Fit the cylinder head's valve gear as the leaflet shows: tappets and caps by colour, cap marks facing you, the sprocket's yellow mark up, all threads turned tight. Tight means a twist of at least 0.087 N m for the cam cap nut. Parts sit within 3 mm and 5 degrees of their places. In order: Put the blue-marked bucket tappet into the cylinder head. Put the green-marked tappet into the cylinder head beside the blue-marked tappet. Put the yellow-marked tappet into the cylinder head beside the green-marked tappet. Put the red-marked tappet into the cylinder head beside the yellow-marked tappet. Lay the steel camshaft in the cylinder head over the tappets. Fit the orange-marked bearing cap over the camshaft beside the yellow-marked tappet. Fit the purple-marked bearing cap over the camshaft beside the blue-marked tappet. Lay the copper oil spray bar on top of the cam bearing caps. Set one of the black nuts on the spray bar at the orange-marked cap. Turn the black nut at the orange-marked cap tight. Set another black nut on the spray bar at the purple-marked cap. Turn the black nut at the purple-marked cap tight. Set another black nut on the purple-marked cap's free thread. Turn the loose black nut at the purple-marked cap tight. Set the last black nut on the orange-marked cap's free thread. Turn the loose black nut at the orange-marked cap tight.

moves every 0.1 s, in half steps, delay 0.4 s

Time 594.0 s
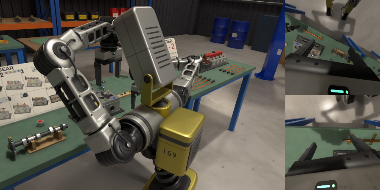C525 R506648526500600500448500414110e577584534 L472586458500600500448500414110e444545392

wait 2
R501500502
R501498504500502500500
R501498509498504501500
R503496510500506503500
R501496512498506504500e510512497
R502496513498508504500
R502496516497508502500
R502496516497508502500e510522500
R499498516496508505500e510528500
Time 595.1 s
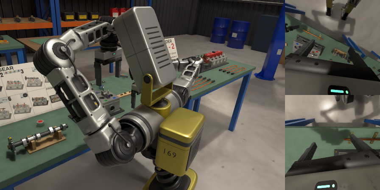C525 R506647528499600499446499416110e578587534 L472586458500600500449500414110e444545392

R497498517495508506500e510532500
R496498515494508505500e504530502
R493496515494506505500e496532505
R491498511495506504500e493534507
R487496509495504504500e489532508
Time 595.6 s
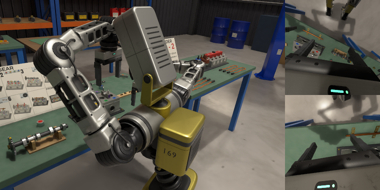C525 R506646532495600496440494420110e581591534 L472586458500600500448500414110e444545392

R483498507492502503500e486534508
R480496507492500503500e481530511 Le500500500
R477494506495498504500e477526512
R472488505497496502500e469522515
R474488504497494500500e464516516
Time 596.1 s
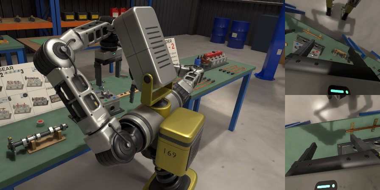C525 R503645536490599490436486424110e580602536 L472586458500600500448500414110e444545392

R471486504499494498500e464510516
R471484504500494500500e462502515
R471480504502492499500e463498514
R474478504503492498500e462496512
R475476503505492496500e459490512
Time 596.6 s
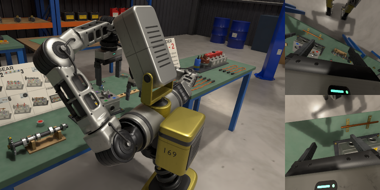C525 R497643537489598486438482423110e573607538 L472586458500600500448500414110e444544392

R476474505506494495500e464482511
R479472505508494497500e467478509
R482472506509494496500e470478507 Le500500500
R485474506508496494500e472476503
R487474507508496494500e475478503
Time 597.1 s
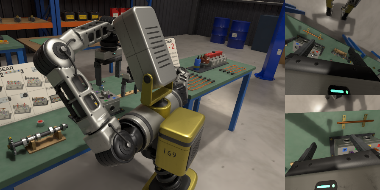C525 R490638538492599487444485419110e563606542 L472586458500600500448500414110e444545392

R490476507508496497500e481478501
R492478506508498497500e486478501
R494480505506500498500e486484501
R495484504505498496500e486488501
R497488502503498498500e493492500
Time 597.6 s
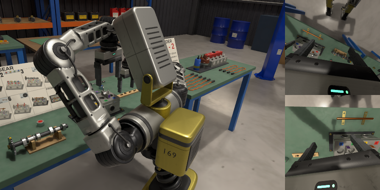C525 R485631540497600494447494416110e555600543 L472586458500600500449500414110e444545392

R498492504e497492500
hold
R500500500
hold
hold
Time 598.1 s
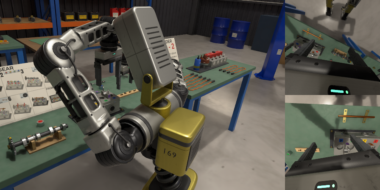C525 R484626541500600499448499414110e551596543 L472586458500600500448500414110e444545392

R500500500
B500500498
B500500492
B500500484
B500500476
B500500468
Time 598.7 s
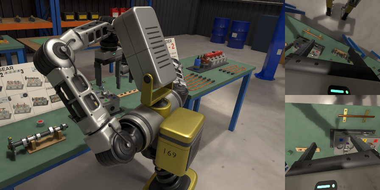C525 R484626541500600499448499414110e552595543 L472586458500600500448500414110e444545392

B500500460
R503500500 L501500502 B500500453
B500500447
B500500441
B500500436
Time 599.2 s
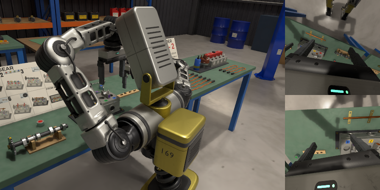C525 R494626544500600499441499419110e560595541 L475586462500600500441500419110e443545398

B500500431
R502500501501502498500 B500500426
B500500423
R500500500500500500500 B500500420
B500500418
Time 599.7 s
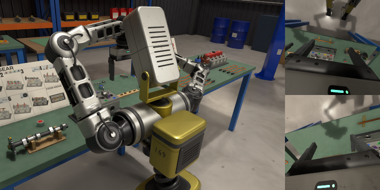C525 R523626548500600499425499434110e586595532 L487586473500600500425500434110e441545416

R501500498 B500500417
B500500417
B500500417
B500500418
B500500420
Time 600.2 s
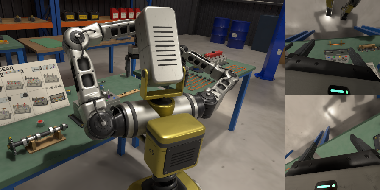C525 R563626544500600500409500459110e617595510 L506586482500600500409500459110e445545441

B500500423
B500500427
B500500431
B500500436
B500500441
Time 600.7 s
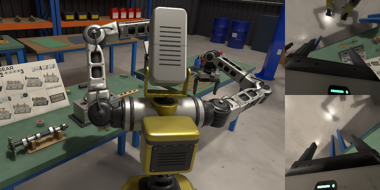C525 R600626526500600500401500489110e642595477 L527586485500600500401500488110e457545465

R498500502 B500500448
B500500454
B500500461
B500500469
B500500477
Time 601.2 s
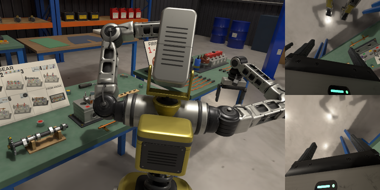C525 R625626505500600500401500513110e654595447 L544586483500600500401500513110e472545481

L498500501 B500500484
R499500503
B504500498
B514500500
B527500500
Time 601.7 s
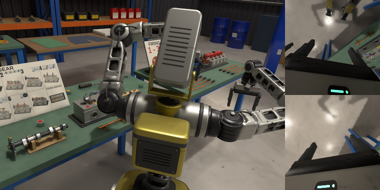C525 R635626493500600500403500525110e657595429 L552586481500600500403500525110e481545488

B539500501
B549500501
B557500501
B562500500
B564500500
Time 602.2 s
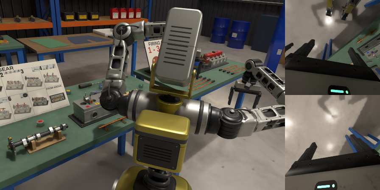C525 R638625500500600500403500526110e658595433 L555586488500600500403500526110e484545494

B563500501
B559500501
B554500501
B546500500
B535500500
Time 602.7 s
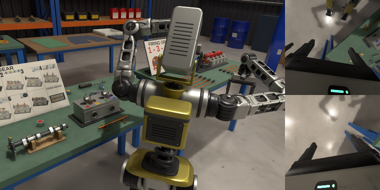C525 R647626535500600500403500526110e668595470 L563586523500600500403500525110e493545530

B523500500
B510500501
B502500503
B499500507
B500500513
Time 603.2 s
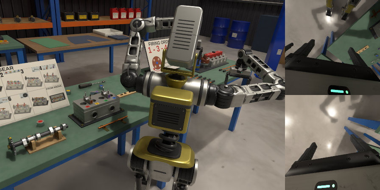C525 R652626556500600500403500526110e673595490 L569586544500600500403500525110e498545550

B501500520
B502500526
R498500501500498500500 L498500501 B502500532
B502500538
B503500543
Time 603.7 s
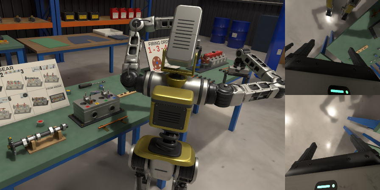C525 R650626560500600500403500523110e673595495 L567586545500600500403500522110e497545551

B503500548
B503500554
B503500559
R498498500 B503500563
B503501567
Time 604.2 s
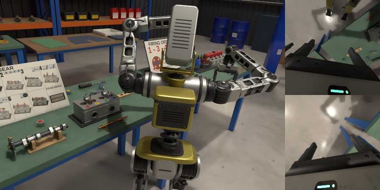C525 R638626575500600500400500508110e670595513 L558586549500600500400500509110e488545546

B503501571
B504500574
B504500577
R500502502 L500500500 B504500579
B504500581
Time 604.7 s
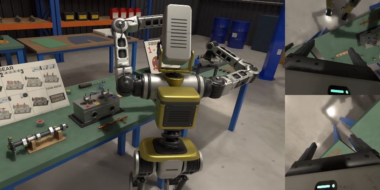C525 R613625596500600500401500485110e660595542 L542586552500600500401500485110e475545533

B504500583
B504501585
B504501586
B504500586
B504500585
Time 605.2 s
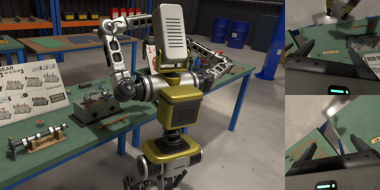C525 R571626615500600500411500454110e631595581 L518586550500600500411500454110e461545508

B504500584
B504500584
B504500583
B504501580
B504501577
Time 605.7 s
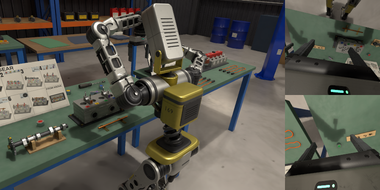C525 R527626618500600500431500428110e594595606 L498586540500600500431500428110e456545482

B504500575
B504500572
B503500568
B503500564
R502498499 B503500560
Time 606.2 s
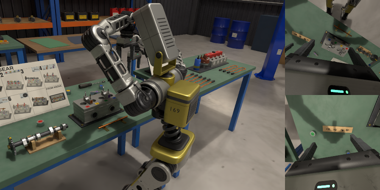C525 R490626610500600500453500412110e562595615 L483586527500600500452500412110e458545462

B503500555
R501500502 B502500550
B502500545
B502500540
L500500502 B502500534
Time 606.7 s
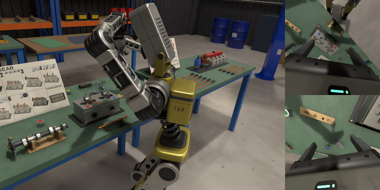C525 R458625594500600500477500403110e522595617 L473586511500600500477500403110e467545440

B501500528
R502500500 B501500522
B501500516
R502500502 B501500509
hold
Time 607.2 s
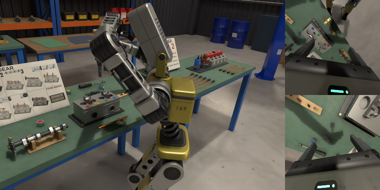C525 R444626582500600500491500400110e506595614 L469586502500600500490500400110e473545432

R500500502
hold
hold
hold
E495505
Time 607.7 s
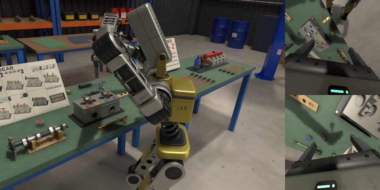C525 R440626579500600500495500400110e499595612 L469586500500600500495500400110e475545429

E484516
E477523
E480519
hold
hold
hold
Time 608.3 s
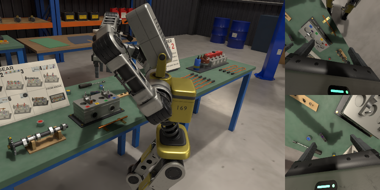C525 R440626579500600500495500400110e499595612 L469586500500600500494500400110e475545429

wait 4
E497503
E493505
E493505
hold
hold
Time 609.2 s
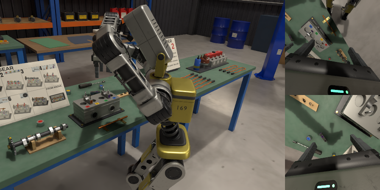C525 R440626579500600500495500400110e499595612 L469586500500600500494500400110e475545429

hold
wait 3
R499512519500490500494 L493508481500498500497
R495528543500478500482 L483518459500494500491
R490550571500462500500 L467530430500490500500
R487566592500450500486 L457540408500488500494e495526410
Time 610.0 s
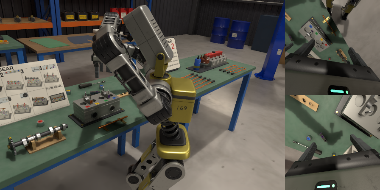C525 R440626579500600500495500400110e499595612 L469586500500600500494500400110e475545429

R488574606500444500500 L454544396500486500500e502534402
R487574609501442502487 L453544392500484500493e506540403
R487572609502442501500 L453546392498484501500e509546407
R487570602502446501495 L453546392498486501494e515548414
R490556581501456502500 L453546392498486501500e520552418
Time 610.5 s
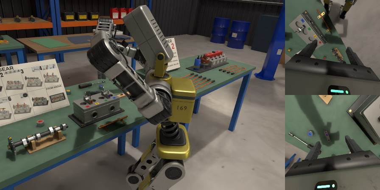C525 R438635593500600499521499402078e504599615 L463592486500600500501500400095e474549415

R492538556501470502500 L453546392500484500493e524554424
R495518528502484501500 L453546392500484500500e527554431
L453546390498486501494e530552441
L453546392498486501500e530552449
L453546392498484501493e530548455
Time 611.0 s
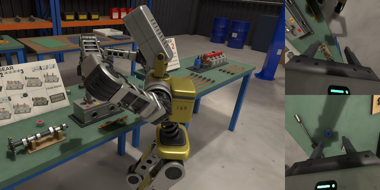C525 R435654620500600499565499424060e507603616 L450605457500600500515501401082e477562390

L452546395498484501500e527544462
L455542400500486500500e524538471
L465532420500490500500e518526481
L476522446498492501500
L487510474
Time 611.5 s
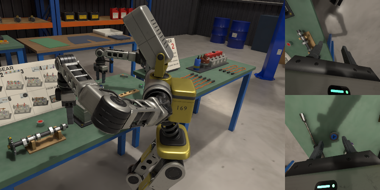C525 R434656623500600500570500428060e506604616 L438617427500600500529500404062e485576374

L496502493498498501497
hold
hold
hold
hold
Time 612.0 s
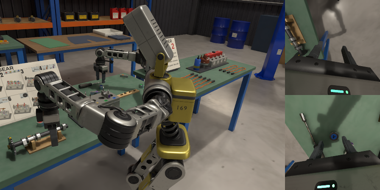C525 R434656623500600500570501428060e506603616 L430625409500600500537500407062e489583369

hold
R501510498
R501522496
R503536495
R501542496
R501536498
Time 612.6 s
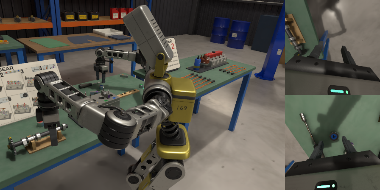C525 R434656623499600500570501428060e506603616 L430625409500600500538500407059e489583369

R499524498
hold
R500502500
R500500500500500500469
hold
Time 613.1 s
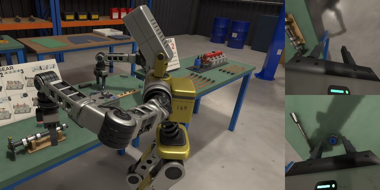C525 R435665622500600500570500428060e507606616 L430625409500600500538500407059e489583369

hold
hold
hold
hold
R501482498
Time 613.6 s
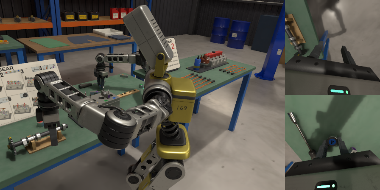C525 R435666622500600500570501428034e507606616 L430625409500600500538500407059e489583369

R504460491
R510436466 L500500500
R521426439
R532434409
R537450389
R542458382
R541460380
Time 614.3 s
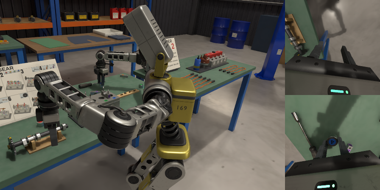C525 R436656617499600501570501428034e510603616 L430625409500600500538500407059e489583369

R543460379e487486497 Le502500499
R543460377e473480492
R541460378
R541462380
R540462382
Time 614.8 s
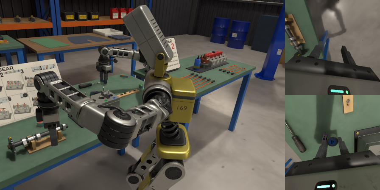C525 R447643588499600501570501428034e511601617 L430625409500600500538500407059e489583370

R537468389
R527494421
R516518457
R508520481
hold
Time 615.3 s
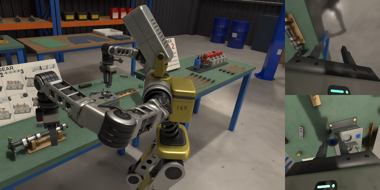C525 R457633559499600501570501428034e501597613 L430625409500600500538500407059e489582370

R499502498
hold
hold
hold
R500510500
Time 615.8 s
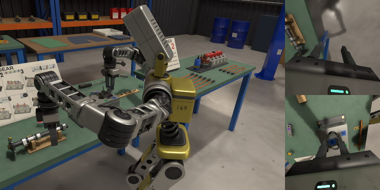C525 R461635547500600500570500428034e493596610 L430625409500600500538500407059e489582370

R499520498
R499522498
R500520500
R500528500
R500536500
R500532500
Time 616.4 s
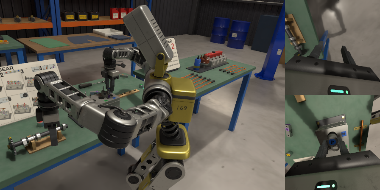C525 R461638547500600500570500428034e493598610 L430625409500600500538500407059e489582370

R500522500
hold
R500502500
hold
hold
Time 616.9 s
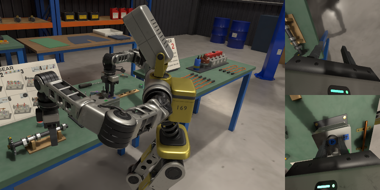C525 R461645547500600500570500428034e494600610 L430625409500600500538500407059e489582370

R500502500500502500512
hold
hold
R500500500
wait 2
E492506
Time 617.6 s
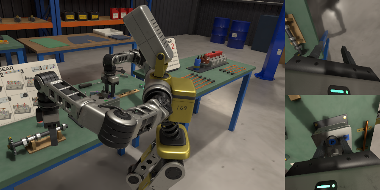C525 R461646547500600500569500428046e494601611 L430625409500600500538500407059e489582370

E470521
E445538
E431547
E440542
hold
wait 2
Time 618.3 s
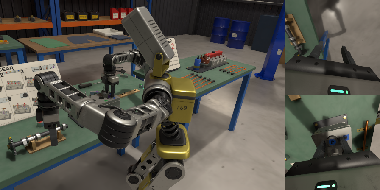C525 R461646547500600500569500428046e494601611 L430625409500600500538500407059e489582370

hold
hold
hold
hold
R501484502e503486501
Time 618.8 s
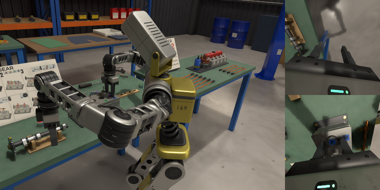C525 R461646547500600500569500428046e494601611 L430625409500600500538500407059e489582370

R505466508
R518458536
R533462564500500500503
R547484589
R552510602500500500503
R556524607
R557524606
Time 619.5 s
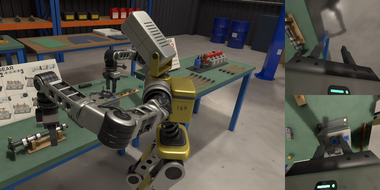C525 R463639552500600500569500428046e498598612 L430625409500600500538500407059e489583370

R557524606
R556524607502500499504e624514476 Le500500500
R557524608e607512468
R556524607e591510464
R557526608e581504463
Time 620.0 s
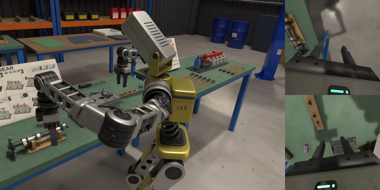C525 R478642580499600500569500428051e534602619 L430625409500600500538500407059e489583370

R554524608500498500503e560504467
R556524607e550502471
R554524608e537502477
R556524607e521504484
R551522600e514500491
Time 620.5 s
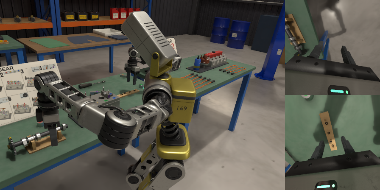C525 R493649609500600500569500428058e563604610 L430625409500600500538500407059e489583370

R537518578e505500497 Le497506499
R523512552502500499503e498504501
R509504525
R503502508
R498500501
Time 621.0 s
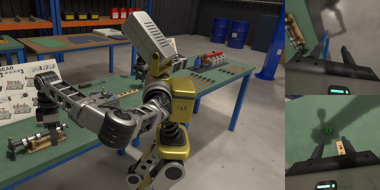C525 R508655637500600499570499428058e572605605 L430625409500600500538500407059e489583370

hold
hold
hold
R499510498
R498522494
R500534493
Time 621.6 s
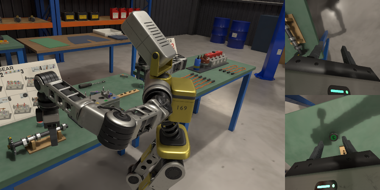C525 R510656642500600500570500428061e572605605 L430625409500600500538500407059e489583369

R500542496
R499536498
R500522500
R500510500
hold
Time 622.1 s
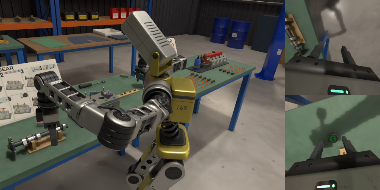C525 R509663641500600500570500428061e572605605 L430625409500600500538500407059e489583369

hold
R500500500500500500469
hold
hold
hold
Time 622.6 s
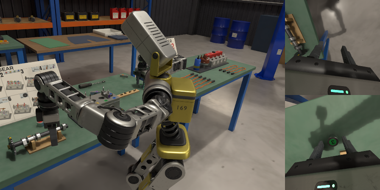C525 R509666641500600500570500428061e572606605 L430625409500600500538500407059e489583369

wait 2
R500480500
R500456500
R498422497e500498500
R494400490
R481400467e493470504 Le501498502
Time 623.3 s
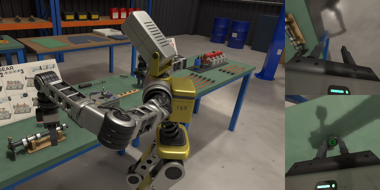C525 R509666641500600500570500428034e572606605 L430625409500600500538500407059e489583369

R466414439e493450504
R450440413500500500500e482456509
R441462403e479460511
R439476396
R438478395
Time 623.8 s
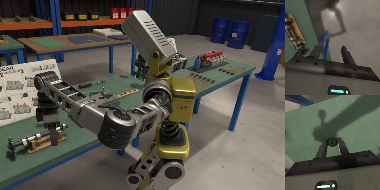C525 R508646638500600500569500428034e571602605 L430625409500600500538500407059e489583369

R438478395
R438478395
R438478395
R438478395
R438480395
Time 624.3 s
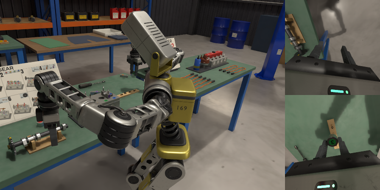C525 R491634609500600501570501428034e560594611 L430625409500600500538500407059e489583370

R438480395
R438478395e335528493 Le498500501
R438476397e345504475 Le498500501
R439476396e361480460 Le502500499
R440478394e378460449
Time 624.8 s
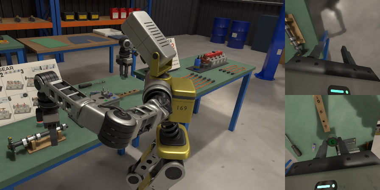C525 R477628584500600500570500428034e535599619 L430625409500600500538500407059e489583370

R440478394e399442445
R441486400e422430443
R454526423e449456457
R468566449e467500474
R484572475e486520492
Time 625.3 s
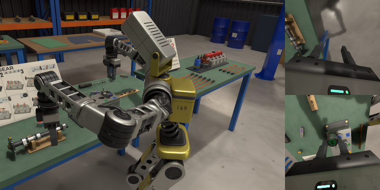C525 R459622552500600501570500428034e489594607 L430625409500600500538500407059e489583370

R495554492e497522502
R500528500
R501510502
hold
hold
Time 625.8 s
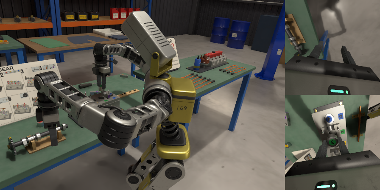C525 R450631537500600501569500428034e481591600 L430625409500600500538500407059e489583370

R500510500
R503520501
R503522501
R500522500
R500530500
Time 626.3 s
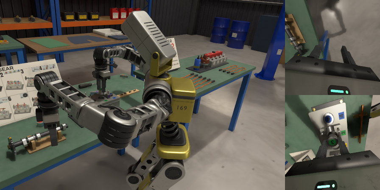C525 R450635537500600500569500428034e481593601 L430625409500600500538500407059e489582369

R500536500
R500530500
R500522500
hold
hold
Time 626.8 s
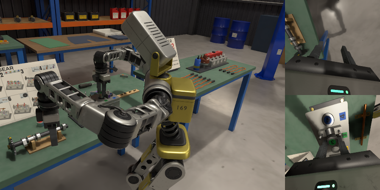C525 R450641537500600500570500428034e481595602 L430625409500600500538500407059e489582369

R500500500
hold
R500500500500500500511
hold
hold
hold
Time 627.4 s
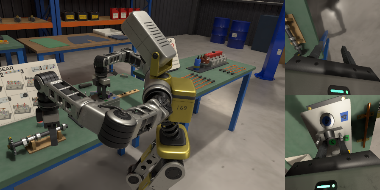C525 R450646537500600500570500428034e481598602 L430625409500600500538500407059e489582369

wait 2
R500484500
R497468502
R479456516499504503500
R458456534498510508504
R434482553496516512500
R418512568495518515500e527508521
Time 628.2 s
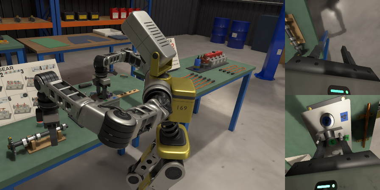C525 R450644537500600500570500428045e481596602 L430625409500600500538500407059e489582370

R408528575495520515500
R404528577495520518504
R406530576493520519500
R407530578492520517500
R406528576492520517500
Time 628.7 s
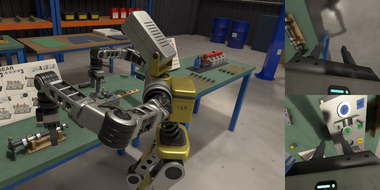C525 R437639548492600497562503421049e485596605 L430625409500600500538500407059e489583369

R405528574492520517504
R404528577492520517500e482512490
R404528577490520518500e475512483
R407526573490518518500e469514477
R413526569491516515500
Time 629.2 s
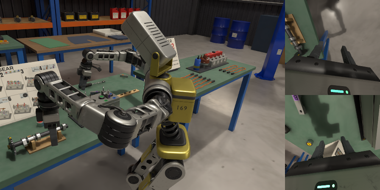C525 R412646568477597493545505411053e487601606 L430625409500600500538500407059e489583370

R433520554493514511500
R455512533495510510503
R476506515
hold
hold
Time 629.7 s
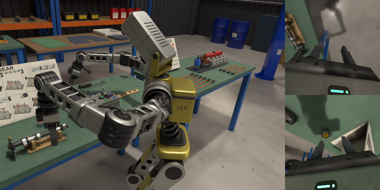C525 R387653588462592490529501404057e480605601 L430625409500600500538500407059e489583370

hold
hold
hold
R505510497
R507520493
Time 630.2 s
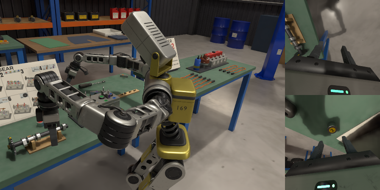C525 R381655593458590489524500403060e476607598 L430625409500600500538500407059e489583370

R507534496
R503542498
R500538500
R500526500
R500512500
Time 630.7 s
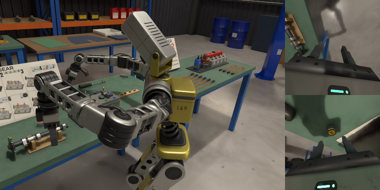C525 R382658592458590489524500403060e477608598 L430625409500600500538500407059e489583370

hold
hold
R499500498500500500469
hold
hold
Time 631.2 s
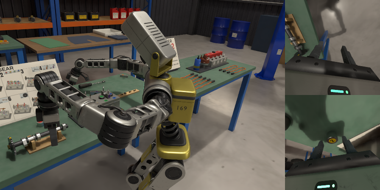C525 R382665592458590489524500403060e478611598 L430625409500600500538500407059e489583370

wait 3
R500482500
R504466495
R525450472500494500500
R547444447501488497500
R561442428501484497500e536470531
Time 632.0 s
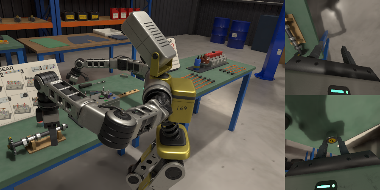C525 R382665592458590489524500403034e477611598 L430625409500600500538500407059e489583370

R568446417501482497500
R571448415499480498500
R571448415499480498500
R571448415499480498500
R573448414499480498500
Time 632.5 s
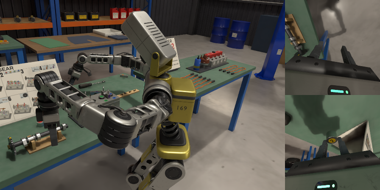C525 R392651579459590487533501406034e486604605 L430625409500600500538500407059e489582369

R573448414499480498500
R570446413499480498500e499478498
R570448413499480498500e494472494
R572448412499480498500
R573448414499480498500
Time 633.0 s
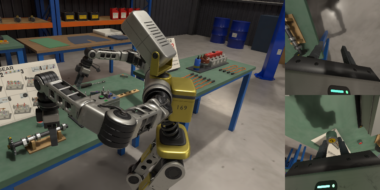C525 R412637557462590479549501413034e491600609 L430625409500600500538500407059e489582369

R568456417498480501500
R556502431498484501500
R540550451500488500500
R520562476
R506548491
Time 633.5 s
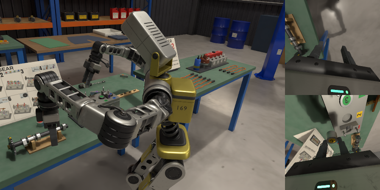C525 R429624536467590474563500422034e488595607 L430625409500600500538500407059e489583370

R502526499
R501510502
hold
hold
R500510500
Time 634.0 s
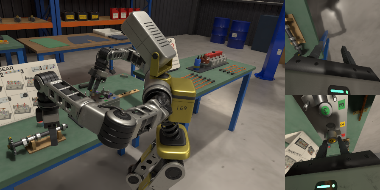C525 R438633525469590470569500428034e486598605 L430625409500600500538500407059e489583370

R500520500
R500522500
R500522500
R500528500e506504506
R500536500498500501500
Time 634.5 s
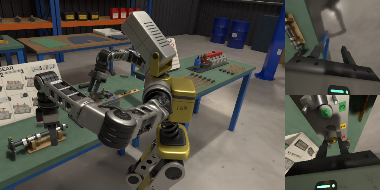C525 R438634525469590470569501428034e486598606 L430625409500600500538500407059e489583370

R500530500
R501522502
R500512500
hold
hold
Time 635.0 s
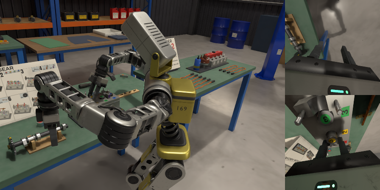C525 R438642525468590470569500428034e487601606 L430625409500600500538500407059e489583370

R500502500502500499512
hold
hold
hold
hold
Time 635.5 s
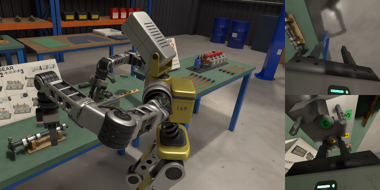C525 R438645525468590470569500428035e487602607 L430625409500600500538500407059e489583370

hold
R499478503 L488506519504490502500
R499452510 L473512540505474504500
R501428535502500496500 L456520568509456506500
R502420567506500491503 L443526593513440509500
R505440598510500489500 L436530604516432506500e437478554
R508468621513500487503 L434530608518430505500
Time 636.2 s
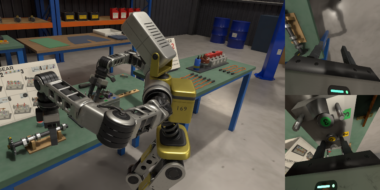C525 R438642526468590470569500428046e487601606 L429626412499600501543502410059e488583370

R508488632514500484500 L432530609519430504500
R506496633514500484500 L432532609521430503500
R506498636515500486500 L432532609521430503500
R507498635515500486504 L432530609523430502500
R507498635516500485500 L432530609526430500500
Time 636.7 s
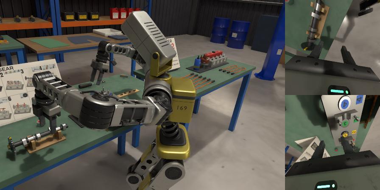C525 R439627549477595478569500428052e497596612 L412633437491599510585513448059e474578382

R506498636516500485503e518494505 L431530608527432497500e456514587
R507498635516500485500 L431530608528432496500
R508496629515502486500 L434530608528434496500
R505498601511502488500 L435532603529438494500
R502500567509500492500 L440532592527444495500
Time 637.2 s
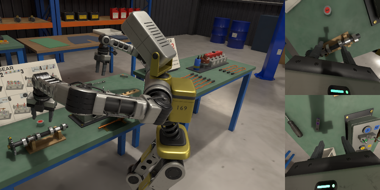C525 R441626585490599490570500428059e508598616 L394642466480596521598517513059e458581402

R500500533 L460536561519462497500
R500500512 L480536529509480499500
L491524508
hold
L499500498501500502500
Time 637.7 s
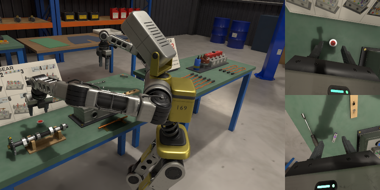C525 R442625612500600499569499428059e509597616 L377650493471591531576502565059e449589428

hold
hold
L503510501
L503522501
L503536498
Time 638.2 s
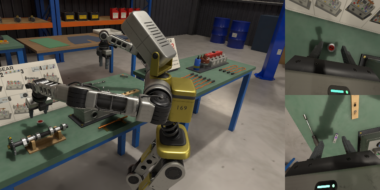C525 R442625612500600500569500428059e509597616 L376655494470590531572500570059e448594433

L502542496
L502536499
L500524500
L500512500
hold
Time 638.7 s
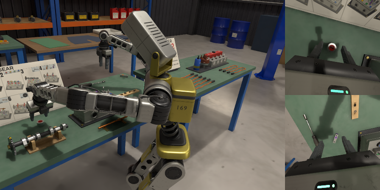C525 R442625612500600500569500428059e509597616 L376660494470590531572500570059e448595432

hold
L500500500500500500470
hold
hold
hold
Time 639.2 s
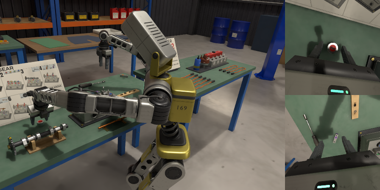C525 R442625612500600500569500428059e509597616 L376665494469590531572500569059e448598432

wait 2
L504482502499502498500
L510464505497508499500
L533448515492528498500
R500500500 L557440523488546496500
L572438532487560494500
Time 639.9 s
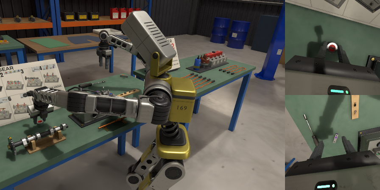C525 R442625612500600500569500428059e509597616 L376665494470590531572500569035e448598432

L582442536489570493500
L587446537491574494500
L587444537494574494500e506474513
L587444537498574494500e505476518
L587442537503574493500
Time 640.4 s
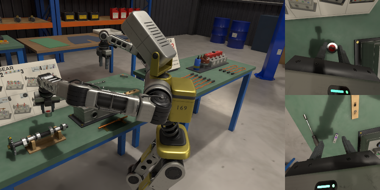C525 R442625612500600500569500428059e509597616 L389650500484594532592503538035e448591431

L586442538507574493500
L585448536509572492500
L581468534512566493500
L571492531515558493500
L545516519511538495500
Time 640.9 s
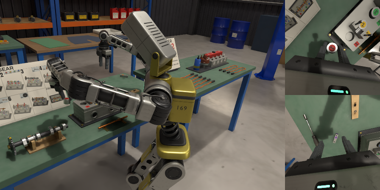C525 R442625612500600500569500428059e509597616 L413634510511594532595499470035e450585434

L519528507503516498500
L504522502
L500508500500500500500
hold
hold
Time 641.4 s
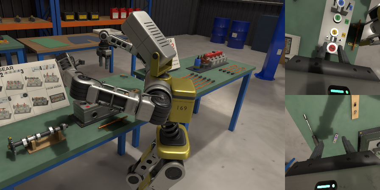C525 R442625612500600500569500428059e509597616 L430632517531590530569500428035e449588439

L500510500
L503520501
L502524499
L499522498
L500528500
L500536500
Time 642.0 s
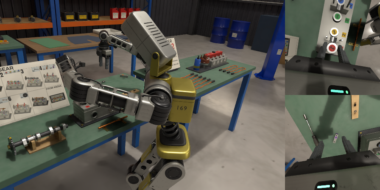C525 R442625612500600500569500428059e509597616 L430634517531590530569500428035e449589439

L500534500
L500522500
L500510500
hold
hold
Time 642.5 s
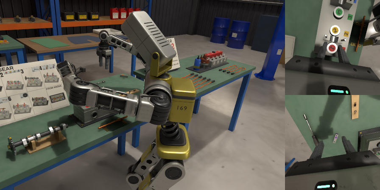C525 R442625612500600500569500428059e509597616 L430643517531590530569500428035e448593438

L500502500500500500512
hold
hold
hold
hold
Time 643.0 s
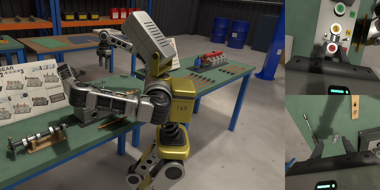C525 R442625612500600500569500428059e509597616 L430644517531590530569500428035e448594438

hold
L497482495
L490468485499500503503
L470476453494498509500e501474476
L449494419489500512504e503476460
L435506397485500514500
L432512392484500515504
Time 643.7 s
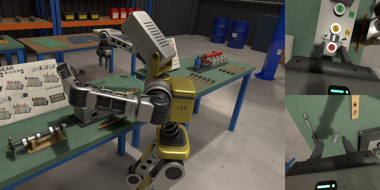C525 R442625612500600500569500428059e509597616 L430642517531590530569500428047e448594438

L433516391484500515500
L433516391485500517503
L432516389485500517500
L431516390485500517504
L433516393485500517500
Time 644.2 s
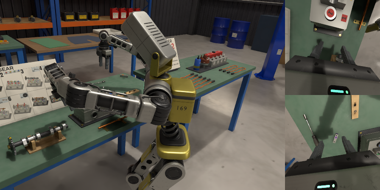C525 R442625612500600500569500428059e509597616 L415642493520596519570500428058e449589427

L437514400484500515500
L451512422489500512500e503496486
L467508448493500507500
L483502473496500505500
hold
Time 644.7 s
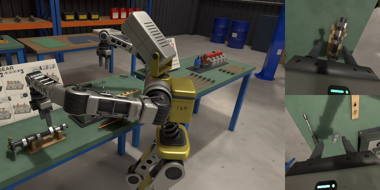C525 R442625612500600500569500428059e509597616 L397646463505600505570500428065e451589416

hold
hold
hold
hold
L501500502
hold
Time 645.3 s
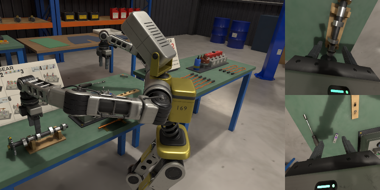C525 R442625612500600500569500428059e509597616 L391648453500600500569500428065e451589414

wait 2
L501510502
L501522502
L503536501
L503544498
L502548499
L500544500
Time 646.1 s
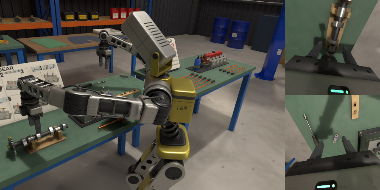C525 R442625612500600500569500428059e509597616 L391648454500600500569500428065e451589414

L500532500
L500520500
hold
hold
hold
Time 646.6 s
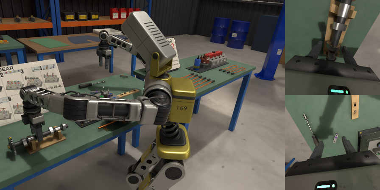C525 R442625612500600500569500428059e509597616 L392660454500600500569500428065e451595413

L500500500500500500465
hold
hold
hold
hold
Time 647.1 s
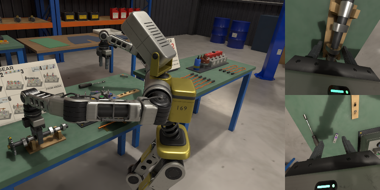C525 R442625612500600500569500428059e509597616 L392662454500600500569500428065e451596413

hold
L500480500
L502454503
L506412513
L515376524
L527374542
L538390561498500501500
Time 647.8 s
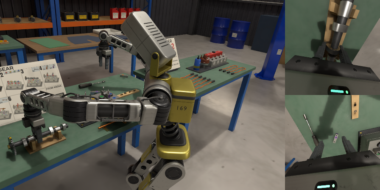C525 R442625612500600500569500428059e509597616 L392661453501600500569500428042e451595413

L552416578
L559436590e505458537
L565458599e503468543
L567472602e502476551
L570482603e502482556
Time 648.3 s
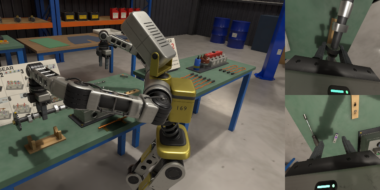C525 R442625612500600500569500428059e509597616 L400633467500600500570500428042e453581417

L570484603e503482562
L570486603e505484568
L568484604e509486575
L568484604e514488581
L566490600e518494581
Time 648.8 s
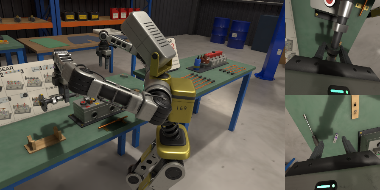C525 R442625612500600500569500428059e509597616 L416627491500600500570500428042e453576428

L560510587e515504573
L548528572e511514559
L528536541e504516536
L511532514e499514513
L500516500e497508499
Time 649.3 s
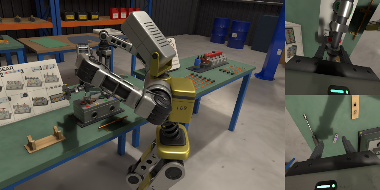C525 R442625612500600500569500428059e509597616 L434626519500600500570500428042e455573449

Le499502498
hold
hold
hold
hold
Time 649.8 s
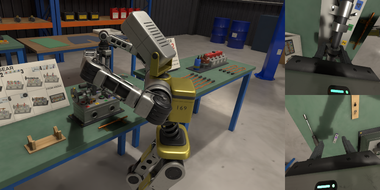C525 R442625612500600500569500428059e509597616 L439635527500600500570500428042e456577457

L501492497
L502490496
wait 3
L501508502
L504520502
L503520501
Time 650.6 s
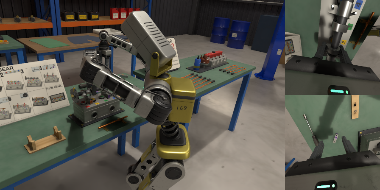C525 R442625612500600500569500428059e509597616 L439635527500600500570500428042e456577457

L503510501
L502512499
L502516499
L500514500
L500506500
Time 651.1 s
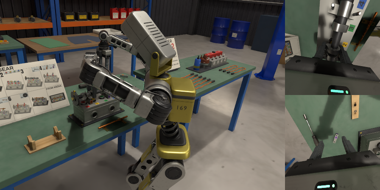C525 R442625612500600500569500428059e509597616 L439640527500600500570500428042e455579457

L502498499
hold
hold
L500496500
L500500500500500500516
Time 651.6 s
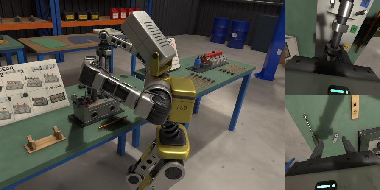C525 R442625612500600500569500428059e509597616 L439644527500600500570500428042e455581457

hold
hold
hold
hold
hold
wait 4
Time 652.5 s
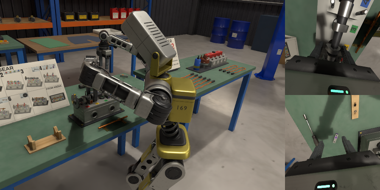C525 R442625612500600500569500428059e509597616 L439644527500600500569500428058e455581457

R502484506502506499500 L500478500
R506472517503514501505 L500450500
R517488541507536500500 L498416494e516456495
R528516570512560500507 L499396479
R533534586513574501500 L495410444
R534540587514578503504 L492442405
R534542587515578505500 L490474379
R533542590517576508504 L490496372
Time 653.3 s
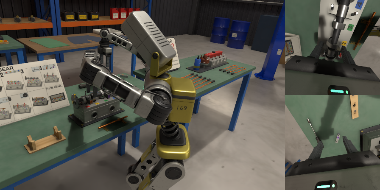C525 R444622617500600502559502419064e510597616 L439634526500600500569500428058e456576456

R534544592516576511500 L490508369e504500375
R535544589517578513504 L491510369e515504377
R535542589519578514500 L490508369e522510382
R535542589517576515504 L489508367e530518386
R533542590516574518500 L488510368e538522391
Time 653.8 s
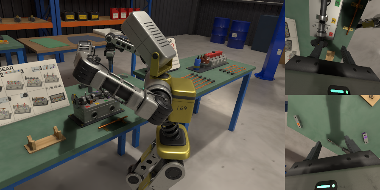C525 R453634643502599516484516403075e520601618 L437620498499600501569501428058e456568425

R532542588517574520503 L488510368
R534542587519574523500 L489510367
R534544587520572525504 L490508369
R532542588519570526500 L490508369
R529538583517566527500 L489508370497500499503e562528433
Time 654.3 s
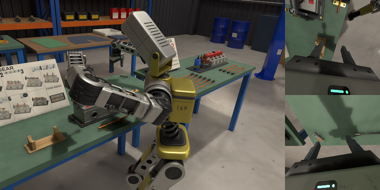C525 R462644665504596527427522435083e524602619 L434622467499600501569501428058e463572400

R522530564514552522500 L489510370
R515520543511534514500 L491508378
R505508518507516507500 L493506403
L494504435
L496502467
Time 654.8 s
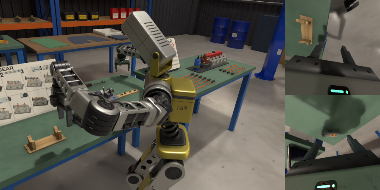C525 R471656689506592540400507499090e521604619 L432624431500600500569501428061e479581377

hold
hold
hold
hold
R500500493
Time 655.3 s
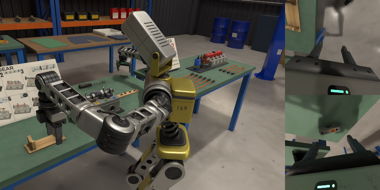C525 R473658694506590543401500515090e519604618 L431625409500600500569500428061e488587369

R502504485
R502518485
R501534487
R500540493
R502538499
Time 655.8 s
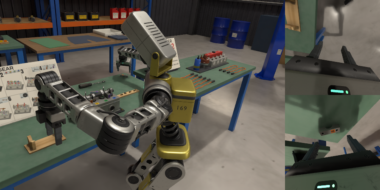C525 R473658693506590544401500515090e521604619 L430625409500600500569500428061e488587369

R500530500
R500520500
hold
hold
hold
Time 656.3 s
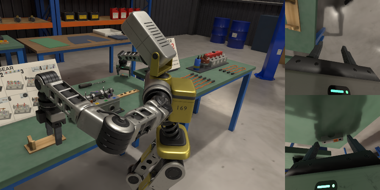C525 R473667691506590544401500515090e522605619 L430625409500600500569500428061e488587369

R498500501497500499471
hold
R499500498500500500500
hold
hold
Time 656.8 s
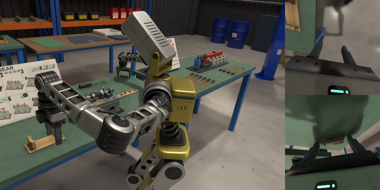C525 R473669691506590543401500515090e521606619 L430625409500600500569500428061e488587369

hold
R498482497500498500500
R495464484499494498500
R489456448492480495500
R481456413487466491500
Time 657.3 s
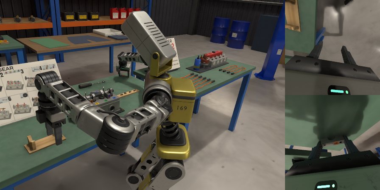C525 R473669691506590543401500515068e521606618 L430625409500600500569500428061e488587369

R475460393484456489500
R472466381481452488500
R470470377482450490500
R470470374483450492500
R471470376484448494500
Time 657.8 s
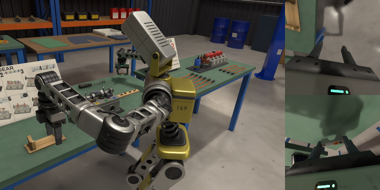C525 R469658675502593537401506491068e531603619 L430625409500600500569500428061e488587369

R471470376484448494500
R470468374485448495500
R469468375486448497500
R469468375486446500500
R469470375487446501500
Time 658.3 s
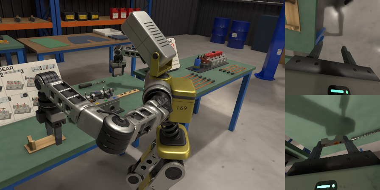C525 R463651645495597525414509450068e536601618 L430625409500600500569500428061e488587369

R470470374489446502500
R470468374490448504500
R469466375490448506500
R469466375490446506500e444496498 Le500502500
R470468374491446508500
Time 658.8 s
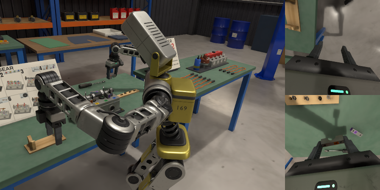C525 R455642612488599510447502415068e532601619 L430625409500600500569500428061e488587369

R469466375493448511500
R470468377494448513500
R470466377495450515500
R471468376495450515500e418484471
R471466376496450517500
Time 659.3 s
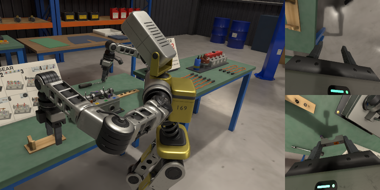C525 R446632575480598493499493400068e514601617 L430625409500600500569500428061e488587369

R471466379497450518500
R470470382497450518500
R473488389498456520500
R478512405499464517500e447500460
R487530442500476512500
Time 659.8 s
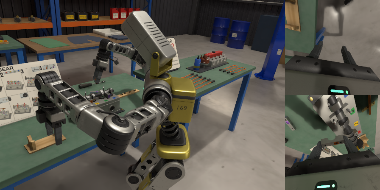C525 R439623541473594479546493412068e492597609 L430625409500600500569500428061e488587369

R493534478499490506500
R498524497
R500510500
hold
hold
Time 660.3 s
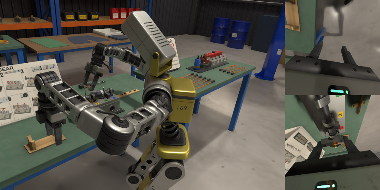C525 R434625521469590470570500428068e480597600 L430625409500600500569500428061e488587369

R498504501
R497510499
R499516498
R502520499
R501528502
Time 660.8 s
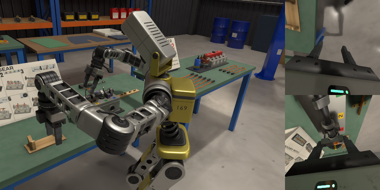C525 R434628521469590470569500428068e480599601 L430625409500600500569500428061e488587369

R500536500
R500532500
R500522500
R500510500
hold
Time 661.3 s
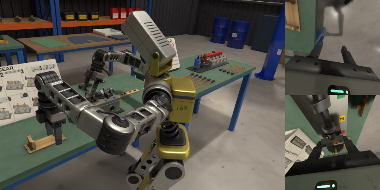C525 R434634521469590470569500428068e480602601 L430625409500600500569500428061e488587369

R501502502
hold
R501502502500500500512
hold
hold
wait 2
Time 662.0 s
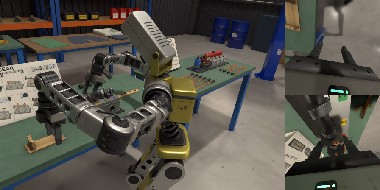C525 R434637521469590469569500428068e481604602 L430625409500600500569500428061e488587369

hold
R499478498
R499454503
R499432522506492501500
R497428547512484500503
R495468581518472498500
R495516608524462497500
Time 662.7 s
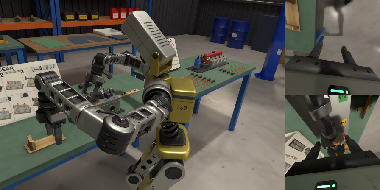C525 R434634521469590470569500428080e480602601 L430625409500600500569500428061e488587369

R493540620526458496500e554512537
R493544620525456494504e551510532
R493544620523456495500e544510524
R493546620522456493500
R491544621521454492500
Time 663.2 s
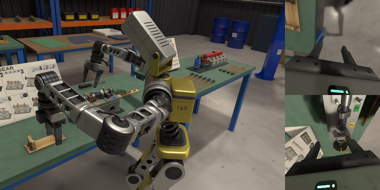C525 R433626537475594475582507443083e486599606 L430625409500600500569500428061e488587369

R491544621521454492504
R493542620520454490500
R494544615519456488500
R494556596515464490500
R495566571510472494500
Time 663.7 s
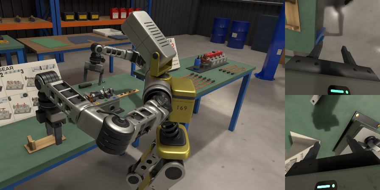C525 R430638570488598487598510483087e497602612 L430625409500600500569500428061e488587369

R497560540505484497500
R499544513
R498524501
R499508498
hold
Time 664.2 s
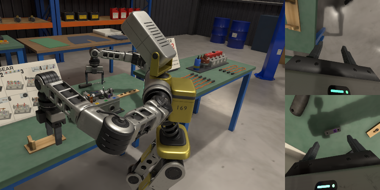C525 R429654598500600499598500521091e499606613 L430625409500600500569500428061e488587369

hold
hold
R501510497e501492502
R502524496500498500500e503500501
R503536498e503508501
R503544498502498499500
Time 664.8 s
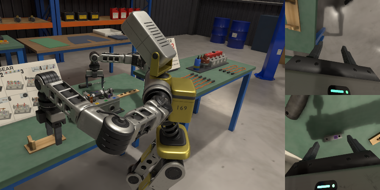C525 R429658599500600499598500522091e499607613 L430625409500600500569500428061e488587369

R499538498
R499526498500498500500
R500512500
hold
hold
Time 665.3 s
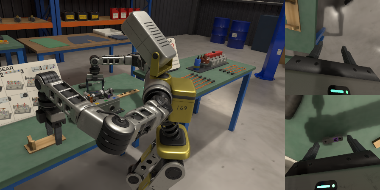C525 R429665598500600500597500523091e500608613 L430625409500600500569500428061e488587369

R500500500500500500470
hold
hold
hold
hold
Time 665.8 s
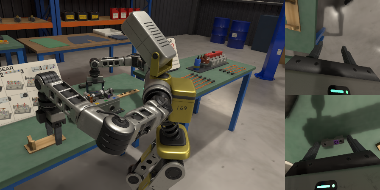C525 R429669598500600500597500524091e499609613 L430625409500600500569500428061e488587369

hold
R502482499500502500504
R503462493500504500500
R509434477500512500500
R519418459500522500500
R530416436500534500500
R539426416500544500500
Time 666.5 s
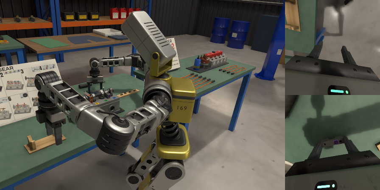C525 R429667598500600500597500524068e500609613 L430625409500600500569500428061e488587369

R543432407499548498500
R544434406499550498500
R545434403499552498500e476476489
R545434403499552498500e466470484
R544432401499552498500e458468479
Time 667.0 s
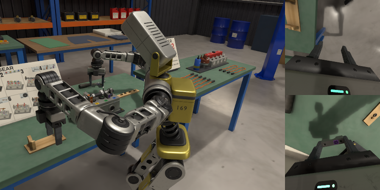C525 R435648585499600500600501499068e501604614 L430625409500600500569500428061e488587369

R545436403499550498500e457454473
R543456407499548498500e461452472
R539480416499544498500
R525508446499528498500
R508528476497512499500
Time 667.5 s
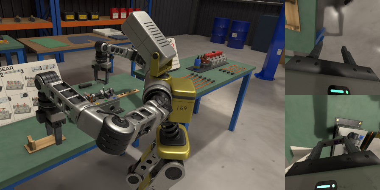C525 R448630559499600500588501453068e494598610 L430625409500600500569500428061e488587369

R502524492497504499500
R502510499
hold
hold
R498504501
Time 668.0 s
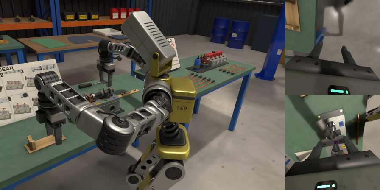C525 R456626542500600500570500428068e486591605 L430625409500600500569500428061e488587369

R498508501
R498512501
R500518500
R500528500
R500536500
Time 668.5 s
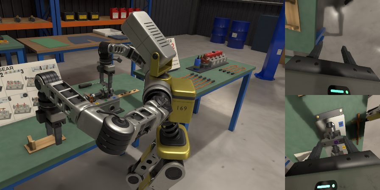C525 R456628542500600500569500428068e486592605 L430625409500600500569500428061e488587369

R500532500
R500522500
R500510500
R500504500
hold
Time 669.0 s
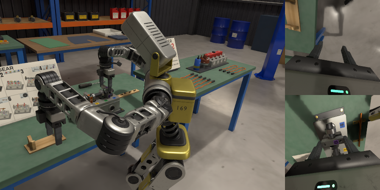C525 R456634542500600500569500428068e487595606 L430625409500600500569500428061e488587369

hold
R500502500500500500512
hold
hold
hold
hold
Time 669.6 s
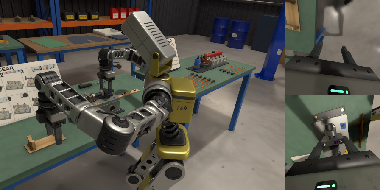C525 R456637542500600500569500428068e487596606 L430625409500600500569500428061e488587369

hold
R500480500
R502458496501500502495
R507434481
R514426463500500500487
R527464434e458464460
R539514409500500500486e445478447
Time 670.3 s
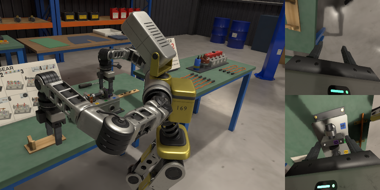C525 R456636542500600500569500428080e487596606 L430625409500600500569500428061e488587369

R546540397e436490436
R544548397499500498490e435492423
R540564406e439506422
R534580422
R521598451
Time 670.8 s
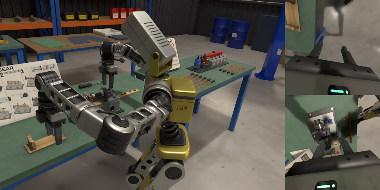C525 R462626529499600500569501428047e478588597 L430625409500600500569500428061e488587369

R511604476
R505586492
R502558499
R500530500
hold
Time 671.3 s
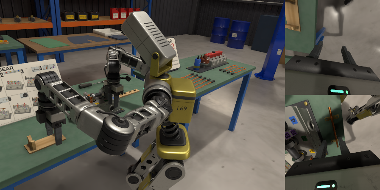C525 R471645507500600501569501428037e463592579 L430625409500600500569500428061e488587369

hold
hold
R502510499
R501524497
R501536497
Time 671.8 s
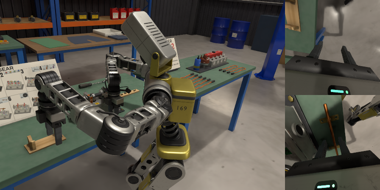C525 R472658506500600500569500428037e462600578 L430625409500600500569500428061e488587369

R502544499
R502536499
R500524500
R500512500
hold
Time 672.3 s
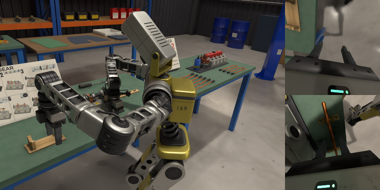C525 R472664506500600500569500428037e461603577 L430625409500600500569500428061e488587369

hold
R500498500500500500463
hold
hold
hold
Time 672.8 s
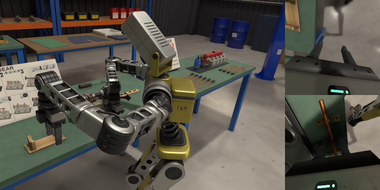C525 R472669506500600500569500428037e461606577 L430625409500600500569500428061e488587369

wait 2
R498482501
R498458501e499468503
R496424505
R491398508
R484388515
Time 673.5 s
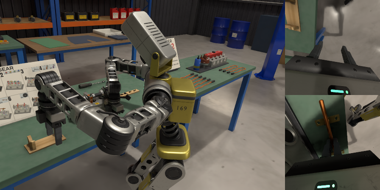C525 R472668506500600500569500428009e461606577 L430625409500600500569500428061e488587369

R476386522
R465392534
R452404547
R439424560
R429444571
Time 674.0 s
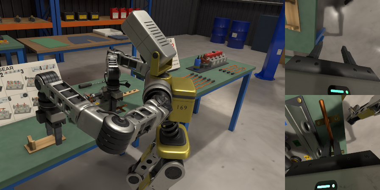C525 R470647508500600500569500428009e463594580 L430625409500600500569500428061e488586369

R422470575e533500538
R427494572e532494532
R452516547e521500522
R478528521e509504511
R493524504
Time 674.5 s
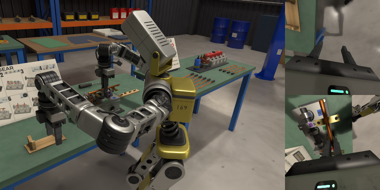C525 R456624521500600499570499428009e472586590 L430625409500600500569500428061e488586369

hold
R500502500
hold
hold
R500504500
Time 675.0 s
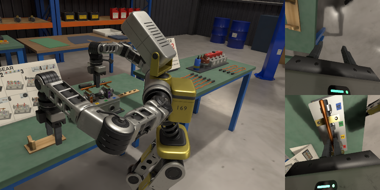C525 R445627532500600500569500428009e476587595 L430625409500600500569500428061e488587369

R500510500
R500514500
R500516500
R500518500
R500516500
R500508500
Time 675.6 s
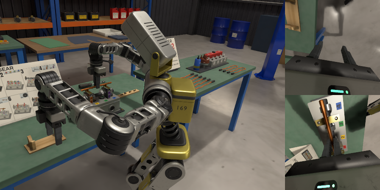C525 R445628532500600500569500428009e476587595 L430625409500600500569500428061e488587369

R500502500
hold
hold
R500500500500500500515
hold
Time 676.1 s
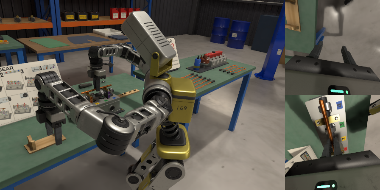C525 R445632532500600500569500428009e476589596 L430625409500600500569500428061e488587369

hold
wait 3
R500482500
R504460507
R515442528
R528442556
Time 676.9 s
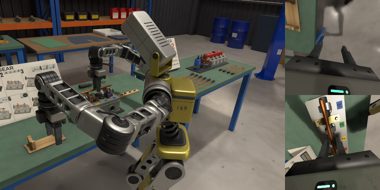C525 R445632532500600500569500428024e476589596 L430625409500600500569500428061e488587369

R540476581
R546516596502498499500
R548540602
R549544599
R549546599
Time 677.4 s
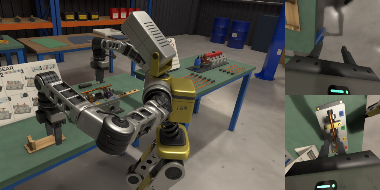C525 R449621540499600500569500428024e481586599 L430625409500600500569500428061e488587369

R549546599500498500500
R548548598
R548548598502500499503
R545554594
R541564588e600520494
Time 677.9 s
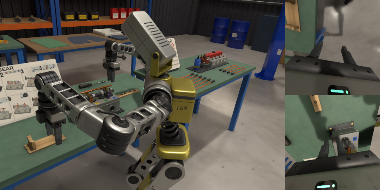C525 R462631567500600500570500429024e507596616 L430625409500600500569500428061e488587369

R534580569500498500500e578518489 Le498502501
R524588549
R512576526
R506554510
R501526502
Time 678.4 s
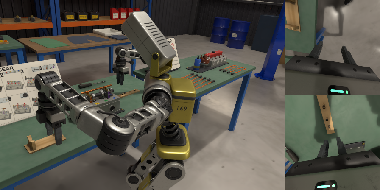C525 R474647592500600500570500429027e538603618 L430625409500600500569500428061e488587369

hold
hold
hold
R499512498500498500500
R499524498500496500500
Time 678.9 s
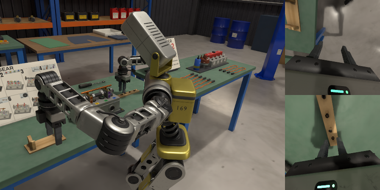C525 R476662597500600500571500430027e546604617 L430625409500600500569500428061e488587369

R502528499
R502524499
R500514500
hold
R500500500
R500500500500500500473
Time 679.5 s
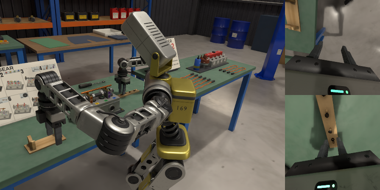C525 R476666597500600500572500431027e545604617 L430625409500600500569500428061e488587369

hold
hold
hold
hold
hold
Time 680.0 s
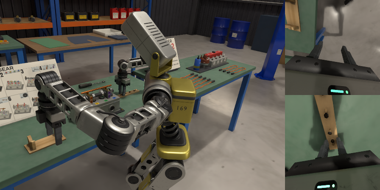C525 R476668597500600500572500431013e545604617 L430625409500600500569500428061e488587369

R499480498
R497456495500496500500
R493424485500484500500
R487402473500468500500
R478398455500446500500
R470408434500426500500
R461426420502410499500
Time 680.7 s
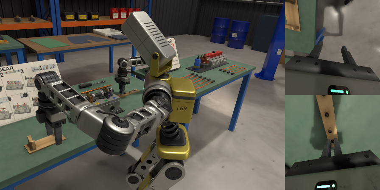C525 R476663597500600500573500432010e545604617 L430625409500600500569500428061e488587369

R456444412502400499500
R455456406499396498500e387470489
R455462406499394498500e391462481
R455466406500394500500
R455468406500394500500
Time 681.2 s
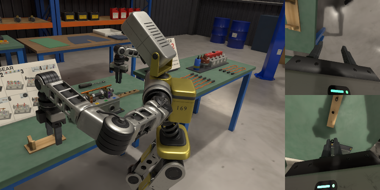C525 R468637580499600501599501490010e523601619 L430625409500600500569500428061e488587369

R455466406498394501500
R456466407498394501500
R456466407500394500500e412466435
R455468406500396500500e423458430
R455470406498396501500e437450426
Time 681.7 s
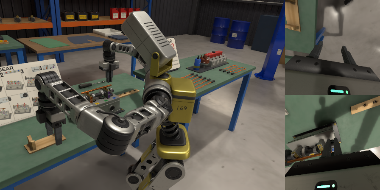C525 R456627555500600501563499578010e493592609 L430625409500600499569500428061e488587369

R457480409498396501500e443462425
R459512417500406500500e446494433
R464546433500422500500e451522446
R479558459498452501500e472532475
R493552485498480501500e490526495
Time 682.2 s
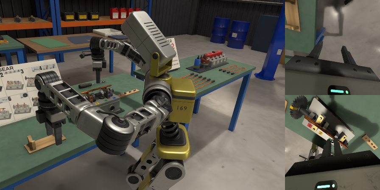C525 R445619532500600501479499598010e476583594 L430625409500600499569500428061e488587369

R499532498
hold
R498500501500500500500
R501500502
hold
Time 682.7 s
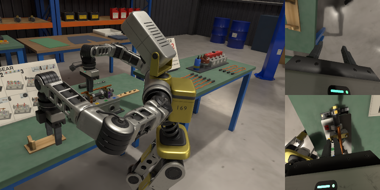C525 R439628517500600500429500570010e466586582 L430625409500600500569500428061e488587369

hold
R501502502
R501506502
R500508500
R500508500
R500508500
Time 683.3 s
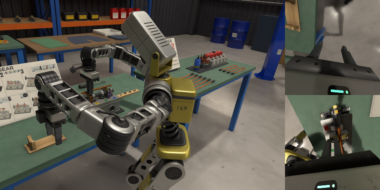C525 R439630517500600500428500570010e466587582 L430625409500600500569500428061e488587369

hold
hold
hold
R500500500500548500500
R500500500500596500500e503490501
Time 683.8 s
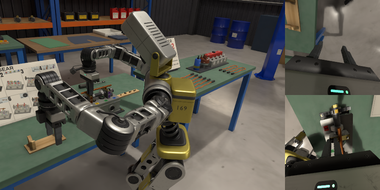C525 R439632517500600500428500570009e466588583 L430625409500600500569500428061e488587369

R500500500500616500500
R500500500500616500500e506482501
R500500500500616500500
R500500500501616502500
R500500500501618502500e506484501
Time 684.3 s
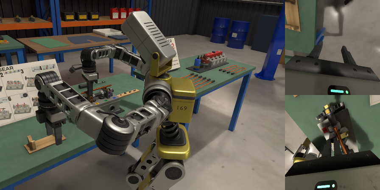C525 R439632517500600500466500594009e467587583 L430625409500600500569500428061e488587369

R500500500500618500500
R500500500500616500500e506480498
R500500500500616500500
R500500500500618500500
R500500500500618500500e505480497
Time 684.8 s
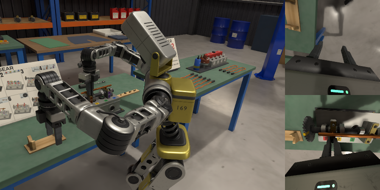C525 R439632517500600500560500580009e468583583 L430625409500600500569500428061e488587369

R500500500500616500500
R500500500500616500500
R500500500500618500500e508476495
R500500500500618500500
R500500500500616500500
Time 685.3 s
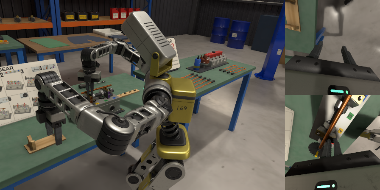C525 R439632517500600500599500484009e469578582 L430625409500600500569500428061e488587369

R500500500500616500500e508478495
R500500500501618502500
R500500500501618502500
R500500500500616500500e510476494
R500500500500616500500
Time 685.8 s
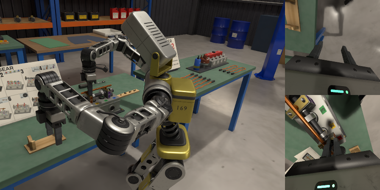C525 R439632517500600500532500405009e471573581 L430625409500600500569500428061e488587369

R500500500500616500500
R500500500500610500500e511474491
R500500500501570502500
hold
R500498500500504500500
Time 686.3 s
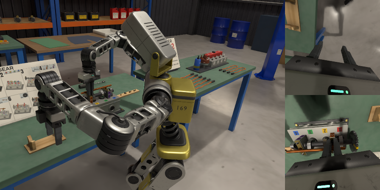C525 R439632517500600500431500428009e473567579 L430625409500600500569500428061e488587369

hold
R500498500500500500510
R500498500500500500506
hold
hold
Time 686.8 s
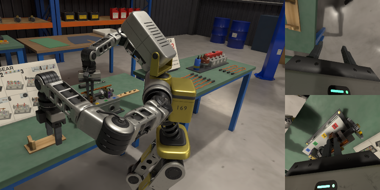C525 R439632517500600501404500473009e475563578 L430625409500600500569500428061e488587369

R500502500500492500500
R500502500500452500500
R500500500500408500500
R500500500500386500500e490524511
R500500500500382500500
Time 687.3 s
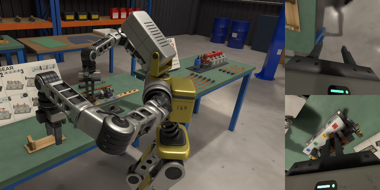C525 R439632517500600500404500473015e475563578 L430625409500600500569500428061e488587369

R500500500500384500500
R500500500499384498500e492522505
R500500500502382499500
R500500500500382500500
R500502500500384500500e493520504
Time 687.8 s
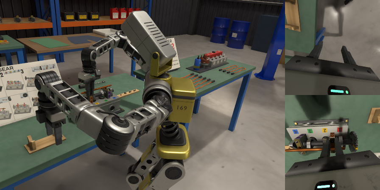C525 R439632517500600500451500413015e473569580 L430625409500600500569500428061e488587369

R500502500500384500500
R500500500500382500500
R500500500502382499500e494516502
R500500500502384499500
R500500500500384500500
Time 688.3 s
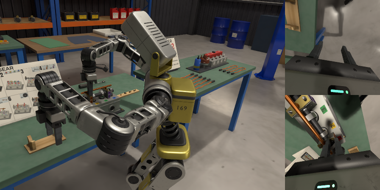C525 R439632517500600500555500416015e470575582 L430625409500600500569500428061e488587369

R500500500500384500500e495516503
R500500500500382500500
R500500500500382500500
R498500501500384500500e497514502
R500500500500384500500
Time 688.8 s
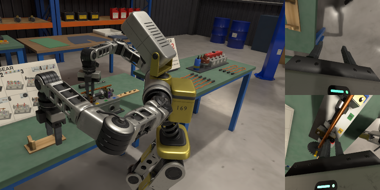C525 R439632517500600500600500510015e469580583 L430625409500600500569500428061e488587369

R502500499500382500500
R500502500500382500500e497512499
R500500500500384500500
R500498500500384500500
R500500500500390500500e495510496
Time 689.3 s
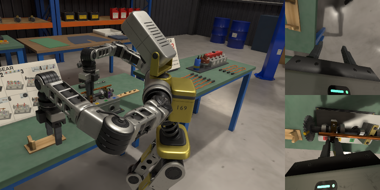C525 R438632517500600500538500593015e467584583 L430625409500600500569500428061e488587369

R500502500500430500500
R500500500500474500485
hold
hold
hold
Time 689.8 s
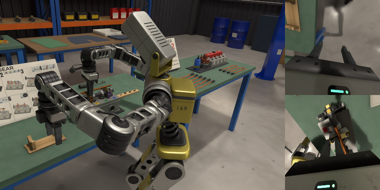C525 R439632517500600500437500577015e466588583 L430625409500600500569500428061e488587369

R500500500500510500500
R500500500500550500500
R500500500500592500500
R500500500500612500500e504482500
R500500500500616500500
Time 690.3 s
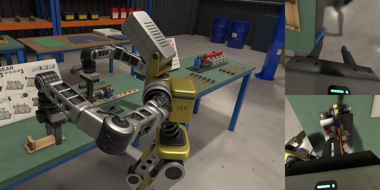C525 R439632517500600500428500569009e466588583 L430625409500600500569500428061e488587369

R500500500500618500500
R500500500500618500500
R500500500501616502500e504482500
R500500500500616500500
R500500500500618500500e505480497
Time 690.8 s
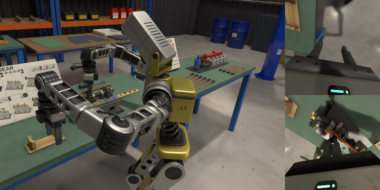C525 R439632517500600500499500600009e467585583 L430625409500600500569500428061e488587369

R500500500500618500500
R500500500500616500500
R500500500500616500500e505482497
R500500500500618500500
R500500500500618500500e507478496
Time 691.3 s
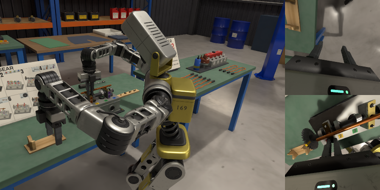C525 R439632517500600500593500537009e468581583 L430625409500600500569500428061e488587369

R500500500500616500500
R500500500500616500500e507478496
R500500500500616500500
R500500500500618500500e508478495
R500500500500618500500
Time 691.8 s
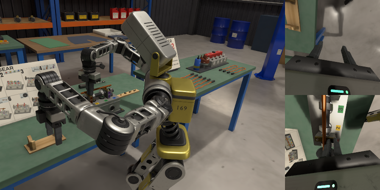C525 R439632517500600500583500444009e470577582 L430625409500600500569500428061e488587369

R500500500500616500500
R500500500501616502500e509474492
R500500500501618502500
R500500500500618500500e512472490
R500500500500608500500
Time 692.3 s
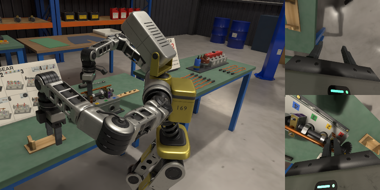C525 R439632517500600500488500401009e472571581 L430625409500600500569500428061e488587369

R500500500500568500500
R500500500500526500500
hold
hold
R500500500500498500510
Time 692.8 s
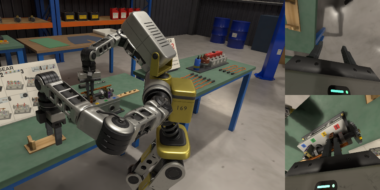C525 R439632517500600500407500462009e474565578 L430625409500600500569500428061e488587369

R500500500500498500506
hold
hold
R500500500500492500500
R500500500500452500500
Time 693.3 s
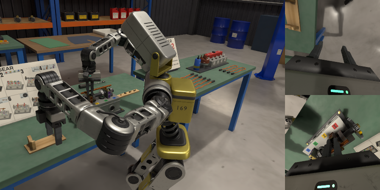C525 R439632517500600500404500473010e474564578 L430625409500600500569500428061e488587369

R500500500500410500500e494518509
R500502500500388500500
R500500500500382500500e491522508
R500500500500382500500
R500500500500384500500
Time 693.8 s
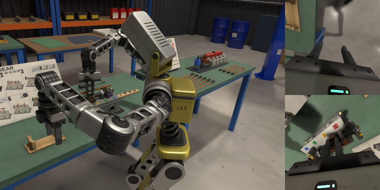C525 R439632517500600500409500459015e474565579 L430625409500600500569500428061e488587369

R500502500500384500500e492520505
R500500500500382500500
R500500500500382500500
R500500500502384499500e492520503
R500500500502384499500
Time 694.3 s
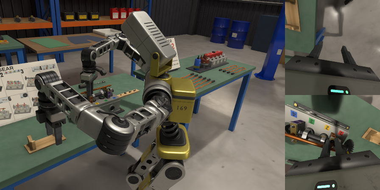C525 R439632517500600500503500400015e471573581 L430625409500600500569500428061e488587369

R500500500500384500500e494518502
R500500500500384500500
R500500500500382500500e496514500
R500500500500382500500
R500500500500384500500
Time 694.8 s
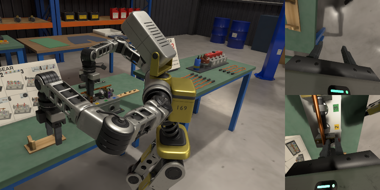C525 R439632517500600500585500447015e469577582 L430625409500600500569500428061e488587369

R500500500500384500500e496514500
R500500500500382500500
R500500500500382500500
R500500500500384500500e496514500
R500500500500384500500
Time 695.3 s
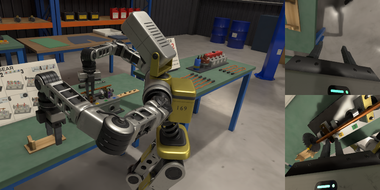C525 R439632517500600500586500551015e468582583 L430625409500600500569500428061e488587369

R500500500500382500500e497510499
R500502500500382500500
R500500500500390500500
R500500500500432500500
R500500500500476500485
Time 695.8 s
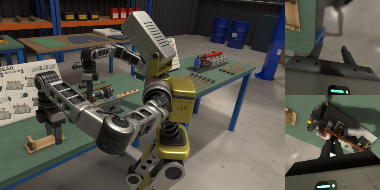C525 R439632517500600500495500600015e467586583 L430625409500600500569500428061e488587369

hold
R500500500500500500500
hold
R500500500500508500500
R500500500500548500500e503488501
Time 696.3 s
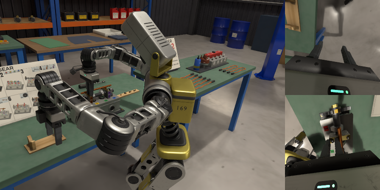C525 R439632517500600500428500570014e466589583 L430625409500600500569500428061e488587369

R500500500500592500500
R500500500500614500500
R500500500500616500500e504484500
R500500500500616500500
R500500500500618500500
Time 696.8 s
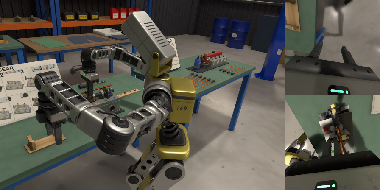C525 R439632517500600500439500580009e466588583 L430625409500600500569500428061e488587369

R500500500500618500500e503484498
R500500500500616500500
R500500500500616500500e505480497
R500500500500618500500
R500500500502618499500
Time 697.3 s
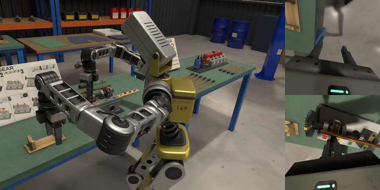C525 R439632517500600500541500591009e467585583 L430625409500600500569500428061e488587369

R500500500500616500500e505480497
R500500500500616500500
R500500500500618500500
R500500500500618500500e507480496
R500500500500616500500
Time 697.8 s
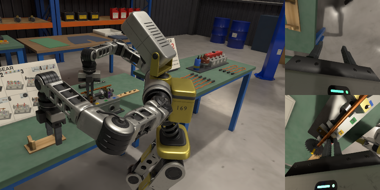C525 R439632517500600500600500506009e468580583 L430625409500600500569500428061e488587369

R500500500500616500500e508476495
R500500500500618500500
R500500500500618500500
R500500500500616500500e508478495
R500500500501616502500
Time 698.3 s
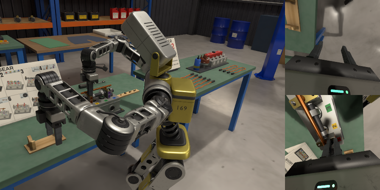C525 R439632517500600500551500414009e470575582 L430625409500600500569500428061e488587369

R500500500501618502500
R500500500500618500500e511474491
R500500500500608500500
R500500500500568500500
R500500500500526500500
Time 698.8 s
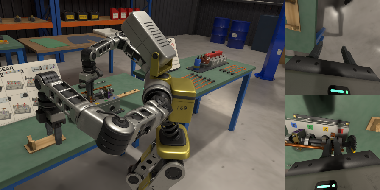C525 R439632517500600500448500415009e472569580 L430625409500600500569500428061e488587369

hold
hold
R500500500500498500510
R500500500500500500506
hold
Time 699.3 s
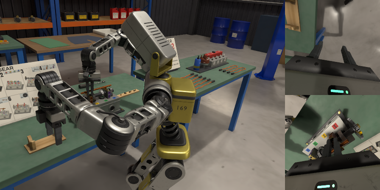C525 R439632517500600500404500473009e474565578 L430625409500600500569500428061e488587369

hold
R500500500500492500500
R500500500500450500500
R500500500500406500500e493516507
R500500500500388500500
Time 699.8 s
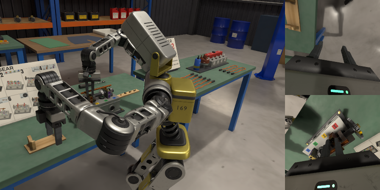C525 R439632517500600500404500473015e474565579 L430625409500600500569500428061e488587369

R500500500500384500500
R500502500500382500500e493524507
R500500500500382500500
R500500500500384500500
R500500500500384500500e491518501
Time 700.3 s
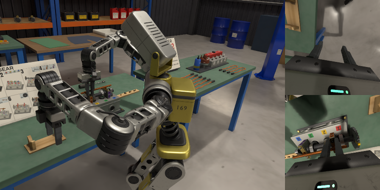C525 R439632517500600500433500426015e473568580 L430625409500600500569500428061e488587369

R500500500502384499500
R500500500502382499500
R500500500500382500500e494520506
R498500501500384500500
R500500500500384500500e496512500
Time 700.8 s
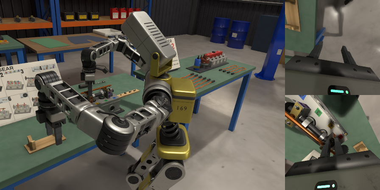C525 R439632517500600500535500406015e471574582 L430625409500600500569500428061e488587369

R500502500500384500500
R500500500500382500500
R500500500502382499500
R500500500500384500500e496514500
R500500500500384500500
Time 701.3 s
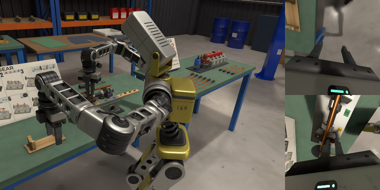C525 R439632517500600500599500488015e469579583 L430625409500600500569500428061e488587369

R500500500500382500500e496514500
R500500500500382500500
R499500498500384500500e497510499
R500502500500384500500
R500500500500382500500
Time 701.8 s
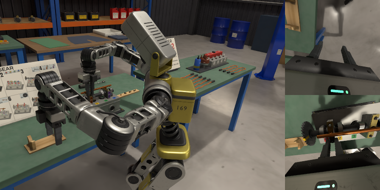C525 R439632517500600500557500582015e467584583 L430625409500600500569500428061e488587369

R500500500500390500500e497510499
R500500500500432500500
R500500500500476500485
R500500500500496500500
hold
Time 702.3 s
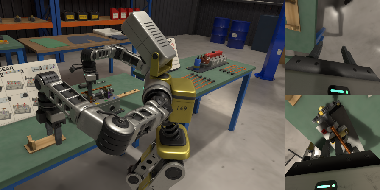C525 R439632517500600500453500588015e466588583 L430625409500600500569500428061e488587369

hold
R500500500500508500500
R500500500500548500500
R500500500500592500500
R500500500500614500500e504482500
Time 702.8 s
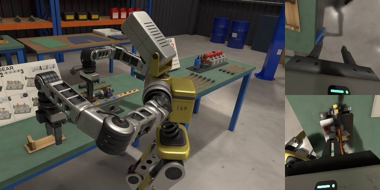C525 R439632517500600500428500570009e466589583 L430625409500600500569500428061e488587369

R500500500500618500500
R500500500500616500500
R500500500500616500500
R500500500500618500500e504482500
R500500500500618500500
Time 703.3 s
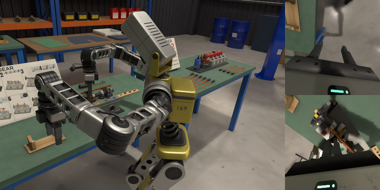C525 R439632517500600500488500599009e467587583 L430625409500600500569500428061e488587369

R500500500500616500500
R500500500500616500500e505482497
R500500500500618500500
R500500500500618500500
R500500500500616500500e505480497
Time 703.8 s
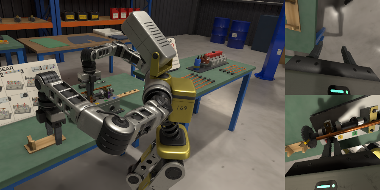C525 R439632517500600500582500557009e468583583 L430625409500600500569500428061e488587369

R500500500500616500500
R500500500500618500500
R500500500500618500500e508480497
R500500500500616500500
R500500500500616500500e507476493
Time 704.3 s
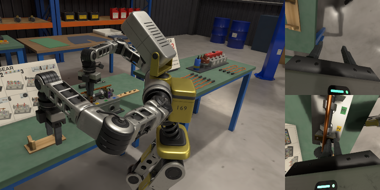C525 R439632517500600500588500453009e469579583 L430625409500600500569500428061e488587369

R500500500500618500500
R500500500501618502500
R500500500500616500500e509476492
R500500500500616500500
R500500500500618500500
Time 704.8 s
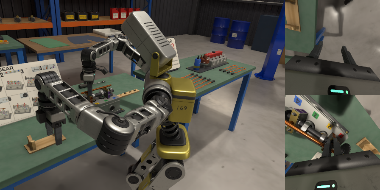C525 R439632517500600500499500400009e471573582 L430625409500600500569500428061e488587369

R500500500500610500500e510474489
R500500500500568500500
R500500500500524500500
hold
hold
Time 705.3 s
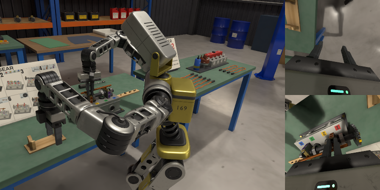C525 R439632517500600500411500454009e473567580 L430625409500600500569500428061e488587369

R500500500500500500510
R500500500500500500506
hold
hold
R500500500500492500500
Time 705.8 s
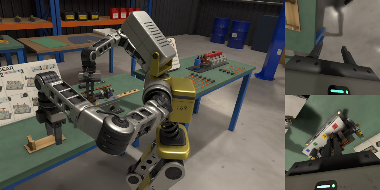C525 R439632517500600500404500473010e474565579 L430625409500600500569500428061e488587369

R500500500500452500500
R500500500500408500500
R500500500500386500500e491522508
R500500500500384500500
R500500500500384500500
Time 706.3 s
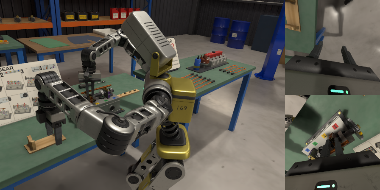C525 R439632517500600500409500459015e474566579 L430625409500600500569500428061e488587369

R500502500500382500500e492522505
R498500501500382500500
R500500500500384500500
R500500500500384500500e494518502
R500500500500382500500
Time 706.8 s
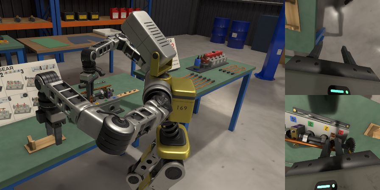C525 R439632517500600500481500402015e471571581 L430625409500600500569500428061e488587369

R500500500501382502500
R500500500501384502500e494516502
R500500500502384499500
R500500500502382499500e495516503
R500502500500382500500
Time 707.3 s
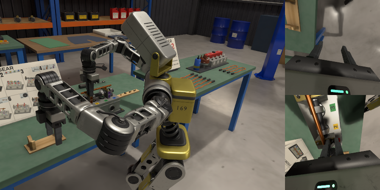C525 R439632517500600500579500438015e470577582 L430625409500600500569500428061e488587369

R500500500500384500500e497514502
R500500500500384500500
R500500500500382500500
R500500500500382500500e497514502
R500500500502384499500
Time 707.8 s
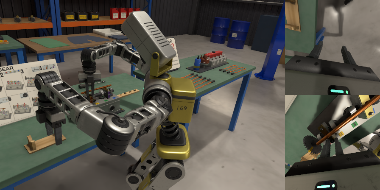C525 R439633517500600500591500541015e468582583 L430625409500600500569500428061e488587369

R500500500500384500500e496510498
R500502500500382500500
R500500500500382500500
R500500500500392500500e496510498
R500500500500432500500
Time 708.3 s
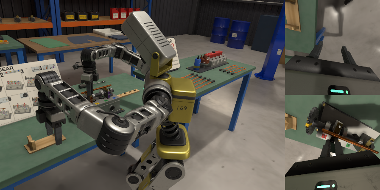C525 R439632517500600500506500600015e467586583 L430625409500600500569500428061e488587369

R500500500500474500485
hold
hold
hold
R500500500500510500500
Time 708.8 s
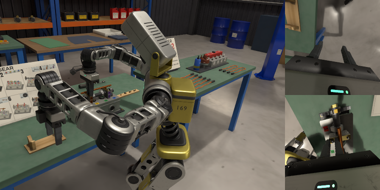C525 R439632517500600500428500570009e466589583 L430625409500600500569500428061e488587369

R500500500500550500500
R500500500500592500500
R500500500500612500500e503482498
R500500500500616500500
R500500500500616500500
R500500500500616500500e504484500
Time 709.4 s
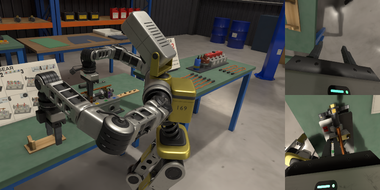C525 R439632517500600500448500585009e466588583 L430625409500600500569500428061e488587369

R500500500501618502500
R500500500501618502500
R500500500500618500500e504484500
R500500500500616500500
R500500500500616500500e506482498
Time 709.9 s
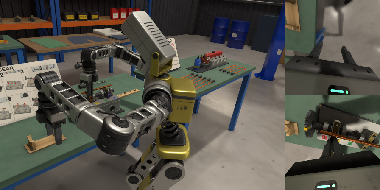C525 R439633517500600500550500586009e467584583 L430625409500600500569500428061e488587369

R500500500500618500500
R500500500500618500500e506482498
R500500500500616500500
R500500500500616500500e506480498
R500500500500618500500
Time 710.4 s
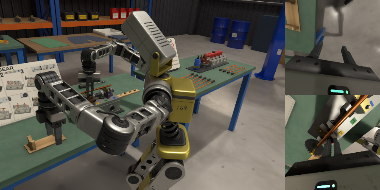C525 R439633517500600500600500506009e468581583 L430625409500600500569500428061e488587369

R500500500500618500500e508480497
R500500500500616500500
R500500500501616502500e508476495
R500500500501618502500
R500500500500618500500e509476492
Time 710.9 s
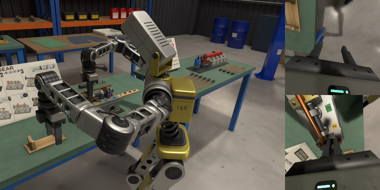C525 R439633517500600500541500409009e470575582 L430625409500600500569500428061e488587369

R500500500500616500500
R500500500500616500500
R500500500500610500500e511474491
R500500500500570500500
hold
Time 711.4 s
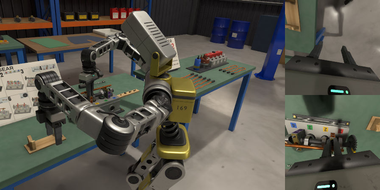C525 R439633517500600500447500415009e472570580 L430625409500600500569500428061e488587369

hold
hold
R500500500501500502510
R500500500500500500506
R500500500500500500500
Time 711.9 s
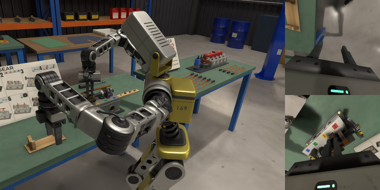C525 R439633517500600500404500473009e474565579 L430625409500600500569500428061e488587369

hold
R500500500500474500500
R500500500500428500500
R500500500500394500500
R500500500500384500500e491522508
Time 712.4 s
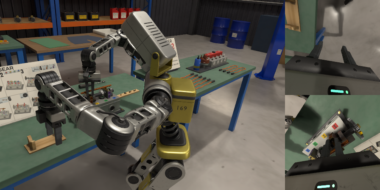C525 R439633517500600500404500473015e474565579 L430625409500600500569500428061e488587369

R500500500500384500500
R500500500500384500500
R500502500500382500500e493520504
R500502500502382499500
R500500500502384499500
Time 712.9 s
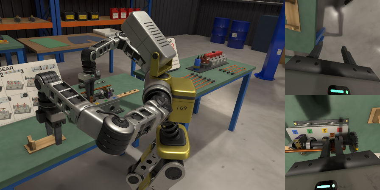C525 R439632517500600500451500413015e472570580 L430625409500600500569500428061e488587369

R500500500500384500500e493518504
R500500500500382500500
R500500500500382500500
R500500500500384500500e496514500
R498500501502384499500
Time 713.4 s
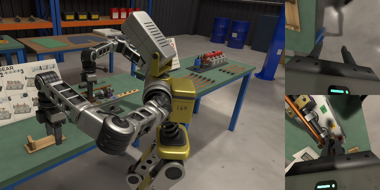C525 R439633517500600500554500416015e470576582 L430625409500600500569500428061e488587369

R500500500502382499500
R500500500500382500500e495520503
R500500500500384500500
R500500500500384500500e497514502
R500500500500382500500
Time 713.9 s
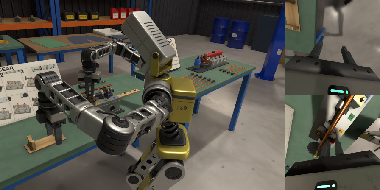C525 R439633517500600500598500521015e468582583 L430625409500600500569500428061e488587369

R500500500500382500500e496510498
R500500500500384500500
R500500500500384500500
R500502500500382500500e497510499
R500500500500382500500
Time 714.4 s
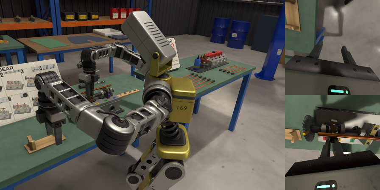C525 R439633517500600500537500593015e467585583 L430625409500600500569500428061e488587369

R500500500500410500500
R500500500500456500500
R500500500500488500485
hold
hold
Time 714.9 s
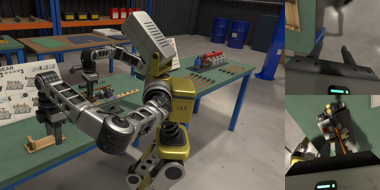C525 R439633517500600500436500577015e466588583 L430625409500600500569500428061e488587369

hold
R500500500500526500500
R500500500500572500500
R500500500500606500500e504482500
R500500500500616500500
R500500500500616500500
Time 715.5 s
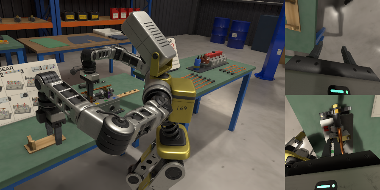C525 R439633517500600500428500570009e466589583 L430625409500600500569500428061e488587369

R500500500500616500500
R500500500500618500500e503482498
R500500500500618500500
R500500500500618500500
R500500500500616500500e504486500
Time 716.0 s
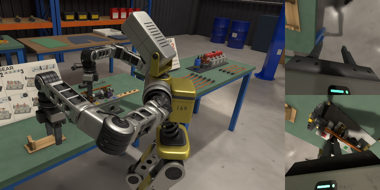C525 R439633517500600500509500600009e467586583 L430625409500600500569500428061e488587369

R500500500500616500500
R500500500500618500500e505480497
R500500500500618500500
R500500500500616500500e505482497
R500500500500616500500
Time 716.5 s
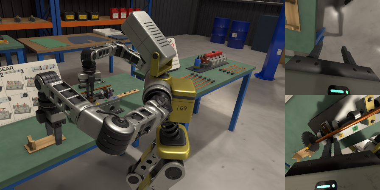C525 R439633517500600500593500538009e468583583 L430625409500600500569500428061e488587369

R500502500500618500500e507478496
R500500500500618500500
R500500500500616500500
R500500500500616500500e508478495
R500500500500618500500
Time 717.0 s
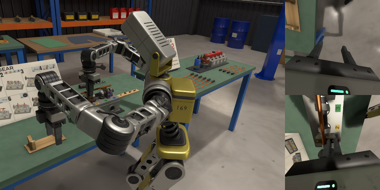C525 R439633517500600500576500435009e469578582 L430625409500600500569500428061e488587369

R500500500501618502500
R500500500501616502500e507476493
R500500500500616500500
R500500500500618500500e511474491
R500500500500592500500
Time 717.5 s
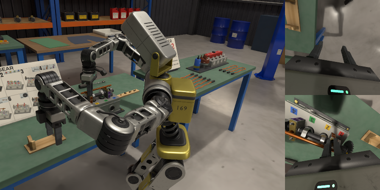C525 R439633517500600500477500403009e471572581 L430625409500600500569500428061e488587369

R500500500500544500500
hold
hold
R500500500500532500500
R500500500500560500500
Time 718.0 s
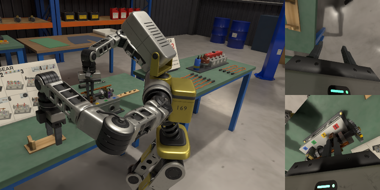C525 R439633517500600500405500468009e474566579 L430625409500600500569500428061e488587369

R500500500500546500500
R500500500500518500500
hold
hold
R500500500500532500500e506486494
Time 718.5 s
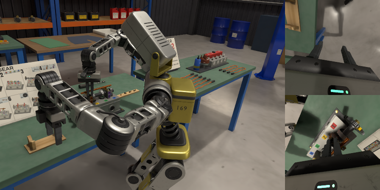C525 R439633517500600500400500494009e474565579 L430625409500600500569500428061e488587369

R500500500500560500500
R500500500500546500500
R500500500500518500500
hold
hold
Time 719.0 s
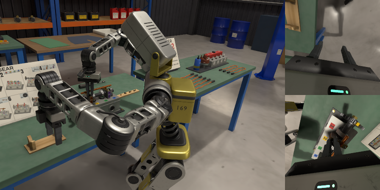C525 R439633517500600500401500511009e475563578 L430625409500600500569500428061e488587369

R502502499500520500500e520456471
R503502498500542500500e547406428
R502502499502550499500e554402406
R500500500502534499500e535442433
R500500500500514500500
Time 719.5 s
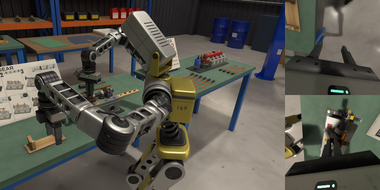C525 R439633517500600500405500531009e475562577 L430625409500600500569500428061e488587369

hold
hold
R501500502500500500510
R501500502500500500505
hold
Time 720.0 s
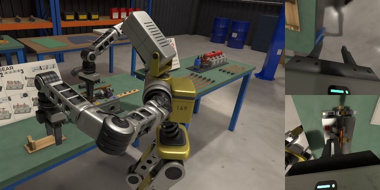C525 R438633517500600500418500558010e484545562 L430625409500600500569500428061e488587369

hold
hold
hold
R500480500500498500500
R504456507500494500500
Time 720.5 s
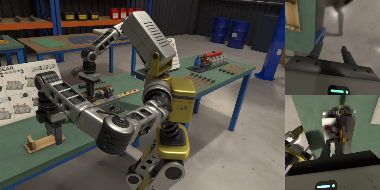C525 R439633517500600500418500558015e485545562 L430625409500600500569500428061e488587369

R518436529500476500500e529502557
R534432554500454500500e533522597
R549458581500432500500e534548625
R557494599502418499503e540566631
R562518605502412499500e547586627
R562524605502410499500e557598616
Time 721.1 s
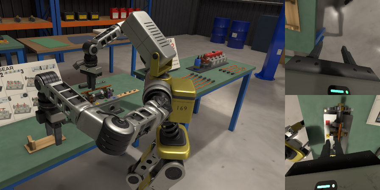C525 R441623521500600500412500547015e488545568 L430625409500600500569500428061e488587369

R562526605501410497500
R563526604501410497500
R563528604502410499500
R563528604502410499504
R563526604502410499500
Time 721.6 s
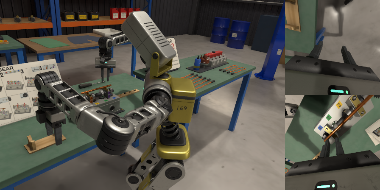C525 R456622548499600500404499472018e500564601 L430625409500600500569500428061e488587369

R560526599502414499505
R547520574503434498500
R531514549503456498500
R521510537502466499500e536524496
R521508537502470499500e539506494
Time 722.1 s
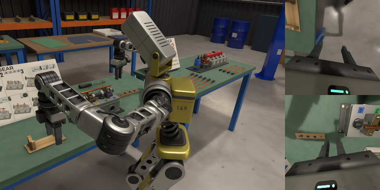C525 R473629576499600499455499410023e524595618 L430625409500600500569500428061e488587369

R522508536502470499500e541502493
R524510542502466499500e544506491
R537518562502448499500e563516484
R550526582500430500503e581524475
R553544587500424500500e593510467
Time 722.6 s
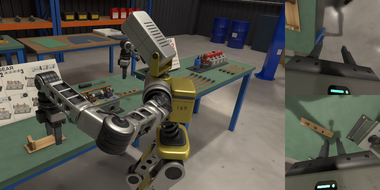C525 R481632589500600500493500400023e538609618 L430625409500600500569500428061e488587369

R550564582500428500500e588484463
R539586565502442499500e577462465
R527598547502460499500e552464474
R513586525501478502500
R504562510501490502500
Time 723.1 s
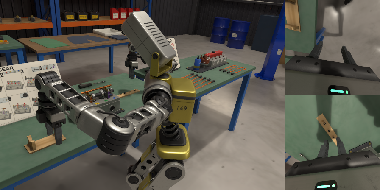C525 R492641608500600499547500412026e557613613 L430625409500600500569500428061e488587369

R501534502
hold
R499502498
hold
hold
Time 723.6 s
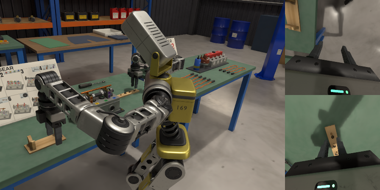C525 R497661617500600500568500427026e568606607 L430625409500600500569500428061e488587369

hold
R498500501500514500500
R499504503500526500500
R499516503500532500500
R499528503500532500500
R498528504500520500500
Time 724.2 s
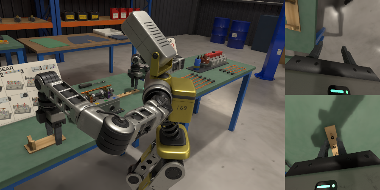C525 R497662617500600500567500426026e569606607 L430625409500600500569500428061e488587369

R499522503e498506501
hold
hold
R500500500
R500500500500500500474
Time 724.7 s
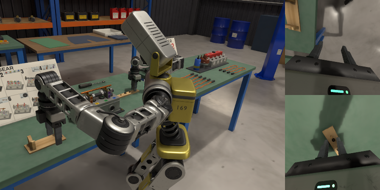C525 R496667618500600500548500413026e568606608 L430625409500600500569500428061e488587369

hold
hold
hold
hold
hold
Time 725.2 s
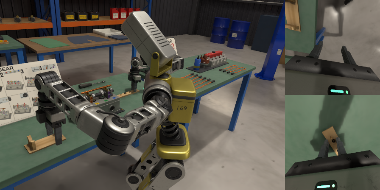C525 R496668618500600500548500413009e568607608 L430625409500600500569500428061e488587369

R497482495500494500500
R493460488500484500500
R478448464500454500500
R463446441500424500500e465500520
R453448426499404498500e452502528
R447450420499394498500e436496533
R446452418500390500500e426494533
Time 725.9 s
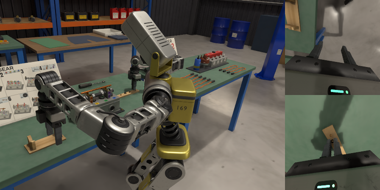C525 R496663616500600500553500415009e568606608 L430625409500600500569500428061e488587369

R448452417498390501500e412494529
R449452419499392498500
R448452417500392500500
R446452418498390501500
R446452418498390501500
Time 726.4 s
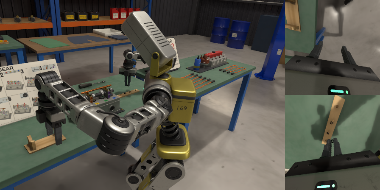C525 R483649597500600501599500487009e553605615 L430625409500600500569500428061e488587369

R446452418500392500500e382468489
R446452418500392500500e386464480
R447452420500392500500
R449456419500392500500
R451474422500396500500
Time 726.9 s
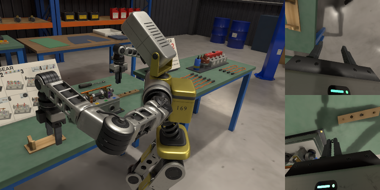C525 R469636575500600500562500578009e523601619 L430625409500600500569500428061e488587369

R456496431500408500500
R472520456498442501500e459500476
R488534481498474501500
R498526497498492501500
hold
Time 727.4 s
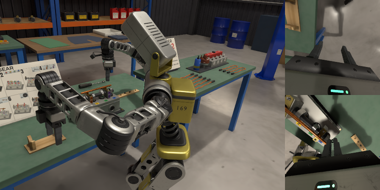C525 R454625551500600501459499591009e489592607 L430625409500600500569500428061e488587369

hold
hold
R498500501
R498502501
R498504501
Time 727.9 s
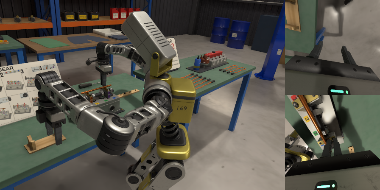C525 R452630546500600500442500581009e488593606 L430625409500600500569500428061e488587369

R501506502
R501508502
R500508500
R499506498
hold
hold
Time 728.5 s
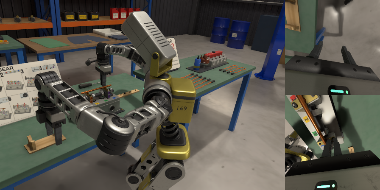C525 R452630547500600500442500581009e488594606 L430625409500600500569500428061e488587369

R499498498500548500500
R499498498500596500500
R499498498500616500500e503488501
R499498498500618500500
R499498498501616502500
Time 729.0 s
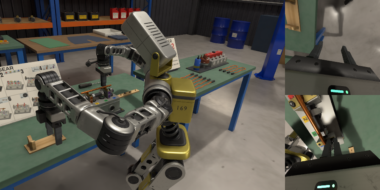C525 R452632547500600500442500582009e488594607 L430625409500600500569500428061e488587369

R500498500501616502500
R498498501501618502500e506486501
R498498501500618500500
R498498501500616500500
R498498501501616502500
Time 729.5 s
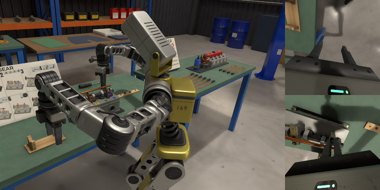C525 R452632547500600500547500588009e489592607 L430625409500600500569500428061e488587369

R500498500501618502500e504486500
R500498500500618500500
R500498500500618500500
R500498500500616500500
R500498500500616500500e504488500
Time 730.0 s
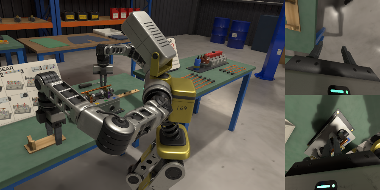C525 R452632547500600500599500510009e489590607 L430625409500600500569500428061e488587369

R500498500500618500500
R500498500500618500500
R500498500500616500500
R500498500500616500500e504486500
R502498499500618500500
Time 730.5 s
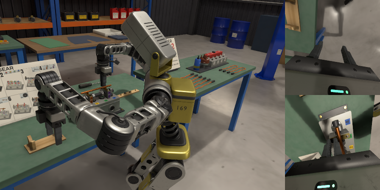C525 R451632547500600500555500416009e490588607 L430625409500600500569500428061e488587369

R502498499500618500500
R502498499500616500500
R502498499500616500500e502488496
R502498499500610500500
R501498497500570500500
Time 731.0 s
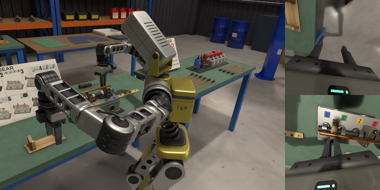C525 R451632547500600500441500419009e491585607 L430625409500600500569500428061e488587369

hold
hold
hold
R499498498500500500510
R499498498500500500506
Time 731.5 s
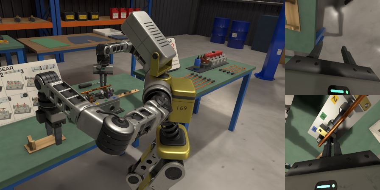C525 R452632547500600500401500489009e492583606 L430625409500600500569500428061e488587369

R500498500
hold
hold
hold
hold
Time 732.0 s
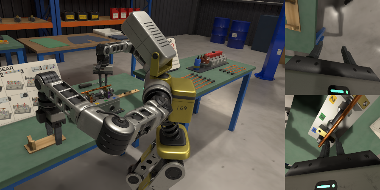C525 R451632547500600500400500491019e492583606 L430625409500600500569500428061e488587369

hold
R500500500500474500500
R500500500500426500500e501502502
R500500500500394500500
R500500500500384500500
R500500500500384500500
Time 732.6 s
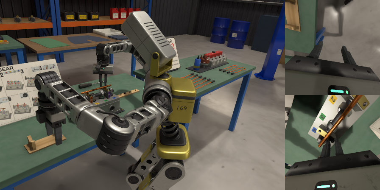C525 R452632547500600500401500489015e492583606 L430625409500600500569500428061e488587369

R500500500500384500500e498506501
R500500500500382500500
R502500499500382500500
R500502500500384500500
R503502501502382499500e497504499
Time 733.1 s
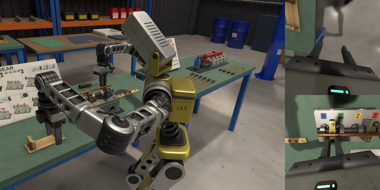C525 R451632547500600500454500411015e491585606 L430625409500600500569500428061e488587369

R503500501502382499500
R500498500500382500500
R500500500500384500500
R500500500500384500500e497508499
R502500499502382499500
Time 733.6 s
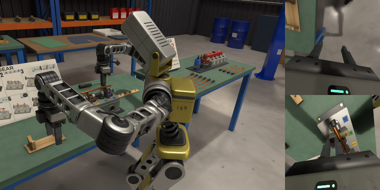C525 R452632547500600500567500425015e490588607 L430625409500600500569500428061e488587369

R500500500500382500500
R500500500500384500500e496506498
R500500500500384500500
R500500500500382500500
R500502500500382500500e496506498
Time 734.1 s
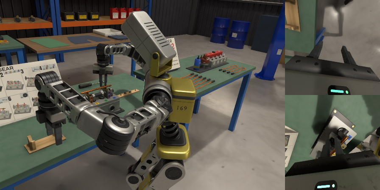C525 R452631547500600500599500514015e489590607 L430625409500600500569500428061e488587369

R500500500500384500500
R500500500500384500500
R500500500500382500500e496508498
R500500500500382500500
R502500499500408500500
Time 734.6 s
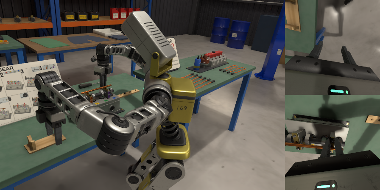C525 R452632547500600500533500594015e489592607 L430625409500600500569500428061e488587369

R502500499500456500500
R500500500500488500485
hold
hold
hold
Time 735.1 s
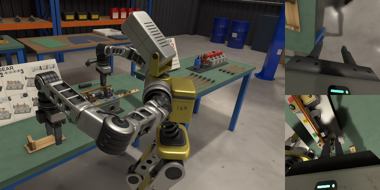C525 R452632547500600500443500582015e488595606 L430625409500600500569500428061e488587369

R500500500500528500500e503492501
R500500500500574500500
R500500500500606500500
R500500500500614500500e503492501
R502500499500616500500
R502500499500618500500
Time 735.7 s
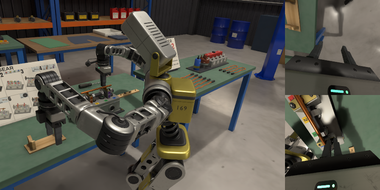C525 R451632547500600500448500585009e488594606 L430625409500600500569500428061e488587369

R502500499500618500500e506486501
R502500499500616500500
R502500499500616500500
R502500499500616500500
R501500497500618500500
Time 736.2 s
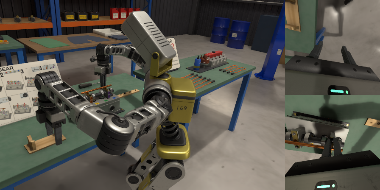C525 R451632547500600500547500588009e489592607 L430625409500600500569500428061e488587369

R501500497500618500500e503490501
R499500498500616500500
R499500498500616500500
R499500498498618501500e506490501
R499500498498618501500
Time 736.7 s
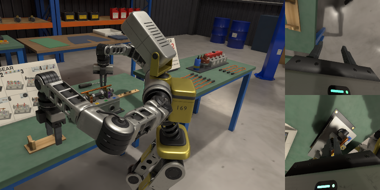C525 R452632547500600500600500499009e489590607 L430625409500600500569500428061e488587369

R499500498498616501500
R499500498500616500500e504486500
R499500498500618500500
R499500498500618500500
R500500500500616500500
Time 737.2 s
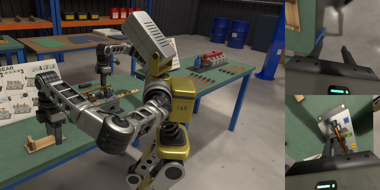C525 R452632547500600500545500411009e490588607 L430625409500600500569500428061e488587369

R500500500501616502500e504488500
R500500500501618502500
R500500500500618500500
R500500500500590500500
R500500500500544500500
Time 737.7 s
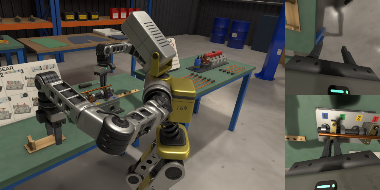C525 R452632547501600500442500419009e491585606 L430625409500600500569500428061e488587369

R500500500500512500500
hold
hold
R500500500500500500510
R500500500500500500506
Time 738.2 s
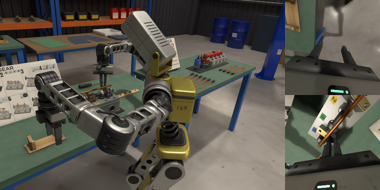C525 R452632547500600500401500490009e492583606 L430625409500600500569500428061e488587369

hold
hold
R500500500500474500500
R500500500500428500500e500500500
R500500500500394500500
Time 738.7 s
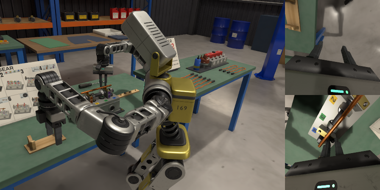C525 R452632547500600500400500491015e492583606 L430625409500600500569500428061e488587369

R500500500500384500500
R501500502500384500500
R501500502500384500500e500504500
R500500500500382500500
R499500498500382500500
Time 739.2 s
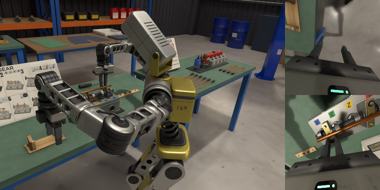C525 R452632546500600500421500438015e491584606 L430625409500600500569500428061e488587369

R500500500500382500500
R501500502502382499500
R503500501502384499500e497504499
R499500498500384500500
R499500498500382500500
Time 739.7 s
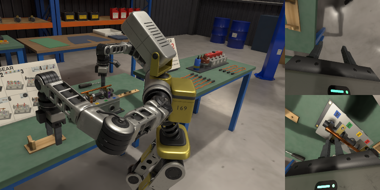C525 R451632547500600500529500404015e491587607 L430625409500600500569500428061e488587369

R500500500500382500500
R503500501502384499500e497504499
R501500502500384500500
R500500500500382500500
R500502500500382500500
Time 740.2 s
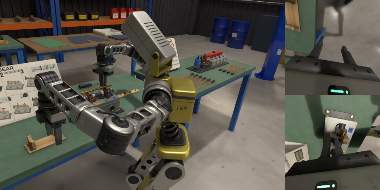C525 R451632547500600500596500471015e490589607 L430625409500600500569500428061e488587369

R500500500500382500500e496506498
R500500500500384500500
R500500500500384500500
R500500500500382500500e496506498
R500500500500382500500
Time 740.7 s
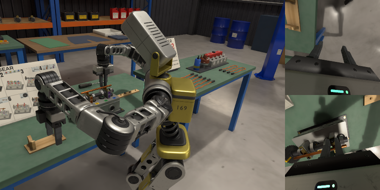C525 R452632547500600500562500579015e489592607 L430625409500600500569500428061e488587369

R500500500500384500500
R500500500500410500500e500502500
R500500500500456500500
R500500500500488500485
hold
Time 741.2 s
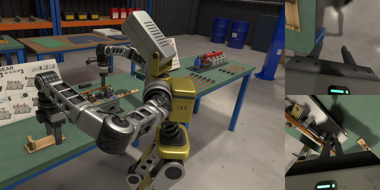C525 R452632547500600500469500595015e488594607 L430625409500600500569500428061e488587369

hold
hold
R500500500500526500500
R500500500500572500500
R500500500500606500500
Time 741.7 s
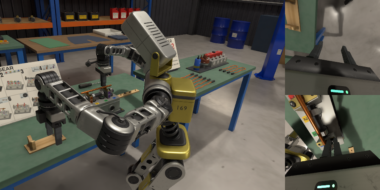C525 R452632547500600500442500581009e488594607 L430625409500600500569500428061e488587369

R500500500500616500500e502492499
R500500500500618500500
R500500500500618500500e502490499
R500500500500616500500
R500500500500616500500e504486500
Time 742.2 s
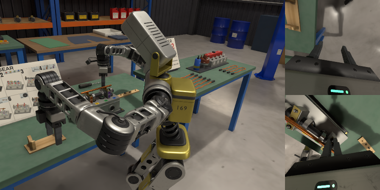C525 R452632547500600500495500600009e488594607 L430625409500600500569500428061e488587369

R500500500500618500500
R500500500500618500500
R500500500500616500500
R500500500500616500500e501490497
R500500500500618500500
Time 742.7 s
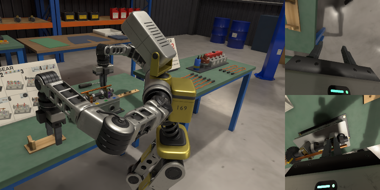C525 R452632547500600500586500551009e489591607 L430625409500600500569500428061e488587369

R500500500500618500500
R500500500500616500500e501490497
R500500500500616500500
R500500500500618500500
R500500500500618500500e504488500
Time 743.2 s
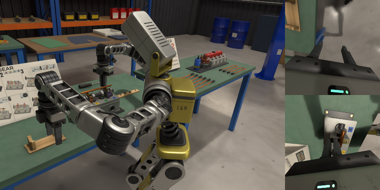C525 R452632547500600500585500447009e490589607 L430625409500600500569500428061e488587369

R500500500500616500500
R500500500500616500500
R500500500500618500500e504488500
R500500500500618500500
R500500500500616500500
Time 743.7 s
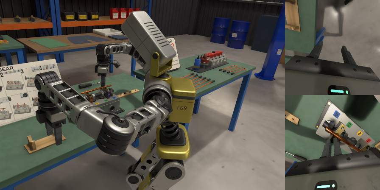C525 R452632547500600500492500400009e491587607 L430625409500600500569500428061e488587369

R500500500500616500500
R500500500500592500500
R500500500501546502500e503488498
hold
R500500500500500500500
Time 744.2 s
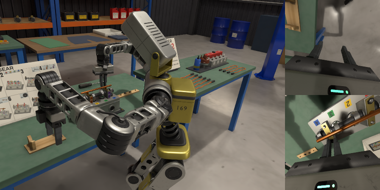C525 R452632547500600500408500460009e492584606 L430625409500600500569500428061e488587369

hold
R500500500500500500510
R500500500500500500506
hold
hold
R500500500500474500500
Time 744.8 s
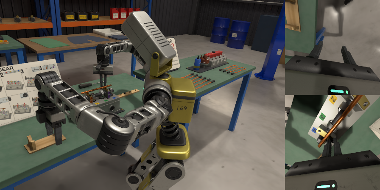C525 R452632547500600500400500490009e492583606 L430625409500600500569500428061e488587369

R500500500500428500500
R500500500500394500500
R500500500500384500500
R500500500500384500500e497506499
R500500500500382500500
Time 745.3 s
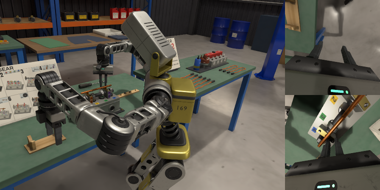C525 R452632547500600500401500483015e492583606 L430625409500600500569500428061e488587369

R500500500500382500500
R500500500500384500500
R500500500502384499500e498502501
R500500500502382499500
R499500498500382500500
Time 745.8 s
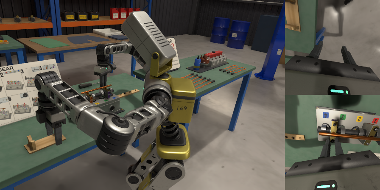C525 R452632547500600500475500403015e491587607 L430625409500600500569500428061e488587369

R500500500500384500500
R500500500500384500500
R500500500500382500500e496506498
R500502500500382500500
R500500500500384500500
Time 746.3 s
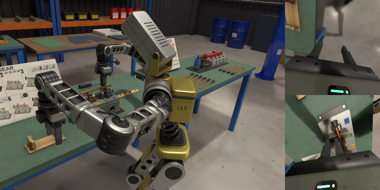C525 R452632547500600500574500433015e490589607 L430625409500600500569500428061e488587369

R500500500500384500500e496506498
R500500500500382500500
R500500500500382500500
R500500500500382500500e497506499
R500500500500384500500
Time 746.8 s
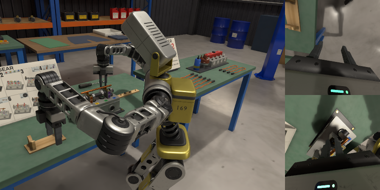C525 R452632547500600500597500524015e489591607 L430625409500600500569500428061e488587369

R500500500500384500500
R500500500500382500500e496506498
R500500500500382500500
R500500500500410500500
R500500500500456500500
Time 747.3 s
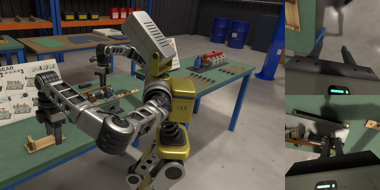C525 R452632547500600500513500599015e488594607 L430625409500600500569500428061e488587369

R500500500500488500485
hold
hold
hold
R500500500500526500500
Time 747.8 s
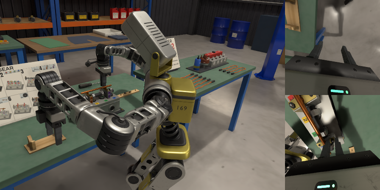C525 R452632547500600500442500582015e488595606 L430625409500600500569500428061e488587369

R500500500500572500500e504492502
R500500500500606500500
R500500500500616500500
R502500499500616500500e506488501
R502500499500618500500
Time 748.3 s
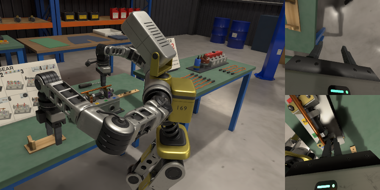C525 R451632547500600500454500589009e488595606 L430625409500600500569500428061e488587369

R502500499500618500500
R502500499500616500500
R502500499500616500500e502490499
R502500499500616500500
R502500499500618500500
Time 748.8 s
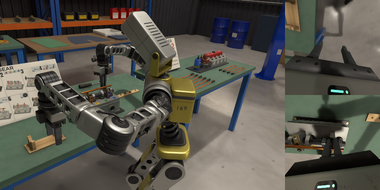C525 R451632547500600500557500582009e489592607 L430625409500600500569500428061e488587369

R501500497500618500500e502490499
R499500498500616500500
R499500498500616500500
R499500498498618501500e504488500
R499500498498618501500
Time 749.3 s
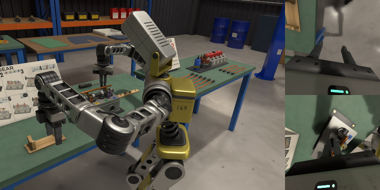C525 R452632547500600500599500488009e490590607 L430625409500600500569500428061e488587369

R499500498498616501500
R499500498500616500500
R499500498500618500500e504486500
R499500498500618500500
R500500500498618501500
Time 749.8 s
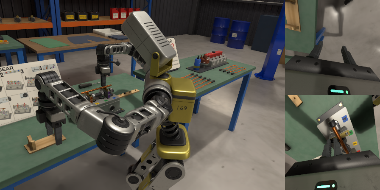C525 R452632547500600500525500403009e491587607 L430625409500600500569500428061e488587369

R500500500498616501500
R500500500500616500500
R500500500502618499500e503484498
R500500500500592500500
R500500500501544502500
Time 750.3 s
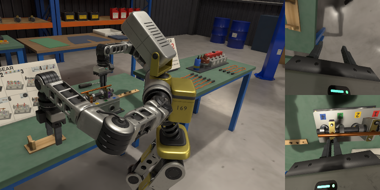C525 R452632547500600500433500426009e491585607 L430625409500600500569500428061e488587369

hold
hold
R500500500500500500510
R500500500500500500506
hold
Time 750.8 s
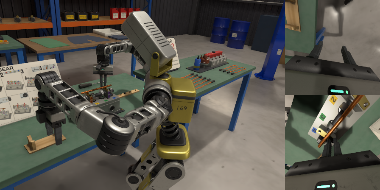C525 R452632547500600500400500490009e492583606 L430625409500600500569500428061e488587369

hold
R500500500500492500500
R500500500500452500500
R500500500500408500500
R500500500499388498500
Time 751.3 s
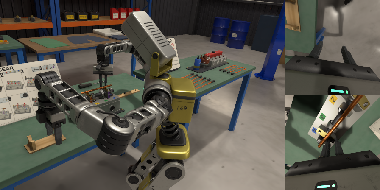C525 R452632547500600500400500490015e492583606 L430625409500600500569500428061e488587369

R500500500500384500500e498506501
R500500500500382500500
R500500500500382500500
R500502500502384499500
R500500500500384500500e496506498
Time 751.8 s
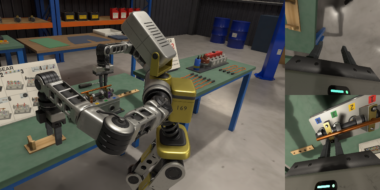C525 R452632547500600500428500431015e491585607 L430625409500600500569500428061e488587369

R500500500500382500500
R501500502500382500500
R501500502500382500500e497508499
R500500500500384500500
R500500500502384499500
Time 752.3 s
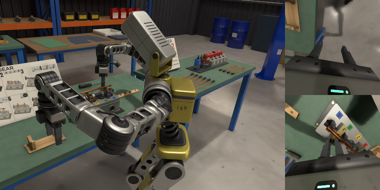C525 R451632547500600500528500404015e490587607 L430625409500600500569500428061e488587369

R500500500502382499500e498502501
R500500500500382500500
R500500500500384500500
R500500500500384500500
R500500500500382500500
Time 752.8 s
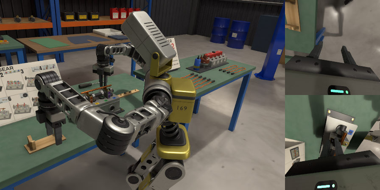C525 R452632547500600500598500481015e490590607 L430625409500600500569500428061e488587369

R500500500500382500500e500502500
R499500498500384500500
R499500498500384500500
R500500500500382500500
R501500502500382500500e500504500
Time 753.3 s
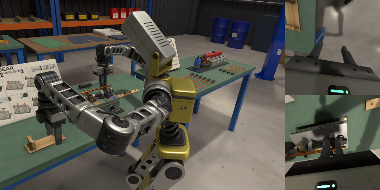C525 R452632547500600500562500579015e489592607 L430625409500600500569500428061e488587369

R500500500500392500500
R500500500500432500500
R500502500500474500485
R500500500
hold
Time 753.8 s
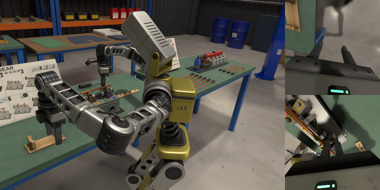C525 R452632547500600500460500591015e488594607 L430625409500600500569500428061e488587369

hold
R500500500500508500500
R500500500500550500500
R500500500500592500500
R500500500500612500500e503490501
R500500500500616500500
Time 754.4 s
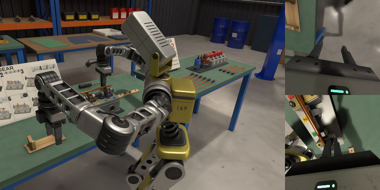C525 R452632547500600500442500581009e488594607 L430625409500600500569500428061e488587369

R500500500500618500500
R500500500500618500500
R500500500500616500500e506486501
R500500500500616500500
R500500500500618500500
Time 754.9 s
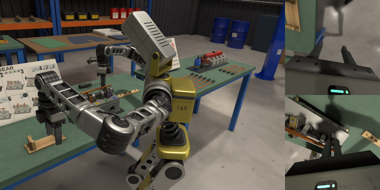C525 R452632547500600500516500599009e489593607 L430625409500600500569500428061e488587369

R500500500500618500500
R500500500500618500500
R499500498500616500500e503490501
R499500498500616500500
R499500498500618500500
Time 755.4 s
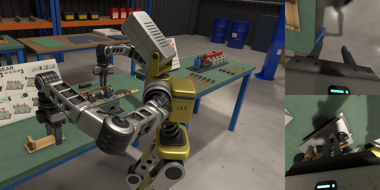C525 R452632547500600500595500531009e489591607 L430625409500600500569500428061e488587369

R500500500500618500500e504488500
R500500500501616502500
R500500500501616502500
R499500498500618500500
R499500498500618500500e506486501
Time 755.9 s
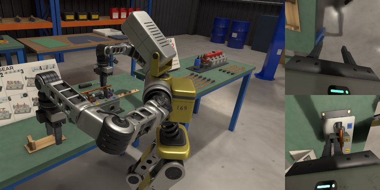C525 R452632547500600500571500430009e490589607 L430625409500600500569500428061e488587369

R500500500500616500500
R500500500500616500500
R500500500500618500500
R500500500501618502500e504488500
R500500500501608502500
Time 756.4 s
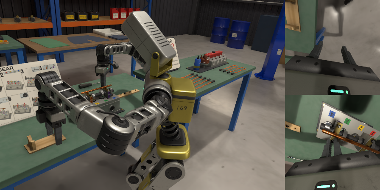C525 R452632547500600500471500404009e491586606 L430625409500600500569500428061e488587369

R500500500500568500500
R500500500500526500500
hold
hold
R500500500500498500510
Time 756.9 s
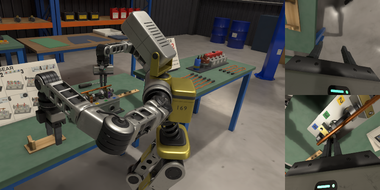C525 R452632547500600500402500479009e492584606 L430625409500600500569500428061e488587369

R500500500500500500506
hold
hold
R500500500500492500500
R500500500500450500500
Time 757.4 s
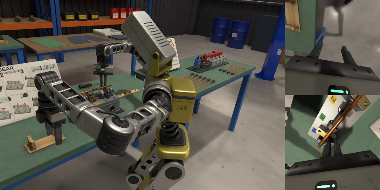C525 R452632547500600500400500490020e492583606 L430625409500600500569500428061e488587369

R500500500500408500500e501502502
R500500500500388500500
R500500500500384500500
R500500500499382498500
R500500500499382498500
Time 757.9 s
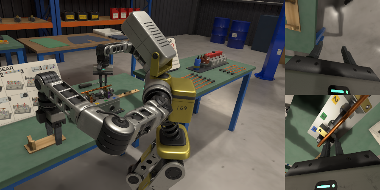C525 R452632547500600500403500476015e491584606 L430625409500600500569500428061e488587369

R500500500500382500500e497506499
R500500500500384500500
R500500500500384500500
R500500500500382500500e497506499
R500500500500382500500
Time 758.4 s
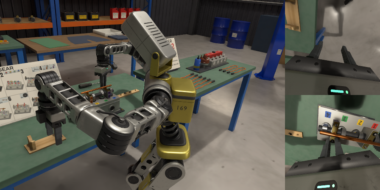C525 R452632547500600499486500401015e491587607 L430625409500600500569500428061e488587369

R500500500500384500500
R500500500500384500500
R500500500500382500500e498506501
R500500500500382500500
R500500500500382500500
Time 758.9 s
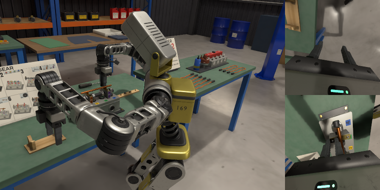C525 R452632547500600500574500433015e490589607 L430625409500600500569500428061e488587369

R500500500500384500500e497506499
R500500500500384500500
R500500500500382500500
R500502500500382500500e498508501
R500500500500384500500
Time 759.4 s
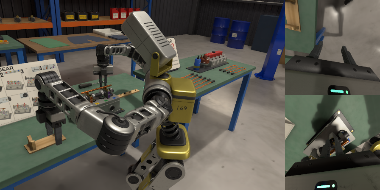C525 R452632547500600500594500535015e489591607 L430625409500600500569500428061e488587369

R500500500500384500500
R500500500500382500500e501504502
R500500500500390500500
R500500500500432500500
R500500500500476500485
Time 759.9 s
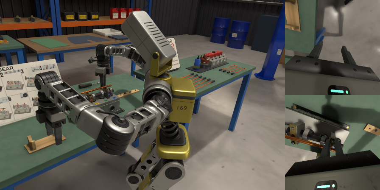C525 R452632547500600500512500599015e488593607 L430625409500600500569500428061e488587369

R500500500
hold
hold
R500500500500508500500
R500500500500548500500
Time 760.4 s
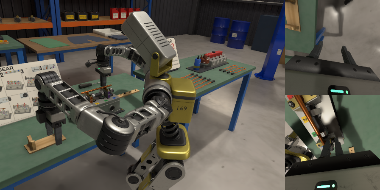C525 R452633547500600501442500581009e488594606 L430625409500600500569500428061e488587369

R500500500500592500500
R500500500500612500500e504492502
R500500500500616500500
R500500500500618500500
R500500500500618500500e506486501
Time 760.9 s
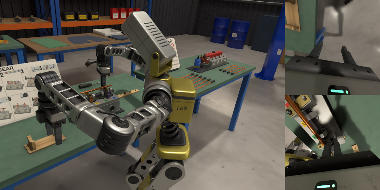C525 R452633547500600500473500596009e488594606 L430625409500600500569500428061e488587369

R500500500500616500500
R500500500501616502500
R500500500501618502500
R500500500500618500500
R500500500500616500500e502490499
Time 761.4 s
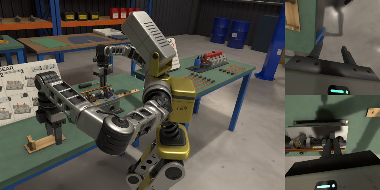C525 R452633547500600500565500576009e489592607 L430625409500600500569500428061e488587369

R499500498500616500500
R499500498500618500500
R499500498500618500500e506486501
R499500498500616500500
R500500500500616500500
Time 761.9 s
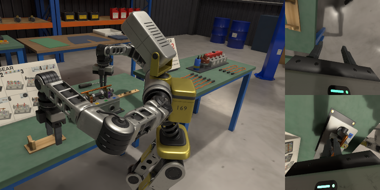C525 R452633547500600500594500467009e490590607 L430625409500600500569500428061e488587369

R500500500499618503500
R499500498501618502500
R499500498500616500500e502490499
R500500500500616500500
R500500500500618500500
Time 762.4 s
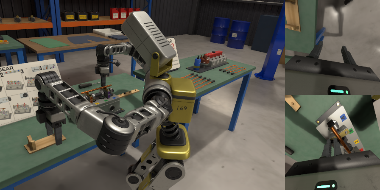C525 R452633547501600500525500403009e490588607 L430625409500600500569500428061e488587369

R500500500500618500500e507484500
R500500500500618500500
R500500500501608502500
R500500500501568502500
R500500500500526500500
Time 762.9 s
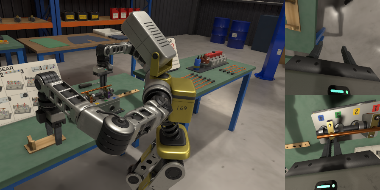C525 R452633547501600500419500442009e491585606 L430625409500600500569500428061e488587369

hold
hold
R500500500500532500500
R500500500500560500500
R500500500500546500500
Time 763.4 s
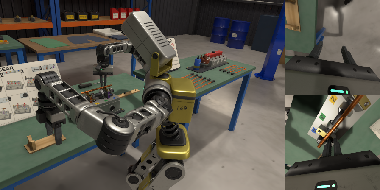C525 R452633547500600500400500490009e492583606 L430625409500600500569500428061e488587369

R500500500500518500500
hold
hold
R500500500500510500500
R500500500500518500500
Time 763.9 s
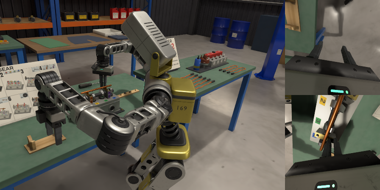C525 R452633547500600500402500519009e492583606 L430625409500600500569500428061e488587369

R500500500500522500500
R500500500500524500500e504490500
R502500499500524500500e510466494
R501500497500522500500e520430483
R502500499500520500500e530402469
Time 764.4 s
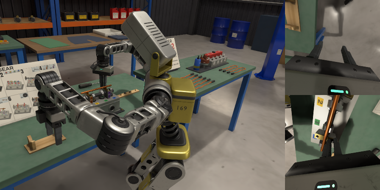C525 R452633547500600500404500528009e492583606 L430625409500600500569500428061e488587369

R500500500500516500500e525426472
R501500502
hold
hold
R501500502500500500510
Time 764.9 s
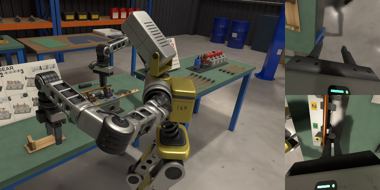C525 R451633547500600500411500546010e496570603 L430625409500600500569500428061e488587369

R501500502500500500505
hold
hold
hold
hold
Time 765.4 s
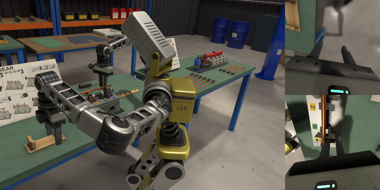C525 R451633547500600500412500548019e498566601 L430625409500600500569500428061e488587369

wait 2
R500480500
R501456502500496500500
R510436515500480500500
R520436535500460500503
R535480559500434500500
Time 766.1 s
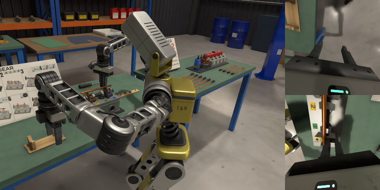C525 R452632547500600500412500548015e498566602 L430625409500600500569500428061e488587369

R545532575502410499500
R551558584502400499500
R552562586500398500500
R553564587502398499500
R552566586502398499504
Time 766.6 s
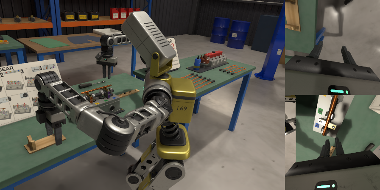C525 R457622556500600500401500512018e505570607 L430625409500600500569500428061e488587369

R550564582502402499500
R549560581502406499500
R547558579502408499500e589566484
R546558577502408499503e593534479
R547558579502406499500e589502477
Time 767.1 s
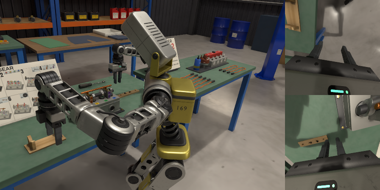C525 R471639579500600499432499426022e526599619 L430625409500600500569500428061e488587369

R546558580503406501500e586486474
R540550571503418501500
R530536552502440499500
R518522532500464500500
R506508513500484500500
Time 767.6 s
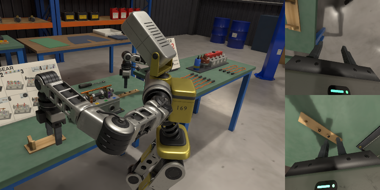C525 R483655601500600499512499401025e551614615 L430625409500600500569500428061e488587369

R501502502
hold
R500500500
R500500500500494500500
R501500497501480502500
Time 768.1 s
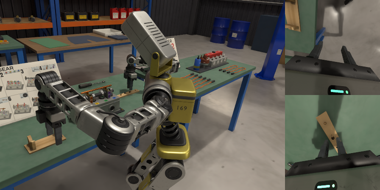C525 R489662610500600500550500413025e561613611 L430625409500600500569500428061e488587369

R501508497501470502500
R501522497500464500500
R501530497500472500500e502500499
R501526497500486500500e503508498
R500516500e502504499
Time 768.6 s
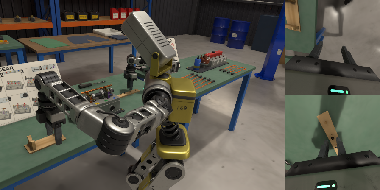C525 R489662610500600500558500418025e561613611 L430625409500600500569500428061e488587369

hold
R500502500
hold
R500500500500500500475
R500500500
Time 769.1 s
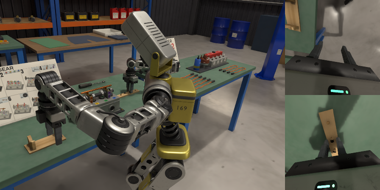C525 R489668610500600500570500429025e562613610 L430625409500600500569500428061e488587369

hold
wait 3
R498480497500496500500
R495460489500486500500
R485446465500456500500
R474440441500426500500e460494518
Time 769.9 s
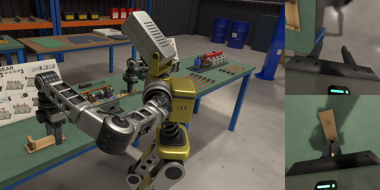C525 R489668610500600500570500429009e561613610 L430625409500600500569500428061e488587369

R469440425502406499500e447492524
R466442420500396500500e433484526
R465444415499392498500e423474527
R465444415499392498500
R465446415500392500500
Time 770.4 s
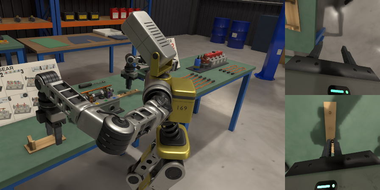C525 R486657602500600500589500454009e557612613 L430625409500600500569500428061e488587369

R465444415500392500500
R465444415499392498500
R463444415497394499500e395442488
R463446415497394499500e400440480
R464444416500392500500e401442470
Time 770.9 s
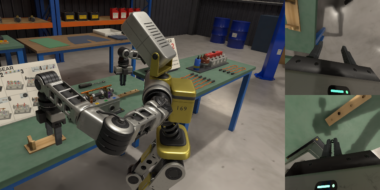C525 R476640577500600501581500559009e529602619 L430625409500600500569500428061e488587369

R465448415500392500500e402446458
R467456417498394501500e415454455
R468490423497402499500e423472454
R472524433499414498500
R483546459500446500500
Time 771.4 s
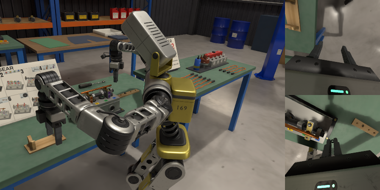C525 R468626557500600501503499600009e506589614 L430625409500600500569500428061e488587369

R492548484498476501500
R499530498
R500510500
R500502500
hold
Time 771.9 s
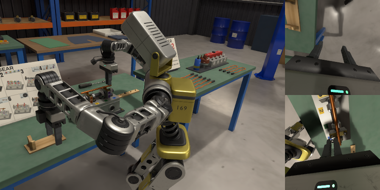C525 R460626538501600501430500571009e487584603 L430625409500600500569500428061e488587369

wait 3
R500502500
R501506502
R501508502
R500508500
R500508500
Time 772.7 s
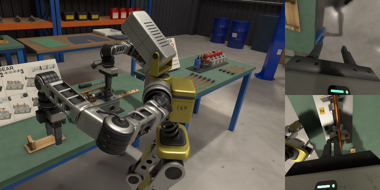C525 R460630538500600500428500569009e487586604 L430625409500600500569500428061e488587369

hold
hold
R500500500501548502500
R500500500501598502500e504486500
R500500500500616500500
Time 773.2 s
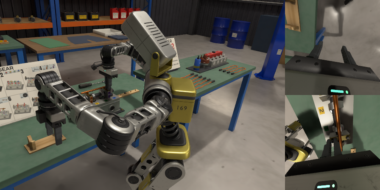C525 R460632538500600500428500569009e487587604 L430625409500600500569500428061e488587369

R500500500500616500500
R500500500500616500500e506484498
R500500500501616502500
R500500500501616502500
R500500500500616500500e504488500
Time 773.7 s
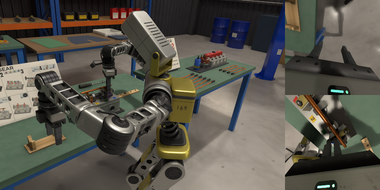C525 R460632538500600500477500597009e488585604 L430625409500600500569500428061e488587369

R500500500500618500500
R500500500500618500500e506484498
R500500500500616500500
R500500500500616500500
R501500502500618500500e508484497
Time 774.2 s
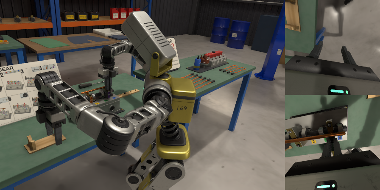C525 R460632538500600500575500566009e489582604 L430625409500600500569500428061e488587369

R501500502500618500500
R501500502500616500500
R500500500500616500500e507482496
R500500500500618500500
R500500500501618502500
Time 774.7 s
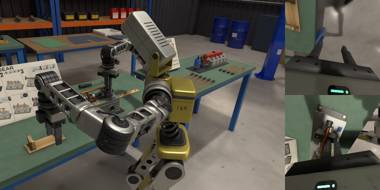C525 R460632538500600500589500454009e491577603 L430625409500600500569500428061e488587369

R502500499500616500500e507482496
R502500499500616500500
R502500499500618500500
R502500499500618500500e508480495
R502498499500616500500
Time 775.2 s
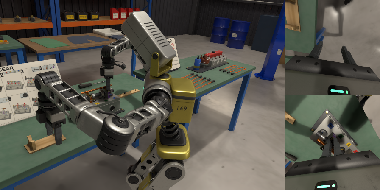C525 R460632538500600500500500400009e492573602 L430625409500600500569500428061e488587369

R502498499500608500500
R502498499500568500500
R500498500500526500500
hold
hold
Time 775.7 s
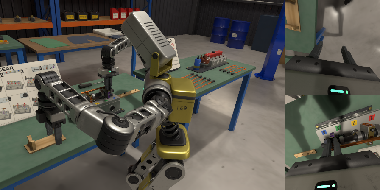C525 R460632538500600501417500444009e494569601 L430625409500600500569500428061e488587369

R500498500500500500510
R502498499500500500506
hold
hold
R498500501500492500500e502496499
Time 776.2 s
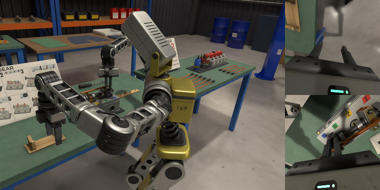C525 R460632538500600500404500473010e494568601 L430625409500600500569500428061e488587369

R498500501500452500500e498502501
R500500500500408500500
R500502500500386500500
R500502500500384500500e494518506
R500500500500384500500
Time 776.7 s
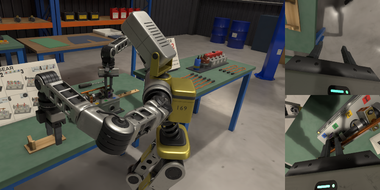C525 R460632538500600500404500471015e495567600 L430625409500600500569500428061e488587369

R500500500500382500500
R500500500502382499500e493514504
R500500500502384499500
R497500499500384500500
R497502499499382498500e493516504
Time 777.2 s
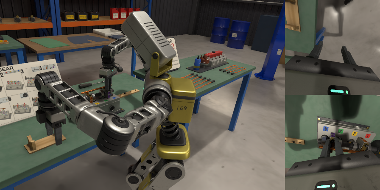C525 R460632538499600500482500402015e492573603 L430625409500600500569500428061e488587369

R498500501500382500500
R500500500500384500500
R498500501500384500500e496512500
R498500501500382500500
R497500499500382500500
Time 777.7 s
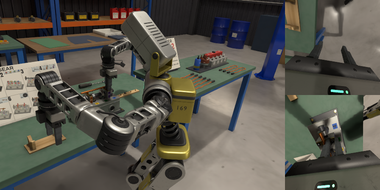C525 R460632538500600500572500430015e491577603 L430625409500600500569500428061e488587369

R500500500500382500500e494510499
R500500500500382500500
R500500500500384500500
R500500500500384500500e494514502
R500500500500384500500
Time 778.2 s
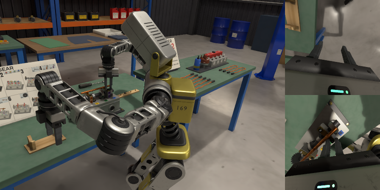C525 R460632538500600500595500531015e489581604 L430625409500600500569500428061e488587369

R500500500500382500500e496510500
R500502500500382500500
R497500499500384500500
R496500500500392500500e497506499
R497500499500430500500
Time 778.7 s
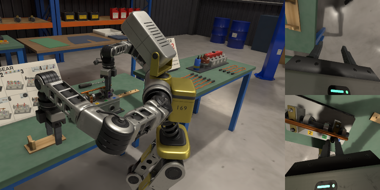C525 R460632538500600500505500600015e488585604 L430625409500600500569500428061e488587369

R500500500500474500485
hold
hold
hold
R500500500500508500500
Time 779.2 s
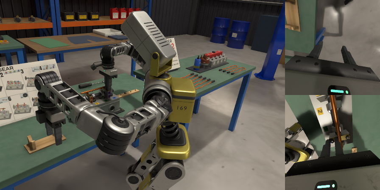C525 R460632538500600500429500571015e487586604 L430625409500600500569500428061e488587369

R500500500500548500500
R500500500500592500500
R500500500501614502500e506486501
R500500500501616502500
R500500500500616500500
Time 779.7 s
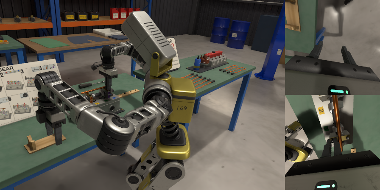C525 R460632538500600500430500571009e487586604 L430625409500600500569500428061e488587369

R500500500500618500500e507484500
R500500500501618502500
R500500500501616502500
R500500500500616500500
R500500500498618501500e508484497
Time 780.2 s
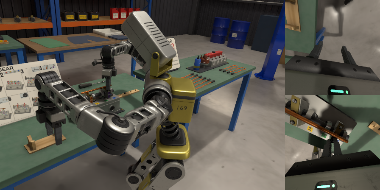C525 R460632538500600500520500598009e488584604 L430625409500600500569500428061e488587369

R500500500500618500500
R500500500500616500500
R500500500500616500500e506484498
R500500500500618500500
R500500500501618502500
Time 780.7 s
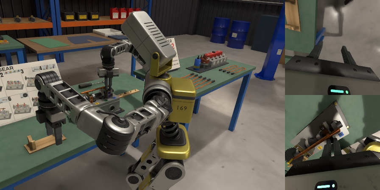C525 R460632538500600500596500527009e489580604 L430625409500600500569500428061e488587369

R500500500501616502500e507482496
R500500500500616500500
R500500500498618501500
R500500500498618501500e508482495
R500500500500616500500
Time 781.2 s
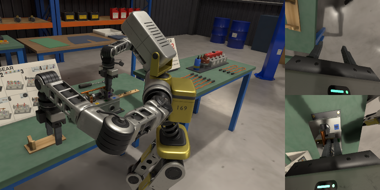C525 R460632538500600501561501420009e491575603 L430625409500600500569500428061e488587369

R500500500500616500500
R500500500500618500500e507480493
R500500500500618500500
R500500500501610502500
R500500500500568500500
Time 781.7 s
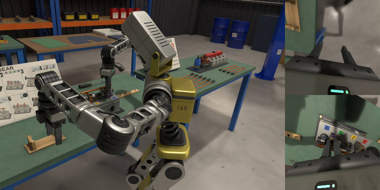C525 R460632538500600500468500405009e493572602 L430625409500600500569500428061e488587369

R500500500500524500500
hold
hold
R500500500500500500510
R500500500500500500506
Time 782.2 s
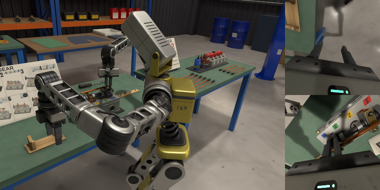C525 R460632538500600500404500471009e494568601 L430625409500600500569500428061e488587369

R500500500500492500500
R500500500500452500500e498504501
R500500500500408500500
R500500500500386500500
R500500500500382500500e493518504
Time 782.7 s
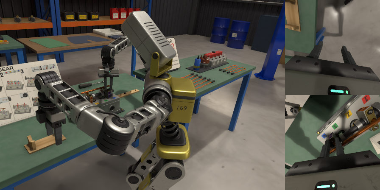C525 R460632538500600500404500473015e494568601 L430625409500600500569500428061e488587369

R500500500500384500500
R500500500502384499500
R499500503502382499500e492514503
R498500501500382500500
R497500499500384500500
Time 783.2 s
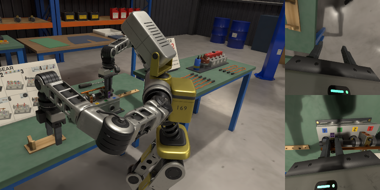C525 R460632538500600500452500412015e493571602 L430625409500600500569500428061e488587369

R497502499500384500500e494514502
R498500501500382500500
R500500500500382500500
R497500499500384500500e494512502
R497500499500384500500
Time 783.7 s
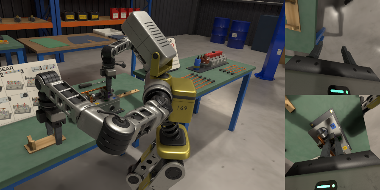C525 R460632538500600500555500416015e491576603 L431625409500600500569500428061e488587369

R497500499500382500500
R500500500502382499500e494510502
R501500502502384499500
R500500500500384500500
R500500500500382500500e497512502
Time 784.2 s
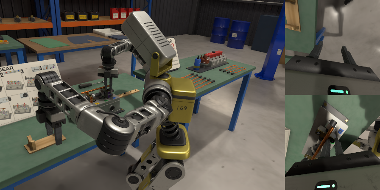C525 R460632538500600500600500510015e490580604 L430625409500600500569500428061e488587369

R500500500500382500500
R500500500500384500500
R500502500500384500500e498508501
R497500499500382500500
R496500500500390500500
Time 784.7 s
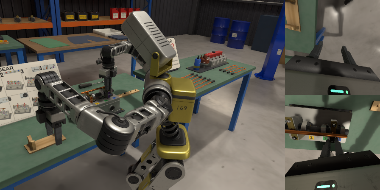C525 R460632538500600500537500593015e488583604 L430625409500600500569500428061e488587369

R497500499500432500500
R500500500500476500485
R502500499500496500500
R500500500
hold
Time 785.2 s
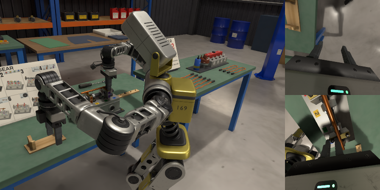C525 R460632538500600500436500577015e487587604 L430625409500600500569500428061e488587369

R500500500500508500500
R500500500500548500500
R500500500500592500500e506488501
R500500500500614500500
R500500500500616500500e507484500
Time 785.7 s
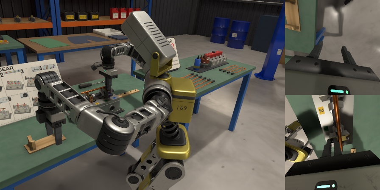C525 R460632538500600500428500569009e487587604 L430625409500600500569500428061e488587369

R500500500500616500500
R500500500501618502500
R500500500501618502500e504486500
R500500500500616500500
R500500500500616500500
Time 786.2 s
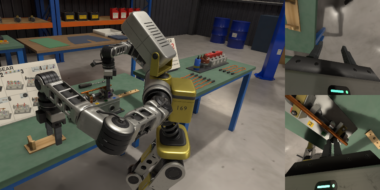C525 R460632538500600500509500600009e488584604 L430625409500600500569500428061e488587369

R500500500500618500500e506484498
R500500500500618500500
R500500500500616500500
R500500500500616500500e508482497
R500500500501618502500
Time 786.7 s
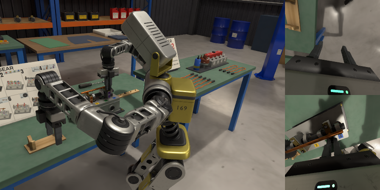C525 R460632538500600500588500548009e489582604 L430625409500600500569500428061e488587369

R500500500501618502500
R500500500498616501500
R500500500498616501500e510482496
R500500500500618500500
R500500500500618500500
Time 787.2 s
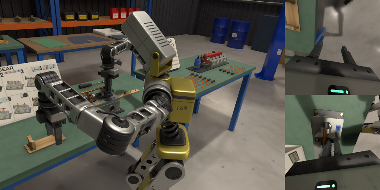C525 R460632538500600501583500444009e491577603 L430625409500600500569500428061e488587369

R500500500500616500500e506482494
R500500500500616500500
R500500500500618500500
R500500500500618500500e507480493
R500500500501608502500
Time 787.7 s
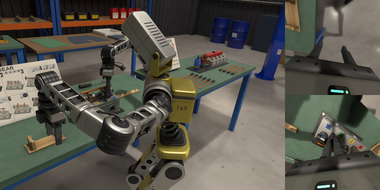C525 R460632538500600500488500401009e492573602 L430625409500600500569500428061e488587369

R500500500501568502500
R500500500500526500500
hold
hold
R500500500500498500510
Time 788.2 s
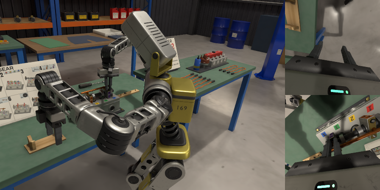C525 R460632538500600500407500462009e494568601 L430625409500600500569500428061e488587369

R500500500500498500506
hold
hold
R500500500500492500500
R500500500500452500500
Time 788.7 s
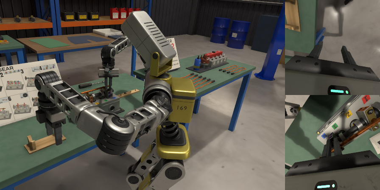C525 R460632538500600500404500472019e494568601 L430625409500600500569500428061e488587369

R500500500500408500500e495512503
R500500500500388500500
R500500500502384499500
R501502502502384499500e493518504
R500500500500384500500
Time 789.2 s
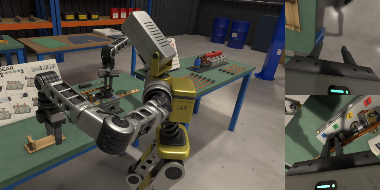C525 R460632538500600500409500458015e494569601 L430625409500600500569500428061e488587369

R500500500499382498500
R500500500502382499500e492514503
R498500501500384500500
R497500499500384500500e494512502
R498502501500382500500
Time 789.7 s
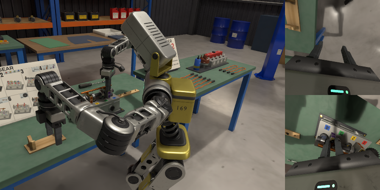C525 R460632538499600500503500400015e492575603 L430625409500600500569500428061e488587369

R500500500500382500500
R497500499500384500500e494512502
R497500499500384500500
R497500499500382500500
R500500500500382500500e496510500
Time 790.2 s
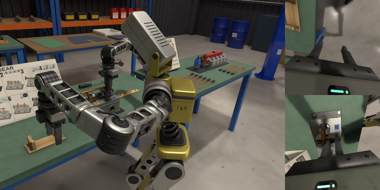C525 R460632538500600500590500457014e490579604 L430625409500600500569500428061e488587369

R500500500500382500500
R500500500500382500500
R500500500500384500500e496510500
R500500500500384500500
R500500500500382500500
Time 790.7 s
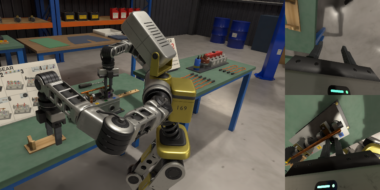C525 R460632538500600500586500551015e489582604 L430625409500600500569500428061e488587369

R500500500500382500500e496514500
R498500501500384500500
R497500499500392500500e497506499
R497500499500432500500
R500500500500474500485
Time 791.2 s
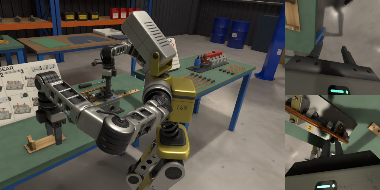C525 R460632538500600500494500600015e487585604 L430625409500600500569500428061e488587369

hold
hold
hold
hold
hold
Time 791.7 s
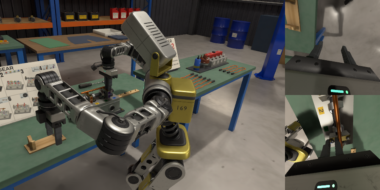C525 R460632538500600500428500569015e487587604 L430625409500600500569500428061e488587369

R500500500500508500500
R500500500500548500500
R500500500500592500500
R500500500500614500500e504486500
R500500500501616502500
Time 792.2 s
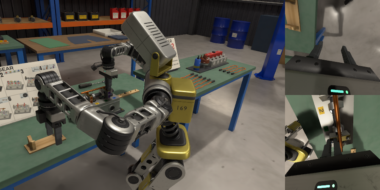C525 R460632538500600500428500569009e487587604 L430625409500600500569500428061e488587369

R500500500501616502500
R500500500500618500500e506486498
R500500500500618500500
R500500500500616500500
R500500500500616500500e506482498
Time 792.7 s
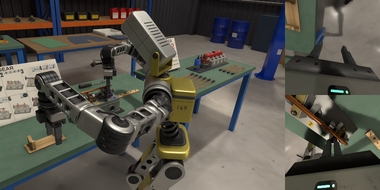C525 R460632538500600500498500600009e488585604 L430625409500600500569500428061e488587369

R500500500500618500500
R500500500500618500500
R500500500500616500500
R500500500500616500500e505484497
R500500500500618500500
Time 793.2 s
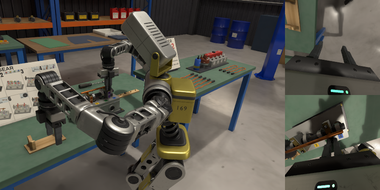C525 R460632538500600500588500548009e489581604 L430625409500600500569500428061e488587369

R500500500500618500500
R500500500500616500500e507482496
R500500500500616500500
R500500500501618502500
R500500500501618502500e507482496
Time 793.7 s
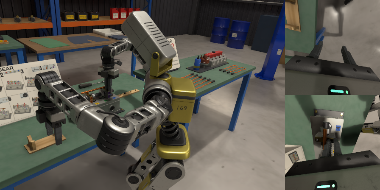C525 R460632538500600500583500444009e490578603 L430625409500600500569500428061e488587369

R500500500500616500500
R500500500500616500500
R500500500500618500500e508480495
R500500500500618500500
R500500500500608500500
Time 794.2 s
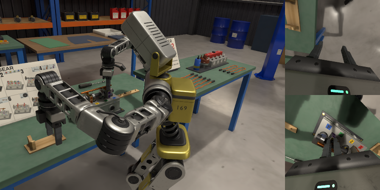C525 R460633538500600500488500401009e492573602 L430625409500600500569500428061e488587369

R500500500500568500500
R500500500501526502500
Re503492498
hold
hold
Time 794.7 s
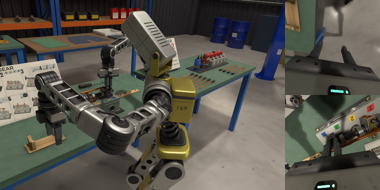C525 R460633538500600500408500462009e494569601 L430625409500600500569500428061e488587369

R500500500500500500510
R500500500500500500506
hold
hold
R500500500500492500500
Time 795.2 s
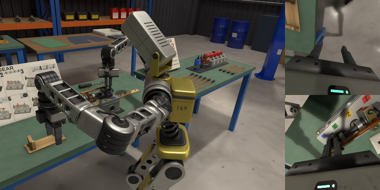C525 R460633538500600501404500473009e494568601 L430625409500600500569500428061e488587369

R500500500500450500500
R500500500499408498500
R500500500499388498500e494518506
R498500501500384500500
R500500500500382500500
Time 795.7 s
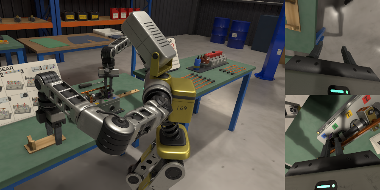C525 R460633538500600501404500471015e494568601 L430625409500600500569500428061e488587369

R500502500500382500500e493514504
R500500500500382500500
R500500500500384500500
R498500501500384500500e494514502
R497500499500382500500
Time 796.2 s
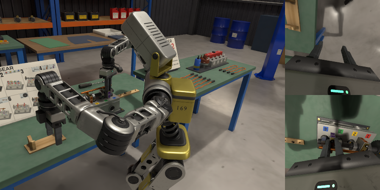C525 R460632538500600500471500404015e492573602 L430625409500600500569500428061e488587369

R500500500502382499500
R500500500502384499500e494514502
R498500501500384500500
R497500499500382500500
R497500499500382500500e494510502
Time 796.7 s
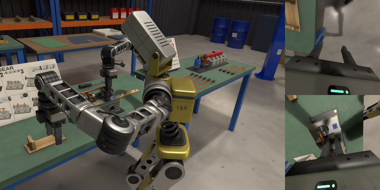C525 R460632538500600500572500431015e491577603 L430625409500600500569500428061e488587369

R500500500500384500500
R502500499500384500500
R500502500500382500500e496512500
R500502500500382500500
R500500500500384500500
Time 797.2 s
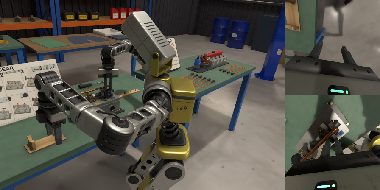C525 R460633538500600500595500532015e489581604 L430625409500600500569500428061e488587369

R501500502500384500500e497510499
R500500500500382500500
R498500501500382500500
R496500500500392500500e496506498
R497500499500432500500
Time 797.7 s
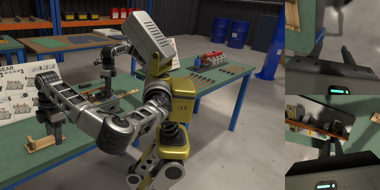C525 R460633538500600500516500599015e488585604 L430625409500600500569500428061e488587369

R500500500500474500485
hold
hold
hold
hold
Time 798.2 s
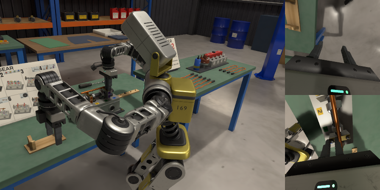C525 R460633538500600500428500570015e487587604 L430625409500600500569500428061e488587369

hold
R500500500500508500500
R500500500500548500500
R500500500500592500500
R500500500500614500500
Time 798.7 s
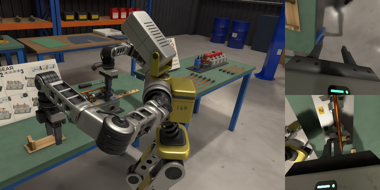C525 R460633538500600500428500569009e487587604 L430625409500600500569500428061e488587369

R500500500500616500500e506482498
R500500500500616500500
R500500500500618500500
R500500500500618500500
R500500500501616502500e506482498
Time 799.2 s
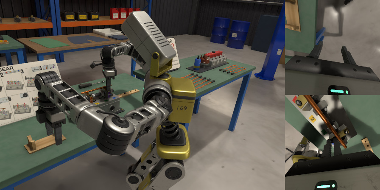C525 R460633538500600500477500597009e487586604 L430625409500600500569500428061e488587369

R500500500501616502500
R500500500500618500500
R500500500500618500500e503486498
R500500500500616500500
R500500500500616500500
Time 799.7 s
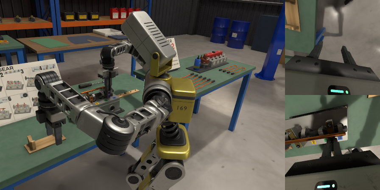C525 R460633538500600500575500566009e489582604 L430625409500600500569500428061e488587369

R500500500500618500500e506486498
R500500500500618500500
R500500500500616500500e508482497
R500500500498616501500
R500500500501618502500
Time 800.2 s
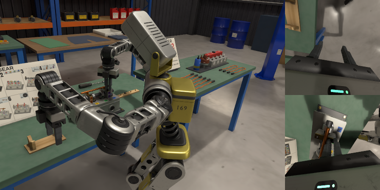C525 R460633538500600500593500464009e490579604 L430625409500600500569500428061e488587369

R500500500500618500500e507482496
R500500500500616500500
R500500500500616500500
R500500500500618500500e508480495
R500500500501618502500
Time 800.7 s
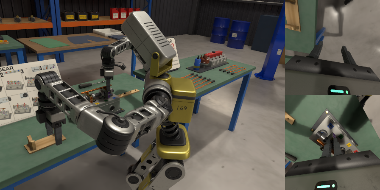C525 R460633538500600500510500401009e491575603 L430625409500600500569500428061e488587369

R500500500501608502500
R500500500500568500500
R500500500500526500500
hold
hold
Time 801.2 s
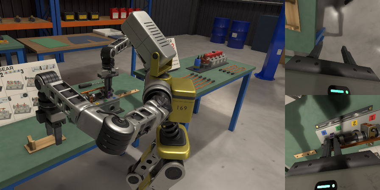C525 R460633538500600500416500445009e493569601 L430625409500600500569500428061e488587369

R500500500500498500510
R500500500500498500506
hold
hold
R500500500500492500500
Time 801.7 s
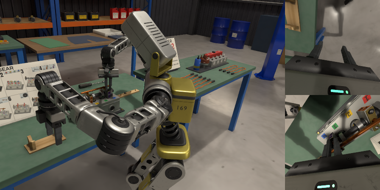C525 R460633538500600501404500473009e494569601 L430625409500600500569500428061e488587369

R500500500500452500500e501502502
R500500500500408500500
R500500500500388500500
R500500500500384500500e494516506
R500500500500384500500
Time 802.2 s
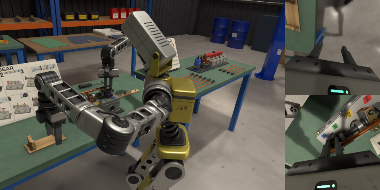C525 R460633538500600501405500470015e494569601 L430625409500600500569500428061e488587369

R500500500500382500500
R500500500501382497500e493514504
R500500500502384499500
R497500499500384500500
R497500499500382500500e493518504
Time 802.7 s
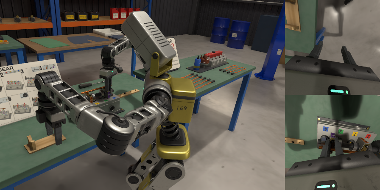C525 R460633538499600500471500404015e492573602 L430625409500600500569500428061e488587369

R498500501500382500500
R500500500500384500500e497510502
R498500501500384500500
R498500501500382500500
R498500501500382500500e496512500
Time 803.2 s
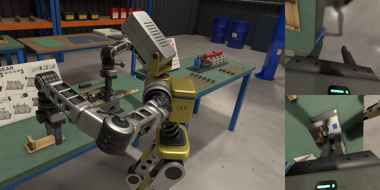C525 R460633538500600500572500430015e490577603 L430625409500600500569500428061e488587369

R500500500502384499500
R502500499502384499500
R500502500500382500500e496512500
R500500500500382500500
R500500500500384500500
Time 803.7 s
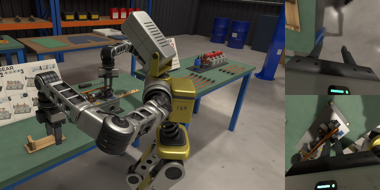C525 R460633538500600500595500532015e489581604 L430625409500600500569500428061e488587369

R500500500500384500500e496512500
R500500500500382500500
R497500499500382500500
R496500500500392500500e497508499
R498500501500432500500
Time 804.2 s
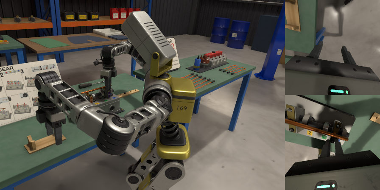C525 R460633538500600500516500599015e488585604 L430625409500600500569500428061e488587369

R500500500500474500485
hold
R500500500
hold
R500500500500508500500
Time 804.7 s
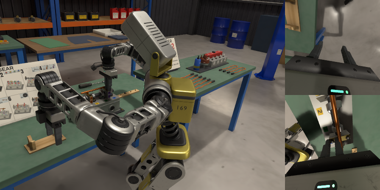C525 R460633538500600500430499571015e487587604 L430625409500600500569500428061e488587369

R500500500500550500500
R500500500500592500500
R500500500500612500500e504486500
R500500500500616500500
R500500500500618500500
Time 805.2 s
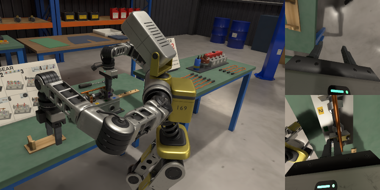C525 R460633538500600500439500579009e487587604 L430625409500600500569500428061e488587369

R500500500500618500500e506484498
R500500500500618500500
R500500500501616502500
R500500500501616502500e503486498
R500500500500616500500
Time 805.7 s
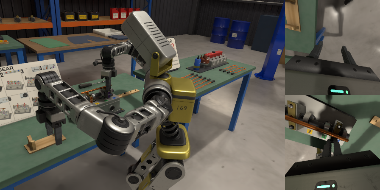C525 R460633538500600500531500595009e488585604 L430625409500600500569500428061e488587369

R500500500500618500500e506484498
R500500500500618500500
R500500500500616500500
R500500500500616500500e506484498
R500500500500618500500
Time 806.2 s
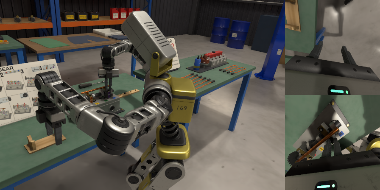C525 R460633538500600500599500517009e489581604 L430625409500600500569500428061e488587369

R500500500500618500500
R500500500500616500500e508484497
R500500500501616502500
R500500500501618502500
R500500500498618501500e508484497
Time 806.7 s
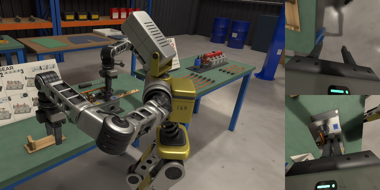C525 R460633538500600500560500420009e490577603 L430625409500600500569500428061e488587369

R500500500498616501500
R500500500500616500500e508478495
R500500500500618500500
R500500500500610500500
R500500500500568500500
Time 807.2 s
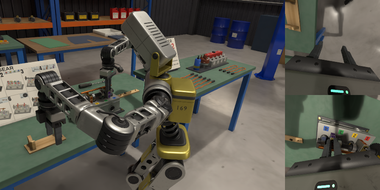C525 R460633538500600500457500410009e492573602 L430625409500600500569500428061e488587369

R500500500500524500500
hold
hold
R500500500500534500500e504488495
R500500500500560500500
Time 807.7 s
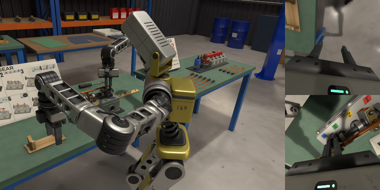C525 R460633538500600500404500472009e494569601 L430625409500600500569500428061e488587369

R500500500501546502500
hold
hold
hold
R500500500500534500500
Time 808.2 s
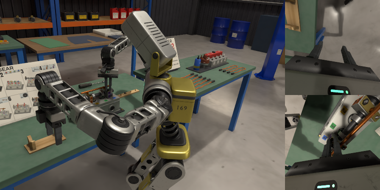C525 R460633538500600500400500498009e495567601 L430625409500600500569500428061e488587369

R500500500500560500500
R500500500500546500500
hold
R500500500500504500500
hold
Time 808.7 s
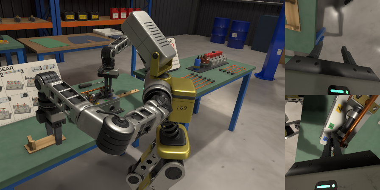C525 R460633538500600500402500518009e495566600 L430625409500600500569500428061e488587369

R500500500500500500510
R500500500500500500505
hold
hold
hold
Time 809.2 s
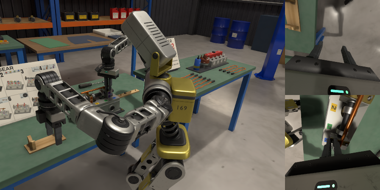C525 R460633538500600500405500531011e495566600 L430625409500600500569500428061e488587369

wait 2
R500476504500498500500
R503454512500490500503e525490506
R511444540500462500500
R522454572500430500500
R529494595500408500500
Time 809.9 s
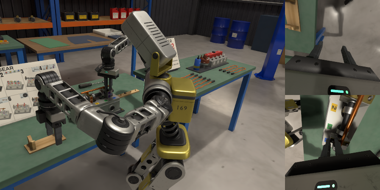C525 R460633538500600500405500531014e495566600 L430625409500600500569500428061e488587369

R533536605500398500503
R533556605502396499500
R533558600502398499500
R532554596502402499500
R531552594502406499500
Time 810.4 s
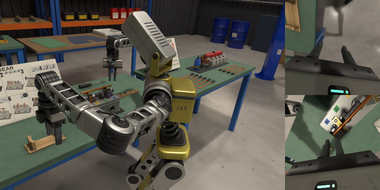C525 R466626557499600500406499467020e511580613 L430625409500600500569500428061e488587369

R530552592502408499504
R529552591502410499500
R527554587503412501500e573552485
R525568581503420501500e566528482
R522578569503434498500e559516484
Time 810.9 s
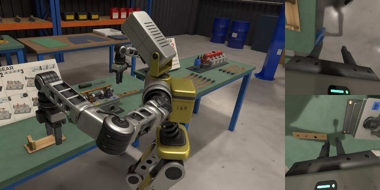C525 R474641583500600499467499406024e534607619 L430625409500600500569500428061e488587369

R513568544502458499500
R506552520503480501500
R502528506
hold
hold
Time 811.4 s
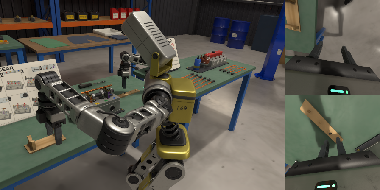C525 R479656601500600500528500404024e548615615 L430625409500600500569500428061e488587369

R499506498500504500500
R498514497498508501497
R498522497498508501500
R499526498500506500500
R500522500
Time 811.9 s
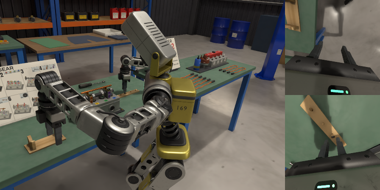C525 R480662603500600501531501405024e550615614 L430625409500600500569500428061e488587369

R500514500
hold
R500502500
R500500500500500500479
hold
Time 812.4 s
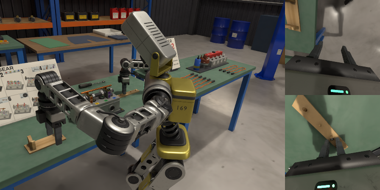C525 R479667602500600500527500404021e551615614 L430625409500600500569500428061e488587369

hold
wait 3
R499494498498500508500
R496488498494500520500e538528481
R493488493487500544500e574558453
R488490489482500566500e605580419
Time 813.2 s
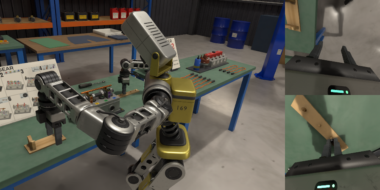C525 R479668602500600500527500404010e551615614 L430625409500600500569500428061e488587369

R488494489480500574500e611572399
R489498490480500569500e596540404
R494504494488500548500e563512434
R497508499494502525500e529502467
R497506499
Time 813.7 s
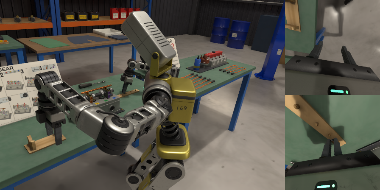C525 R478665601470595492527500404010e565626605 L430625409500600500569500428061e488587369

R500504500498500501515
hold
hold
hold
hold
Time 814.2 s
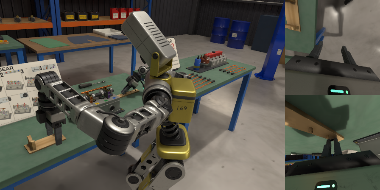C525 R476666599437576483527500404010e580631590 L430625409500600500569500428061e488587369

hold
R500488500505496492500e497472521
R502478499511492484500e486446542
R503480501521484466500
R504486502528474447500
R504492502530468436500
R507496503528468435500
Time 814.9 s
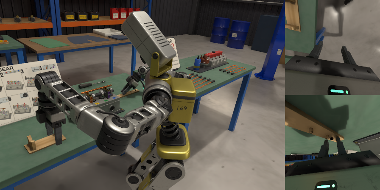C525 R477665600439578483528501404025e580629592 L430625409500600500569500428061e488587369

R507498503520476449500
R504498502512484466500
R503498501505492485500
R500500500501498494500
hold
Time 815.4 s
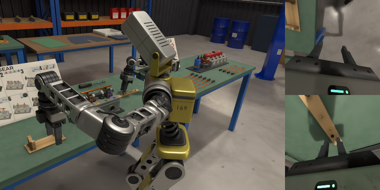C525 R478662600484599495551504414025e558610612 L430625409500600500569500428061e488587369

R500500500500500500500
R500500500500498500500
R500500500500484500500
R500504500500470500500e504508500
R500516500498464501500
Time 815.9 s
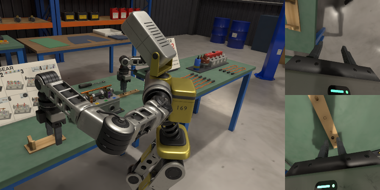C525 R478662600500600500558500418025e548607616 L430625409500600500569500428061e488587369

R500526500500462500500
R502528499500476500500
R502522499500492500475
R500512500
hold
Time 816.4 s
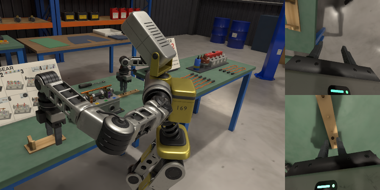C525 R478663600500600500571500430025e549608616 L430625409500600500569500428061e488587369

hold
R500502500
hold
hold
R499480498500498500500
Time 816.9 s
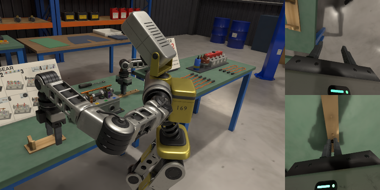C525 R478668600500600500579500438009e548607616 L430625409500600500569500428061e488587369

R497456495500494500500
R487426480500478500500
R475406464500458500500
R461410442500436500500
R449426423500416500500
R442440411500402500500
R439448406500394500500
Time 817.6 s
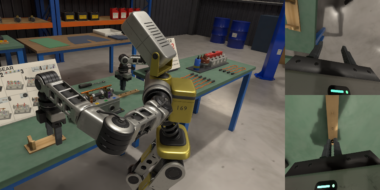C525 R476656597500600500585500448009e547607616 L430625409500600500569500428061e488587369

R437452405500392500500e379454484
R437454405500394500500e383446472
R436452406500394500500
R436452406500394500500
R436454403498392501500
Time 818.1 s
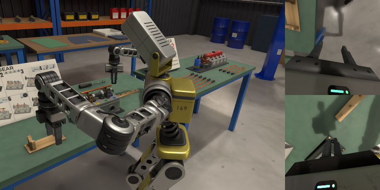C525 R462638575500600500595500530009e521600618 L430625409500600499569500428061e488587369

R437454405498392501500e405464432
R437456405500394500500e411464423
R439464406500396500500e418476419
R444500415498404501500e431498428
R452538431498420501500e448514443
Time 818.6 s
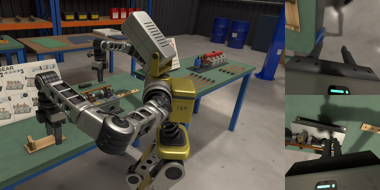C525 R445625549500600500526500597009e490587607 L430625409500600499569500428061e488587369

R470554460498452501500e469524470
R488550484499480503500
R497532499
hold
hold
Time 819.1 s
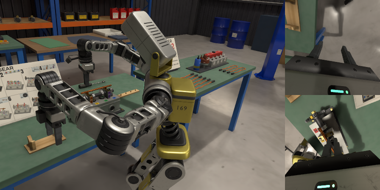C525 R431624527501600500444500583009e470583587 L430625409500600500569500428061e488587369

hold
R500502500
hold
R499506498
R498508501
R498508501
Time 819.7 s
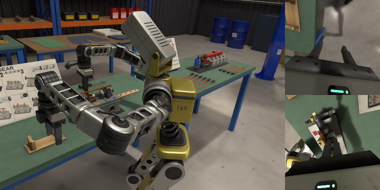C525 R430630526499600500441500581009e469587586 L430625409500600500569500428061e488587369

R500506500
R500504500500500500500
hold
hold
R500502500500548500500
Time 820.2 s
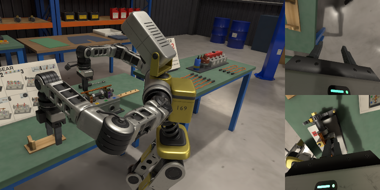C525 R430631526500600500441500581009e469588586 L430625409500600500569500428061e488587369

R500502500500596500500e502490499
R500502500500616500500
R500502500500616500500
R500502500500616500500e503484498
R500500500500618500500
R500500500500618500500
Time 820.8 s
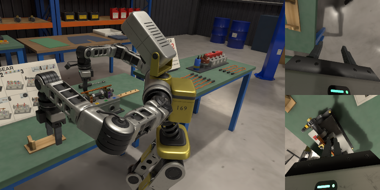C525 R430632526500600500482500598009e469586586 L430625409500600500569500428061e488587369

R500500500500616500500e503486498
R500500500500616500500
R500500500500618500500
R500500500500618500500e504486500
R500500500500616500500
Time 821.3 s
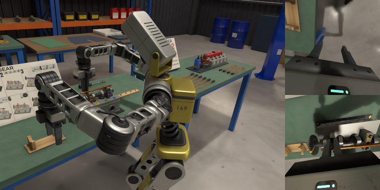C525 R430632526500600500572500569009e470584586 L430625409500600500569500428061e488587369

R500500500500616500500e506482498
R500500500500616500500
R500500500500618500500
R500500500500618500500e505482497
R500500500500616500500
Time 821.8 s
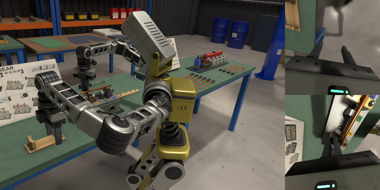C525 R430632526500600500595500468009e471580586 L430625409500600500569500428061e488587369

R500500500501616502500
R500500500501618502500e508478495
R500500500500618500500
R500500500500616500500
R500500500500616500500e507478493
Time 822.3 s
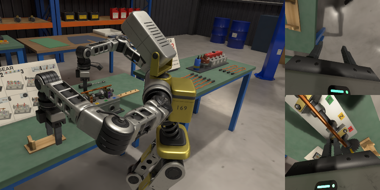C525 R430632526500600500516500401009e472576585 L430625409500600500569500428061e488587369

R500500500500618500500
R500500500500610500500
R500500500501568502500
R500500500501524502500
R500500500500504500500
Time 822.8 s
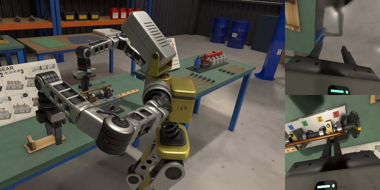C525 R430632526500600500420500440009e474570583 L430625409500600500569500428061e488587369

hold
R500500500500500500510
R500500500500500500506
hold
hold
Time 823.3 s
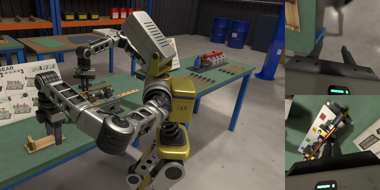C525 R430632526500600500401500489009e474568582 L430625409500600500569500428061e488587369

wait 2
R500500500500492500500
R500500500500452500500e499504503
R500500500500408500500
R500500500500388500500
R499500503500384500500e494518506
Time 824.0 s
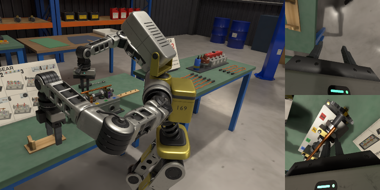C525 R430632526500600500401500488015e474568582 L430625409500600500569500428061e488587369

R500500500500382500500
R500500500500382500500
R500500500502384499500e493518504
R498500501502384499500
R500500500500382500500e495514503
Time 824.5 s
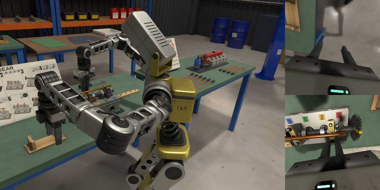C525 R430632526500600500446500416015e473572584 L430625409500600500569500428061e488587369

R503500501499382498500
R502500499500384500500
R500500500500384500500e496514500
R500500500502382499500
R502500499502382499500
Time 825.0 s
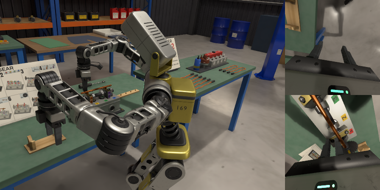C525 R430632526500600500550500413015e472577585 L430625409500600500569500428061e488587369

R502500499500382500500e496512500
R500500500500384500500
R500500500500384500500
R500502500500382500500e497512502
R500502500500382500500
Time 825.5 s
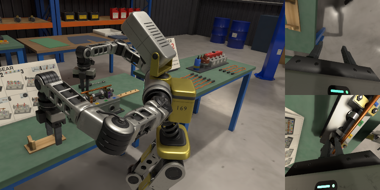C525 R430632526500600500600500504015e470581585 L430625409500600500569500428061e488587369

R500500500500384500500
R500500500500384500500e497510499
R498500501500384500500
R500500500500382500500
R502500499500390500500e497508499
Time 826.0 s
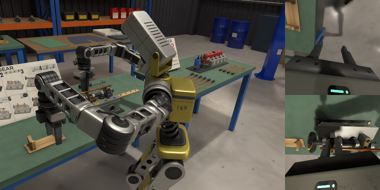C525 R430632526500600500542500591015e469585586 L430625409500600500569500428061e488587369

R503500501500430500500
R503500501500474500485
R500500500
hold
hold
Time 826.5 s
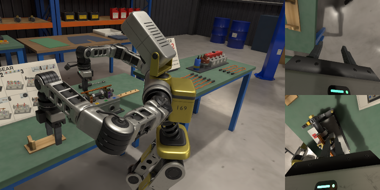C525 R430632526500600500444500583015e468588586 L430625409500600500569500428061e488587369

R500500500500510500500
R500500500500550500500
R500500500500592500500e502490499
R500500500500612500500
R500500500500616500500
R498500501500618500500e503486498
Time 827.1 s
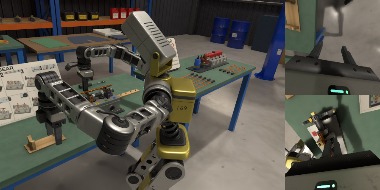C525 R430632526500600500446500584009e468588586 L430625409500600500569500428061e488587369

R498500501500618500500
R498500501500616500500
R498500501500616500500e503484498
R498500501501618502500
R498500501503618501500
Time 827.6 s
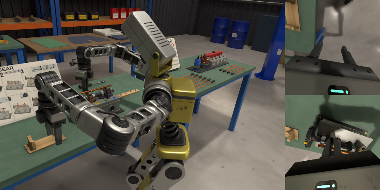C525 R430632526500600500536500593009e469585586 L430625409500600500569500428061e488587369

R500500500500616500500e505480497
R500500500500616500500
R500500500500618500500
R501500502500618500500
R501500502500616500500e505482497
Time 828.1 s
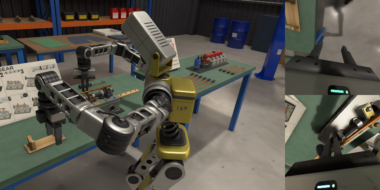C525 R430632526500600500599500511009e470582586 L430625409500600500569500428061e488587369

R500500500500616500500
R500500500500618500500
R500500500500618500500e507480496
R500500500500616500500
R500500500500616500500
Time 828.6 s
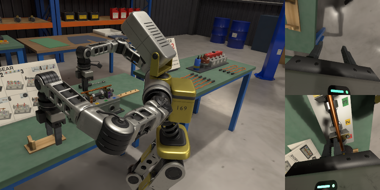C525 R430632526500600500556500417009e471578585 L430625409500600500569500428061e488587369

R500500500500618500500e507478493
R500500500500618500500
R500500500500616500500
R500500500500608500500e507478493
R500500500501568502500
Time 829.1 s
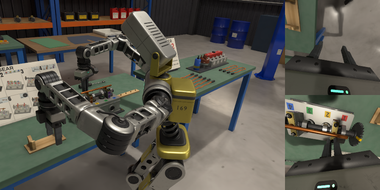C525 R430632526500600500452500412009e473573584 L430625409500600500569500428061e488587369

R500500500501526502500
hold
hold
R500500500500500500510
R500500500500500500506
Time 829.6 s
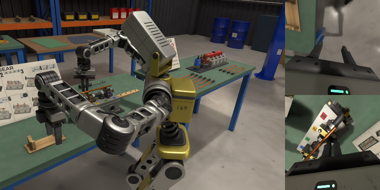C525 R430632526500600500401500487009e474568582 L430625409500600500569500428061e488587369

hold
hold
R500500500500492500500
R500500500500450500500
R500500500500408500500
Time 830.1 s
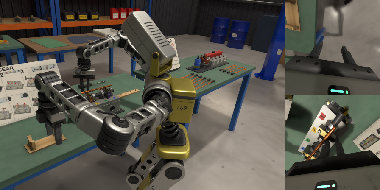C525 R430632526500600500401500489015e474568582 L430625409500600500569500428061e488587369

R500500500499388498500e493520507
R500500500500384500500
R500500500500382500500
R500500500500382500500e495516503
R500500500500384500500
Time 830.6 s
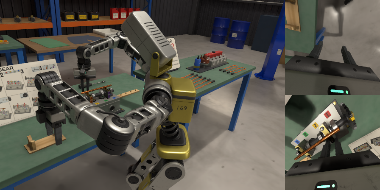C525 R430632526500600500410500456015e474570583 L430625409500600500569500428061e488587369

R500500500500384500500
R500500500502382499500e492520503
R503500501502382499500
R502500499500384500500e497512502
R500502500500384500500
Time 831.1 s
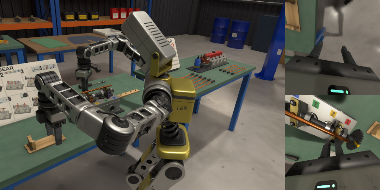C525 R430632526500600500498500400015e472575585 L430625409500600500569500428061e488587369

R499500498500382500500
R502500499502382499500e496512500
R503500501502382499500
R500500500500382500500
R500502500499384498500e497512502
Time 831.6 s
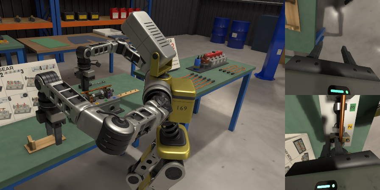C525 R430632526500600500587500451015e471580586 L430625409500600500569500428061e488587369

R500500500500384500500
R500500500500384500500
R500500500500382500500e498510501
R500500500500382500500
R500498500500384500500
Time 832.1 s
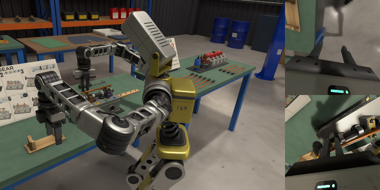C525 R430632526500600500583500556015e469584586 L430625409500600500569500428061e488587369

R500500500500384500500e497510499
R502502499500390500500
R503500501500430500500
R503500501500474500485
R500500500
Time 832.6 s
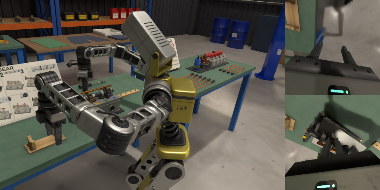C525 R430632526500600500490500599015e469587586 L430625409500600500569500428061e488587369

hold
hold
R500500500500510500500
R500500500500550500500
R500500500500592500500e502488499
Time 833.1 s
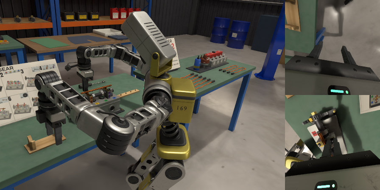C525 R430632526500600500440500580009e468588586 L430625409500600500569500428061e488587369

R500500500500612500500
R500500500500616500500e506484501
R498500501500616500500
R498500501500618500500
R498500501500618500500e504484500
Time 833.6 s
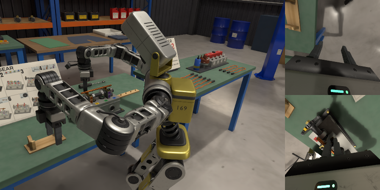C525 R430632526500600500493500600009e469587586 L430625409500600500569500428061e488587369

R498500501500616500500
R498500501501616502500
R498500501501618502500
R500500500500618500500e503486498
R500500500500618500500
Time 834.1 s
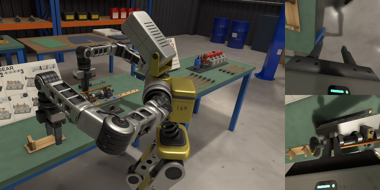C525 R430632526500600500579500561009e470584586 L430625409500600500569500428061e488587369

R500500500500616500500e505480497
R501500502500616500500
R501500502500618500500
R501500502500618500500e504482495
R500500500500616500500
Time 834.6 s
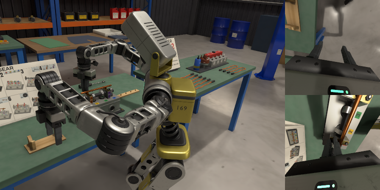C525 R430632526500600500586500448009e471580586 L430625409500600500569500428061e488587369

R500500500500616500500
R500500500500616500500e506480494
R500500500500618500500
R500500500500618500500
R500500500500616500500e507480493
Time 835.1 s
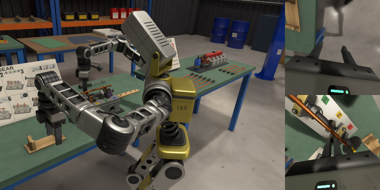C525 R430632526500600500505500400009e472576585 L430625409500600500569500428061e488587369

R500500500500616500500
R500500500500610500500e509478492
R500500500500570500500
hold
hold
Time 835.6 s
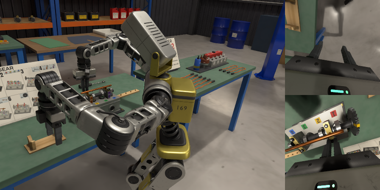C525 R430632526500600500414500450009e473571583 L430625409500600500569500428061e488587369

hold
R500500500500500500510
R500500500500500500506
hold
hold
R500500500500474500500
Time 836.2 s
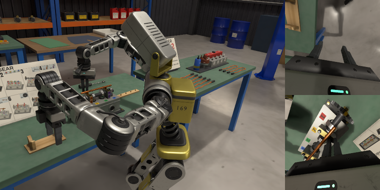C525 R430632526500600500401500489009e474568582 L430625409500600500569500428061e488587369

R500500500500428500500
R500502500500396500500e494518509
R500502500500384500500
R500500500500382500500
R500500500500384500500e496516505
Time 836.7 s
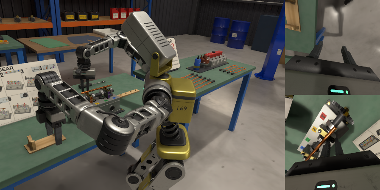C525 R430632526500600500402500482015e474569582 L430625409500600500569500428061e488587369

R500500500500384500500
R500500500500382500500
R500500500502382499500e495516503
R503500501502382499500
R502500499500384500500
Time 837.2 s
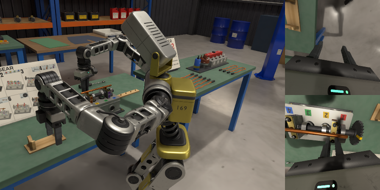C525 R430632526500600500466500406015e472574584 L430625409500600500569500428061e488587369

R502500499500384500500e495516503
R500500500500382500500
R500500500502382499500e496510500
R503500501502384499500
R502500499500384500500
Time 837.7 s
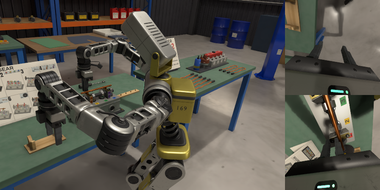C525 R430632526500600500567500426015e471579586 L430625409500600500569500428061e488587369

R500502500500382500500e498510501
R498500501500382500500
R500498500500384500500
R500500500500384500500e494514499
R500502500500382500500
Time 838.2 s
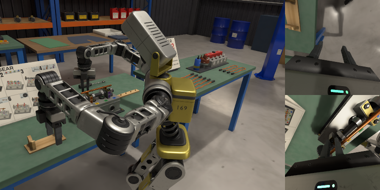C525 R430632526500600500597500525015e470583586 L430625409500600500569500428061e488587369

R500500500500382500500e497508499
R500500500502384499500
R500500500502384499500
R502500499500408500500e497508499
R502500499500454500500
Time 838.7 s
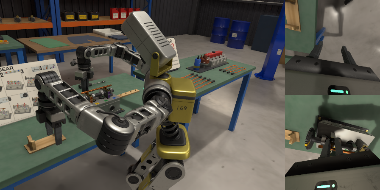C525 R430632526500600500522500598015e469586586 L430625409500600500569500428061e488587369

R500500500500488500485
hold
hold
hold
R500500500500526500500
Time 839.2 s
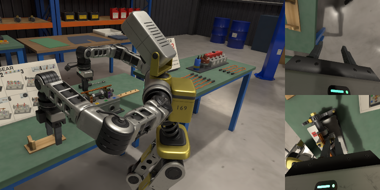C525 R430632526500600500441500581015e468588586 L430625409500600500569500428061e488587369

R500500500500572500500
R500500500500606500500e507486503
R500500500500616500500
R500500500500618500500
R500500500500616500500e503488501
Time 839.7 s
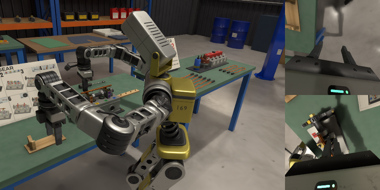C525 R430632526500600500462500592009e468588586 L430625409500600500569500428061e488587369

R500500500501616502500
R500500500501618502500
R500500500500618500500e504486500
R500500500500616500500
R500500500500616500500e504486500
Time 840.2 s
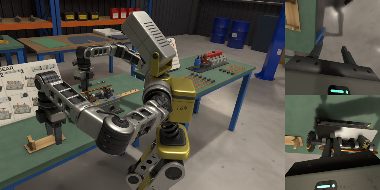C525 R430632526500600500555500583009e469585586 L430625409500600500569500428061e488587369

R500500500500618500500
R500500500500618500500e505482497
R500500500500616500500
R500500500500616500500
R500500500501618502500e505482497
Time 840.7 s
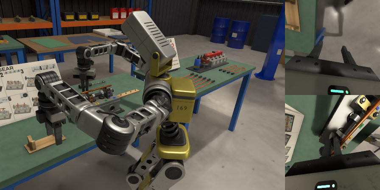C525 R430632526500600500599500489009e470582586 L430625409500600500569500428061e488587369

R500500500501618502500
R500500500500616500500
R500500500500616500500e507480496
R500500500500618500500
R500500500500618500500
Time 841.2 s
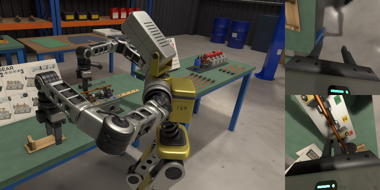C525 R430632526500600500536500407009e471578585 L430625409500600500569500428061e488587369

R500500500500616500500e506480494
R500500500500616500500
R500500500501618502500
R500500500501592502500e507482493
R500500500500544500500
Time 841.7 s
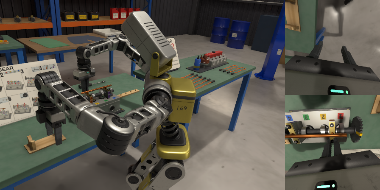C525 R430632526500600500434500425009e473573584 L430625409500600500569500428061e488587369

hold
hold
R500500500500500500500
hold
R500500500500500500510
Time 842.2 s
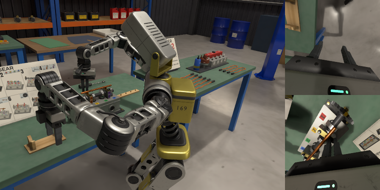C525 R430632526500600500401500489009e474569582 L430625409500600500569500428061e488587369

R500500500500500500506
hold
R500500500
R500500500500474500500
R500500500500428500500
R500502500500396500500e494516506
R500500500500384500500
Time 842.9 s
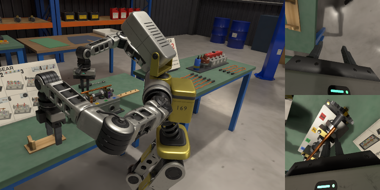C525 R430632526500600500401500489015e474569582 L430625409500600500569500428061e488587369

R500500500500382500500
R500500500500382500500e494518506
R498500501500384500500
R500500500502384499500
R500500500502382499500e495516503
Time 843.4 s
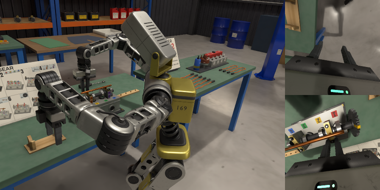C525 R430632526500600500437500422015e473574584 L430625409500600500569500428061e488587369

R503500501500382500500
R503500501500384500500e498512504
R503502501502384499500
R499500498502382499500
R500500500499382498500e496514500
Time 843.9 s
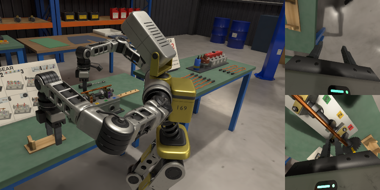C525 R430632526500600500530500405015e471577585 L430625409500600500569500428061e488587369

R502500499499382498500
R502500499500382500500
R500500500500384500500e494512499
R500500500500384500500
R500500500500384500500e498508501
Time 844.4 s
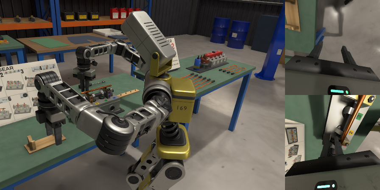C525 R430632526500600500598500483015e470582586 L430625409500600500569500428061e488587369

R500500500500382500500
R500500500500382500500
R500500500500384500500e498510501
R500500500500384500500
R500500500500382500500
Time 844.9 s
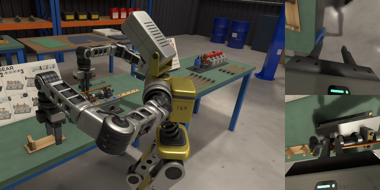C525 R430632526500600500561500579015e469585586 L430625409500600500569500428061e488587369

R503500501500408500500e498508501
R503500501500454500500
R500500500500488500485
hold
hold
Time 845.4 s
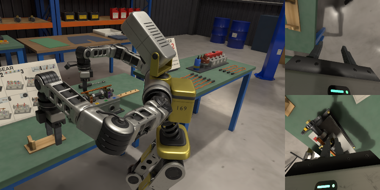C525 R430632526500600500450500587015e468589586 L430625409500600500569500428061e488587369

hold
R500500500500526500500
R500500500500572500500e503490501
R500500500500606500500
R500500500500616500500
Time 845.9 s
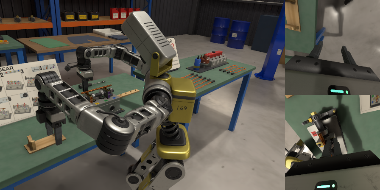C525 R430632526500600500441500580009e468589586 L430625409500600500569500428061e488587369

R500500500500618500500e506484501
R500500500501618502500
R500500500501616502500
R500500500500616500500
R500500500500618500500e503486498
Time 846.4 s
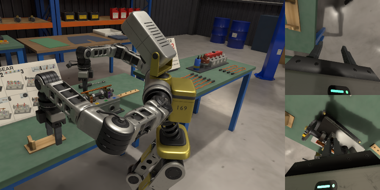C525 R430632526500600500504500600009e469587586 L430625409500600500569500428061e488587369

R500500500500618500500
R500500500500616500500e503484498
R500500500500616500500
R500500500500618500500e503486498
R500500500500618500500
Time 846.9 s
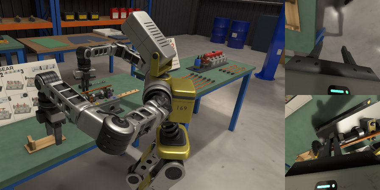C525 R430632526500600500591500542009e470584586 L430625409500600500569500428061e488587369

R500500500500616500500e505482497
R500500500500616500500
R500500500500618500500
R500500500500618500500e505484497
R500500500500616500500
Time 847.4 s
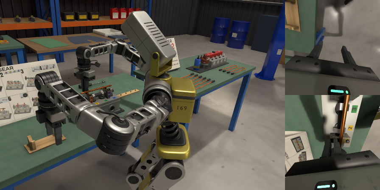C525 R430632526500600500579500439009e470580586 L430625409500600500569500428061e488587369

R500500500500616500500e507480496
R500500500500618500500
R500500500501618502500e508478495
R500500500501616502500
R500500500500616500500
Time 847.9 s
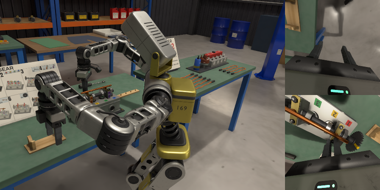C525 R430633526500600500483500401009e472576585 L430625409500600500569500428061e488587369

R500500500500590500500e506482494
R500500500500546500500
hold
hold
hold
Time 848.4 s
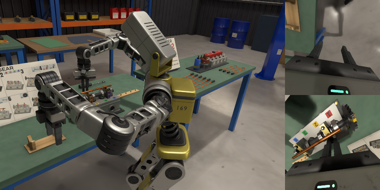C525 R430633526500600500405500470009e473571583 L430625409500600500569500428061e488587369

R500500500500500500510
R500500500500500500506
hold
hold
R500500500500474500500
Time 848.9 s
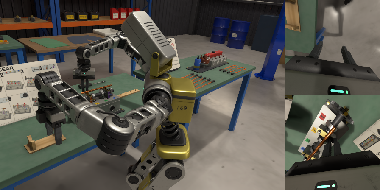C525 R430633526500600500401500489009e474569582 L430625409500600500569500428061e488587369

R500500500500426500500
R500500500500394500500e495518508
R500502500500384500500
R500500500500384500500
R500500500500384500500e496514505
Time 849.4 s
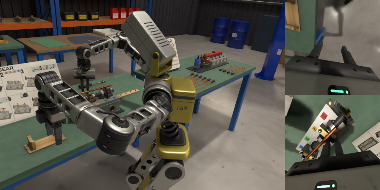C525 R430633526500600500403500475015e474570583 L430625409500600500569500428061e488587369

R498500501500382500500
R500500500500382500500
R500500500500384500500e495516503
R502500499502384499500
R502500499502382499500
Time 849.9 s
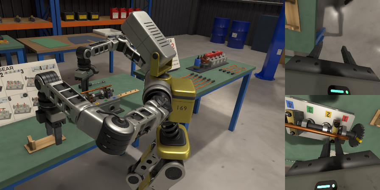C525 R430633526500600500476500403015e472575584 L430625409500600500569500428061e488587369

R502500499502382499500e497512502
R500500500499382498500
R500500500499382498500
R503500501500384500500e497514502
R503500501500384500500
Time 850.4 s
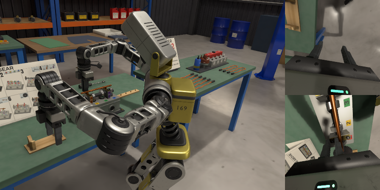C525 R430633526500600500575500434015e471580585 L430625409500600500569500428061e488587369

R500500500500382500500e497508499
R497502499500382500500
R500500500500384500500
R500500500500384500500e496514500
R500500500500384500500
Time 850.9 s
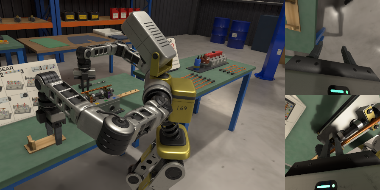C525 R430633526500600500593500536015e470583586 L430625409500600500569500428061e488587369

R500500500500382500500e498508501
R500502500500382500500
R500500500500382500500
R502500499500410500500e497508499
R502500499500456500500
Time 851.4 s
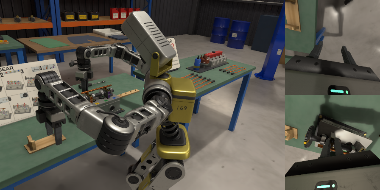C525 R430633526500600500511500599015e469587586 L430625409500600500569500428061e488587369

R500500500500488500485
hold
R501500502
hold
R501500502500526500500
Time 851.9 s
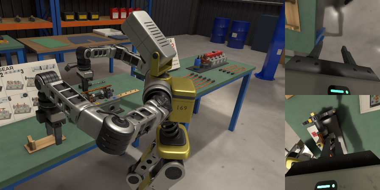C525 R430633526500600500441500580009e468589586 L430625409500600500569500428061e488587369

R500500500500572500500e502490499
R500500500500606500500
R500500500500616500500
R500500500500616500500e504486500
R500500500500616500500
R500500500500618500500
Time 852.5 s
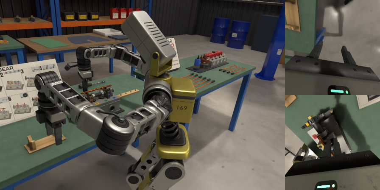C525 R430633526500600500462500592009e468588586 L430625409500600500569500428061e488587369

R500500500500618500500e502488499
R500500500500618500500
R500500500500616500500e503484498
R500500500500616500500
R500500500500618500500
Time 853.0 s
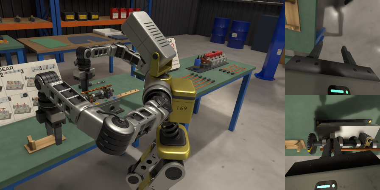C525 R430633526500600500564500577009e469586586 L430625409500600500569500428061e488587369

R500500500500618500500e505482497
R500500500500616500500
R500500500500616500500
R500500500500618500500e504482495
R500500500500618500500
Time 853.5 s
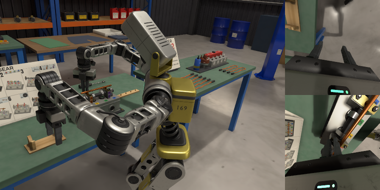C525 R430633526500600500598500478009e470582586 L430625409500600500569500428061e488587369

R500500500500616500500
R500500500500616500500e504482495
R498500501500618500500
R498500501500618500500
R498500501501616502500e506482494
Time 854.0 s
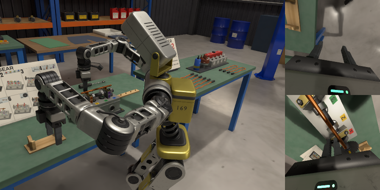C525 R430633526500600500526500403009e471577585 L430625409500600500569500428061e488587369

R498500501501616502500
R498500501500618500500e508476490
R498500501500592500500
R500500500500544500500
R500500500500512500500
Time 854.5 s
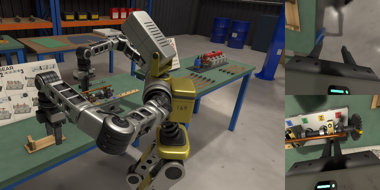C525 R430633526500600500420500440009e473572584 L430625409500600500569500428061e488587369

hold
hold
R501500502500532500500
R501500502500560500500
R500500500502546499500
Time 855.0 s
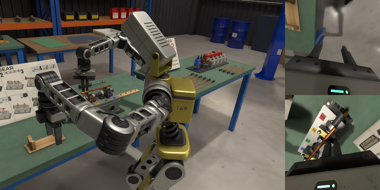C525 R430633526500600500401500489009e474570583 L430625409500600500569500428061e488587369

hold
hold
hold
R500500500500534500500
R500500500501562502500e506482494
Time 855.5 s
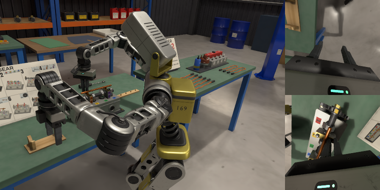C525 R430633526500600500402500517009e474569582 L430625409500600500569500428061e488587369

R501500502501546502500
R500500500500516500500
hold
hold
R500500500500502500510
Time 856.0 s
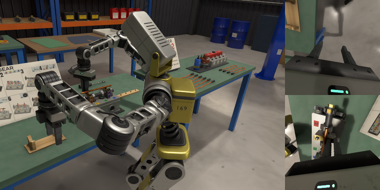C525 R430633526500600500408500540010e475567581 L430625409500600500569500428061e488587369

R500500500500502500505
hold
hold
hold
hold
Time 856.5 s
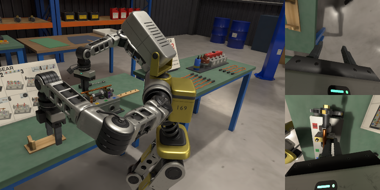C525 R430633526500600500412500547017e475566581 L430625409500600500569500428061e488587369

R501482502
R503464508500498500505
R506448536
R509448567500500500508
R513468596e553504561
R517492612500500500506e560518569
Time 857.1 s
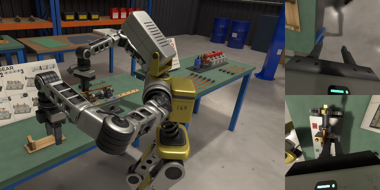C525 R430632526500600501412500547015e475566581 L430625409500600500569500428061e488587369

R518504621e561530570
R519504623500500500507e561534563
R517504624e559534555
R518504621502500499506
R518504621
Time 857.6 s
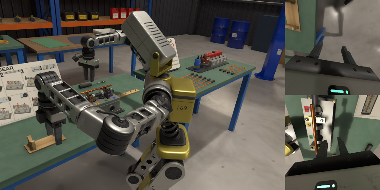C525 R433622546500600500411500546032e487566594 L430625409500600500569500428061e488587369

R518506621502500499506
R516506622
R516504622502500499507e539528520
R518504621e533522515
R515502614e525516510
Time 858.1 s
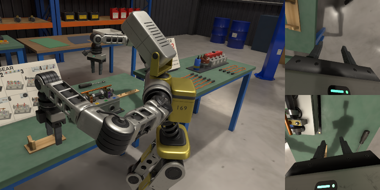C525 R437623579500600500411500546045e502577609 L430625409500600500569500428061e488587369

R512502590
R507502560
R504500528
R501498509500500500503
hold
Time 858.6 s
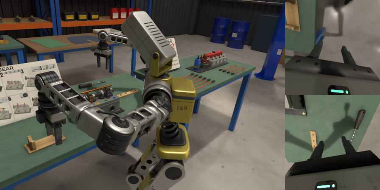C525 R442625611500600500411500546058e512584615 L430625409500600500569500428061e488587369

hold
hold
hold
hold
hold
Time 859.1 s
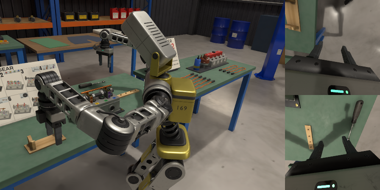C525 R443625619500600499411500546061e513586615 L430625409500600500569500428061e488587369

hold
hold
hold
hold
hold
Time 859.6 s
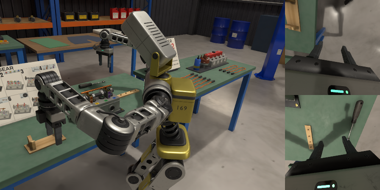C525 R443625619500600500411500546061e513585615 L430625409500600500569500428061e488587369

hold
hold
hold
hold
hold
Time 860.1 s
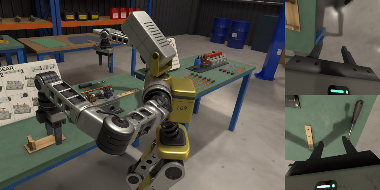C525 R443625619500600500411500546061e513585615 L430625409500600500569500428061e488587369

done
